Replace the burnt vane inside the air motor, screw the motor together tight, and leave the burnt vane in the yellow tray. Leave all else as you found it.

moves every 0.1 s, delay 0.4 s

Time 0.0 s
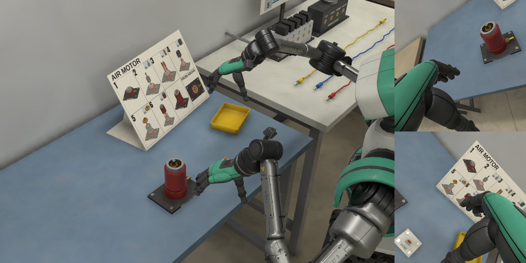C538 R526716580500600500409500542096t515488623i521606624m504606625r487607622l472604602e609704616 L518732485501600500591499459096t515512623i521394624m504394625r487393622l472396602e555735409

hold
B503502500
B509508500
B518515501
B526522501
B532527501
B534529501
B533528501
B530525501
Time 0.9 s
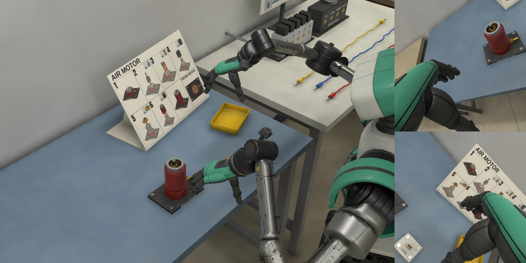C538 R520715578499600500409500541096t515488623i521606624m504606625r487607622l472604602e605704615 L513732484500600500591500460096t515512623i521394624m504394625r487393622l472396602e550735408

B524520500
B516514500
R503499501
hold
hold
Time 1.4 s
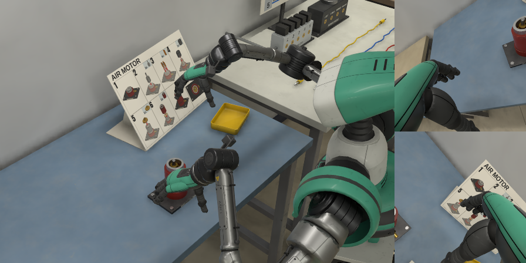C538 R498716571500600500409500541096t515488623i521606624m504606625r487607622l472604602e583704609 L491732477501600500592499460096t515512623i521394624m504394625r487393622l472396602e530735402

hold
hold
hold
hold
hold
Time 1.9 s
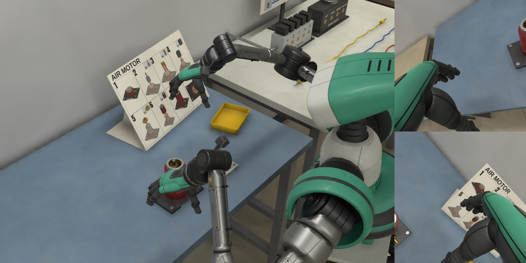C538 R495715570500600500409500541096t515488623i521606624m504606625r487607622l472604602e578704607 L488732476500600500592500460096t515512623i521394624m504394625r487393622l472396602e524735400

hold
hold
hold
hold
Li501500500r500511501l500502501
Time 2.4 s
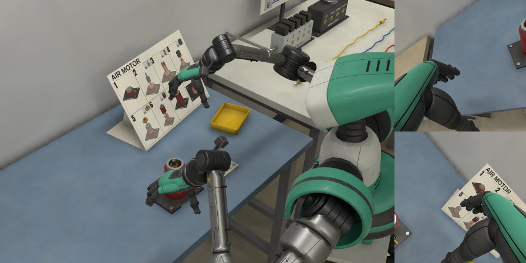C538 R495716570500600500409500541096t515488623i521606624m504606625r487607622l472604602e578704607 L488732476501600500592499460096t515512623i521394624m504394625r487393622l472396602e524735400

Li502500500m501500500r500542494l502524507
Lm502500500r502564467l506554496
Li502500500r503552448l507562468
Lr502523454l504539454
Lr501504475l502512462
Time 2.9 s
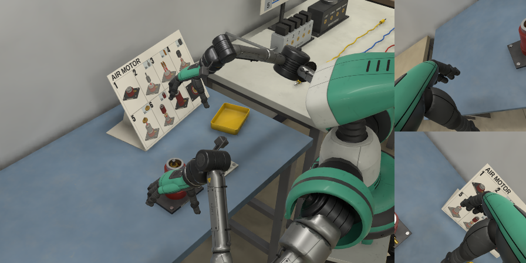C538 R495716570500600500409500541096t515488623i521606624m504606625r487607622l472604602e578704607 L488732476501600500592499460096t515512623i522394624m504394625r487400622l472397603e525735400

hold
Li500502501r500500497
R503502500500499500500 L500500502500505500500t500494501i500509501m500506500l500500498e502495495
R508507500500497500500 L500500506500513500500t500489501i500514501m500512500e504490490
R518516499500493500500 L500501514500524500500t500488501m500512500
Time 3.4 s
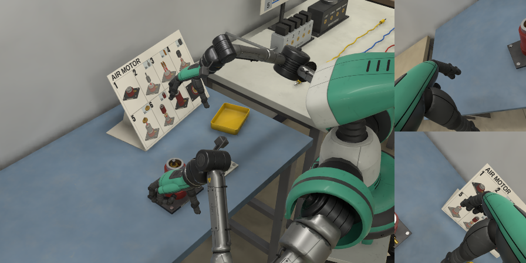C538 R495716570500600500409500541096t515488623i521606624m504606625r487607622l472604602e578704607 L488732476501600500592499460096t515512623i524395624m506394625r490460568l478461563e525735400

R528525500500489500500 L499501523500534500500t500494500i500503499m500505500
R536532500500486500500 L499502533500539500500t500498500i500499500
R539536500499484500500 L498502539500541500500t500491501i500505500m500505500r500500499l501500499
R539536500499484499500 L498503542501541500500t500497500i500501500m500503500l501500500
R538535499499485499500 L498503542501541500500t500493500i500503500l500500499
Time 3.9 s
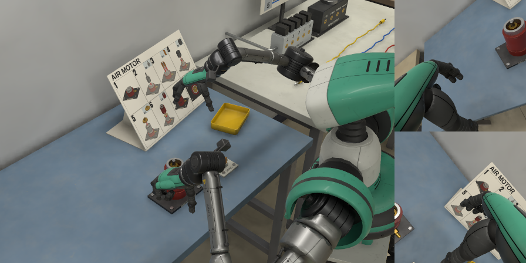C538 R500720570500600500406500535096t515488623i521606624m504606625r487607622l472604602e582706610 L487733480501600499579499439079t515501624i524408626m506405625r490460566l478461560e525733398

R531528499500488500500 L498504542501541501500t500502500i500498500l500500501
R521519499500491500500 L498504542501541501500l500500501
R510509500 L498504542500541501500r500500501l501500500
R504503500499498499500 L498503542500541500500
L498503543500541500500e486478552
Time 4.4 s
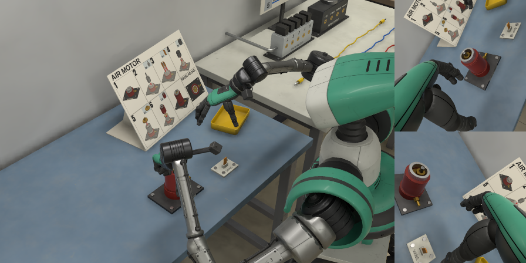C538 R519738570500600500400500508096t515488623i521606624m504606625r487607622l472604602e604715619 L486734500501600499517499402070t515494625i524410625m506408625r490460566l479461559e515738415

R500500500 L498503543501541501500e488467548
L498505539501541501500e491461548
L499509534500541500500e497460549
L498513528500540500500e503462549
L498515522501540500500e510463549
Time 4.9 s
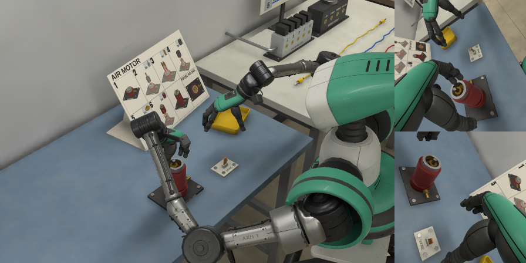C538 R523742570500600500400500502096t515488623i521606624m504606625r487607622l472604602e613716620 L485737522501600499446499416074t515497625i524409625m506408625r490460566l479461560e506733443

L498514512501535501500e512470541
L499511503501528501500e511480528
L499508498500517500500e507490516
L499504498500507500500
hold
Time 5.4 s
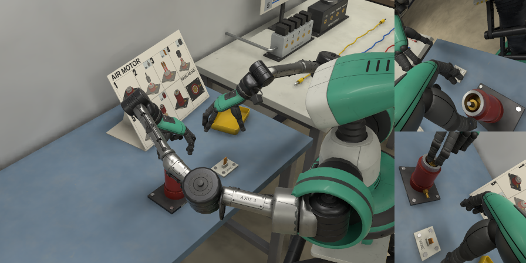C538 R523742570500600500400500502096t515488623i521606624m504606625r487607622l472604602e613716620 L484743538501600499403501474074t515497625i524409625m506408625r490460566l479461560e505713469

hold
L501501500t500502500m500501500
L501508500t500497500i500505500m500505500
L500515500e499502497
L499519500t500497500i500505500m500505500
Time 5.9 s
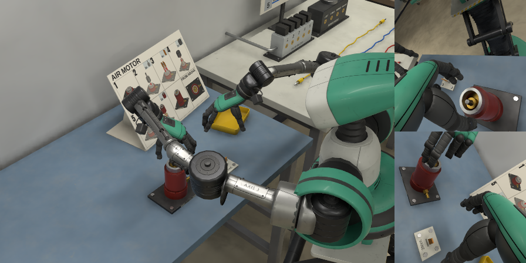C538 R523742569500600500400500502096t515488623i521606624m504606625r487607622l472604602e613716620 L484746538500600500400500495074t515497625i524409625m506408625r490460566l479461560e508707477

L499517500t500497500
L501512500
Lt500497500
L500500500t500499500i500502500m500502500
Lt500491500i500506500m500506499r500500498l500500499
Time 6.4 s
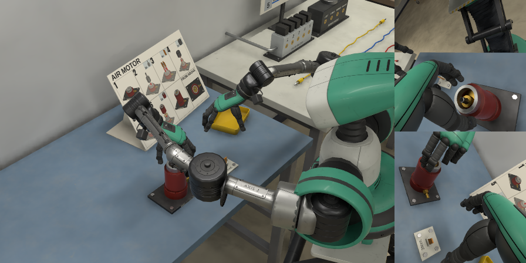C538 R523742570500600500400500502096t515488623i521606624m504606625r487607622l472604602e613716620 L484752538500600500400500494066t515495625i524414625m506414625r490460566l479461560e508709476

Lt500498500i500505500m501505500r500500499l499500500
Lt500497499i500505500m501505500l500500501
Lt500497500i500505500m500504501r500500501l500500501
Li500505500m500501500
Lt500496500i500499500m500499500
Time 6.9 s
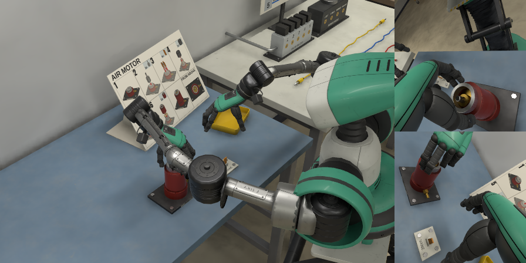C538 R523742570500600500400500502096t515488623i521606624m504606625r487607622l472604602e613716620 L484754538500600500400500494056t515489625i524418625m506418625r490460565l479461559e508710476

Lt500499500i500501500m500501500
Lt501483497i499510499m500510498r500500498l500500498
Lt503467491i498519496m499518495r500500497l501500497
Lt504458485i498524494m499523492
Lt504459486m499522493r500500497l501499497
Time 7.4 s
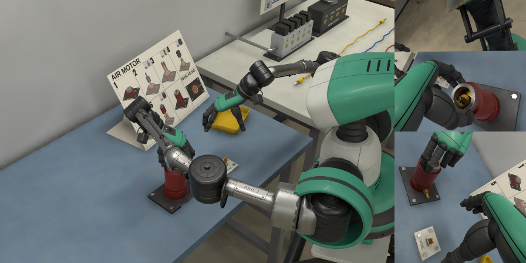C538 R523742570500600500400500502096t515488623i521606624m504606625r487607622l472604602e613716620 L484754538500600500400500494051t515486625i524420626m506420625r490460566l478461560e508710476

Lt503458485i498525494m500523493r500500497
Li497525494l501500498
Lr500500497l500500498
hold
L500500500500499500500r500499497l500500498
L500499500500493500500
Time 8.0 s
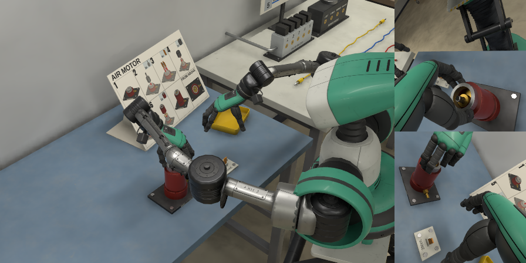C538 R523742570500600500400500502096t515488623i521606624m504606625r487607622l472604602e613716620 L484754538500600500400500494046t516483624i524423625m506422625r490460562l479460556e508710476

L500500500500484500500r500499498l500499498
L500500500501467500500e486507459
L500500501501451500500
L499500502501442500500t511458485i496523494m498524492r499499499l500499499
L499500502501440500500e494503437
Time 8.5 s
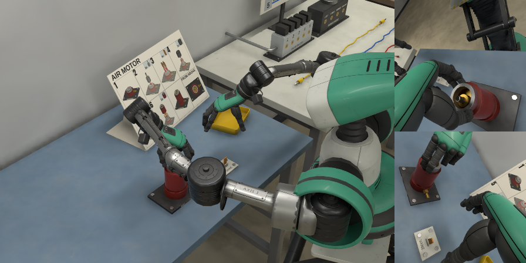C538 R523742570500600500400500502096t515488623i521606624m504606625r487607622l472604602e613716620 L484754538500600500401500488046t514483624i524423625m507422625r490459558l479460553e507711474

L499500501501441500500
L499500500501442500500
L499500499502445500500e504486462
L499500499502449500500
L500501499501451500500
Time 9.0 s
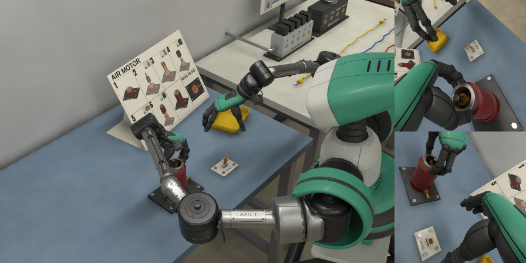C538 R523742569500600500400500502096t515488623i521606624m504606625r487607622l472604602e613716620 L484754538500600499447499415046t515484624i525424625m507423625r490458556l478459551e502714448

L500501500500451500500e500495499
L500500500500451501500
L499500499500447501500
L499500499500443501500
L499500499501442501500e498494543
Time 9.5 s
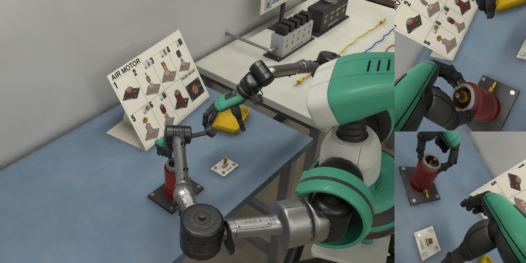C538 R523742570500600500400500502096t515488623i521606624m504606625r487607622l472604602e613716620 L484753538501600500537500407046t516484624i524423625m507423625r490458556l478459551e503708432

L499500500501442501500e501490550
L499500499500442501500
L500500499500442500500e509484554
L500501499499442500500e515472552
L499500499499442501500e520469550
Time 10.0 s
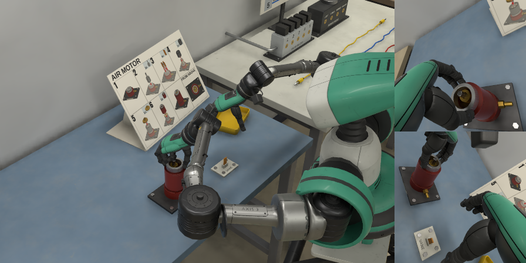C538 R523742570500600500400500502096t515488623i521606624m504606625r487607622l472604602e613716620 L484753538501600501598499479046t516484624i524424625m507423625r490458556l478459551e502706444

L499500499499442501500e524476549
L499500499500447501500e523485542
L499499499500461500500
L499500499500476500500t503470492i498515497m499514496r500499500
L499500499500488500500t501493499i500503499m500504499r500499500
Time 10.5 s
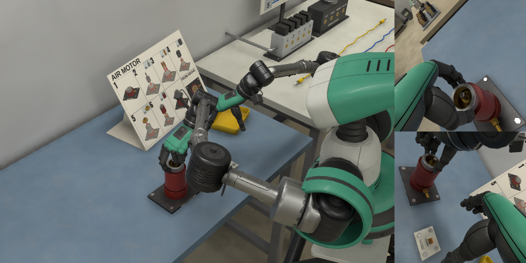C538 R524742570500600500400500502096t515488623i521606624m504606625r487607622l472604602e613716620 L484753538500600500568500574046t517484624i524424625m507424625r490458556l478459551e507695471

L500500499500495500500t501501500i500499500m500499500r500501500
L500500499500497500500t501501500i500498500m501498500r500501500
L500500500500500500500t502500500i500497500m500498500
L500500500500509500500t501500500i500497500m500497500
L500500500500522500500t501506500i500493500m500494500r500501502l500501501
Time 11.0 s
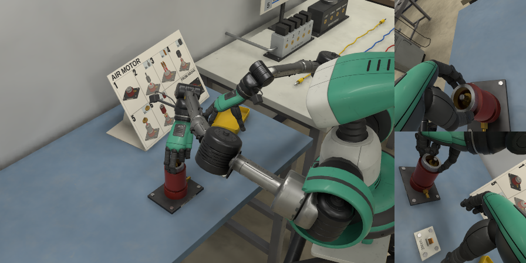C538 R523742570500600500400500502096t515488623i521606624m504606625r487607622l472604602e613716620 L484753538500600500522500598048t515486624i524424625m507423625r490457556l478458551e514694484

L500500499500539500500t500510500i500490500m500489500r500502503l501503503e491483476
L500500499500551500500t499508500i500493500m499493500r500501506l501502505
L500500499499556500500t499502500e490479461
L500498500500557500500t499498500r500500503
L501500499500558499500r500500502l500500502
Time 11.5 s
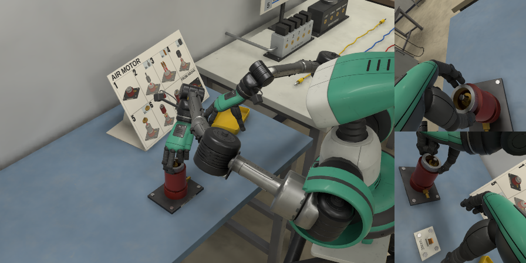C538 R523742570500600500400500502096t515488623i521606624m504606625r487607622l472604602e613716620 L484753538500600500540500591058t516491624i524418625m507418625r490459557l478459552e513693482

L501501499499558499500r500500502e491496449
L500500500500557500500r500500502l500500502
L500500500500557500500r500500502e496504449
L501500500500556499500r500500502l501500502
L500500500500554499500
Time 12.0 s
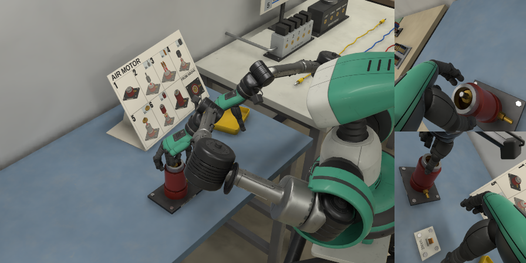C538 R524742570500600500400500502096t515488623i521606624m504606625r487607622l472604602e613716620 L484754538500600500599500513067t515495624i524413625m506412625r490460563l478461557e508684461

L499500500501549499500
L499500500501544499500e498516481
L499500500501542499500
L499499501501542499500e494529499
L499500501500543499500e492542506
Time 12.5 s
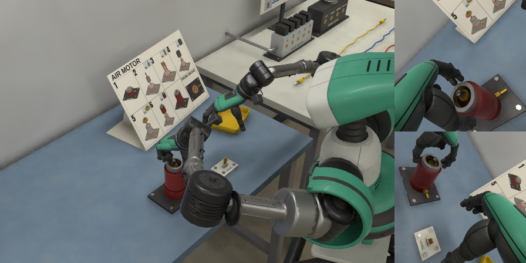C538 R523742569500600500400500502096t515488623i521606624m504606625r487607622l472604602e613716620 L484753538500600499564499423067t515494624i524413625m506412625r490460566l479461559e506687437

L498501500500546499500
L498500500500551498500
L500500500500555499500
L501500501499557499500t500499500i499501500
L501500501499557500500t500497500i499502500m500501500
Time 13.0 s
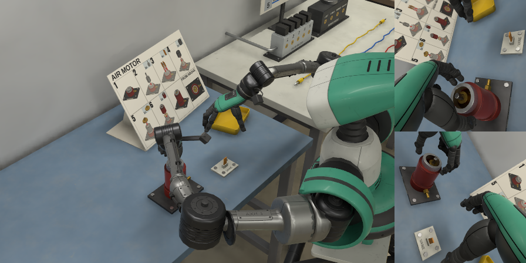C538 R523742569500600500400500502096t515488623i521606624m504606625r487607622l472604602e613716620 L484753538499600500492499400067t515494624i524413625m506412625r490460566l479461560e504701434

L501500501499558499500t500488500i499506500m500506499r500500498l500500498e512496568
L500499500499549499500t500495500i500505500m500505500r500499500l499500500
L500498500499535500500t500496500i500505500m500505500r500500501l500500501
L501499499498520501500t500497500i500505500m500504500r500500501l500500501
Li500505500m500505500
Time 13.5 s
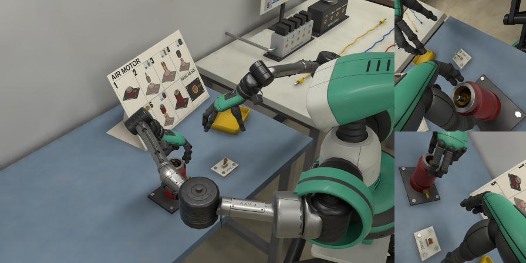C538 R523742570500600500400500502096t515488623i521606624m504606625r487607622l472604602e613716620 L483754538500600501412500452064t515493624i523414625m506413625r490460566l479461560e503710456

Li500505500m500505500
Lt500501500i500499500m500505500
Lt501491499i500504499
L499500500500495500500t502474495i499513498m500511497r500500497l501499498
L499500500500488500500t504459487i499521496m500518494
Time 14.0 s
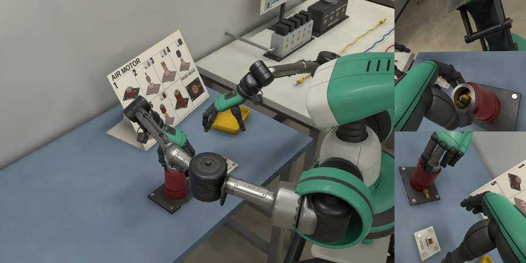C538 R523742570500600500400500502096t515488623i521606624m504606625r487607622l472604602e613716620 L484753538500600500400500495050t515486625i523421625m506421625r490460566l478461560e508708475

L500500500500473500500t504458485i498522495m500520493r500500497l501500497
L500500499501457500500t505457485i498524495m499522493r500500497l501500498e484503446
L500500499501446500500r500500497l500500498
L500501499501442500500r500500497l500500498e492498434
L500501500501442500500i497525494r500500497l500500498
L500501500501443500500
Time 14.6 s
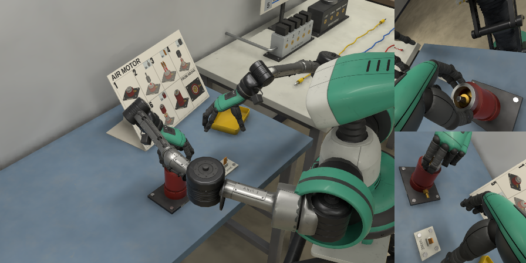C538 R523742570500600500400500502096t515488623i521606624m504606625r487607622l472604602e613716620 L484753538500600499403500476046t515483624i524422625m507422625r490460563l479460557e506709469

L500501500501447500500r500499497l500499498e505483460
L500501499502452500500
L500501499501454500500
L500501500500455500500t505457484r500499499l500499498
L499501500500455500500
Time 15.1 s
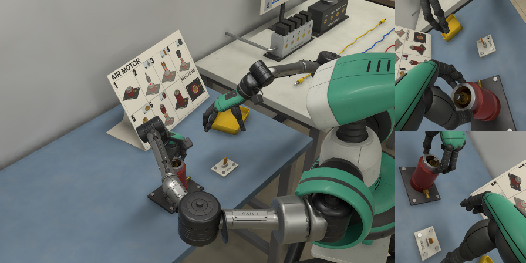C538 R524742569500600500400500502096t515488623i521606624m504606625r487607622l472604602e613716620 L484753538500600499468499405045t515483624i525422625m505423625r490460559l479460554e502707439

L499501500501454500500
L499501499500448500500r499499499
L499501500500444501500
L499501500500442501500e500490546
L498501500500441501500
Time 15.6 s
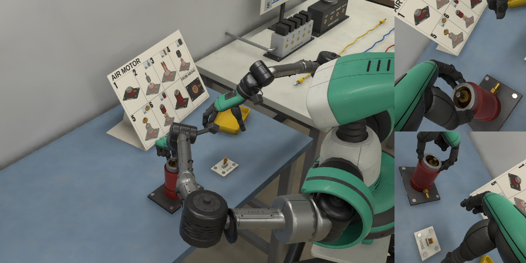C538 R523742570500600500400500502096t515488623i521606624m504606625r487607622l472604602e613716620 L484753538501600500548499412045t515483624i525422625m505423625r490459557l478459551e504697433

L498501499499441500500e505498554
L498500499499441500500
L499500499499442501500e511505552
L499501499499442500500e516499550
L499501498499441500500e522490548
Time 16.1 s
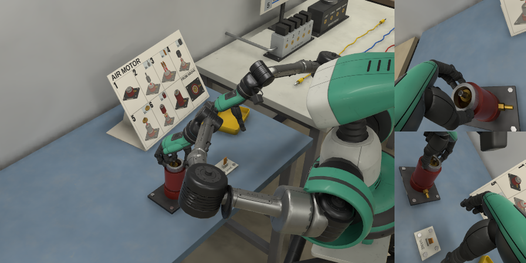C538 R524742570500600500400500502096t515488623i521606624m504606625r487607622l472604602e613716620 L484753538501600501600500490045t516483624i525423625m505424625r490458556l478459551e504692450

L499500499499447500500e522493542
L499500499499462500500
L499500499500477500500t502472493i498514497m501512496
L500500499500488500500t501495500i500502500m500503500
L500500499500494499500t502501500i500499500m500499500
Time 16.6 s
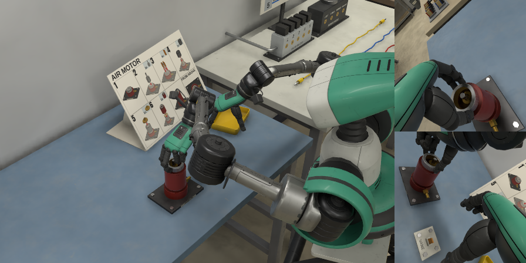C538 R524742570500600500400500502096t515488623i521606624m504606625r487607622l472604602e613716620 L484753538500600501559499581045t515484624i524424625m505424625r490458556l478459551e511691476

L500500500499497499500t502501500i500498500
L500500500499501499500t503500500i500497500m500498500
L501500500500510499500t502501500i500497500m500497500
L500500499500523499500t502506500i500493500m500492500r500501502l500501501
L500500499500539500500t501510500i500490500m501489500r500501504l500501503
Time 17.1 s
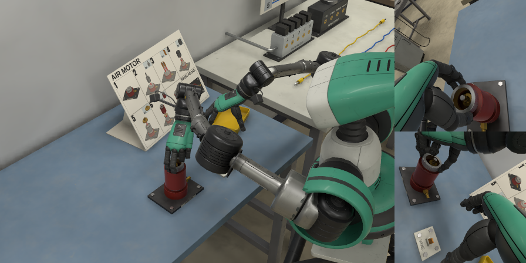C538 R523742569500600500400500502096t515488623i521606624m504606625r487607622l472604602e613716620 L484753538499600501522499598049t513487624i524424625m505423625r490458556l478459551e514693484

L501500499499551500500t500507500i500493500m501493500l501503504
L501499500499557500500t500502500i499497500r500501506l501501505e489482459
L501499500499558499500t500498500
L501500500500557499500r500501505l500500503e491488451
L501500499500557499500r500500502
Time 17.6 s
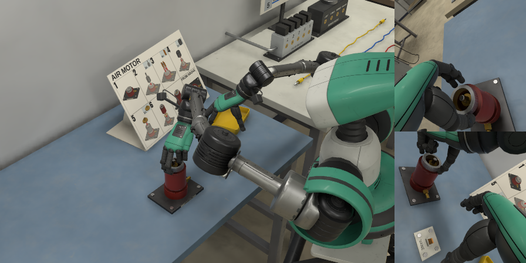C538 R523742570500600500400500502096t515488623i521606624m504606625r487607622l472604602e613716620 L483753538500600500550500586063t515493624i524416625m505415625r490459558l478459552e512690478

L501500499500557500500r500500502l500500502e494499447
L501500499500557500500
L500500500500556499500
L499500500500553499500l501500501e498515462
L499500500501548499500
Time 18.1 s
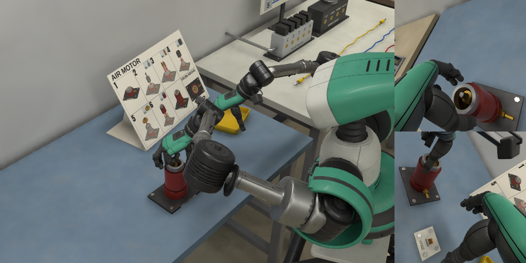C538 R523742570500600500400500502096t515488623i521606624m504606625r487607622l472604602e613716620 L484753538500600500600500501067t515494624i523413625m506412625r490460565l478461558e507683455

L499500500501544499500
L499500500501543499500
L499500501501542499500
L499500501500543499500e492540509
L499500501500547498500
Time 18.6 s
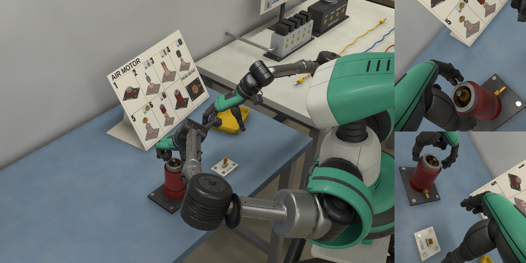C538 R523742569500600500400500502096t515488623i521606624m504606625r487607622l472604602e613716620 L484753538499600499557499418067t515494624i523413625m506412625r490460566l479461560e506689435

L499501500499551498500
L500499500500555499500
L501500500500557500500t500499500i500501500m500501500
L501500501499558499500t500495500i500502500m500502500e506501564
L501499501498557500500t500499500i500501500m500501500
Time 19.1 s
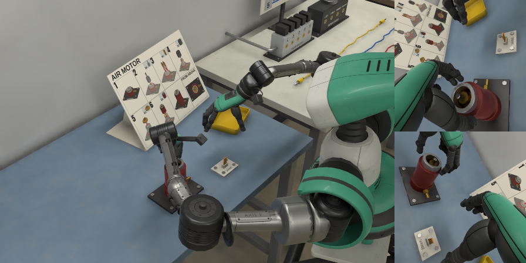C538 R523742569500600500400500502096t515488623i521606624m504606625r487607622l472604602e613716620 L484753538499600500481499402067t515494624i523413625m506412625r490460566l479461560e503705436

L501498501499547500500t499495500i500505500m500505500
L501499500499534500500t499495500m500505500
L501499499498519500500i500505500m500505500
L500499499t500496500i500505500m500505500
L500500499499501500500t500496500i500505500m500505500
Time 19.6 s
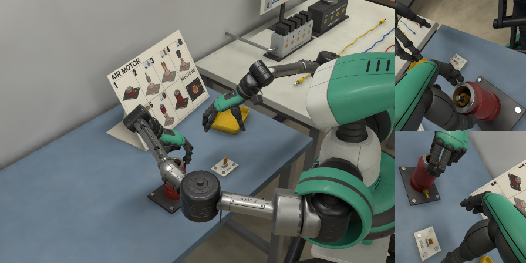C538 R523742569500600500400500502096t515488623i521606624m504606625r487607622l472604602e613716620 L483753538500600501407500463063t516492624i523414625m506414625r490460566l479461560e504709463

Lt500496500i500505500m500505500
Lt500501500i501500500m500500499
Lt501487498i500506499m500506498r500500499l500500499
L499500500500498500500t503470493i499514497m500514496r500500497l500500497
L500499500500493500500t504456485i498522495m499521493
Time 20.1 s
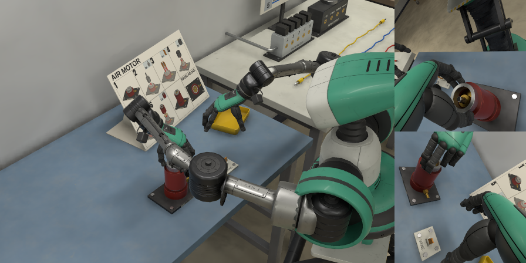C538 R523742569500600500400500502096t515488623i521606624m504606625r487607622l472604602e613716620 L484753538501600500400501495050t515486624i523421625m506421626r490460566l479461560e508708476

L500499500500486500500t504459486r500500497
L500500500500472500500t504458485i497524495m499523493r500500497l501499498e488500466
L500500500500456501500m500523493l501499498
L500500500501445500500t504458485r500500497l501499498
L500500500502442500500i497524494r500499497l500500498e493499434
L500500500501443500500
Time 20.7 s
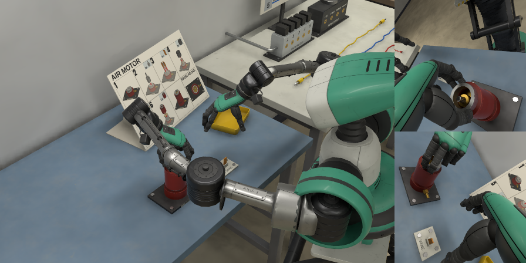C538 R523742570500600500400500502096t515488623i521606624m504606625r487607622l472604602e613716620 L484753538500600500402500480045t515483624i525423625m505422625r490460563l479461557e507709472

L500500500501444500500r500499497l500500498
L499500500501447500500e505482462
L499500499501451500500
L499501499501454500500m500522493r500499499l500499499
L499501499501455500500
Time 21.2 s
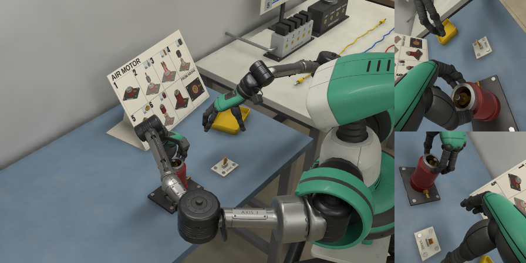C538 R523742569500600500400500502096t515488623i521606624m504606625r487607622l472604602e613716620 L484753538500600499460499408045t515483624i525423625m506423625r490459559l479460554e502708443

L499501499500456500500e501489504
L499501499500453500500t505457484r500499499l500499499
L499501499500447500500
L499500499500443501500
L499500499500442501500
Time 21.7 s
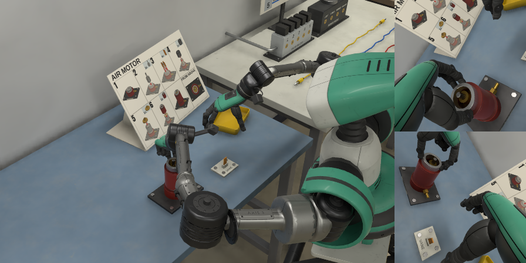C538 R524742570500600500400500502096t515488623i521606624m504606625r487607622l472604602e613716620 L484753538500600500543500410045t515483624i525423625m506423625r490458557l478459552e504698432

L499500500500442501500e503492552
L499500499500442500500e507491553
L498500499500442500500
L499500499499442500500e512503552
L499500499499442500500e517497550
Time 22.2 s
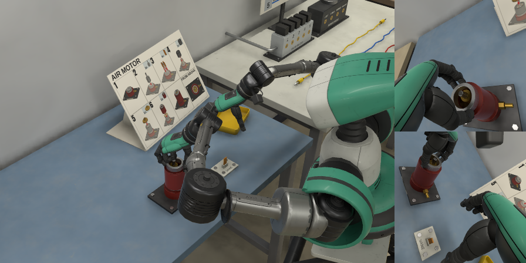C538 R524742570500600500400500502096t515488623i521606624m504606625r487607622l472604602e613716620 L484753538501600501599500484045t516483624i525423625m506423625r490458556l478458551e504694446

L499500499499442500500e522492549
L499500499500449501500e521493539
L499499499500464501500
L499499499500479500500t502474494i498512498m500512497
L499500499500490499500t501498500i500501500m500501500e501509505
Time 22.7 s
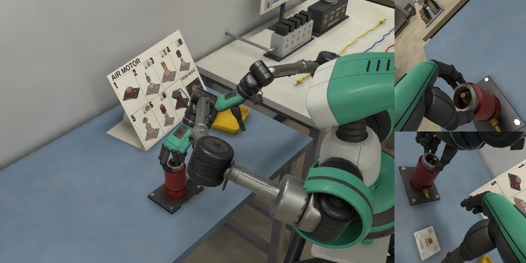C538 R523742570500600500400500502096t515488623i521606624m504606625r487607622l472604602e613716620 L484753538501600500564499577045t516484624i525424625m506424625r490457556l478458551e509692472

L500500499500495500500t501501500i500499500m500499500
L500499499500497500500t502501500i500498500m500499500
L500500500500502500500t502500500i500497500m500498500
L500500500500511499500t502501500i500497500m500497500
L500501500500525499500t502506500i500493500m500492500r500502502l500501501
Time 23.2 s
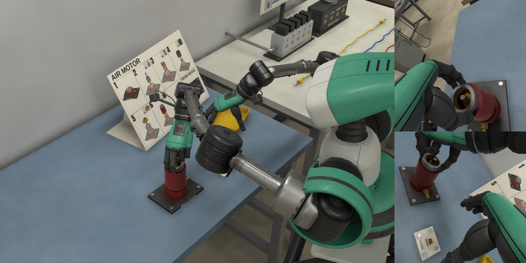C538 R523742570500600500400500502096t515488623i521606624m504606625r487607622l472604602e613716620 L484753538500600500522500598048t514486624i525424625m506423625r490458556l478458551e514693484

L500500499500541500500t501510500i499490500m500490500r500502506l501502505e491482475
L500499499500553500500t500506500i499493500m500493500r500500505l500501503
L501499499500557500500t499502500r500501504l501502505
L501500500500557499500t499498500r500500502l500501504e490485455
L501500500499557500500r500500502
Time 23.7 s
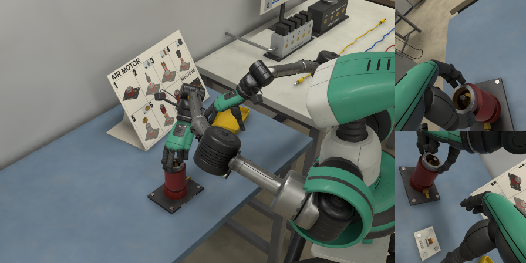C538 R523742570500600500400500502096t515488623i521606624m504606625r487607622l472604602e613716620 L483753538500600500544500590058t516491624i525418625m506417625r490459557l478459551e513692481

L501500500499557500500r500500502l500500502e492496449
L501500499500557499500r500500502l501500502e493503447
L500500499500557499500r500500502
L500499500501556499500r500500502e498510454
L500500500501553499500
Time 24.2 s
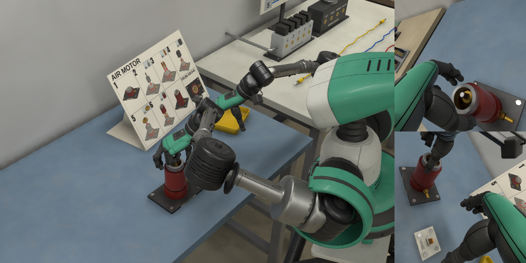C538 R523742570500600500400500502096t515488623i521606624m504606625r487607622l472604602e613716620 L484753538500600499600500509067t515494624i524413625m506412625r490459563l478461558e508683460

L499500500501548499500
L498498500501544500500
L499499500501543499500
L499499501500542499500
L499500501500543499500e492540510
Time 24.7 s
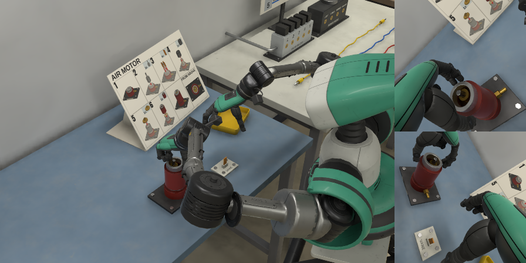C538 R523742569500600500400500502096t515488623i521606624m504606625r487607622l472604602e612717620 L484753538500600499562499421067t515494624i524413625m506412625r490459566l479461560e506687437

L499500501500547499500
L499502499500552499500
L500500500500555499500
L501500501499557499500t500498500i500502500m500502500
L501499501499558499500t500495500e506499565
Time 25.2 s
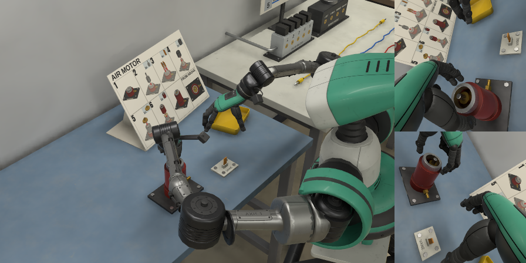C538 R523742569500600500400500502096t515488623i521606624m504606625r487607622l472604602e612716620 L484752538499600500489500401067t515494624i524413625m506412625r490460566l479461560e503701434

L501499501499557500500t500499500i500501500m500501500
L500498501499546500500t500495500i500505500m500505500
L501499500498532500500t500496500
L501499499498517501500i500505500m500505500
L500499499499507501500t500496500i500505500m500505500
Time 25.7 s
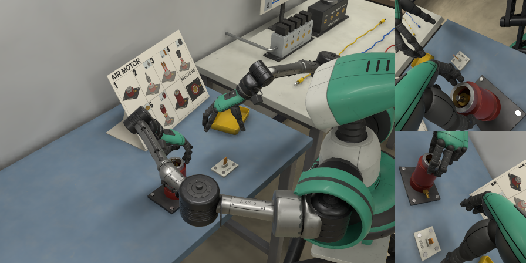C538 R523742570500600500400500502096t515488623i521606624m504606625r487607622l472604602e613716620 L483753538500600501410501456062t515491624i524414625m506414625r490460566l479461560e503709457

Lt500496500i500505500m500505500
Lt500496500i500505500m500505500
L500500500t500501500i500499500m501500500
L500500500500499500500t501486498i499507499m500507498r500500499l500500499
L499500500500497500500t502469492i498515497m500515495r500500497l500500497
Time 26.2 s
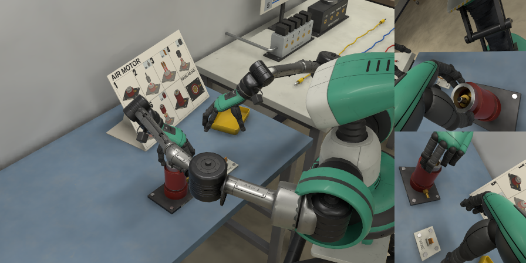C538 R523742569500600500400500502096t515488623i521606624m504606625r487607622l472604602e613716620 L484753538500600501400500495051t515486624i524421625m506420625r490460566l479461560e508708475

L500500500500492500500t504457485i498523495m499522493
L500500500500485500500t504459486r500500497
L500500500500471500500t504458485i497524494m499524493r499500497l501500497e488501465
L500500500500454500500i497524494m500523493
L500500499501445500500r500500497e488501434
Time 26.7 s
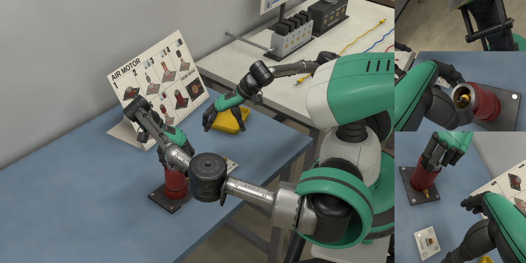C538 R523742570500600500400500502096t515488623i521606624m504606625r487607622l472604602e613716620 L484753538500600500400500492046t515483624i524422625m506421625r491460564l479461558e508708475

L500500499501442500500r500499497l500500498
L500500500501443500500
L500501500501444500500r500499497l500499498e503487452
L500501500501447500500
L500501500501450500500
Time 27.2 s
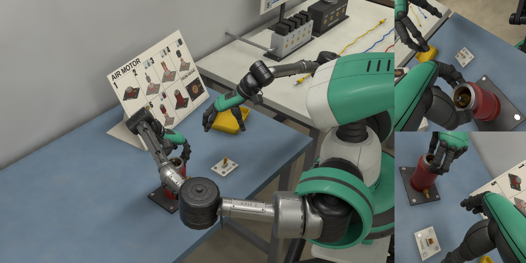C538 R523742569500600500400500502096t515488623i521606624m504606625r487607622l472604602e613716620 L484753538500600499429499430045t515483624i525423625m506422625r490460560l479461555e502709454

L499501500501453500500t505457484r499499499l500499499e505476487
L499501499501454500500
L499501499501454500500e501490504
L499501500500450500500
L499501500500445500500
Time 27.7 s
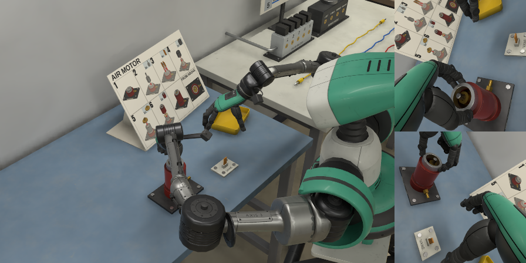C538 R524742570500600500400500502096t515488623i521606624m504606625r487607622l472604602e613716620 L484752538500600500516500401045t515483624i525423625m506422625r490459557l479460552e504702433

L499500500500442501500
L498500499500441501500e500493547
L498500499500441501500e505489554
L498500499500441500500
L498500499499442500500e510501553
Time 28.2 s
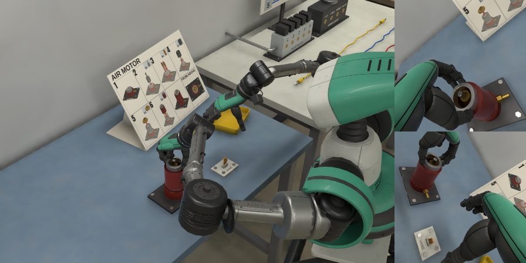C538 R524742569500600500400500502096t515488623i521606624m504606625r487607622l472604602e613716620 L484752538501600500587499450045t515483624i525423625m506422625r490458556l478459552e504695438

L499500499499442500500e513504552
L499500498499442500500e518495548
L499500498499442500500e523490547
L499500498499453500500e520494538
L500499499500469500500t506460488i497519496m499519494r500499499l500499499
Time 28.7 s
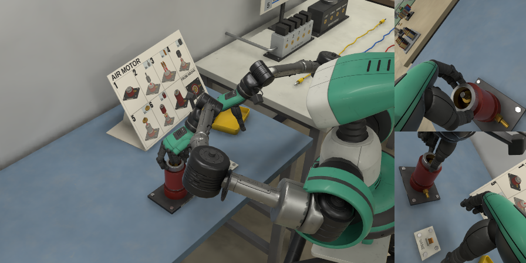C538 R524742570500600500400500502096t515488623i521606624m504606625r487607622l472604602e613716620 L484752538501600501587499549045t515484624i525424625m506423625r490458556l478459552e506692463

L500499499500483500500t503481497i499509499m500509498e503510510
L500500499500491500500t501500500i501500500m501500500r500501500l500500501
L500500499t500501500i500499500m501499500r500501501l500501501
L500500499499498499500t501501500i500498500m500498500
L500500500499504499500t501501500i500497500m500498500
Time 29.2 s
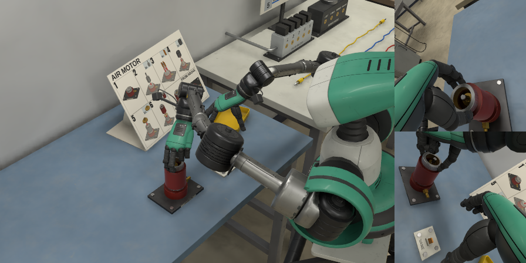C538 R523742570500600500400500502096t515488623i521606624m504606625r487607622l472604602e613716620 L484752538500600501526499596045t514484624i524424625m505423625r490457556l478458551e514690483

L500500500500514499500t501502500i500496500m500496500
L500500500500530500500t501507500i500491500m500491500r500502502l501500501
L501500499500545500500t501509500i499491500m500491500r500501506l502502503
L501500499499554500500t501505500i499494500m500495500l501502506e490479463
L501499499499557499500t501501500r500500504
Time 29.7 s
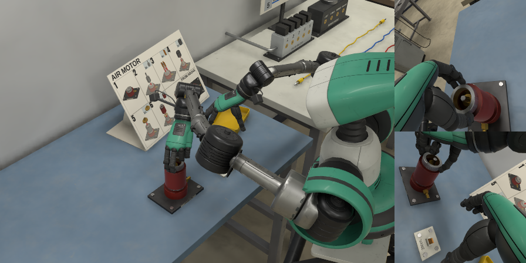C538 R523742570500600500400500502096t515488623i521606624m504606625r487607622l472604602e613716620 L483752538500600500526500597052t514488624i525422625m506421625r490458557l478459552e514693484

L501499500499558499500t500498500r500500502e491485455
L501500500500557499500r500500502l500500502
L500500499500557500500r500500502e492498447
L500500499500557500500r500500502
L501500500500557499500r500500502l501500501e496509452
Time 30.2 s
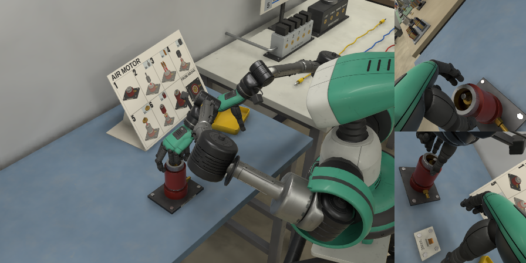C538 R523742570500600500400500502096t515488623i521606624m504606625r487607622l472604602e613716620 L484752538500600500590500543068t515495624i524413626m506413625r490460563l478461557e510685468

L501500500500555499500
L500499500501551499500
L499499500501547499500e498517477
L498500500501544499500
L499499501501542499500
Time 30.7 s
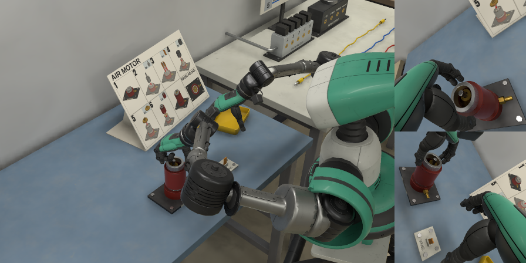C538 R523742569500600500400500502096t515488623i521606624m504606625r487607622l472604602e613716620 L484753538500600499583499444066t515494624i524413626m506413625r490460566l479461559e506684443

L500501501500542499500e493535501
L499500501500544499500e492541511
L499501500500548498500
L499499500500553499500
L501500500499556499500
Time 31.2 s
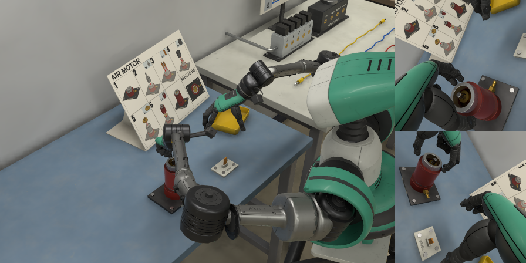C538 R523742569500600500400500502096t515488623i521606624m504606625r487607622l472604602e613716620 L484752538499600500516500401066t515494624i524413626m506413625r490460566l479461560e505694432

L501500501499558499500t500498500i500502500m500502500
L501500501499558499500t500493500i500503500m500503499r500500499l500500499e508498567
L501499501499555500500t500498500i500502500m500503500r501500500l500499500
L501498500499542500500t500496500i500505500m500505500r500500501l500499500
L501499500498527500500t500496500m500505500r500500501l500500501
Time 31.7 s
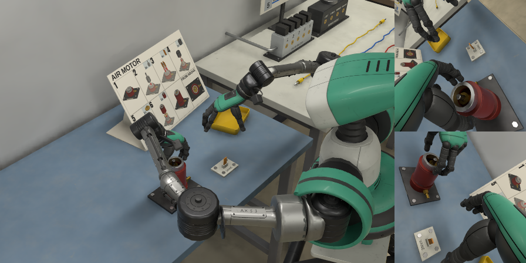C538 R523742569500600500400500502096t515488623i521606624m504606625r487607622l472604602e613716620 L483752538499600500431500427066t515494624i524413626m506413625r490460566l479461560e502709446

L500499499498513500500i500505500m500505500
Lt500496500i500505500m500505500
Lt500496500i500505500m500505500
Lt500496500i500505500m500499500
L500500500500498501500t501490499i500505499m500505499r500500499l500500499
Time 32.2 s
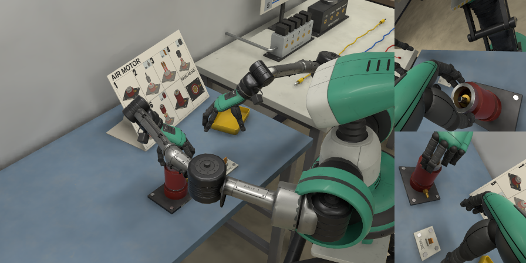C538 R523742570500600500400500502096t515488623i521606624m504606625r487607622l472604602e613716620 L484752538501600501400501493054t515488624i524419626m506419625r490460566l479461560e507708474

L500500500500492500500t502473494i499513497m500513496r500500497l501500497
L500500500500482500500t504459486i498521495m499521493
L500500500500465500500t504458486i497521495m499521493r500500497e486502457
L500500500501450500500t504457485i497523495m499523493r500500497l501500497
L500500499501443500500r500500497
L500500499501442500500r500500497e495497437
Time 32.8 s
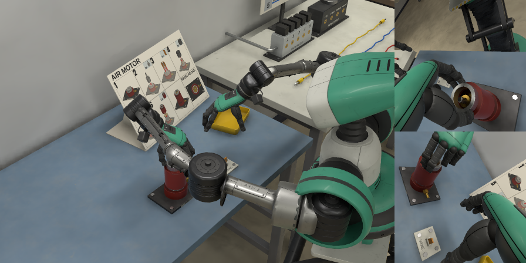C538 R523742570500600500400500502096t515488623i521606624m504606625r487607622l472604602e613716620 L484752538500600500401500490047t515484624i524422625m506421625r490460565l479461559e507708474

L500500500501443500500r500500497l500500498
L500501500501445500500
L499501500502448500500r500499497l500500498e505481468
L499501499501451500500
L499501499501453500500
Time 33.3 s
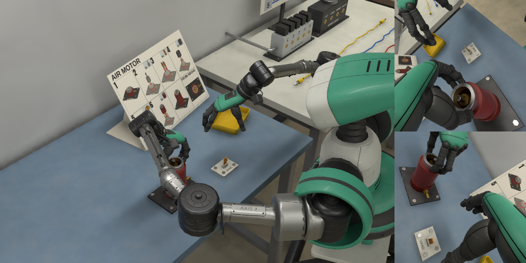C538 R523742569500600500400500502096t515488623i521606624m504606625r487607622l472604602e613716620 L484752538500600499441499420045t515483624i524423625m505422625r490460561l479461555e502708447

L499501500500454500500i497524494r499499499l500499499
L499501499500453500500
L499501499500449500500
L499501499500444501500r500499499l500499499
L498501499500442501500
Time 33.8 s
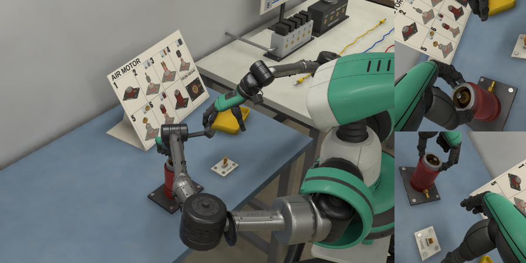C538 R524742570500600500400500502096t515488623i521606624m504606625r487607622l472604602e613716620 L484752538500600500528500404045t515483624i524423625m505422625r491459558l479461553e504699432

L498500499500441501500e502490549
L498500499500441500500
L498500499499441500500
L499500499499442500500e510505553
L499500498499442500500e514502551
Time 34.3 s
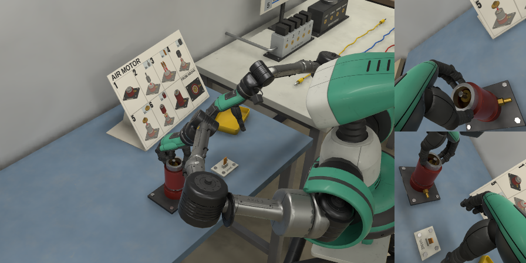C538 R524742570500600500400500502096t515488623i521606624m504606625r487607622l472604602e613716620 L484752538501600501593500464045t515483624i524423625m505422625r490458556l478459551e504692444

L500501498499442500500e520493549
L500500498499444500500t504456484i498521495r500499499l500499500e521495544
L500499499499457500500
L500500499499472500500t503465490i498516496m501516495r500499500
L500500499500485500500t501488498i499506499m500506499r500500501l500501500
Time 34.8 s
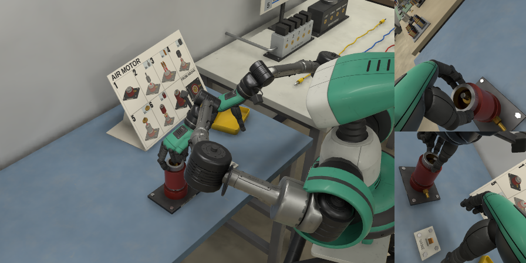C538 R523742570500600500400500502096t515488623i521606624m504606625r487607622l472604602e613716620 L484752538501600501578499562045t515484625i524424625m505424625r490458556l478459551e508692470

L500500498500493500500t501501500i500499500m499500500r500501500
L500500499500497499500t502501500i500498500m499499500r500501500
Lt502500500i500497500m500498500
L501500500500507499500t502500500i500497500m500497500
L501500500500518500500t502504500i500494500m500494500r500500502l501500501e497490491
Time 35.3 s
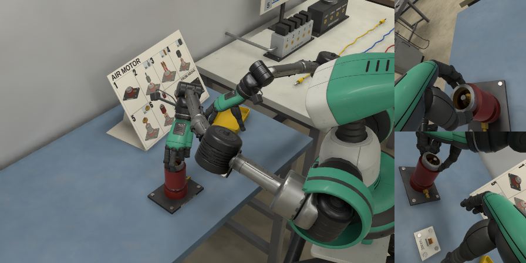C538 R523742570500600500400500502096t515488623i521606624m504606625r487607622l472604602e612716620 L483752538499600500523500597046t513485624i524425625m506423625r490457556l478458551e514693483

L501499499499535500500t501509500i500490500m501489500l501502503
L501499499499549500500t500508500m501492500r500501505l501501505e491480470
L501500499500556499500t500503500i500496500m501496500
L500500500500557499500i500499500l500500502e490482455
L500499500500557500500t500498500m500501500r500502503l500500502
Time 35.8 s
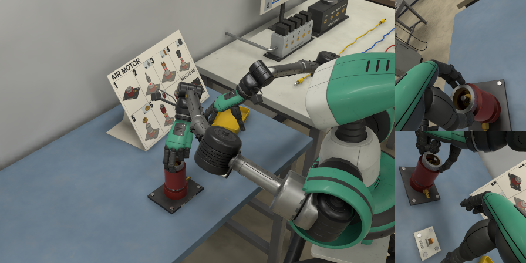C538 R523742570500600500400500502096t515488623i521606624m504606625r487607622l472604602e612716620 L483752538500600500532500595054t515489624i524420625m505420625r490458556l478459551e514692482

L501500499499557500500r500502503
L501501499500557500500r500501503e493499448
L500500500500557499500l500500502
L501499500500557499500r500499501
L500500500500555499500r500499501e497516459
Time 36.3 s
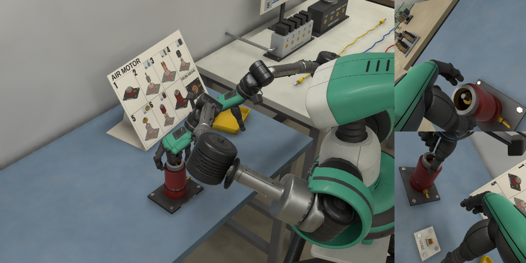C538 R523742570500600500400500502096t515488623i521606624m504606625r487607622l472604602e613716620 L483752538500600500596500528067t515495624i524413625m506412625r490460562l478461556e509683462

L499500500501550499500r500499501l501500501
L499500500501545499500
L499500500501543499500
L499499501501542499500
L499500501501542499500e493535504
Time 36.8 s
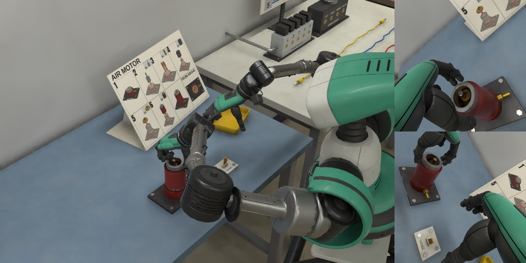C538 R523742569500600500400500502096t515488623i521606624m504606625r487607622l472604602e613716620 L484752538500600499573499432067t515494624i524413625m506413625r490460565l478461559e506686438

L499500500500545499500e492540515
L500501500499550499500
L500500501499554499500
L500499501500557499500
L501499500500558499500t500498500i500501500m500501500e503502562
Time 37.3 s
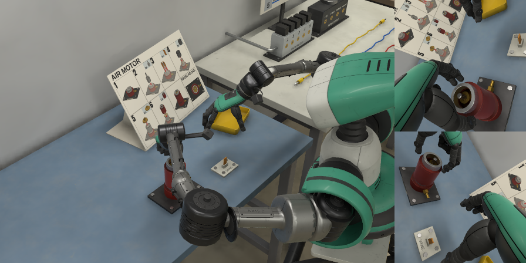C538 R523742570500600500400500502096t515488623i521606624m504606625r487607622l472604602e613716620 L484752538499600500504500400067t515494624i524413625m506413625r490460566l479461559e504699433

L501500500499558500500t500491500i500505500m500504499r500500499l500500499
L501499501499551500500t500495500m500504500r499500500l500501500
L501500501498538500500t500495500i500505500m500505500
L501499500498523500500t500496500i500505500m500505500r500500501l500500501
Li500505500m500505500
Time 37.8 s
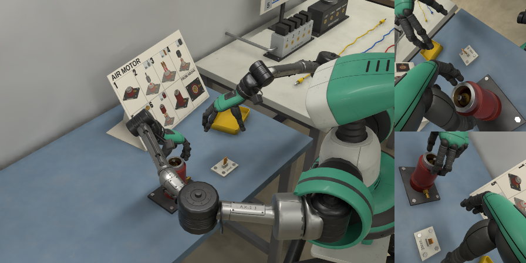C538 R523742570500600500400500502096t515488623i521606624m504606625r487607622l472604602e613716620 L483752538500600501420500440066t515494624i524413625m506413625r490460566l479461559e502709454

L500499499499503501500t500496500i500505500m500505500
Lt500501500i500505500m500505500
Lt500492499m500504499r500500499l500500499
L500500499500494500500t502475495i499512498m500511497r500500497l500500497
L499500499500481500500t503459488i498519496m500518494l501500497e490500477
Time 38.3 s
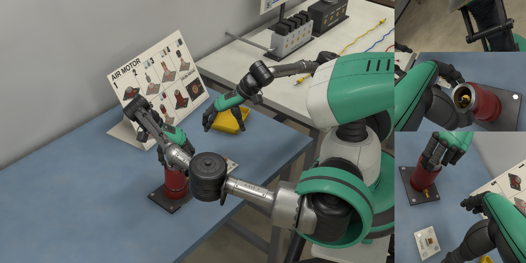C538 R523742570500600500400500502096t515488623i521606624m504606625r487607622l472604602e613716620 L484752538501600501400501494051t515486624i524420625m506420625r490460566l479461560e508708475

L499500499500466500500t504457486i498521495m500519494r500500497
L500500499500453500500t505456485i498523495m499522493r500500497l501499497
L500500500501445500500r500500497e488502437
L500500500501442500500r500500497
L500500499501443500500i497523494r500500497l500500498
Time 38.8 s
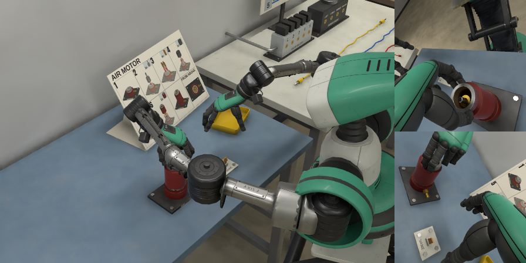C538 R523742570500600500400500502096t515488623i521606624m504606625r487607622l472604602e613716620 L484752538500600500401500484047t515484624i524423625m506422625r490460564l479461558e506708471

L500500499501445500500e503486453
L500500499502447500500r500499497l500500498
L499500499502449500500
L499500499501452500500
L499501499500453500500t506457484r499499499l500499499
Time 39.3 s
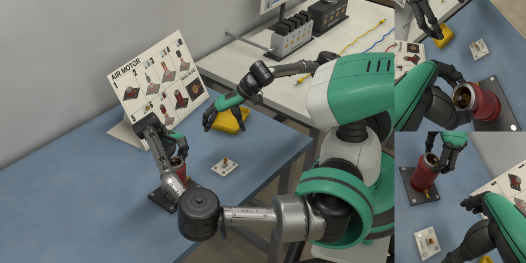C538 R523742569500600500400500502096t515488623i521606624m504606625r487607622l472604602e613716620 L484752538500600499454499411046t515483624i525423625m506422625r490460560l479460554e502708442

L499501500500454501500e501487507
L499500499500452501500
L499500499501448501500r500498499l500499499
L499500500501444501500
L499500500500442501500e501490548
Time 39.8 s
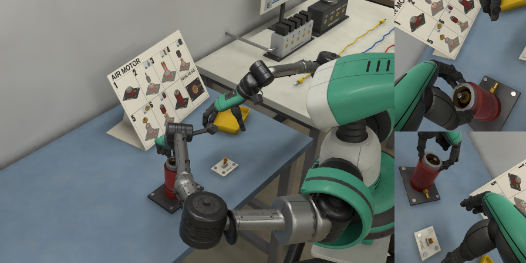C538 R524742570500600500400500502096t515488623i521606624m504606625r487607622l472604602e613716620 L484752538501600500540499408046t515483624i525423625m506422625r490459557l479460552e504697432

L499500500500442500500e505488554
L498500500500442501500
L498500499500442501500e509503552
L499500499500442500500e513501551
L499500499499445500500e517496546
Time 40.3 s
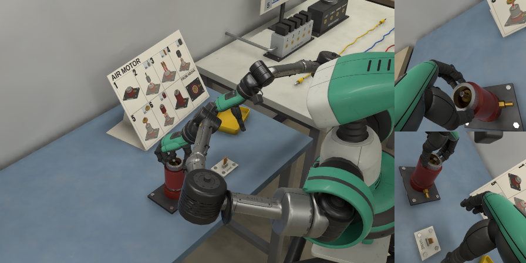C538 R524742570500600500400500502096t515488623i521606624m504606625r487607622l472604602e613716620 L484752538501600500598499479046t517483624i525423625m506423625r490457556l478458551e504693447

L499500499499453500500e518493540
L499499499499465501500e516492528
L499496499500481501500e510491516
L499495499e506493507
L499495499e503494502
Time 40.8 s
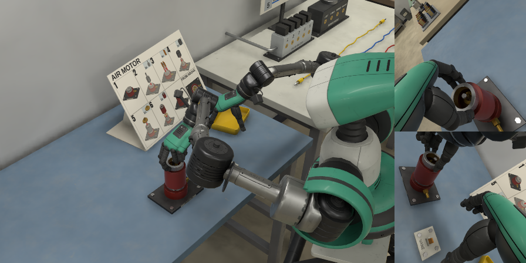C538 R523742570500600500400500502096t515488623i521606624m504606625r487607622l472604602e612716620 L484752538501600501569499572046t516484624i525423625m506423625r490457556l478458551e509691473

L500497499
hold
hold
Lt503456484i497523494m500521493
Rr500497501
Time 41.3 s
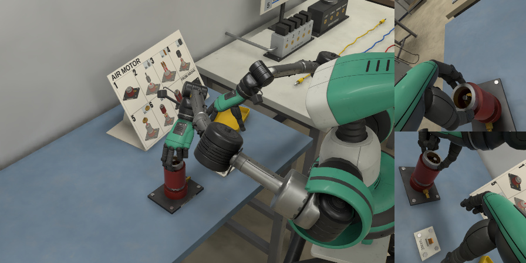C538 R523742570500600500400500502096t515488623i521606624m504606625r487607622l472604602e613716620 L484751538500600500542500591046t516484624i524423625m506423625r490457556l478458551e514688480

Ri501500500m501500500r500476499l501488505
Ri502500500m502500500r501442481l504457504
Rr502439455l507437481
Ri502500500r503461449l506449456
Rl503477456
hold
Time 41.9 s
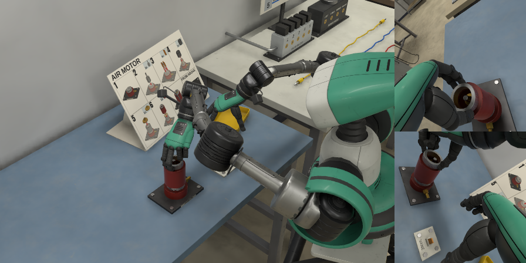C538 R523742570500600500400500502096t515488623i521606624m504606625r487600623l472602604e613716620 L484750538500600501543499590046t516484624i524423625m506423625r490457556l478458551e514687480

Rl500500494
Rr500500496l500501497 L500497499
Rl501500498 L500490499
Rr500500498l500501498 L500482499499502500500
L500476499499509500500
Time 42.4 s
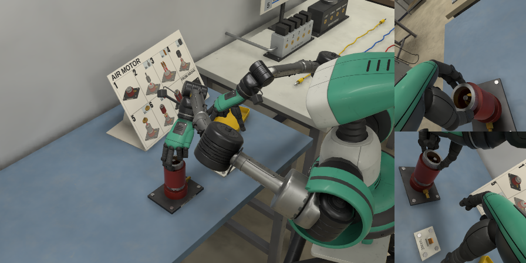C538 R523742570500600500400500502096t515488623i524605624m506606625r490540570l479538563e613716620 L484750538500600501543499590046t515484624i524423625m506423625r490457556l478458551e514687480

L501475499499519500500
L501476499500529500500
L501476499500536500500e498477472
L501471500500538500500e500476469
L500465499499539500500e500479465
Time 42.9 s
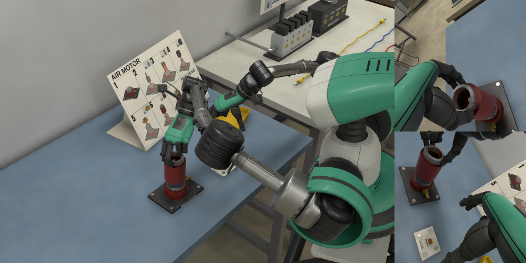C538 R523742570500600500400500502096t515488623i524605624m506606625r490540566l479539560e613716620 L483745538500600500547500588045t516484624i524424625m506423625r490457556l478458551e514685479

L496465494499539500500e498484459
L490471486500539500500
L482486475500539500500
L475501467500539499500
L473514465500539499500e494523436
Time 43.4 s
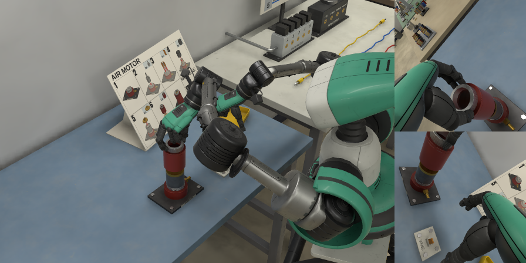C538 R523742570500600500400500502096t515488623i524605624m506606625r490540566l478539560e613716620 L484730538500600500590500544045t516484624i524424625m506423625r490457556l478458551e514674464

L474520467500539500500
L477527471500539500500
R499499499t500504501i500493501m500496500 L480533473500539499500
R492499494t500509501i500488501m500491500 L481537475500539499500
R483499486t500511501i500488501m500488500 L481539476500539500500e502530478
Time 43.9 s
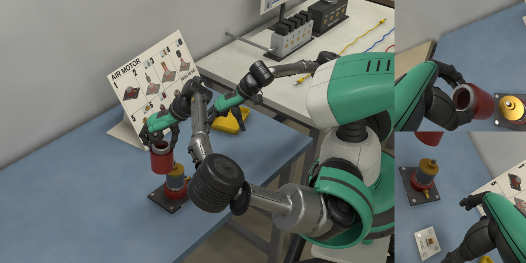C538 R523742569500600500400500502096t515488623i524605624m506606625r490540566l478539560e613716620 L474726525500600500597500475045t516484624i524424625m506423625r490457556l478458551e510677434

R470498476t500506500i500495500m500489500 L482538478500539500500e501526486
R460497468t500505500i500497500m500495500 L485532482501537499500e497523497
R454496463i500499500m500499500 L489522488501530499500
R453496462t500513501i500494500m500496500r500501498l501500498 L494513493501521500500
R453496461501500501500t500503500i499500500m500499500r500501500l501500500 L498505497500511501500
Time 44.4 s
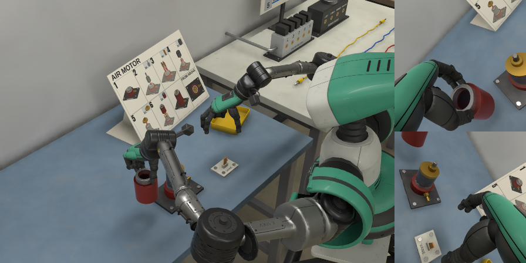C538 R520742567500600500400500502085t515496624i524594626m506598625r490540566l478539560e607717619 L463743511500600499558500418045t516484624i524424625m506423625r490457556l478458551e511694414

R455498463t499500500i500501500 L501500499
R461505468t500496500i500502500r500500501l500500501 L501498500500500500500
R470512476
R483516487t500499500
R494515495
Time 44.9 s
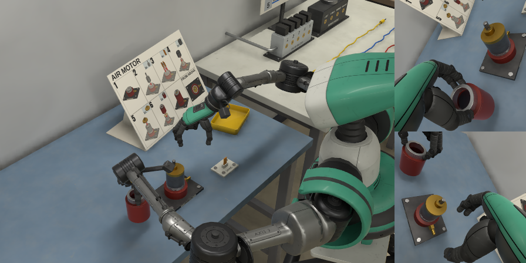C538 R497740548501600500400501502068t515507625i524589626m506591625r490540565l479539559e578717607 L458754505500600500516500401045t516484624i524424625m506423625r490457556l478458551e510703414

R500509500
hold
hold
hold
R501508501i500501500
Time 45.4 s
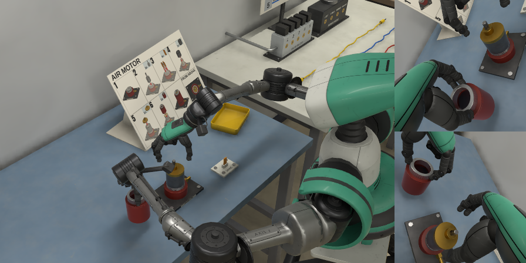C538 R484746538501600500400501502074t515502625i524591626m506592625r490540566l479539560e566718596 L458754505500600500516500401045t516484624i524424625m506423625r490457556l478458551e510703414

R501516503t500507500i500497500m500496500r500500499l500500499
R502526504t500501500i500499500m501498500r499500500
R501530504t500501500i500500499m500499500
R501529502t501516499i500492500m500491499r500500499l500500499 Lt502457484
R501521500t500501500i500498500m500498500r501500500l500500501
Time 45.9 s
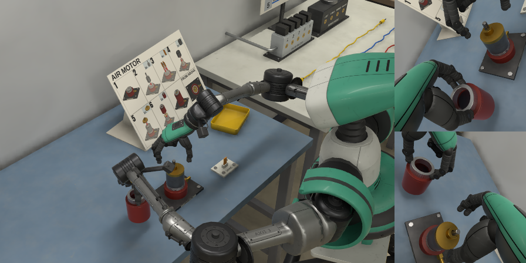C538 R484748538500600500400500502074t515502625i524591626m506592625r490540566l479539560e567719597 L458754505500600500516500401045t516484624i524424625m506423625r490457556l478458551e510702414

R501511500t500507500i500494501m500495500r500500499l501500500
Rt499493500i500502500m500503501r500500501
Rm500502500
Rt500501500i500499500m500497500
Rt500503500i500496500m500495500 Lt505457485i497521495m500522492
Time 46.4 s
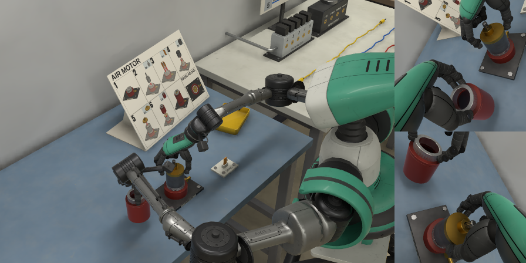C538 R484761539500600500400500502057t516513625i524585625m506584625r490540565l478539559e569725598 L458754505500600500516500401045t514483624i524425625m506423625r490457556l478458551e510703414

hold
Rt500503500i500496500m500495500
Rt500503500i500495500m500495500
Rt500503500m500499500
Rt500500499i500500499m500499500
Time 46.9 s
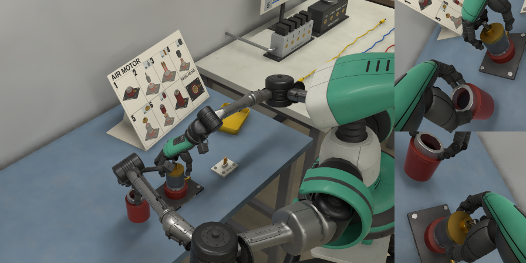C538 R484762539500600500400500502059t515510625i524584626m506583625r490540566l479539559e569725598 L458754505500600500516500401045t513483624i524425625m506423625r490457556l478458551e510703414

Rt501516498i499493499m500492498r500500498l500500499 Lt506456484
Rt502533492i499485497m500483495r500500497l500500497
Rt504543487i498478496m500478493
Rr500500497
Rt504543486i498476495m499475492r500500497l501501498
Rl501501498
Rr500500497l500501498
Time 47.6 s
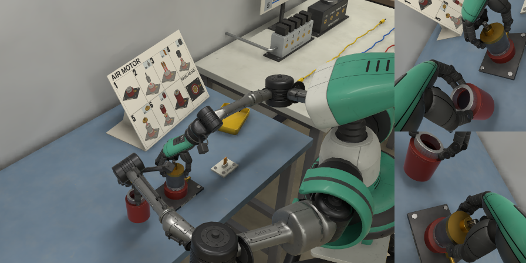C538 R484762539500600500400500502051t515514624i524580625m506580625r490540565l479539558e569725598 L458754505500600500516500401045t515484624i524424625m506423625r490457556l478458551e510703414

hold
Rr500500497l500500498
hold
Rt503544485r500501498l500501498
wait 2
R501494500r499501499l500501499
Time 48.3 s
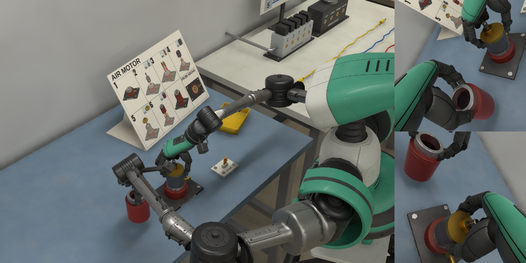C538 R484762539500600500400500502050t516514624i524579625m506579625r490540559l479540553e569725598 L458754505500600500516500401045t515484624i524424625m506423625r490457556l478458551e510703414

R501489500
R501481499
R501475499r500502499
R501469499
R501467500
R501459500
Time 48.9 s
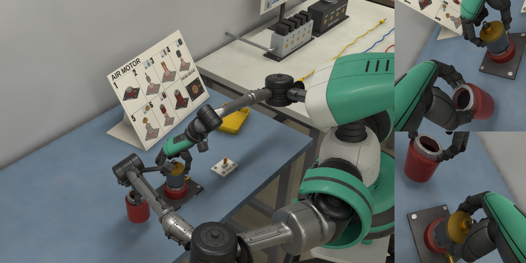C538 R484760539501600500400501502050t515514624i524579625m506579625r490541557l478542551e569724598 L458754505500600500516500401045t515484624i524424625m506423625r490457556l478458551e510703414

R501453502
R504457514
R507470530
R510487547
R512497557e531507525
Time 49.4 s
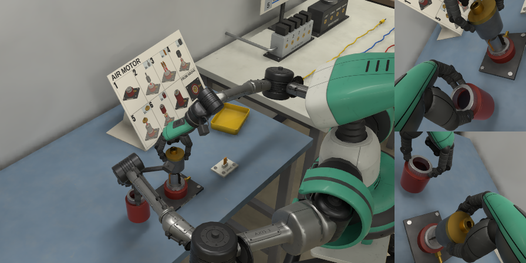C538 R484744539500600500400500502050t515514624i524579625m506579625r490543556l478542551e568718598 L458754505500600500516500401045t515484624i524424625m506423625r490457556l478458551e510703414

R513504559
R512508554
R509518542
R507530530
R504543517
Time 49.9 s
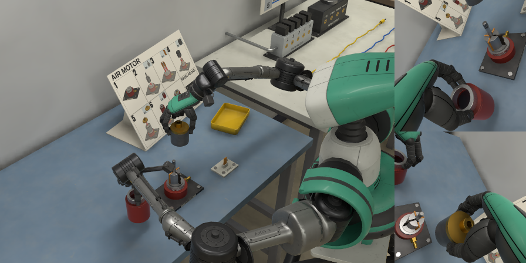C538 R488735560500600500400500502050t515514624i524579625m506579625r490543556l478542551e576714606 L458754505500600500516500401045t515484624i524424625m506423625r490457556l478458551e510702414

R502552508
R501556502
R501553500
R501541499 L501498499
R501527499
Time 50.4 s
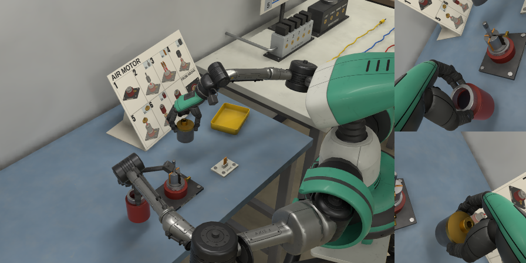C538 R492750577500600500400500502050t515514624i524578625m506579625r490543556l478542551e590720613 L458754505500600500516500401045t515484624i524424625m506423625r490457556l478458551e510702414

R501515499
R501510499
R501504499
hold
hold
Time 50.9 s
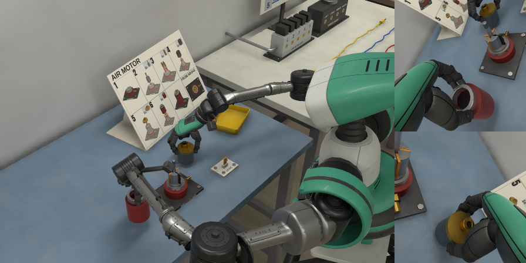C538 R492773577500600500400500502050t515514624i524578625m506579625r490543556l478542551e593729613 L458754505500600500516500401045t515484624i524424625m506423625r490457556l478458551e510702414

hold
R500500500t502524495i498488498m500488497
Rt501500500i500500501m500499500
Rt500499500i500501500m500501500
Rt500499500i500502500m500502500
Rt500499500m500502500
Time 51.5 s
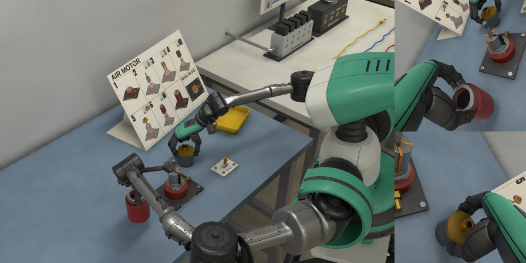C538 R492775577500600500400500502050t514514624i524578625m506579625r490543556l478542551e593730612 L458754505500600500516500401045t515484624i524424625m506423625r490457556l478458551e510702414

Rt500499500i500503500m500502500
Rt501492500i500508500m500507500r500498504l501498502
Rt501491500i500510500m500509500r500499503l500499503
Rt500494500i500506500m500507500r500498507l501498505
Rt500499500i500501500m500502500l500499503
R501496500r500500504
R501490500r500500502l500500502
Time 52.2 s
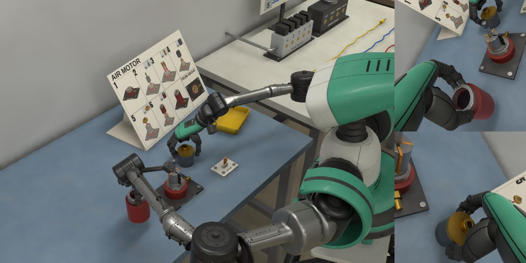C538 R492775577500600500400500502064t515507625i524586625m506585625r490542558l479541552e593730612 L458754505500600500516500401045t515484624i524424625m506423625r490457556l478458551e510702414

R501479499t500501500r500500502
R501469499
R500467499r500500502l500500502
R500474500
R500484500
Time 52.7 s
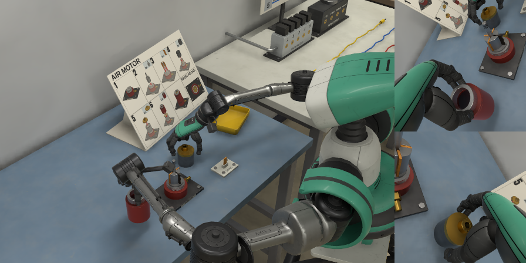C538 R492773577500600500400500502070t515504624i524589625m506590626r490541564l478540557e593729613 L458754505500600500516500401045t515484624i524424625m506423625r490457556l478458551e510702414

Rl501499501
Rr500499500
hold
hold
Ri499501500m500498500
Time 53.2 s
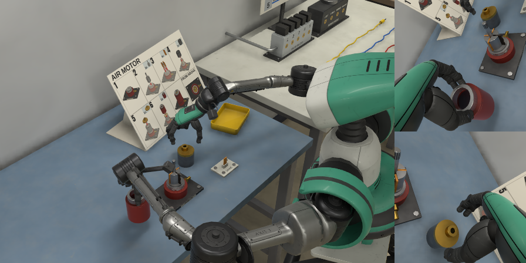C538 R492760577500600500400500502070t515504624i524589625m506589626r490541566l478540559e592725613 L458754505500600500516500401045t515484624i524424625m506423625r490457556l478458551e510702414

Rt500496500i498505500m499487497
Rt500490500i495511500m499466481
Rt500486499i493514499m500460463
Rt500487498i493511498m501469458
Rm501487471
hold
Rm500499494
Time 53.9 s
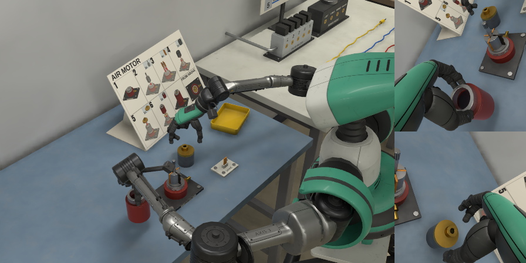C538 R492760577500600500400500502068t515498625i521597626m505565615r490540566l479539560e592725613 L458754505500600500516500401045t515484624i524424625m506423625r490457556l478458551e510702414

Rm500500495
hold
R501499499500499501500t500510502i500496501
R503497494501496502500t500515502i500491501
R505495486504492503500t500517501i500488500
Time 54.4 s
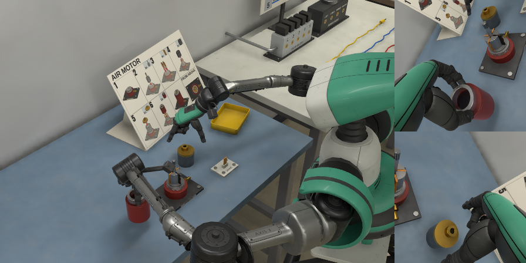C538 R492760577500600500400500502071t515488623i515604624m506543577r490540566l479539560e592725613 L458754505500600500516500401045t515484624i524424625m506423625r490457556l478458551e510702414

R509492475508485505500t500512500i500493499
R512490466511478507500t500511500
R514488460512475509500t500512500i500495499
R514488458512474509500t500514500i500489500
R514488458512473509500t500511500i500488500
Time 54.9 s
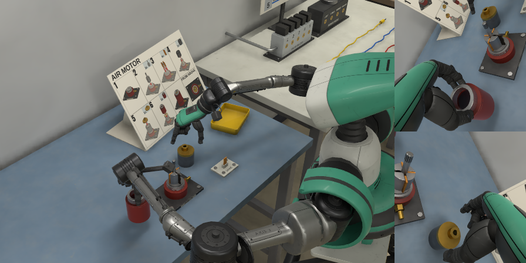C538 R493759573497600504400497494049t515503625i515591627m506544574r490540566l479539560e592725613 L458754505500600500516500401045t515484624i524424625m506423625r490457556l478458551e510702414

R511490460512474509500t500509500i500488500
R504494461511476508500t500508500i500488500
R495499462509480506500t500508500i500488500e480486493
R484506466505489504500t500500499i500498500e472486488
R478509472t502513497i502486497m500500499r500501498l500500499e471492485
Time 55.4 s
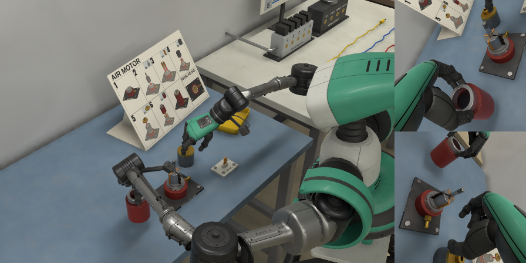C538 R499753553475595520415488448026t515521624i515579625m506544574r490540566l479539560e592724614 L458754505500600500516500401045t515484624i524424625m506423625r490457556l478458551e510702414

R480510480t500502500i500496500m500500501r500501500l500501500e476497486
R486505488t501508498i501490498m501500500r500500499l500500499e485493491
R494502495t499495501i499504501m500500501r500500501l500500501e493494496
Rt500503499i500495499l500499500
Rt501515495i502485494m500500497r500500498l500500498
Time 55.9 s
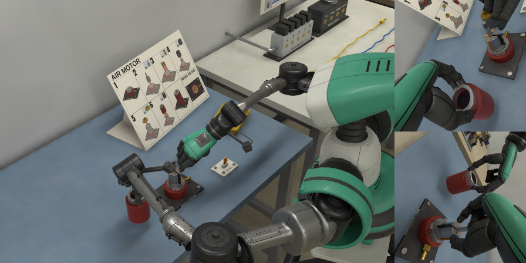C538 R493755536463590523430489429008t516531623i516564624m506544573r490540565l479539559e581720609 L458754505500600500516500401045t515484624i524424625m506423625r490457556l478458551e510703414

Rt500498501i500502501m500500501r499500500l501500500
R500501501i499507502m500500501r500500501l500500501
R499504501t499492503i498509503r500500501
R498508502t500502500i500498500m500500499r500500499l500501500
R498510503t500501500i500499500m500500499r500499500
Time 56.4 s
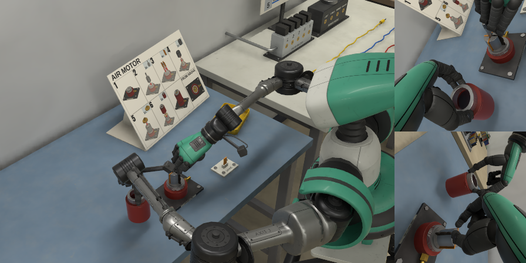C538 R490756534463590523430489430000t516540621i517553622m506544573r490540565l479539558e577717606 L458754505500600500516500401045t515484624i524424625m506423625r490457556l478458551e510703414

R497511504500501500500t500504500i500498500r500499500e500498500
R498510503t500498501i500502501m500500501r500500501e500494500
R498507502t500501500i500499500l500499500e499495500
Rt500498500i500500501l500499501
R500502501t500499500
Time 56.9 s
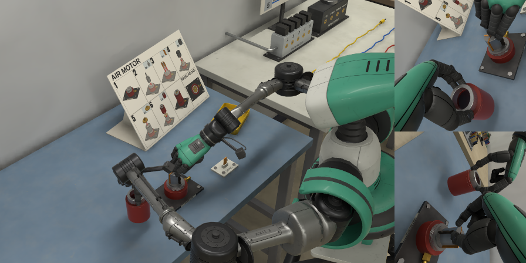C538 R489759535463590522430489430003t515534624i516560625m506544574r490540566l479540559e577719606 L458754505500600500516500401045t515484624i524424625m506423625r490457556l478458551e510703414

hold
Rt500503500i501495499
Rt500505500i501493499
hold
Rt500504500i500498500
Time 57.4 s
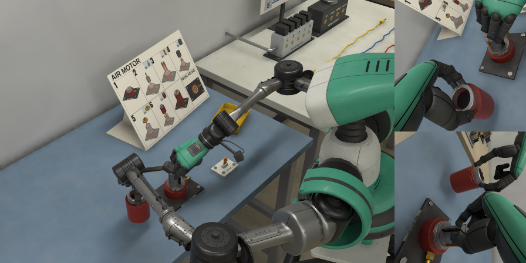C538 R488762536463590523429489430004t515533624i516561626m506543575r490540566l478539560e577717606 L458754505500600500516500401045t515484624i524424625m506423625r490457556l478458551e510703414

Rt500504500i500502500
Rt500504500
Rt500505500
Rt500502499i500497499
Rt500504498i501493498m500500497r500500498l501501498
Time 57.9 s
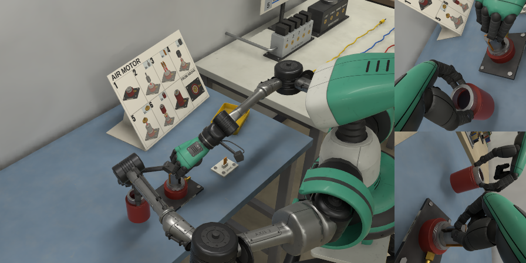C538 R488762536463590523429489430000t515538624i517555625m506543575r490540566l478539560e577717606 L458754505500600500516500401045t515484624i524424625m506423625r490457556l478458551e510703414

Rt500504498r500500497l501500497
Rm500500497
Ri500496499m500500497r500500497l500500497
Rt500505498m500500497r500500497
Rm500500497
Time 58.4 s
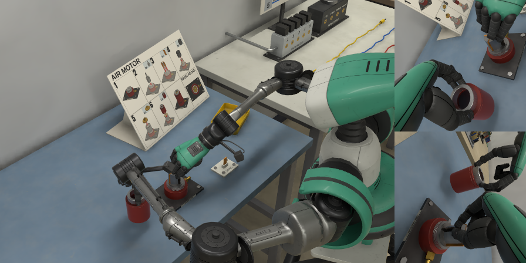C538 R488762536463590523429489430000t516540624i517555625m506544573r490540565l479539559e577717606 L458754505500600500516500401045t515484624i524424625m506423625r490457556l478458551e510703414

Rm500500497r500501498l500501498
hold
hold
hold
hold
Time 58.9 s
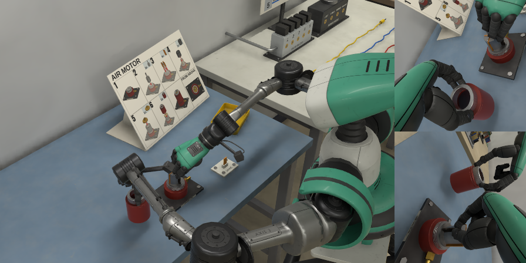C538 R488762536463590523429489430000t516540624i516555625m506544569r490540561l479539555e577717606 L458754505500600500516500401045t515484624i524424625m506423625r490457556l478458551e510703414

R500496500
R502491499
R505484496
R508480494
R511479496499502499500 Lm500523491
R513480503498505499500
R516488523494511499500
R519497544491518499500
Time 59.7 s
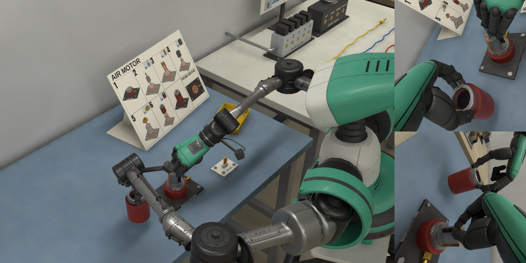C538 R489759535463590523429488430000t515540624i516555625m506544567r490541560l478540554e577716607 L458754505500600500516500401045t515484624i524424625m506423625r490457556l478458551e510703414

R521501556488522498500i501495499r500501499
R522501558488523498500t501506498i501494498m500500499
R522502558488523498500t501507498i501493498m500501498r500501498l500501499
R522502558488524498500t501509497i501492497m500501498r500501498l500501498
R522502558488524498500t501510497i501491497m500501498r500501498
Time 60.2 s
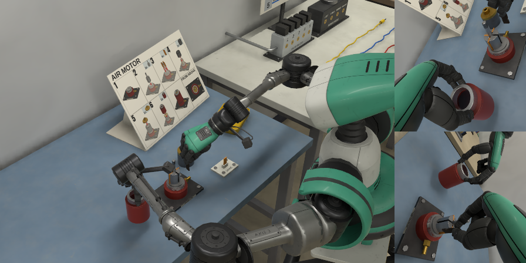C538 R496751543467592521419484443000t515540624i516555625m506544567r490541560l478540554e586714612 L458754505500600501516500401045t515484624i524425625m506423625r490457556l478458551e510703414

R522502559488523498500t501511496i502490496m500500498r499501498l500501498
R522502559488523498500m500500498
R522501559488523497500t501509497i502492497
R522501558488523497500t500505499i500496499
R522502559488523498500t500504499i500497499m500500501r500500501l501499501
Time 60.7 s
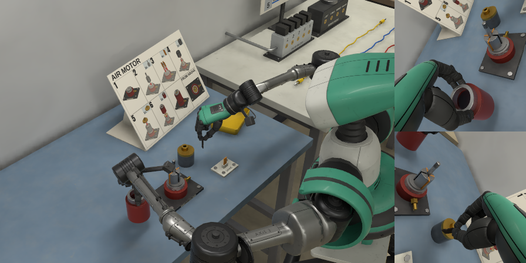C538 R508753573477597511403479486000t516541624i516554625m506545565r490542558l478541552e612715620 L458754505500600501516500401045t515484624i524425625m506423625r490457556l478458551e510703414

R522502559488523498500m500499502r500499502l501499502
R522502559488524498500t501504499m500499503
R522502558488524498500
R522504556489522498500
R518513546491518498500
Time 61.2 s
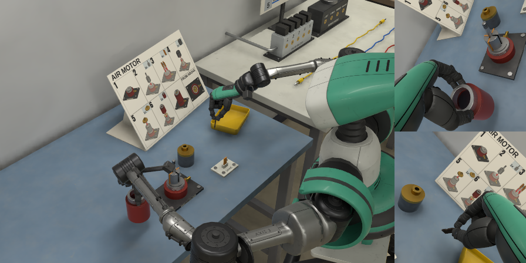C538 R519754603483598497406484530000t515541624i516555626m507545563r489543557l478542551e633712620 L458754505500600500516500401045t515484624i524425625m506423625r490457556l478458551e510703414

R513522533494514499500
R508525518497508499500i501495498r500500501l500500501
R503520507m500500501
R501511501500500500500
R500504499
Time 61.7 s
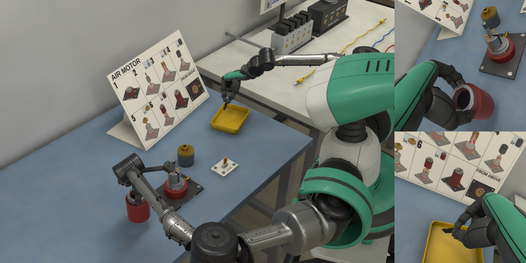C538 R530757632482597483425497566000t516541624i516555625m507544566r490542559l478541553e642710617 L458754505500600500516500401045t515484624i524425625m506423625r490457556l478458551e510703414

hold
hold
hold
hold
R505505501
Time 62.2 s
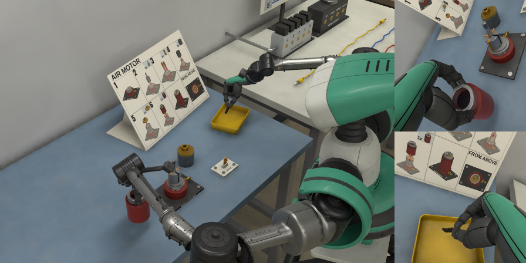C538 R532765637482597482430500571000t516540624i517555625m507544567r490542560l478541554e643711617 L458754505500600500516500401045t515484624i524425625m506423625r490457556l478458551e510703414

R509511503
R509516503
R506517501
R503517500
R501515500t500503499i500497499
R500508500t500501500i500499500
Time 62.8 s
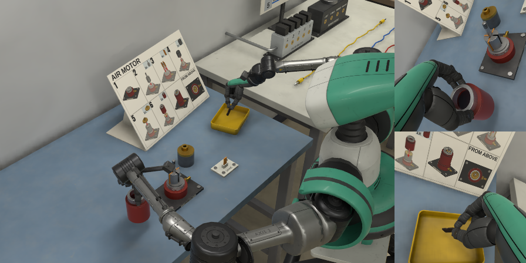C538 R534768637482597482430500571000t516540624i517555625m507544567r490542560l478541554e644711617 L458754505500600500516500401045t515484624i524425625m506423625r490457556l478458551e510703414

Rt500499500i500501500
Rt500499500i500501500
Rt500498500i500502500
Rt500497500i500503500
Rt500493500i499506500m500500501r500500501l500500501
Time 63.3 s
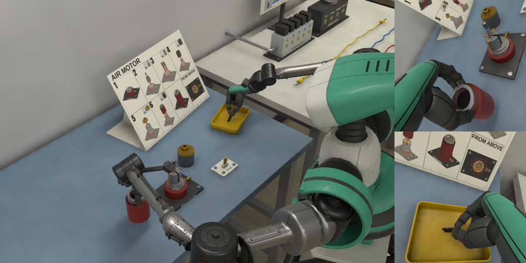C538 R535775637482597482430500571000t515540625i516556625m507544567r490542560l478541554e644711617 L458754505500600500516500401045t515484624i524425625m506423625r490457556l478458551e510703414

Rt500491500i499507500m500500502r500499503l501499503
Rt500493500i499505500r500499504l501499504
Rm500500502r500499504l501499503
Rm500500502r500499503l500499503
Rm500500502r500500502
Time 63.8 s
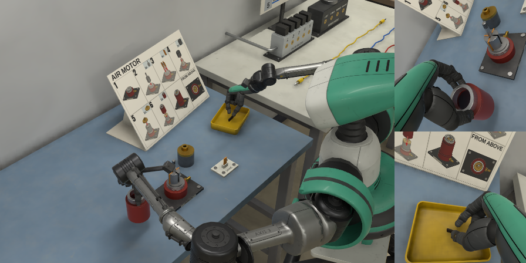C538 R535775637482597482430500571002t515535625i516560625m507544568r490542560l478541554e644711617 L458754505500600500516500401045t515484624i524425625m506423625r490457556l478458551e510703414

Rm500500502
Rm500500502r500500501
Rm500500502
Rm499500502
hold
R500499500m500500502
R500493500m500500501
R500484499
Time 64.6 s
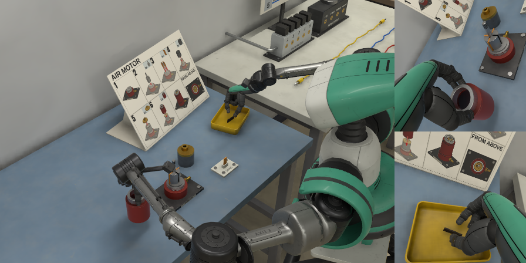C538 R535775637482597482430500571009t515529624i515564625m506544573r490540566l478539559e644711617 L458754505500600500516500401045t515484624i524425625m506423625r490457556l478458551e510703414

R500474495501500499500
R498469487502500498500
R495476471506500495500
R492489455510500492500
R490497446513501490500e472507509
R489499443514501490500e459508509
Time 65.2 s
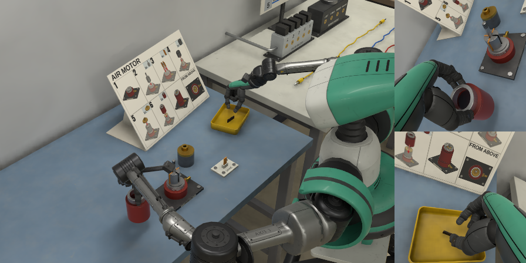C538 R535768636482597483430500571009t515529624i515564625m506544574r490540566l478539559e645710617 L458754505500600500516500401045t515484624i524425625m506423625r490457556l478458551e510703414

R489500442514501490500e451509509
R490501442513501490500e440510505
R489502442513500489500e431511500
R489501442513500489500
R489502441513501489500e420505484
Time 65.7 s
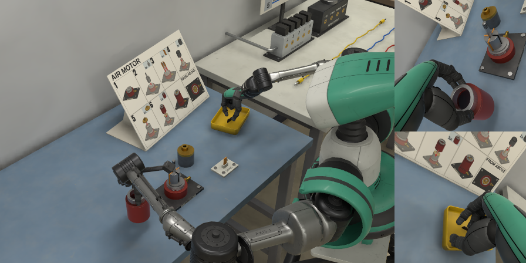C538 R531763612496600502430496572009t515529624i515564625m506544574r490540566l478539559e635712619 L458753505500600500516500401045t515484624i524425625m506423625r490457556l478458551e510702414

R490502442513501490500e419494474
R491505447513500491500e426483468 Lt503456484
R492509457511500492500e439471467
R496512475507501495500e460473473
R499512490e482483486
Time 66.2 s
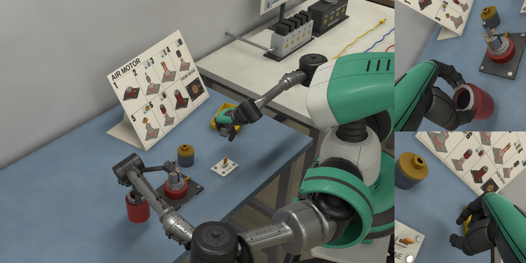C538 R526764583514596525431491571009t515529624i515564625m506544574r490540566l478539559e600717617 L458754505500600500516500401045t515484624i524425625m506423625r490457556l478458551e510702414

R501508498e496493497
hold
hold
hold
hold
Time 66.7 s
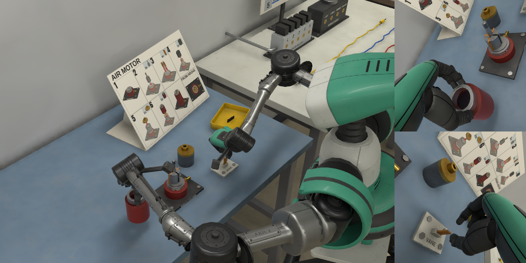C538 R524769569523590538430488571009t515529624i515564625m506544574r490540566l478539559e573706604 L458754505500600500516500401045t515484624i524425625m506423625r490457556l478458551e510702414

hold
hold
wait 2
R500504499t500501500
R500509498t500506499i500496499m500500499r500500499l501500499e497498498
R500512498t500503500i500498500m500500501r500500501l501500500e496496497
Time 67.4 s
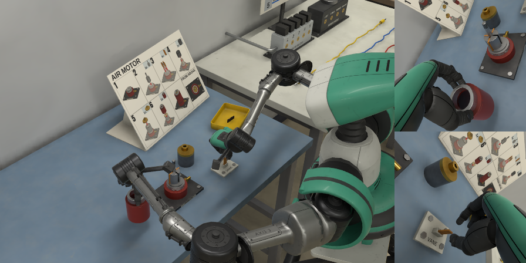C538 R524769569522590537430488571009t515529624i515564625m506544574r490540566l478539559e573706604 L458754505500600500516500401045t515484624i524425625m506423625r490457556l478458551e510702414

R500510498m500500501r501500500e495496495
R501506498t500505499i500495499m500500499r500500499l500500499
Rt500501500i500499500m500500499r499500500l500500501
Rt500505499i500496499r500500499l500500499
Rt500500501i500501501m500500501r500500501l500500501
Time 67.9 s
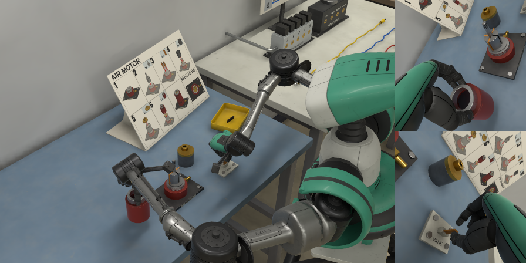C538 R524773568523590537430489571005t515533624i516562625m506543574r490540566l479539559e572706603 L458754505500600500516500401045t515484624i524425625m506423625r490457556l478458551e510702414

Rt499503501i500498501
Rt499503501i500498501 Lt505456484
Rt500505500i501495500
Rt500506500i501494500
Ri500494500
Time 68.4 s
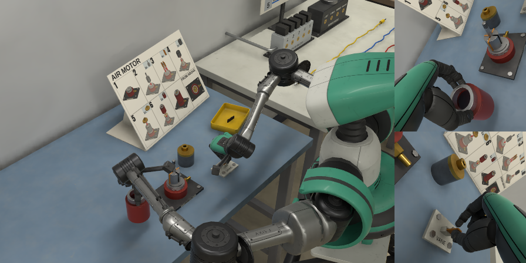C538 R524774568522590537430489571000t515536624i516559625m506543574r490540566l479539559e571705602 L458754505500600500516500401045t515484624i524425625m506423625r490457556l478458551e510702414

Rt500503499i500497499
Rt501507497i501493497m500500498r500500499l500500499
Rt502513495i502490496m500500497r500500497l501500497
Rt502515494i502491496m500500497
Ri501493496m500500497r500500497l501501497
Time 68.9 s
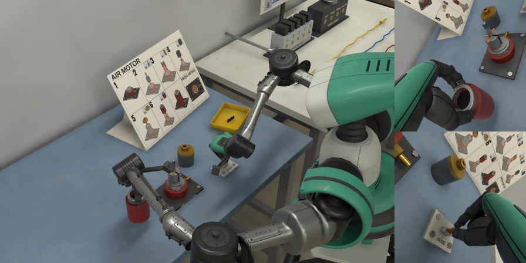C538 R524774568522590537430488571000t514540625i516555627m506544574r490540566l478539560e571705602 L458754505500600500516500401045t515484624i524425625m506423625r490457556l478458551e510702414

Rt502514495m500500497r500500497l501501497
Rm500500497
R500500500i502489496m500500497r500500497l500500498
Rt502511496i502489496m500500497r500500497l500500498
R500499500
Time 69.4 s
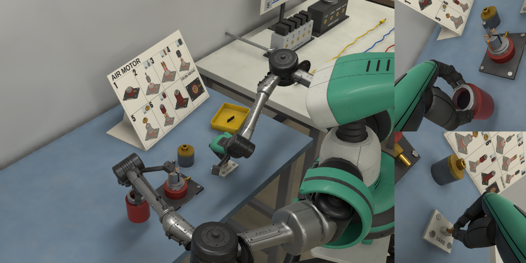C538 R524774568522590537430488571000t515541624i516554626m506544571r490540563l479539556e572705602 L458754505500600500516500401045t515484624i524425625m506423625r490457556l478458551e510702414

R501494500m500500497r500501497l500501498e500493499
R501489500e501487500
R500484500e500481497
R500482499500499499500m500501498r500501499l500501499e501476497
R498476496500495500500e503468495
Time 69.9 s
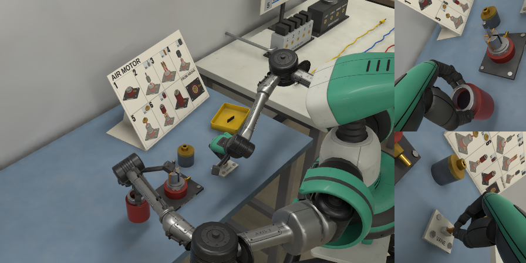C538 R524774568523590537430489571000t515542624i516555626m506544566r490540559l479540553e571705602 L458754505500600500516500401045t515484624i524425625m506423625r490457556l478458551e510702414

R495473490501490500500e502464491 Le500500500
R489477481502481500500r499501499e500471490
R485485474503472499500e499481491
R482489471503468500500
R482491471503467500500
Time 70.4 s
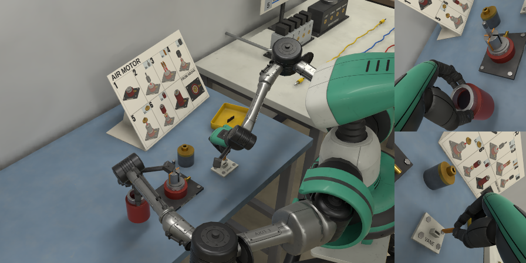C538 R523764567520590538427488567000t515542624i516555626m506545563r490542557l478542551e572694601 L458754505500600500516500401045t515484624i524425625m506423625r490457556l478458551e510702414

R483491470503466500500e504497503
R483490471503466501500e506499505
R482491471502467501500e507498506
R482491472502467500500
R481490472502466500500
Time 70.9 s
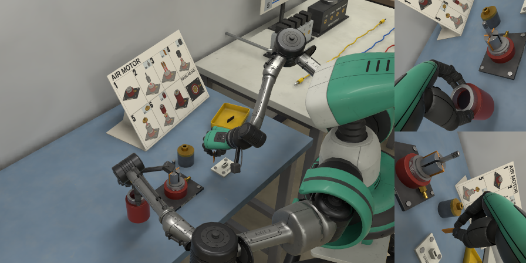C538 R514757553499587548403487522000t515542624i516555626m506545563r490542556l478542551e572684596 L458754505500600500516500401045t515484624i524425625m506423625r490457556l478458551e510703414

R482490472502466501500
R482491474502467501500
R482492477502470501500
R483497487501478501500
R484503497500487500500
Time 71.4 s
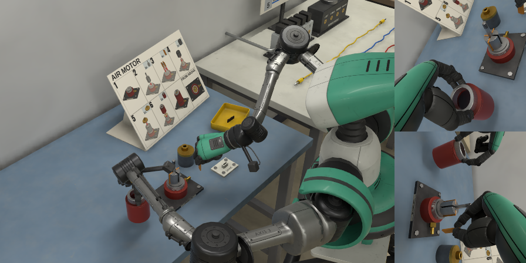C538 R503752538470585544408487462000t515542624i516555626m506545563r490542556l478542551e575682598 L458754505500600500516500401045t515484624i524425625m506423625r490457556l478458551e510703414

R486507506500494500500
R489507508
R494505506
R498502503499500500500
R500500501
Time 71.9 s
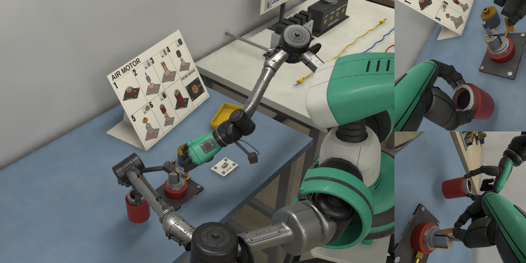C538 R494750530455583532430489430000t515542624i516555626m506545563r490542556l478542551e576682599 L458754505500600500516500401045t515484624i524425625m506423625r490457556l478458551e510703414

hold
R500500500500500501500
R499502501499501503500
R498504502498501506500
R498505503498501505500t503510496i502488495r500501500
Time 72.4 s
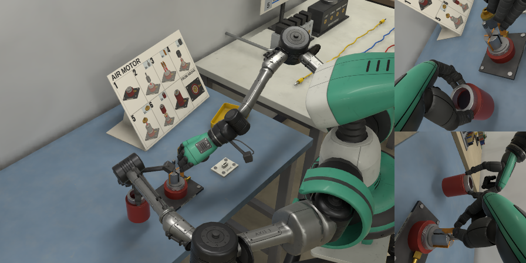C538 R492752532454584531430488429000t515542624i516555626m506545563r490542556l478542551e576684600 L458754505500600500516500401045t515484624i524425625m506423625r490457556l478458551e510703414

R498506503
R499506502
R500507501
R501506500
R501507501
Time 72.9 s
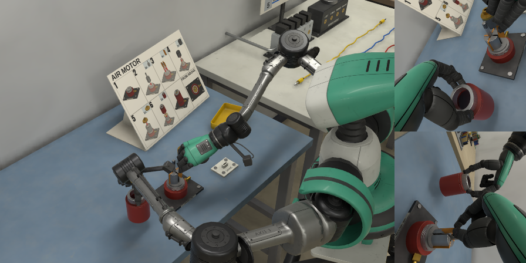C538 R491754533450581530430482431000t515542624i516554625m506545563r490543556l478542551e576688602 L458754505500600500516500401045t515484624i524425625m506423625r490457556l478458551e510703414

R501507501
R501507501
R501506500
R501506501
R498505502498500497500
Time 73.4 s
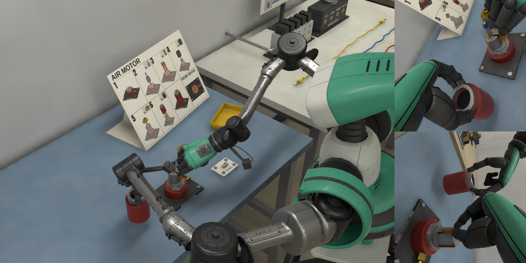C538 R490758534450581530430482431000t515541624i517554625m506545563r490543556l478542551e576691602 L458754505500600500516500401045t515484624i524425625m506423625r490457556l478458551e510703414

R495503503495500494500
R495501504493500493500
R496501504494500494500
R498500502496500496500
hold
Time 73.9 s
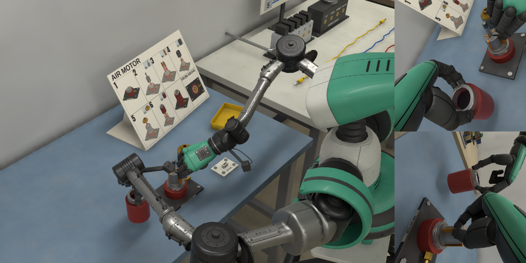C538 R490761534452583528430483431000t515541624i517554625m506545563r490543556l478542551e575693603 L458754505500600500516500401045t515484624i524425625m506423625r490457556l478458551e510703414

hold
hold
R500499501
R499500501t502508497i501492497
Rt500503499i500497499
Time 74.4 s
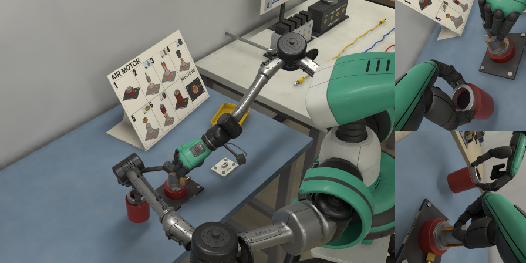C538 R489762535459588522429483432000t515541624i517554625m506545563r490543556l478542551e576691603 L458754505500600500516500401045t515484624i524425625m506423625r490457556l478458551e510703414

Rt500499500i500501500
Rt500499500
Rt500498500i500502500
Rt501498500i500502500
Rt500493500i499506500m500500502r500499501l500499501
Rt500493500i499506500m500501504r500500503l500500503
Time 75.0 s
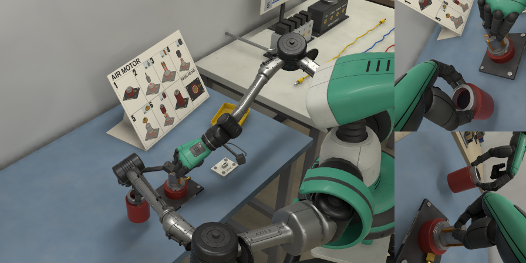C538 R489762535459588522429483432000t515540624i516555625m506545563r490543556l478542551e576691603 L458754505500600500516500401045t515484624i524425625m506423625r490457556l478458551e510703414

Rm500500505r500499504l500499503
Rm500499504r500499503l501497504
Rm500499503r500497504l501498505
Rm500498505r500498504l500500503
Rl500501503
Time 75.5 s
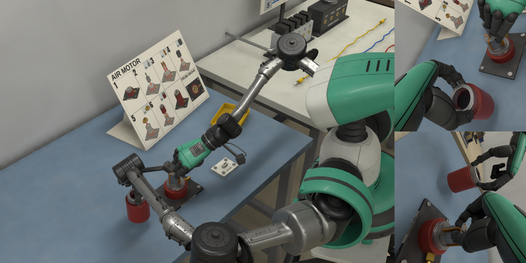C538 R488762536459588522429483432004t515534624i516560625m506545565r490542557l478541552e576691603 L458754505500600500516500401045t515484624i524425625m506423625r490457556l478458551e510703414

Rr500500502l500500502
Rm500500502r500500502
R501498500m500501502 Li498520495
R504494497
R507488495r500501501l501500500e503488498
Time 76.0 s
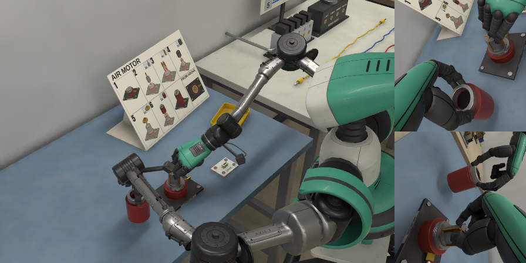C538 R488762535459588522429483432006t515532624i516562625m507543572r490540563l478540558e576691603 L458754505500600500516500401045t515484624i524425625m506423625r490457556l478458551e510703414

R512484498e509486502
R516483504
R521486519
R523489534499501499500
R518494541496507496500
R509498541492515493500
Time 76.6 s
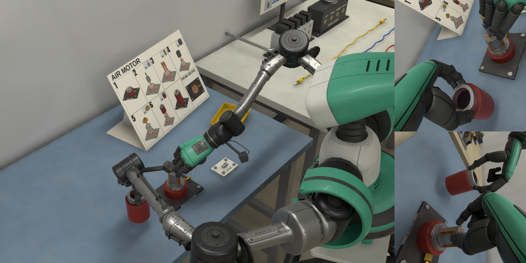C538 R491758534459588522429483432007t515532624i516562625m507544575r490540566l479539559e577688603 L458754505500600500516500401045t515484624i524425625m506423625r490457556l478458551e510702414

R497503539489521490500
R489506538488524489500
R486508539488526488500e498499499
R487508539487526489500e496499498
R487506537488525489500e495502499
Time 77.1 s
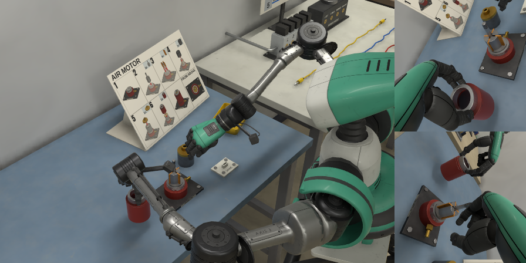C538 R500753550465591521421483441007t515532624i516562625m507544575r490540566l479539559e593686611 L459753505500600500516500401045t515484624i524425625m506423625r490457556l478458551e510703414

R489505533489522490500e494504499
R492505525492517493500e494502498
R494503517495511496500e497501499
R497501508498505498500
hold
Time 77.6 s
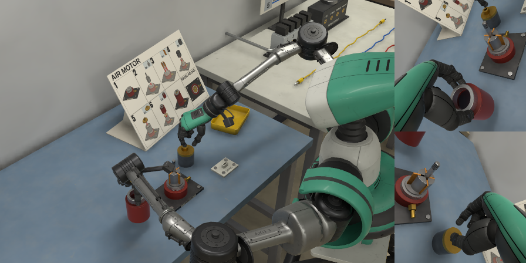C538 R494758570491599508402493484007t515532624i516562625m507544575r490540566l479539559e593687611 L458753505500600500516500401045t515484624i524425625m506423625r490457556l478458551e510702414

hold
hold
hold
Rt500495502i500506502m499500504
Rt500482503i501520503m499501520
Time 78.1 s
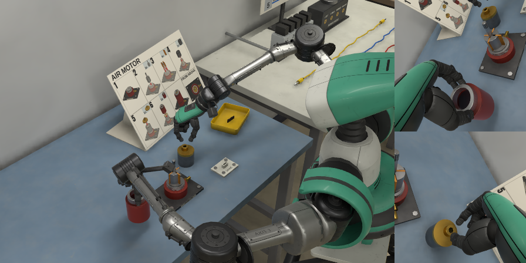C538 R492759577500600500400500502007t515532624i515562625m507544575r490540566l479539559e591688611 L458754505500600500516500401045t515484624i524425625m506423625r490457556l478458551e510702414

Rt500468501i503532501m497528544
Rt500463498i506534498m498552545
Rt500472496i506525496m501554528
Ri505513497m503539508
Rm502519500
Ri502501500
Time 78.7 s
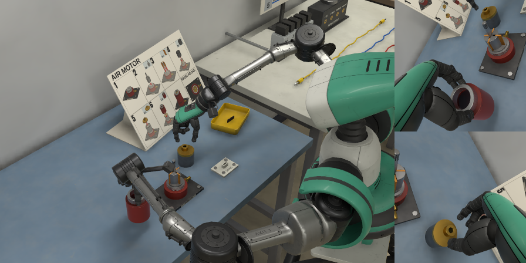C538 R492759577500600500400500502033t515516627i516581628m505546597r490540566l479539559e591688611 L458754505500600500516500401045t515484624i524425625m506423625r490457556l478458551e510702414

R501501500t501502501i501498501m500497500
R501507499t500508501i500492501m500489500
R500516499500501500500t500511501i500489501m500488500
R500526499t500514501i500490500m500489500
R500531499m500495500
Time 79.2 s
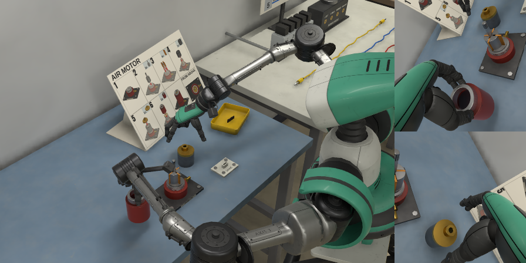C538 R492759577500600500400500502096t515488623i523606624m506606625r490540566l479539559e591687611 L458754505500600500516500401045t515484624i524425625m506423625r490457556l478458551e510702414

R500528499t500505499i500494499m500495500
R500521500t500503498i500496500m500496500
R501511500t500501499i500496500
R501504500t500503500
Rt500512500i500493500m500493499r500500498l500500498
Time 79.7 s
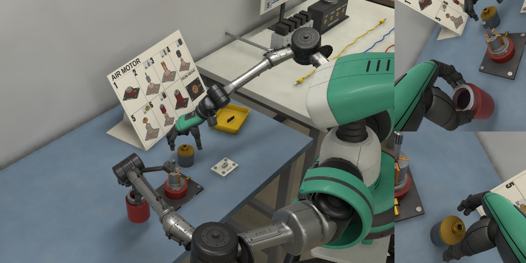C538 R492769577500600500400500503074t515503626i524592626m506591625r490540566l479539559e588691611 L458754505500600500516500401045t515484624i524425625m506423625r490457556l478458551e510702414

Rt500505500i500498500m500498500r500500499l500499500
Rt501518499i500492500m500491499r500500498l500500499
Rt500498500i500497500m500497500r500500501l500500501
Ri500495500m500495500
Rt500510499i500495500m500494500r500500501
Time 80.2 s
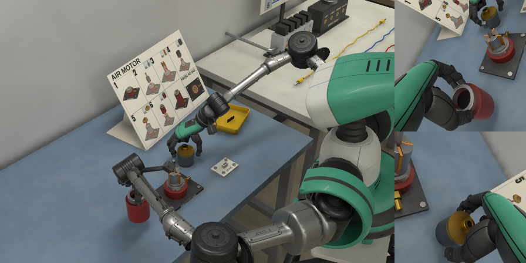C538 R492775577500600500400500503063t515508624i523587626m506586625r490540566l479539559e587694611 L458754505500600500516500401045t515484624i524425625m506423625r490457556l478458551e510702414

Rt502529494i499487498m500487497r500500498l500501498
Rt504544486i498480496m500480494r500500497l501500497
Rt504543486i498479496m500479494l501501497
Rt504544485i498477495m499477493r500500497l501501498
Rr500500497l501501498
Rl500500498
Rm500477493r500500497l500500498
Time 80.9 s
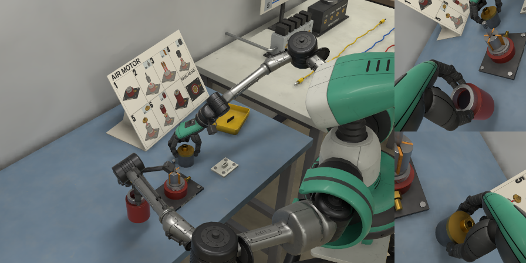C538 R492775577500600500400500503050t515515624i524580625m506581625r490540564l478540558e587694611 L458754505500600500516500401045t515484624i524425625m506423625r490457556l478458551e510702414

hold
Rr500501497l500501498
hold
R500494500
R500486500r500501499l500501498
R500470500
R501453499e510480499
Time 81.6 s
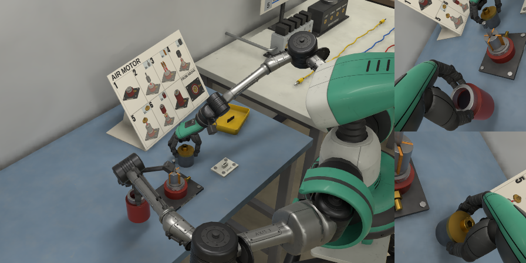C538 R492775577500600500400500503049t516516625i524580625m506580625r490540559l479541553e587694611 L458754505500600500516500401045t515484624i524425625m506423625r490457556l478458551e510702414

R501440499t503544484r499501499e512476498
R500435498e511478497
R499440494e507480495
R497448487
R495460474 Lt506456484m499523491
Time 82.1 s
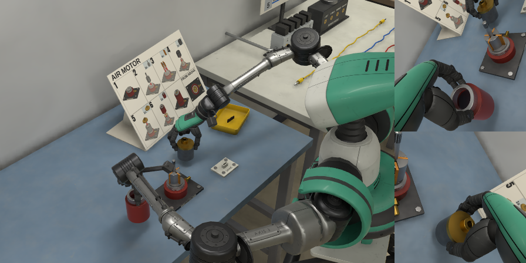C538 R492765577500600500400500503049t516516625i524580625m506580625r490542557l478542551e590690611 L458754505500600500516500401045t515484624i524425625m506423625r490457556l478458551e510702414

R493473460
R490484450
R489491444e471485473
R489497444500499500500e470487471
R490500448e473491472 Lt502456484m500522492
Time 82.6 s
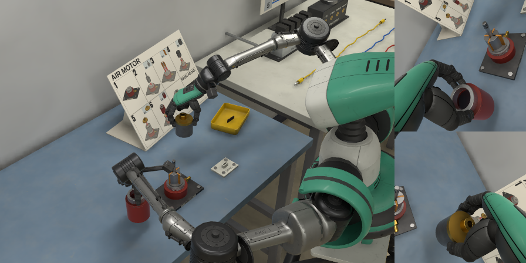C538 R491738572500600500400500503049t515516624i524580625m506580625r490542556l478542551e592680608 L458754505500600500516500401045t516484624i524425625m506423625r490457556l478458551e510702414

R493508462e478498479
R498521480e485505489
R500525494e492506497
R501523500e494508500
R501517501e496505500
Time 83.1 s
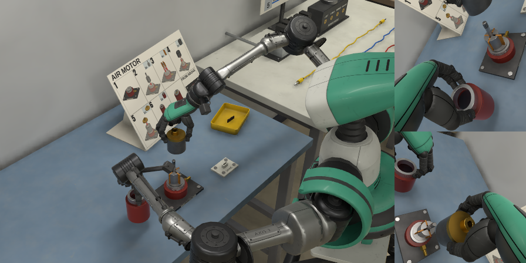C538 R485734544500600500400500502049t515516624i524580625m506580625r490542556l478542551e578673595 L458754505500600500516500401045t518484624i524424625m506424625r490457556l478458551e510702414

R501514500 Lt501456484
R501508499
hold
hold
hold
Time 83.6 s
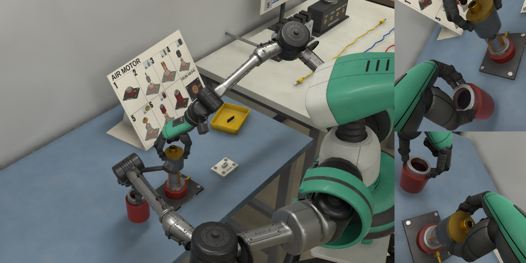C538 R484746539501600500400501502049t515516624i524580625m506580625r490542556l478542551e572676592 L458754505500600500516500401045t518484624i524425625m506424625r490457556l478458551e510703414

hold
hold
hold
R501497500
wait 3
R501500499501500500500
R501502499502500501500
R502502499
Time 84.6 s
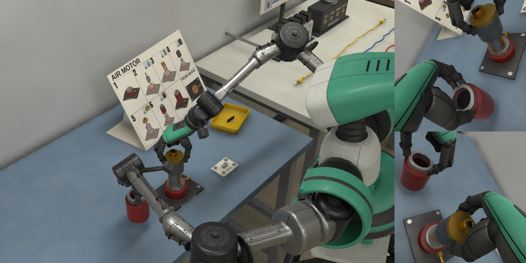C538 R484749539500600500400500502049t515516624i524580625m506580625r490542556l478542551e572677592 L458754505500600500516500401045t516484624i524425625m506423625r490457556l478458551e510702414

R502501499
R501501500
R501502500
R501502500
R501502499
hold
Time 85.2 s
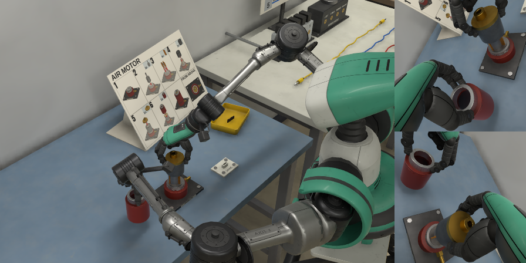C538 R484750539499600502400499502049t515516624i524580625m506580625r490542556l478542551e571677591 L458754505500600500516500401045t516484624i524425625m506423625r490457556l478458551e510702414

Lt501456484i498520496m500522492
hold
hold
R501503500
R501510500499500499500 Lt506457484
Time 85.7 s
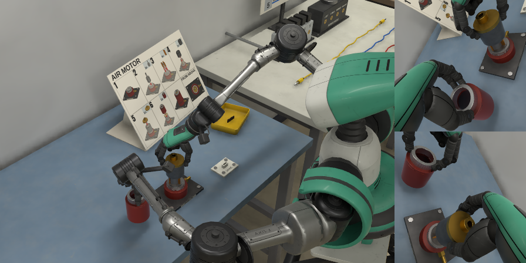C538 R485752539500600502400500502049t515516624i524580625m506580625r490542556l478542551e571678591 L458754505500600500516500401045t516484624i524425625m506423625r490457556l478458551e510702414

R501515500
R501515500499500499500
R501511499
R501508499 Lt507457484i497520495
R501505500
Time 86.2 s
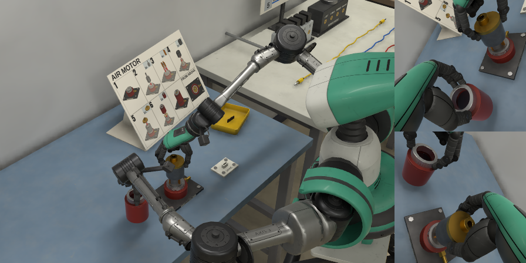C538 R485755539500600501400500502049t515516624i524580625m506580625r490542556l478542551e570679591 L458754505500600500516500401045t512483624i525425626m507422625r490457556l478458551e510702414

R501504500
hold
hold
hold
R501500500t502523495i499488498m500488497
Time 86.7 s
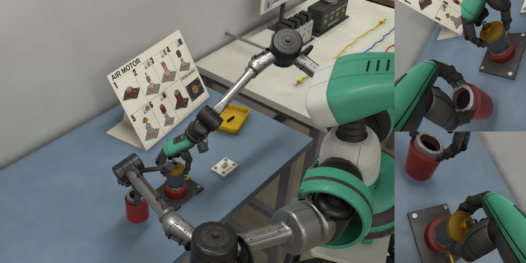C538 R485761539501600500400501502049t515516624i524580625m506580625r490542556l478542551e568682591 L458754505500600500516500401045t514483624i524425626m507422625r490457556l478458551e510702414

Rt501500500i500500501m500499500
Rt500499500i500501500m500501500 Lt506456484
Rt500499500i500502500m500502500
Rt500499500i500502500m500502500
Rt500498500i500502500m500502500
Rt500491500i500508500m500508500r500500503l500498503
Rt500490500i500509500m500510500r500499504
Rt500493500i500506500m500507500r500498507l501498506
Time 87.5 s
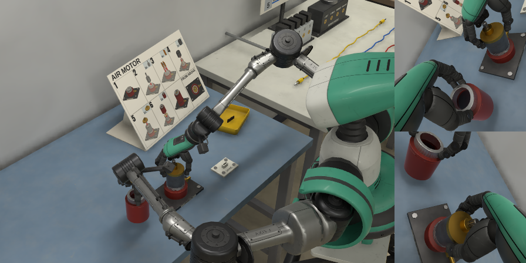C538 R484762539501600500400501502054t515513625i524582626m506583625r490542556l478542551e568682591 L458754505500600500516500401045t515483624i524425626m506423625r490457556l478458551e510702414

Rt500498500i499500500m500501500l501500504
Ri500498500m501497500r500500504l501500502
Rt500501500r500500502l500500502
Rr500500502
Rm500499500
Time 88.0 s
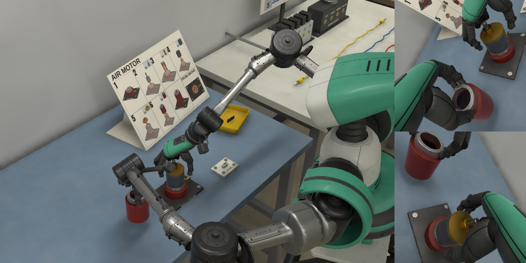C538 R485762539501600500400501502073t515504625i524591626m506592625r490541561l478540555e568682591 L458754505500600500516500401045t515483624i524425626m506423625r490457556l478458551e510702414

Rr500500502l500500501
R501495500
R501488499l501500501 Lt506456484
R501474500
R501458500e511482500
R508455506l500499501e518481506 L501495500500496500500
R522467517e528486517 L501490500500488500500
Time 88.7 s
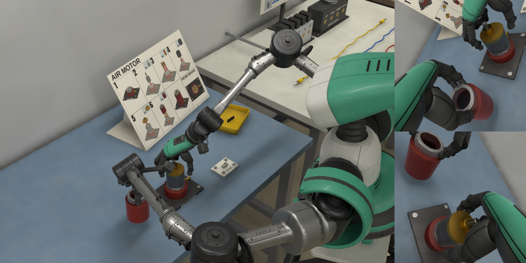C538 R485762539501600500400501502070t515504625i524589626m507589625r490541566l478540558e568682591 L458754505500600500516500401045t515483624i524425626m506423625r490457556l478458551e510702414

R536482528e538492527 L501478500500478500500
R544491535e546498532 L501465500499469500500
R547494537e552503533 L502455501500463501500
R549497537e554510531 L504454504500460501500
R548498536e557514528 L508458509500460500500
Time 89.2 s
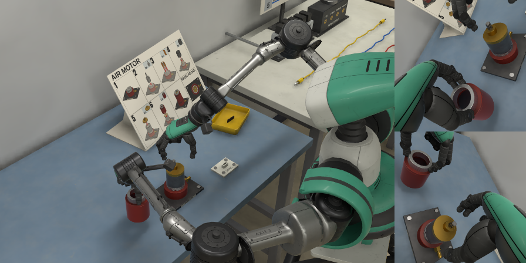C538 R488745542500600501400500502070t515504625i524589626m507589625r490541566l479539560e576675595 L458752505500600501523500403045t517484624i524424626m506423625r490457556l478458551e510701413

R546497536e558520524 L513464516500460500500
R539498530e551522518 L519475524499460500500
R528499522500500499500e536520511 L524483531499460501500
R515500512e520515507 L528490537500460501500
R506500505 L531494540500460500500
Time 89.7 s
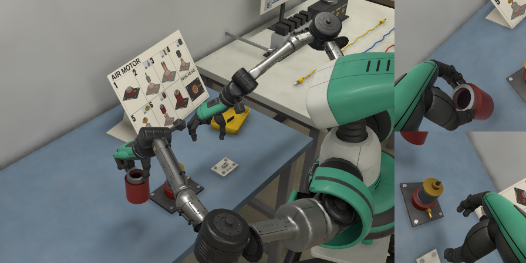C538 R512741560500600500400500502070t515504625i524589626m507589625r490541566l478539560e603677611 L460732507500600501576500435045t517484624i524424626m506423625r490457556l478458551e513689413

L533496541500460499500
L533498541499460500500e510487577
L528503534499464500500e512495568
L519510523500472500500e509503549
L509518511500482500500e504507527
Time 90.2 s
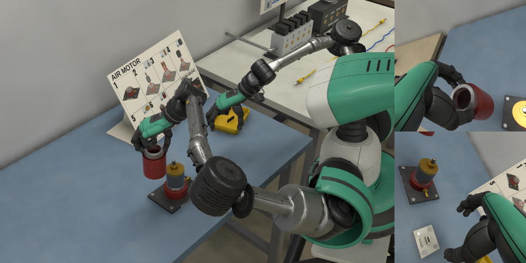C538 R524741570500600500400500502070t515504625i524589626m507589625r490541566l478539560e620686617 L472724523500600501600500502045t517484624i524424626m506423625r490457556l478458551e511674438

L503523503t503456484e498510512
L500522499e496509503
L500516499
L501510500
hold
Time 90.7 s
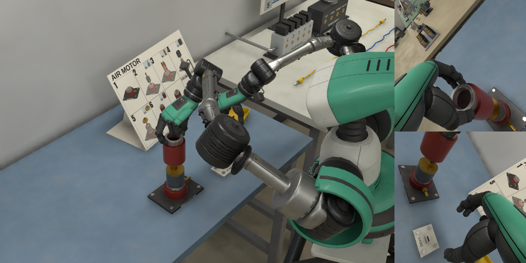C538 R525741570501600500400501502070t515504625i524589626m507589625r490541566l478539560e620686617 L484727538500600500584500554045t517484624i524424626m506423625r490457556l478458551e515673467

hold
hold
hold
hold
R500500500 L500499500
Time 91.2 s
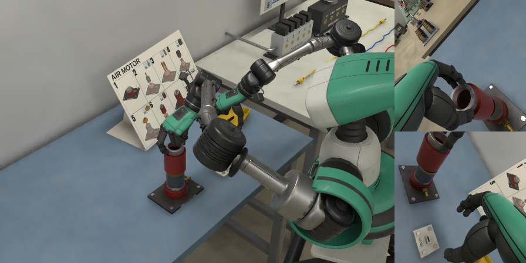C538 R524741570501600500400501502070t515504625i524589626m507589625r490541566l478539560e620686617 L484735538500600500583500555045t516484624i524424626m506423625r490457556l478458551e514676468

hold
R500500500
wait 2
L497501500502500497500
L493502500503500495500
L494503500
L498504501
L502503501
L504501502
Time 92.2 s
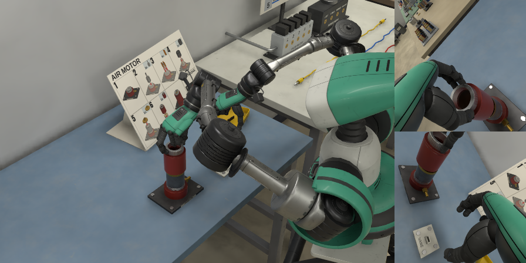C538 R524741570501600500400501502070t515504625i524589626m507589625r490541566l478539560e619686617 L483735538501600501583498555045t516484624i524424626m506423625r490457556l478458551e513676468

L504500502t502456484
L503500502
L503501501499500501500
L503502501498500503500
L503503501498500504500
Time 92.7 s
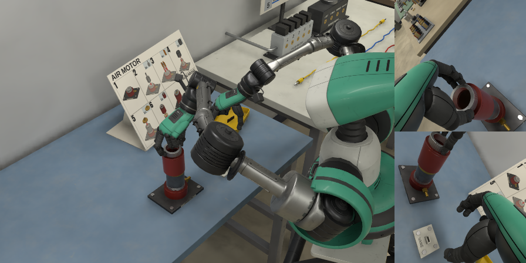C538 R524741570501600500400501502070t515504625i524589626m507589625r490541566l478539560e619686617 L482737538504600503583495555045t516484624i524424626m506423625r490457556l478458551e512678467

L502503501498500503500
L501502500498500502500
hold
hold
Lt505456484
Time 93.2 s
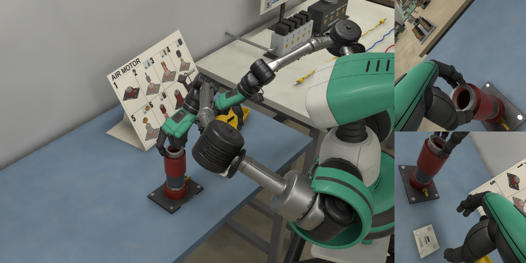C538 R524741570501600500400501502070t515504625i524589626m507589625r490541566l478539560e619686617 L483739539501600500583499555045t514483624i524425626m506423625r490457556l478458551e513678469

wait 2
L501505500500493500500
L501512500501484500500
L500519500501474500500e503514521
L500520500501468500500e504518525
L501517500501465500500e505520527
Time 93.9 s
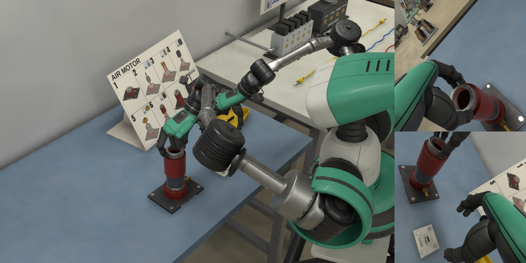C538 R524741570501600500400501502070t515504625i524589626m507589625r490541566l478539560e619686617 L484740539499600499583501555045t514483624i524425626m506423625r490457556l478458551e513678470

Re500500500 L501513500501466500500e504525522
L501509500501472500500e501524517
L501507500501479500500t506457484i497521494e502516512
L501504501500489500500e503508507
L501500502501496500500e502500503
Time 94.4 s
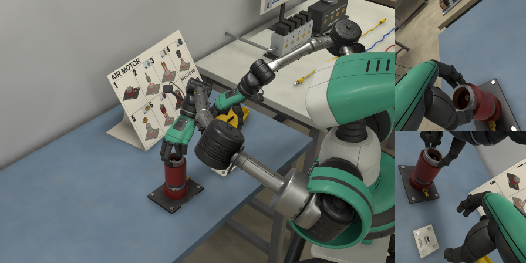C538 R524741570501600500400501502070t515504625i524589626m507589625r490541566l478539560e619686617 L484748539500600500549500587045t514483624i524424626m506423625r490457556l478458551e515686480

hold
hold
L502500502500508499500
L502500502500518499500
L502500501500535500500
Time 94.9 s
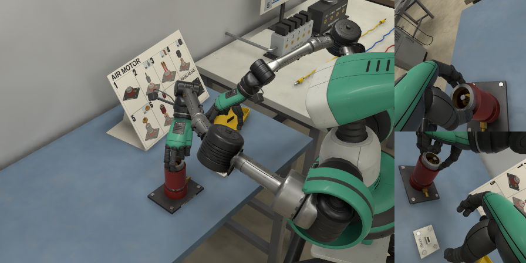C538 R524741570501600501400501502070t515504625i524589626m507589625r490541566l478539560e619686617 L483752539500600500519500598045t514482624i524424625m507422625r490457556l478458551e516693486

L501500501500550500500e490477467
L501500501500557499500
L500500500499559499500
L500500500499559500500e489488453
L500501500500558500500e491491450
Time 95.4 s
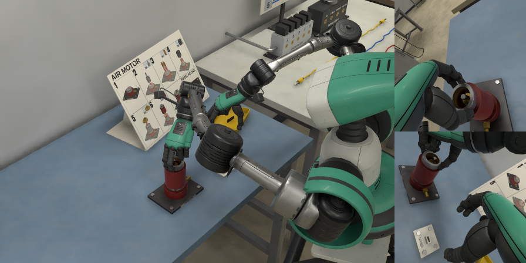C538 R524741570501600500400501502070t515504625i524589626m507589625r490541566l478539560e619686617 L484752539500600500543500590045t517482624i524423625m506422625r490457556l478458551e514690481

L500501500500558500500
L500501500500558500500e493506449
L500501500500558499500
L499501500500557499500t502457485i498522495m500522493e497514457
L499501500500552500500
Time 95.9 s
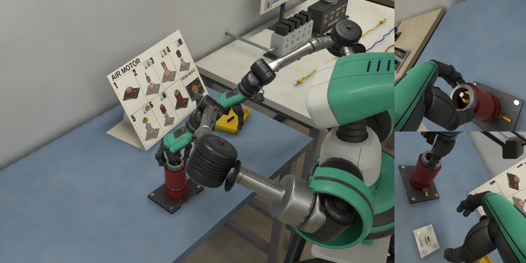C538 R525741570500600500400500502070t515504625i524589626m507589625r490541566l478539560e620686617 L484752539500600500600500510045t517483624i523424625m506423625r490457556l478458551e508682459

L499501500501546500500
L499501500500543499500
L499501501500543499500
L499501501500543499500
L499500501500546499500
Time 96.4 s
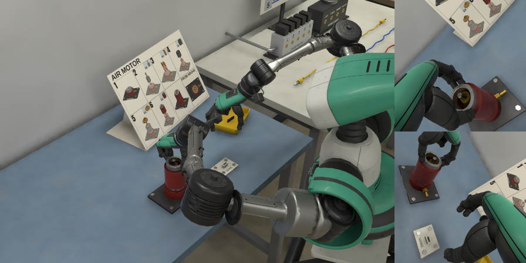C538 R524741570501600501400500502070t515504625i524589626m507589625r490541566l478539560e619687617 L484752539500600499561499421045t517484624i524424625m506423625r490457556l478458551e506687436

L499500501500550499500
L499500501500555499500t500456484i498520495
L499500501500557499500e498513553
L499500502499558499500
L499500502499558499500
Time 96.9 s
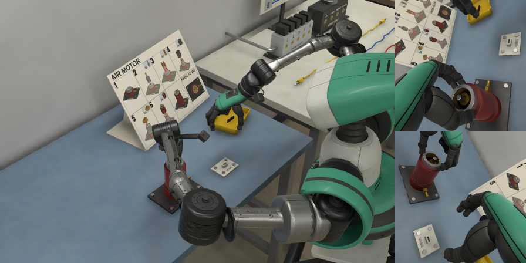C538 R524741570500600501400500502070t515504625i524589626m507589625r490541566l478539560e619687617 L484752538499600499487499401045t518484624i524425625m506424625r490457556l478458551e503700436

L499500502499550499500
L500499502499535499500t498456484i497521495
L500500502499520500500t498476495i499511498m500511497
L500500502500510500500t500501500i500501500m500501500
L500500502500505500500i500499500m500499500
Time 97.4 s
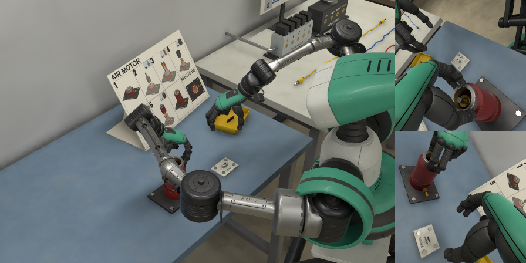C538 R525741570501600501400501502070t515504625i524589626m507589625r490541566l478539560e619686617 L484752538500600500410500457045t518484624i524424625m507424625r490457556l478458551e504707462

L500500502499503500500t500502500i499499500m500499500
L500500502499498500500t499501500i499499500m500499500e501496500
L501500501499488500500t499502500i500498500m500498500
L500500499500473500500t498508499i500492500m500492500r500502504l500501503
L500500499501457500500t497511499i499487500m500489500r500501503e484501445
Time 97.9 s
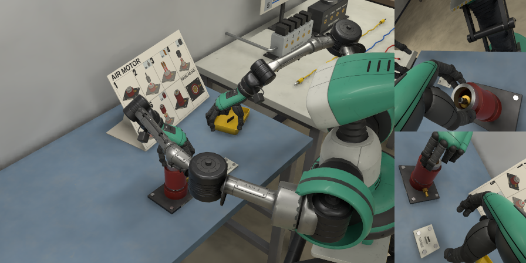C538 R524741570501600501400501502070t515504625i524589626m507589625r490541566l478539560e619686617 L484752538500600501400501493049t519486624i525423625m507422625r490457556l478458551e508707475

L500499498501446500500t497507500i499492500m500493500r500502507l501502506
L501499498501442500500t498502500i499499500m499498500r500500504l500501503
L502499499501443500500t499498500r500500504l500500503e498491441
L502499500502444499500r500500502l500500502
L501499501502446499500r500500502e506475463
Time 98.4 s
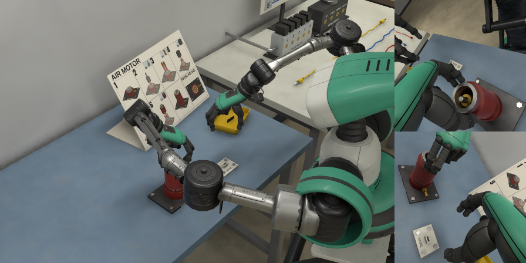C538 R524741570501600500400501502070t515504625i524589626m507589625r490541566l478539560e619686617 L484752539499600500409499459064t517493624i524414626m507414625r490458559l478459553e504706463

L501499500502451500500
L500499499501455500500r500500502l501500501e508466487
L500500499501457500500r500501501
L500499500500458501500r500501501
L501500500500456500500l500501501e501490513
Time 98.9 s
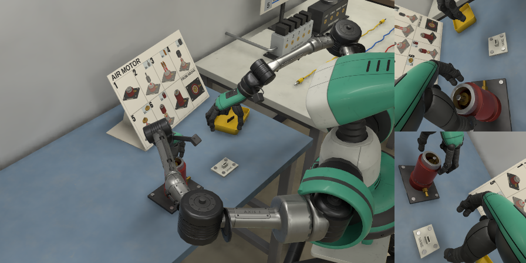C538 R524741570501600500400501502070t515504625i524589626m507589625r490541566l478539560e619686617 L484752539500600499486499401067t515494624i524413626m506412625r490459564l478460558e503700436

L500500501500451500500
L499500501500445501500
L499498501500443501500
L500499500500442501500
L500499500499442501500e507495553
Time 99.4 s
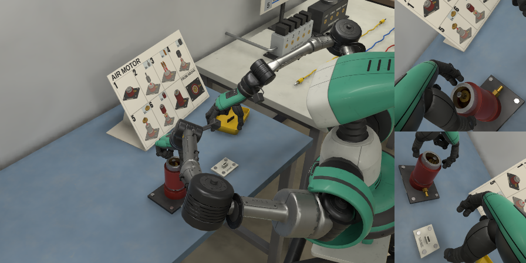C538 R524741570501600500400501502070t515504625i524589626m507589625r490541566l478539560e619686617 L484752538501600500560500420067t515494624i524413626m506412625r490460566l479460559e506687435

L500499500499441501500e512495558
L500499500499441500500
L501499500499442500500t500498501i500502500m500502500e513510550
L501500500499442499500t500494501
L501499500499445499500t500496500e514517540
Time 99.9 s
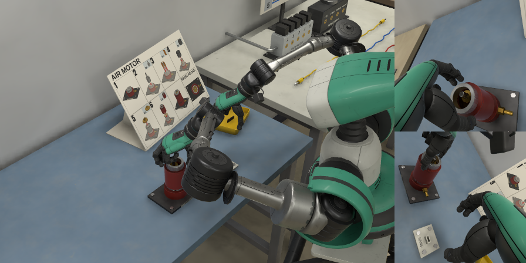C538 R524741570501600501400501502070t515504625i524589626m507589625r490541566l478539560e619686617 L484752538501600502600499507067t515494624i524413626m506412625r490460566l479461559e507684456

L502500500499457499500t499496500i500504500m500505500
L501499501500472500500t499496500i500505500
L501499500500486500500t500496500m500505500
L501500499500495500500t500496500i500505500m500505500
Lt500496500i500505500m500505500
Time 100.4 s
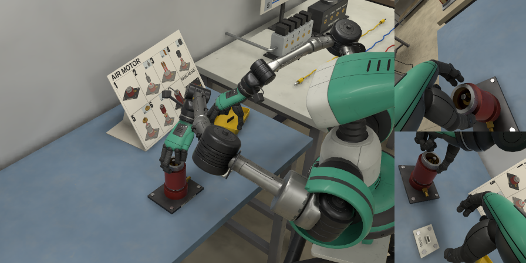C538 R524741570501600501400501502070t515504625i524589626m507589625r490541566l478539560e619686617 L484752538500600501545499590061t516490625i524415626m506414625r490460566l479461559e513689480

Lt500496500i500505500m500505500
Lt500491499m500504499
L500500501500502500500t502475495i499512498m500511497r500500498l500499498
L500500501500504500500t504460487i498520496m500519494r500500497l501500497
L500500500500509500500t504458486i498522495m500521494l501499497
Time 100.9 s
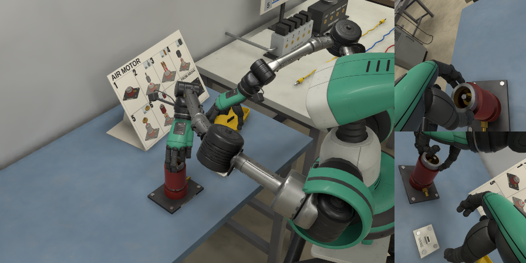C538 R524741570501600501400501502070t515504625i524589626m507589625r490541566l478539560e619686617 L484752538500600500519500598050t515486625i524421626m506421625r490460566l479461559e515693485

L500499500500516500500t504457485i498524494m500523493r500500497l501499498e498489491
L499500499500532500500r500500497l501500498e497478483
L499500499500548500500i497524494l500500498
L499500499499556500500t505457484r500500497l500500498
L499500499499558500500
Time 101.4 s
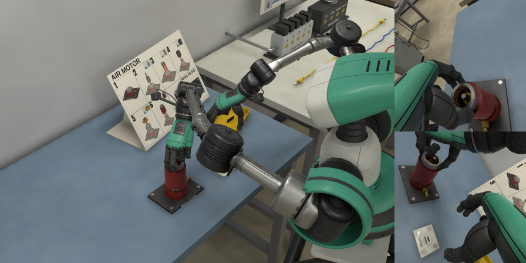C538 R524741570501600500400501502070t515504625i524589626m507589625r490541566l478539560e619686617 L484752539500600500528500596046t516482624i524422626m506422625r490460563l479460557e515692484

L499500499499558500500r500499497l500499498
L499501499500557500500e490494449
L499501499500557500500
L499501499500557500500r499499498l500499498e493507449
L499501499500556500500
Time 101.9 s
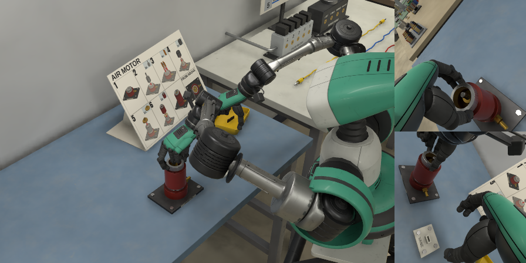C538 R525741570501600500400501502070t515504625i524589626m507589625r490541566l478539560e619686617 L484752539500600500592500538045t515483625i524423625m506423625r490460559l479460554e511682468

L499501499500555500500e497514460
L499501500500551500500r500498499
L499501500500546499500
L500501500501543499500
L500501500501542499500e495521496
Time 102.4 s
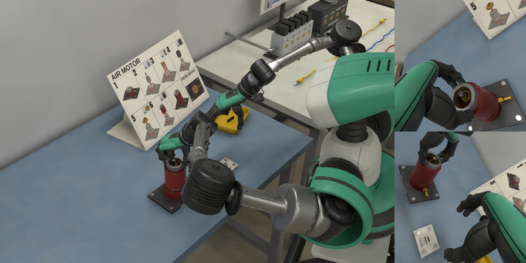C538 R524741570501600500400501502070t515504625i524589626m507589625r490541566l478539560e619686617 L484752538500600500581500441045t516483625i524423625m506423625r490458556l478458551e507683442

L500501500500542499500
L500501500500545499500
L500501500500550499500e492526527
L500501500500555500500
L500500500499557500500
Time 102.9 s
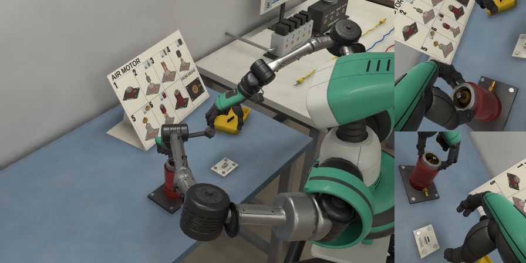C538 R524741570501600500400501502070t515504625i524589626m507589625r490541566l478539560e619686617 L484752538500600500513500401045t516483625i524423625m505423625r490457556l478458551e505693433

L500500500499558499500e503509561
L500500500499558499500
L500500500499551500500
L500500500499536500500
L500500500499521500500t500475494i499513498m500513497
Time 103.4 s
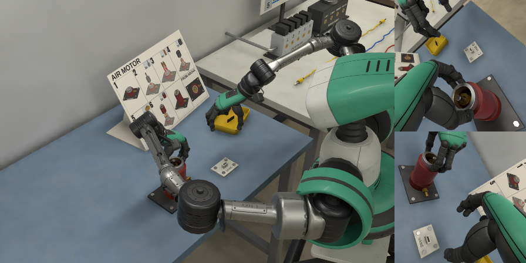C538 R524741570501600501400501502070t515504625i524589626m507589625r490541566l478539560e619686617 L484752538500600500428500431045t516483625i524423625m505423625r490457556l478458551e502705448

L500500499499510500500t500498500i500501500m500501500
L500500499499504501500t500501500i500499500m500499500
L500500499499503501500t500501500i500498500m500499500
L500500500499498500500t500501500i500498500m500498500
L500500500499489500500t500502500i500498500m500498500e496497488
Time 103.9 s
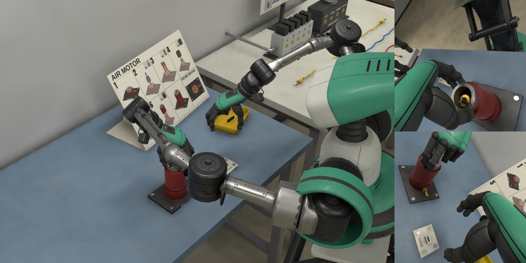C538 R524741570501600501400501502070t515504625i524589626m507589625r490541566l478539560e619686617 L484752538501600501400501491046t516483625i524423625m505422625r490457556l478458551e507706473

L500500499500475500500t500509499i500493500m500492500r500501502l500501501
L500499499500459500500t499511499i500490500m501490500r500502506l501502505
L500500499501447500500t499507500i500493500m501493500r500502504l500501504e486498436
L500499499501442500500t499502500i500498500m501499500r500503504l501502504
L501499499501442500500r500502504l500501504e498490440
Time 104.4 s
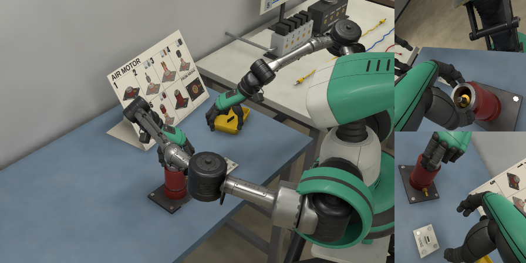C538 R524741570501600500400501502070t515504625i524589626m507589625r490541566l478539560e619686617 L484753538500600500401500483053t516487625i524419625m505419625r490457556l478458551e507706473

L501499500502443500500t500498500l501501504
L502499500502446500500t500499500i500501500e507473461
L501499500502452500500r500500502
L500499500502457500500l500500501e510464489
L500500500501459501500r500499501
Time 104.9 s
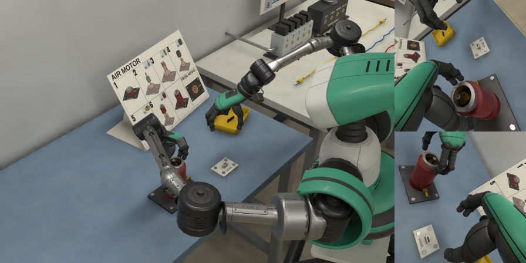C538 R524741570501600500400501502070t515504625i524589626m507589625r490541566l478539560e619686617 L483753538500600498456498410068t515495624i524412626m506412626r490461563l478461557e502703445

L500499499500459501500r500499501
L501499500500458500500e503487509
L501499500500454500500e496505514
L500499501500447501500
L499499501500443501500
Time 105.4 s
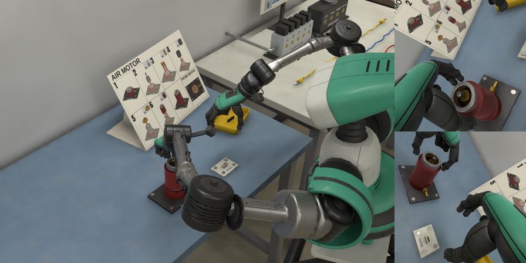C538 R524741570501600500400501502070t515504625i524589626m507589625r490541566l478539560e619686617 L484753538500600500536500407067t515494624i524412626m506413626r490460565l479461559e507687434

L499499501500442501500e504491550
L500499501500442501500
L500499500499442501500
L501499500499442500500e510505552
L501500500499442500500t500498500m500501500e514506553
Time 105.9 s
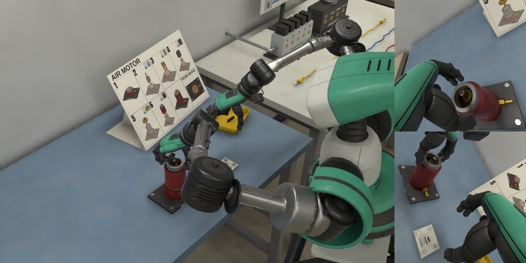C538 R524741570501600501400501502070t515504625i524589626m507589625r490541566l478539560e619686617 L484753538501600501596499471067t515494624i524412626m506413626r490460566l479461560e507683444

L502500500499442500500t500496500i500501500m500502500
L502499501500442500500t500499500i499500500m500501500
L502499501500452499500t500495500i500505500m500505500
L501500500500467499500t500495500m500505500
L501500499500483500500m500505500
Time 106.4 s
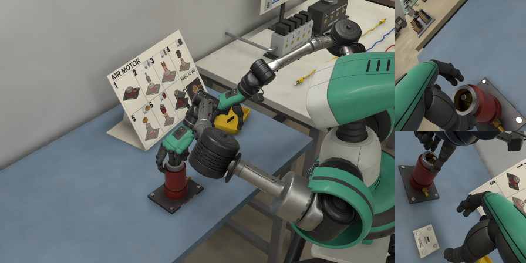C538 R524741570501600501400501502070t515504625i524589626m507589625r490541566l478539560e619686617 L483752538500600501574500567066t515493624i524413626m506413626r490460566l479461560e511684470

L501500499500493500500t500496500i500505500m500505500
Lt500501500i500505500m500505500
L500500500i500505500m500506500
Li500505500m500506500
L500500500500501500500i500505500m500501500
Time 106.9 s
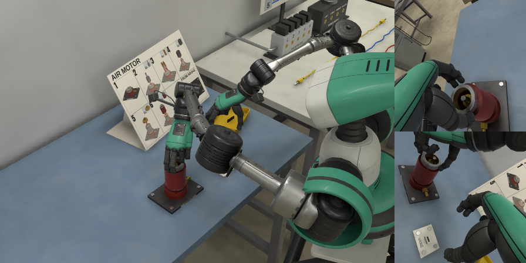C538 R524741570501600501400501502070t515504625i524589626m507589625r490541566l478539560e619686617 L484752538500600501520500598055t515488624i524417626m506419626r490460566l479461560e514693484

L500500500500502500500i500505500
L500500501500504500500t500489499i499505499m500506498
L500500501500509500500t501472495i498513497m500515495r500500497l500500498
L500500501500518500500t503458488i498521494m499522492l501500497
L500500500500535500500t503457487i498522494m499523492r500500497e493483480
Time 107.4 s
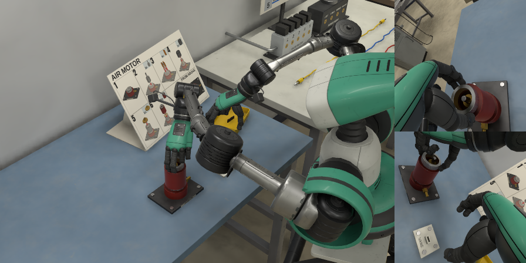C538 R524741570501600501400501502070t515504625i524589626m507589625r490541566l478539560e619686617 L484752538500600500520500598051t515489624i524424626m506423626r490460566l479461560e515693484

L500500500499549500500t504456486i498524494m499524492r500500497l501499497
L500500499499556500500r500500497e490479461
L500500499499557500500i497523494l500500498
L501500499499557500500r500500497l500500498e491487453
L501500499500557500500
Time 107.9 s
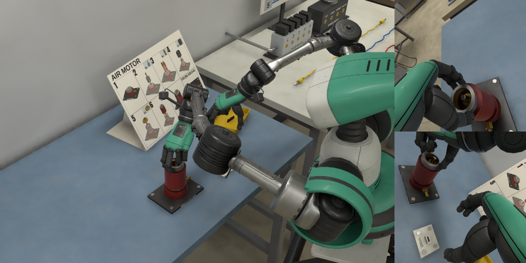C538 R524741570501600500400501502070t515504625i524589626m507589625r490541566l478539560e619686617 L484753538500600501555499584045t515486624i524426625m505425625r490460563l479461557e513689479

L501501499500558499500t501456485r500499497l500499498e492501447
L501501498499558499500
L501501498499556500500e496511453
L501501498500554500500r499499499l500499499
L501501497500550499500e498516470
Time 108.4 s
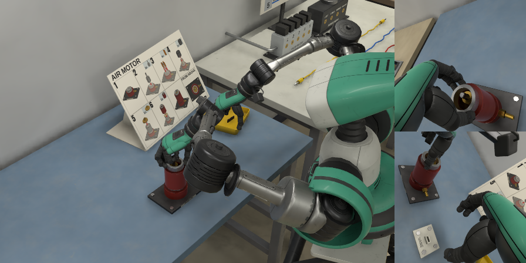C538 R524741570501600500400501502070t515504625i524589626m507589625r490541566l478539560e619686617 L484752538500600500600500496045t517486624i524426626m505426625r490460559l479460553e508682457

L500501497500545499500
L500501497500542499500t500458486i497524493m501524491r500499499l500499499
L500501498500542499500
L499501498500543499500
L499501497499546499500
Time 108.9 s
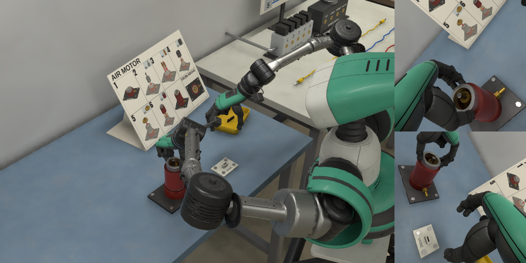C538 R524741570501600500400501502070t515504625i524589626m507589625r490541566l478539560e620686617 L484752539500600499553500415045t517485624i524425626m505425626r490458557l478459552e506688436

L498501497499550498500
L498501498499554498500
L498500498499556499500e498513552
L498500498499557499500
L497500499498558499500
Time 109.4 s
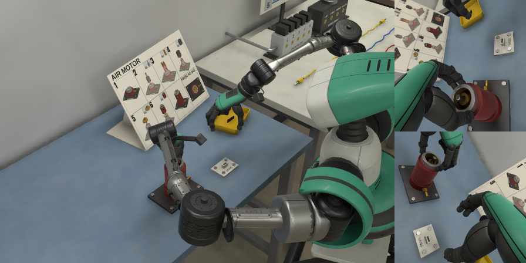C538 R524741570501600500400501502070t515504625i524589626m507589625r490541566l478539560e619686617 L484752538499600500477500403045t515485624i524425626m506425626r490458556l478458551e503700435

L498500499498549499500
L498500499499534500500e513495544
L498500499499519500500t499477496i499512498m500513497
L498500500499509500500t500499500i500499500m500501500
L498500500499504500500t500501500m500499500
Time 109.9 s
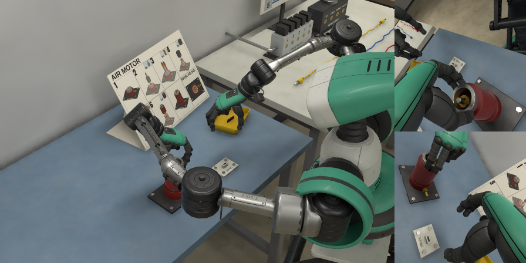C538 R525741570500600501400500502070t515504625i524589626m507589625r490541566l478539560e619686617 L484753538500600501405500468045t516485624i524425626m506425626r490458556l478458551e504707462

L498500500499502501500t500501500i499499500m500499500
L499500500499497500500t500502500i500499500m500499500
L499500499499488500500t500503500i500499500m500499500
L499501499499473500500t500506500i499493500m500493499r500500503l501502502
L500500499500456500500t499508499i499488499m500488498r500501504l500501503e484501447
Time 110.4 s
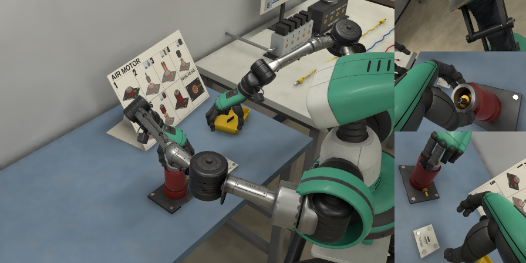C538 R524741570501600501400501502070t515504625i524589626m507589625r490541566l478539560e619686617 L484753538500600501400501494050t516486624i524422626m506422626r490458556l478458551e508706475

L500500499501445499500t499506500m501491499r500502507l501502505
L501499498501442499500t499502500i500497500m501496500l500501503e493495433
L501499499501442499500i500502500m500501500r500500504
L502499500501443499500t500499500m500502500r500500502l500500502
L502500500502446499500r500500502e506475463
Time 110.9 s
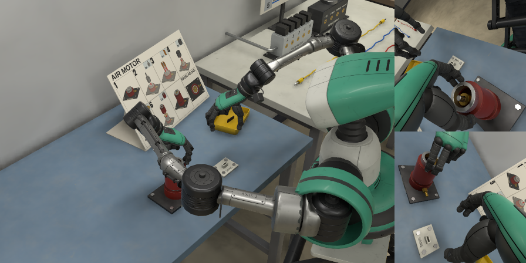C538 R524741570501600500400501502070t515504625i524589626m507589625r490541566l478539560e619686617 L483753538499600499413499451066t515493624i523413625m506413625r490458559l478459553e504707463

L501500500502451500500r500500502
L500499499501455500500l500500502
L500500499501456500500r500500501e508468499
L500500500501457500500e506474506
L500500500500456500500e501490511
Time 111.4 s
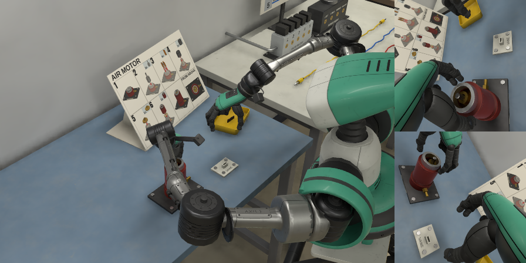C538 R524741570501600500400501502070t515504625i524589626m507589625r490541566l478539560e619686617 L484753538500600499494499400067t515494624i523413625m506412625r490460565l478460557e503700436

L499500500500452500500l501501501
L499500501500447500500
L499499501500444501500
L500499501500442501500e503493551
L500499500499442501500
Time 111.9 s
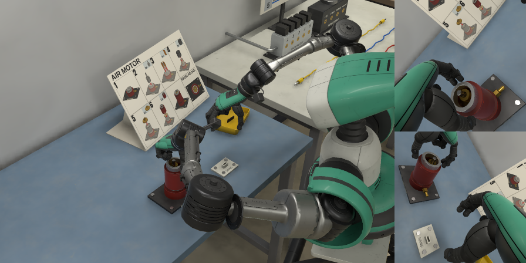C538 R524741570501600500400501502070t515504625i524589626m507589625r490541566l478539560e619686617 L484753538501600500566499425067t515494624i523413625m506412625r490460566l478460559e506688435

L500499500499442500500e509499554
L500500500499441500500e512503554
L500500500499441500500t500498500i500502500m500502500e513509551
L501499500499442499500t500495500i500503500
L502500500499444499500t500498500e514517540
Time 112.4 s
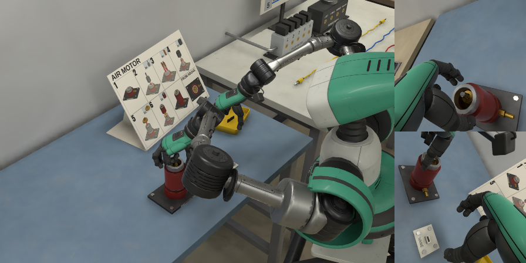C538 R524741570501600501400501502070t515504625i524589626m507589625r490541566l478539560e619686617 L484753538500600501599500515067t515494624i523413625m506412625r490460566l479461560e507684455

L502500500500455499500t500495500i500506500m500505500
L501500500500470500500t500495500m500505500
L501499500500485500500i500505500m500505500
Lt500495500i500505500m500505500
L501499499500499500500t500501500i500505500m500505500
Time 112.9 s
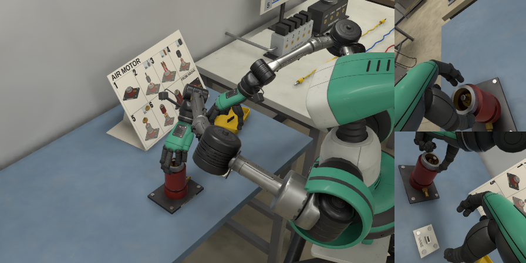C538 R524741570501600501400501502070t515504625i524589626m507589625r490541566l478539560e619686617 L484753538500600500539500592061t515491624i523415625m506414625r490460566l479461560e513690479

L500500499i500505500m500505500
Li500499500m500505500
L500500500500501500500t500497500i500501500m500501500
L500499501500507500500t501481498i499508499m500507498r500500498l500500498
L500500500500516500500t503464492i499517497m499514495r500500497e499487493
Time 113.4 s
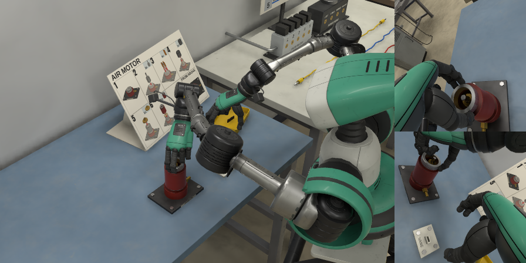C538 R524741570501600500400501502070t515504625i524589626m507589625r490541566l478539560e619687617 L484753538500600500519500598051t515488624i524423625m506422625r490460566l479461560e515693484

L500500500500532500500t504456486i498522495m499521493l501500497
L499500499499547500500r500500497l501499497e494475472
L499500499499556500500t503456485i498524494m500523492r500500497
L500500498499557500500l500500498
L500500498500557500500r500500497l500500498
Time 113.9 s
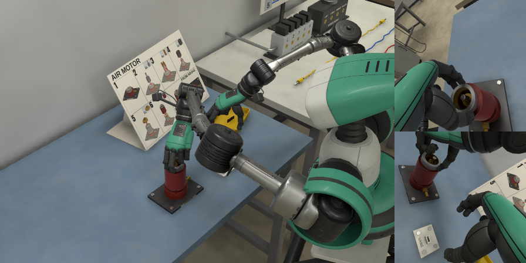C538 R524741570501600500400501502070t515504625i524589626m507589625r490541566l478539560e619687617 L484753538500600500535500594046t516485624i524424625m506424625r490460564l479461558e514691483

L500501499499557499500l500500498
L500501499499558500500
L500501498500558500500i496523494m500521493r500499497l500499498e493506448
L500501498500558500500
L500501498500557500500e497514458
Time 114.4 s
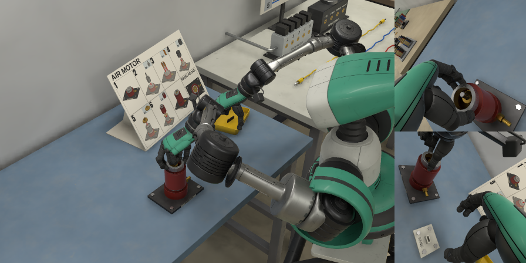C538 R524741570501600500400501502070t515504625i524589626m507589625r490541566l478539560e619686617 L484753538500600500598500522045t516485624i525425625m506425625r490460560l479460554e510681464

L500501498500552499500
L500501498500546499500t501457485m500523492r499499499l500499499
L500501498500543499500
L499501498500543499500e495521496
L499501498500543499500r500498499
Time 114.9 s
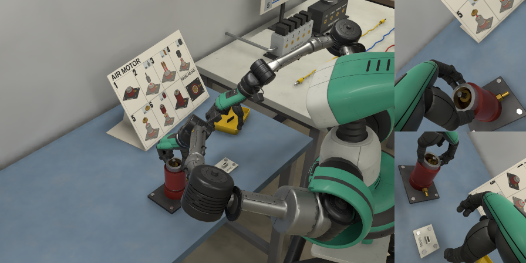C538 R524741570501600500400501502070t515504625i524589626m507589625r490541566l478539560e619686617 L484753538500600499569500428045t517484624i524424625m506424625r490459557l478459552e507685439

L499501498500544499500e493525513
L499501498499548499500
L499501499499552499500
L499501499499555499500e497517548
L498501499499557499500
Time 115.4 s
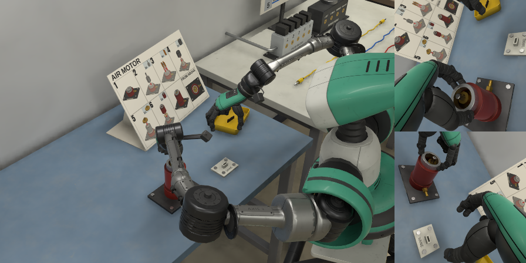C538 R524741570500600500400500502070t515504625i524589626m507589625r490541566l478539560e619687617 L484753538499600500498500400045t516484624i524424626m506424625r490457556l478458551e504695434

L498501499499558499500
L499500499499552499500e513501565
L499500499498538500500
L499500500498523500500t500473494i498515497m500514496
L499500499499512500500t500495500i500503500m500503500
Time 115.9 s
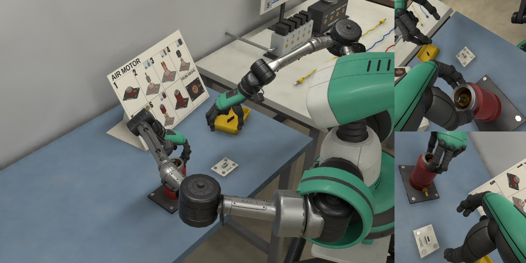C538 R524741570501600501400501502070t515504625i524589626m507589625r490541566l478539560e619686617 L484753538500600501417500445045t516484624i524424626m506424626r490457556l478458551e502705453

Lt500501500i500499500m500499500
L499500500499503501500t500501500i500498500m500499500
L499500500499499500500t500501500i500498500m500499500
L499500500499490500500t500502500i500498500m500498500
L499501499500476500500t500507500i499494500m500493500r500502502l500501502
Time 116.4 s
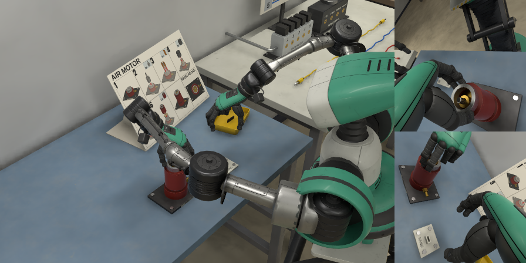C538 R524741570501600501400501502070t515504625i524589626m507589625r490541566l478539560e619686617 L484753538501600501400501492048t515486625i525423626m506423626r490457556l478458551e508706474

L500501499500460500500t500509499i499488499m500488499r500501504l500501503e485499449
L500500498501448500500t499507499i499491499m500492499r500502507l501503504
L501499499501443500500t499502500i500497500m500497500l501501505e491495434
L501498499502442500500i500502500m500502500r500501503
L502499500502443500500r500500502l500500503e502483450
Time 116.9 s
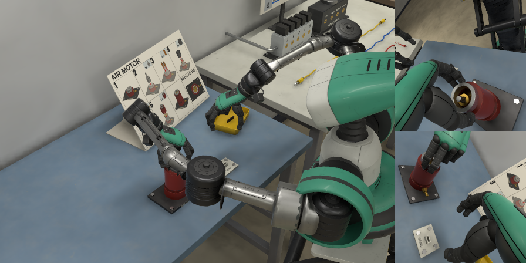C538 R524741570501600500400501502070t515504625i524589626m507589625r490541566l478539560e619686617 L483753538500600500404500471058t516490625i524417626m506417626r490458557l478459552e506706470

L502499500502446500500r500500502e507472460
L501499500502451499500r500500502l500500502
L501499500502456499500r500500502e510466488
L500500500501458500500
L500499500500459501500r500501501
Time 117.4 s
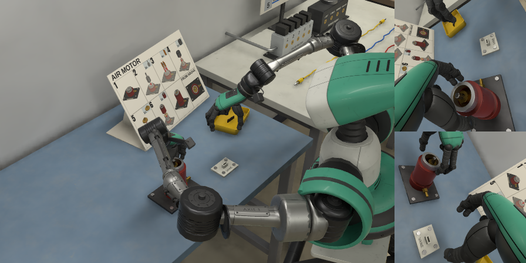C538 R524741570501600500400501502070t515504625i524589626m507589625r490541566l478539560e619686617 L483753538499600499473499404067t515494624i524413625m506413625r490459563l478461558e503702440

L501501500500459500500e504485508
L500500500500454500500e498501513
L499500500500448501500
L499498501500443501500
L501499501500442501500
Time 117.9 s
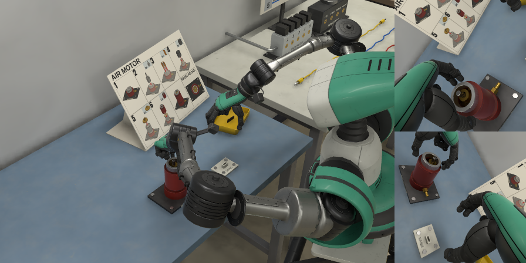C538 R524741570501600500400501502070t515504625i524589626m507589625r490541566l478539560e619686617 L484753538500600500548500412067t515494624i524413625m506413625r490460566l478461559e507685435

L501499501500442501500
L500499500499442501500e508500555
L500500500499442500500
L501500500499442500500i500501500e513507552
L501500500499442499500t500498500i500502500m500501500
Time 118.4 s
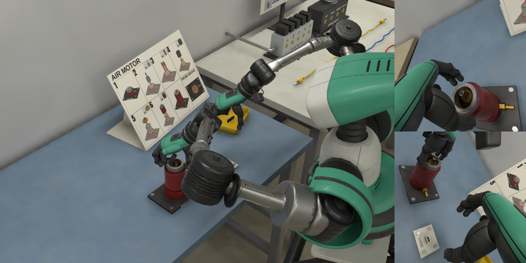C538 R524741570501600501400501502070t515504625i524589626m507589625r490541566l478539560e619686617 L484753538501600501599500489067t515494624i524413625m506413625r490460566l478461559e507683449

L501498501500442499500t501489500i499506500m500505499r500499498l501500499e513518542
L502500500500451499500t500495500i500506500m500505500r500499500l501500500
L502500500500465500500t500496500i500506500m500505500r500500501
L501500500499480500500t500502500i500505500m500505500e504514511
Li500505500m500505500
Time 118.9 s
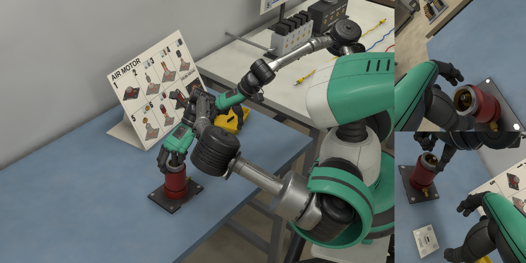C538 R524741570501600501400501502070t515504625i524589626m507589625r490541566l478539560e619686617 L483753538500600501560500580065t515493624i524414625m506413625r490460566l478461559e512686474

Li500505500m500505500
Li500505500m500505500
L500500500i500499500m500505500
Lt500494500i500502500m500502500
Lt501477496i499510498m500509497r500500498l500500498
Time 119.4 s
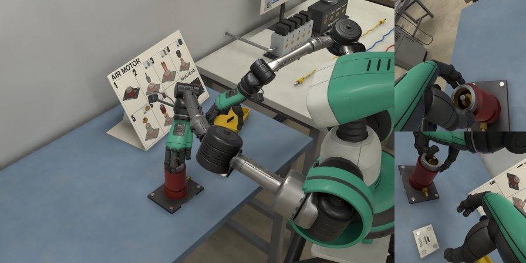C538 R524741570501600500400501502070t515504625i524589626m507589625r490541566l478539560e619686617 L484753538500600500519500598052t515490625i524423625m506422625r490460566l479461559e515693484

L500500501501501500500t503461490i498519496m500517494r500500497
L500500500501504500500t504457487i498522495m500521493l500500497
L500499500500509500500t503457486i498525494m499524492r500500497e500491495
L500500500499518500500r500500497l501500498
L500500500500535500500i497523494r500500497l501499498e496479480
L500500499500549499500t504456485r500500497l501499498
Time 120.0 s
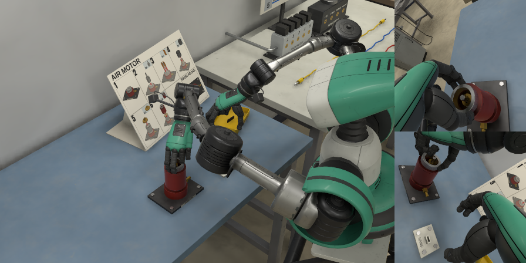C538 R524741570501600500400501502070t515504625i524589626m507589625r490541566l478539560e619686617 L484753538500600500520500598046t515485624i524425625m506424625r490460564l479460558e515694484

L501501499499556500500
L501501499499557500500t503456485m501522492r500499497l500500498
L500501499499558499500
L500501498499558499500t501456485i498524493l500500498
L501501498500558500500e492500446
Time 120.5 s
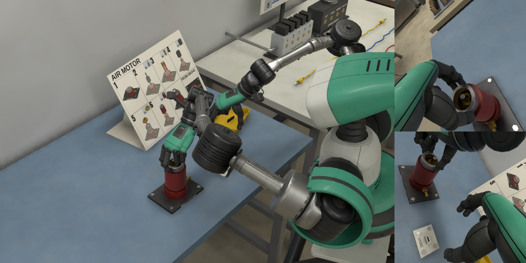C538 R524741570500600500400500502070t515504625i524589626m507589625r490541566l478539560e619686617 L483753538500600500570500571045t516486625i524426625m505426625r490460560l479460554e513686476

L501501498500557500500r499499499l500499499
L501501498500556499500e496511452
L501502498500555499500
L501502497500550500500t501457485r500499499l500499499
L500501497500545500500e498516481
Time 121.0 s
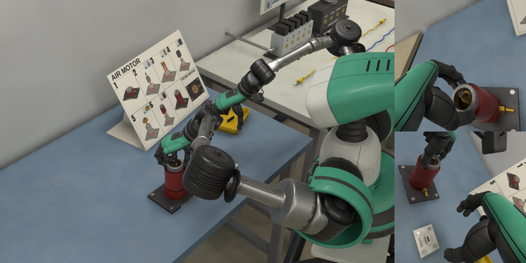C538 R524741570501600500400501502070t515504625i524589626m507589625r490541566l478539560e620686617 L484753538500600500597500475045t517486625i525426625m507425625r490459558l479460552e507682452

L500501497500543499500
L499501497500543499500e495522496
L499501497500543499500
L499501498499545499500
L498501498499550499500e493524528
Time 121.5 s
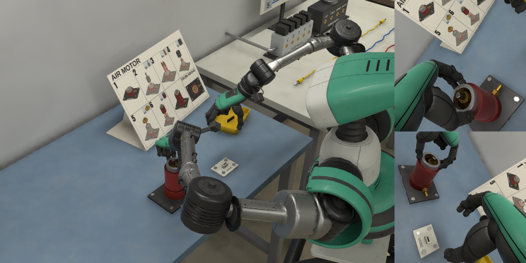C538 R524741570501600500400501502070t515504625i524589626m507589625r490541566l478539560e620686617 L484753539499600500540500408045t515485624i525425625m507424625r490458556l478458551e506689434

L498501498499555499500
L498501498499557499500
L498501499499557499500e503509561
L497501499498558500500
L498500499498549500500
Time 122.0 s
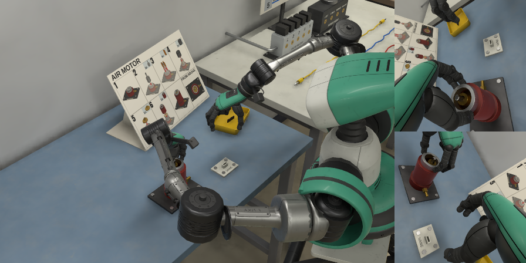C538 R524741570500600501400500502070t515504625i524589626m507589625r490541566l478539560e620686617 L484753538499600501459500409045t515485624i525425625m507424625r490458556l478458551e503701438

L498500500499534500500
L498500500499519500500t502477496i498512498m499513497
L498500500499509501500t499500500i500500501m500501500
L498500500499504501500t500501500i500499500m500499500
L498500500499503501500t499501500i500499500m500499500
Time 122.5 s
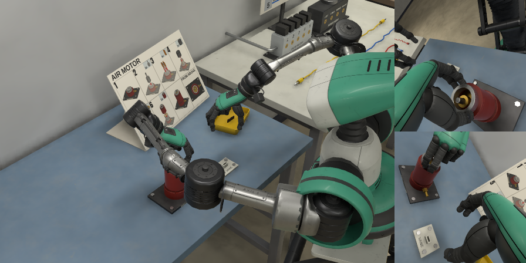C538 R525741570501600501400500502070t515504625i524589626m507589625r490541566l478539560e619686617 L484753538501600501402501480045t515485624i525425625m507424625r490458556l478458551e505706467

L499501499499497500500t499502499i500499499m500499499
L499501499499485500500t499502500i500499500m500498500
L499501499500470500500t500507500i499493500m500492500r500500503l500502503e487498463
L500500499501455500500t500508500i498488499m500488499r500501504l500501503
L500499498501446500500t500505500i498490499m500491499r500503505l501502506
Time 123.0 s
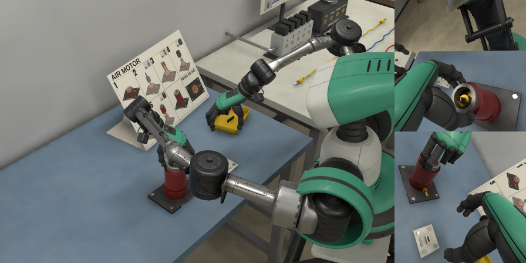C538 R524741570501600500400501502070t515504625i524589626m507589625r490541566l478539560e619686617 L484753538500600501400500494051t515487624i525422626m507421626r490458556l478458551e508706475

L501499499501442499500i499497500m499497500r500501505l500501504e494493436
L501499499501442499500m499502500r500501504l500500503
L501500500501443500500t500499500r500499503l500500502e504480454
L501500500502447500500i500501500m500502500r500500502e507472466
L501499500502452500500r500500502
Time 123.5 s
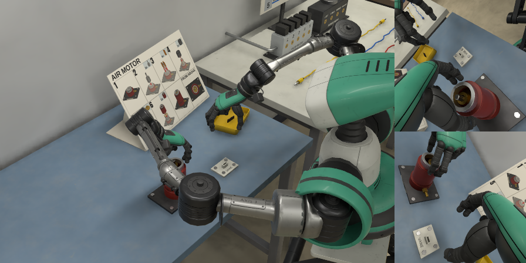C538 R524741570501600500400501502070t515504625i524589626m507589625r490541566l478539560e619686617 L483754538499600499427499432070t515495624i524410625m507410625r490460561l478460555e502706455

L501499499502456500500l500500501e510464491
L500499500501458500500
L500500499500459500500e507475507
L500500500500459500500l501501501e500496509
L500500500500453501500e496505517
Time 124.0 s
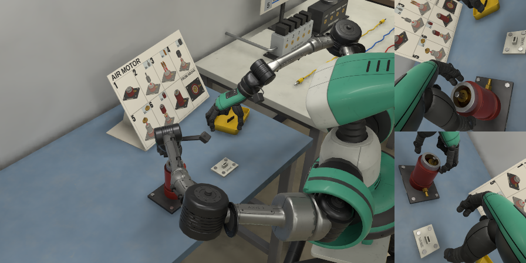C538 R524741570501600500400501502070t515504625i524589626m507589625r490541566l478539560e619686617 L484754538500600499512499401067t515494624i524412625m506413625r490460565l478460558e505694434

L499500501500446501500
L499499501500443501500
L500499501500442501500e504492551
L500499501500442501500
L500499500499442500500t500498500i500501500m500502500e509501556
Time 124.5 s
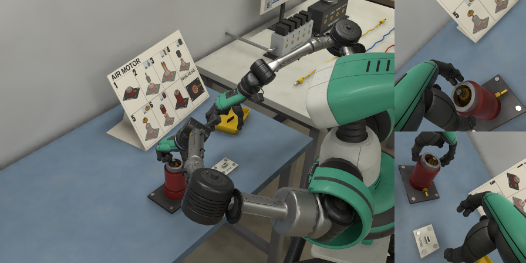C538 R524741570501600501400501502070t515504625i524589626m507589625r490541566l478539560e619686617 L484754538501600500579499439066t515494624i524412625m506413625r490460566l479461560e507686437

L500499500499441500500t500495500i500502500
L501500500499442500500t500498500i500501500m500501500
L502500500499452500500t500494500i500506500m500506500e510514538
L502500500499466499500t500490500i500511500m500511500
L501499500500481499500t500489500i500512500m500512500
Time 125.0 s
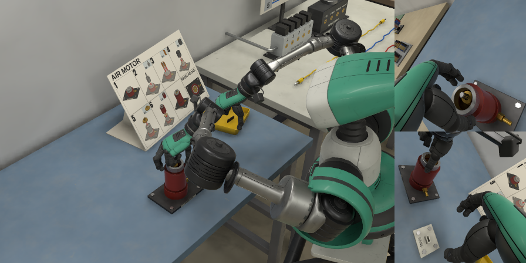C538 R524741570501600501400501502070t515504625i524589626m507589625r490541566l478539560e619686617 L483753538500600501593499536065t515493624i524413625m506413625r490460566l479461560e508684461

L501500499t501495500i500501500m500501500
Lt502481497i499504499m500506498r500500498l500500498
L500500499500500500500t504464490i498512497m499513495r500500497
Lt504458487i498517497m499517494l501500497
L499500499499511500500t504456485i498521496m500520494r500500497l501499497
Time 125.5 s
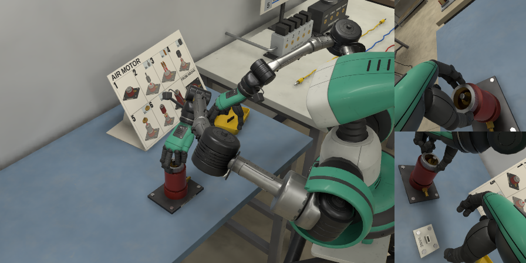C538 R524741570501600500400501502070t515504625i524589626m507589625r490541566l478539560e619686617 L484753538500600500553499585049t514486624i524423626m506422626r490460566l479461560e512689478

L499500498499525500500i498522495m500522493r500500497
L499500498500540500500l500500498e493484470
L499500498500551500500t504460487i499520496m500520494r500500497l500500498
L499500498499557500500t503463489i499517496m500517495l500500498
L499501498499558500500t502467491i499515497m500515496r500499497l500499498e491493449
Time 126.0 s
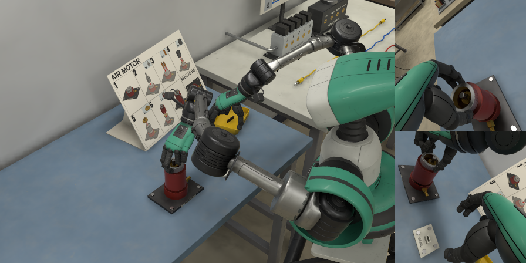C538 R524741570501600500400501502070t515504625i524589626m507589625r490541566l478539560e619686617 L484753538500600500561500579046t514483624i523423625m506423625r490460562l479460556e512689477

L499501498499558500500t502471493i498512498m500513497l500499498
L499501498499559500500t501473494i498511498m500512497e495503447
L500501499500558500500t500475494m500511497r500499499l500499498
L500501499500557500500
L500501499500553500500t500473494i499513498m500513497r499499499l500499499e498517468
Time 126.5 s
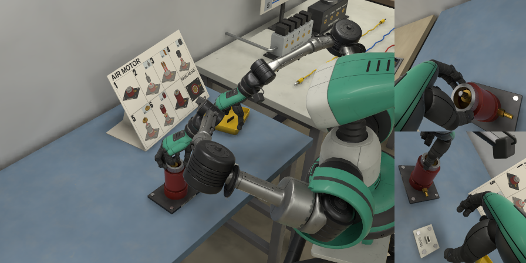C538 R524741570500600500400500502070t515504625i524589626m507589625r490541566l478539560e620686617 L484753538501600500600499499046t515484624i524424625m506423625r490460558l479460553e508683457

L500501499501548500500t500468491i499517497m500516495r499499499
L500501499501544500500t501464489i498518496m500518494
L500501499500543500500r500499499
L500500500500544500500t502465490m500518495e493539503
L499500500500546499500e492548514
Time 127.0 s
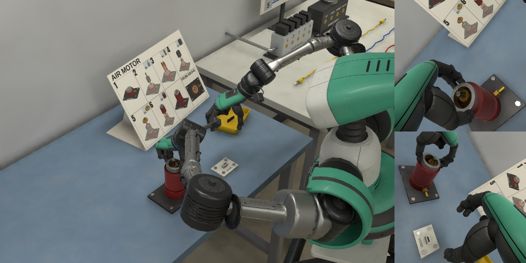C538 R524741570501600500400501502070t515504625i524589626m507589625r490541566l478539560e619686617 L484753538500600499555499416046t516484624i524422625m506422625r490458557l478458551e506688436

L499500499500551499500
L499500499500553500500t501467490i499516497m501516495
L500500500500547500500t499468491
L501500500500537499500t498460486i499522495m501520493
L501500499500528499500t497458485i498523495m500521493
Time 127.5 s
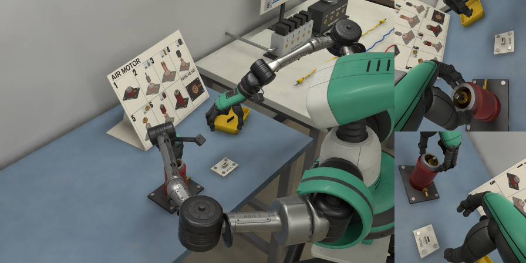C538 R524741570501600501400501502070t515504625i524589626m507589625r490541566l478539560e619686617 L484754538500600500479500402046t515483624i523423625m505423625r490457556l478458551e503705435

L501500499500523500500t495457484
L502500498499521501500t492458485
L502499498499519500500t488458484i500524494
hold
L500500499500505500500t484458484m503520493
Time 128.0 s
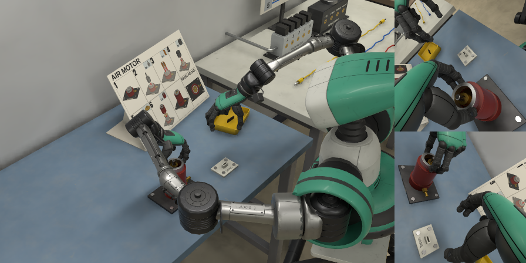C538 R524741570501600500400501502070t515504625i524589626m507589625r490541566l478539560e619686617 L483754538501600501423501437045t524482624i522422625m504424625r490457556l478458551e502711453

hold
hold
Lt491472493i500514498m501513497
Lt498495500i500502500m500502500
Lt500501500i500499500m500499500
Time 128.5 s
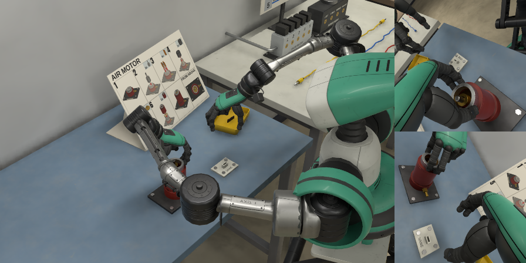C538 R524741570501600500400501502070t515504625i524589626m507589625r490541566l478539560e619686617 L484754538501600500413501451043t526482624i523423625m503424625r490457556l478458551e503711460

Lt499502500i500499500
Lt499502500i500498500m500498500
Lt499502500i500498500m500498500
Lt495509500i500493500m501493500r500501502l500501502
Lt492513500i500488500m502486500r500501504l500501503
L501499500t491510500i500490500m503488500r500503505l501502506
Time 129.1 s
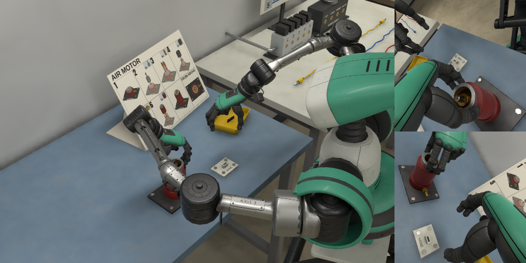C538 R524741570501600500400501502070t515504625i524589626m507589625r490541566l478539560e619686617 L484754538501600500412501453048t527484624i523420625m503422625r490457556l478458551e503711460

Lt493505500i501496500m502495500r500501506l500501504
Li501501500m502501500
Lt498500500r500499503l500500502
L500497500t499504500i500497500m501496500r500500502
L500489500t499510500i500491500m500491500r500500502e500491501
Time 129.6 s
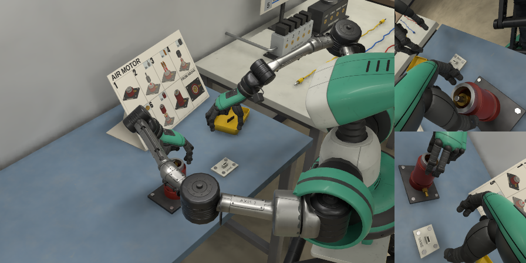C538 R524741570501600500400501502070t515504625i524589626m507589625r490541566l478539560e619686617 L484754538501600500411500454072t519496624i523409625m505409625r490460560l478460555e503711460

L499479498500498500500t499509500m500491500l501500501
L498467492500491501500r500500501
L495463480500482500500l500500501
L489468463500473500500
L484477451501467500500l500501501e501493430
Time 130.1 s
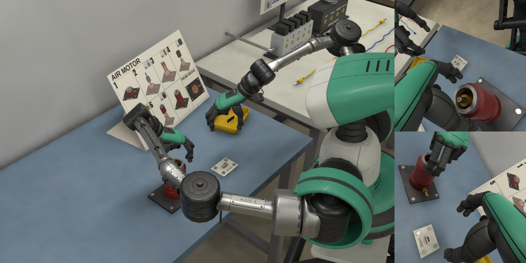C538 R524741570501600500400501502070t515504625i524589626m507589625r490541566l478539560e619686617 L484751538501600500412500453084t515503625i524404626m506404625r490460565l478460558e503710461

L483481447501464500500e508492427
L486484453501466499500
L491488467500473499500
L495493481500482499500
L497497492
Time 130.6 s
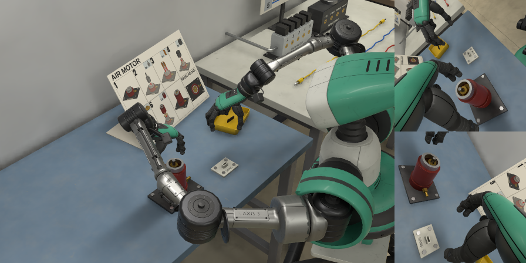C538 R524741570501600500400501502070t515504625i524589626m507589625r490541566l478539560e619686617 L478736522499600500439500421090t515506624i524401625m506401625r490460566l478461559e502704440

L498499498500498500500
hold
hold
hold
L501500500
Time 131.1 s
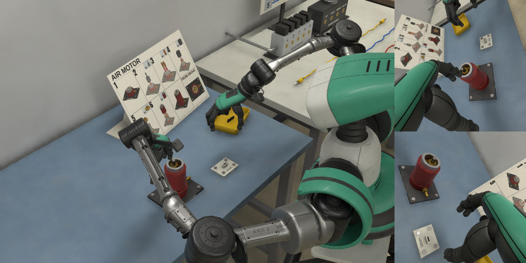C538 R524741570501600500400501502070t515504625i524589626m507589625r490541566l478539560e619686617 L475731509500600501470501405090t515506624i524401625m506401625r490460566l478461559e508703419

hold
hold
hold
hold
hold
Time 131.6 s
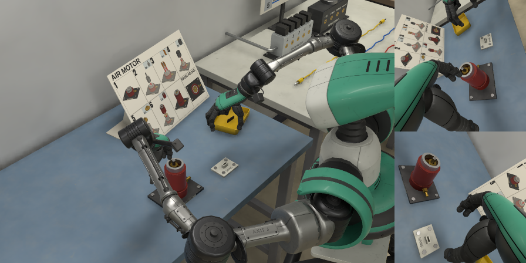C538 R524741570501600500400501502070t515504625i524589626m507589625r490541566l478539560e619686617 L475731509500600501470501405090t515506624i524401625m506401625r490460566l478461559e508703419

hold
hold
hold
hold
hold
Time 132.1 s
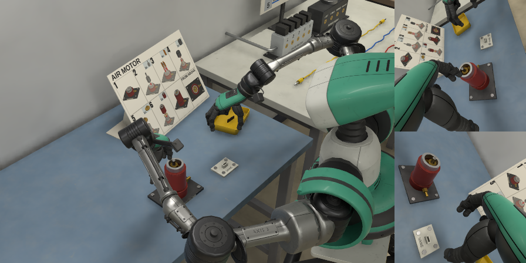C538 R524741570501600500400501502070t515504625i524589626m507589625r490541566l478539560e619686617 L475731509500600501470501405090t515506624i524401625m506401625r490460566l478461559e508703419

done
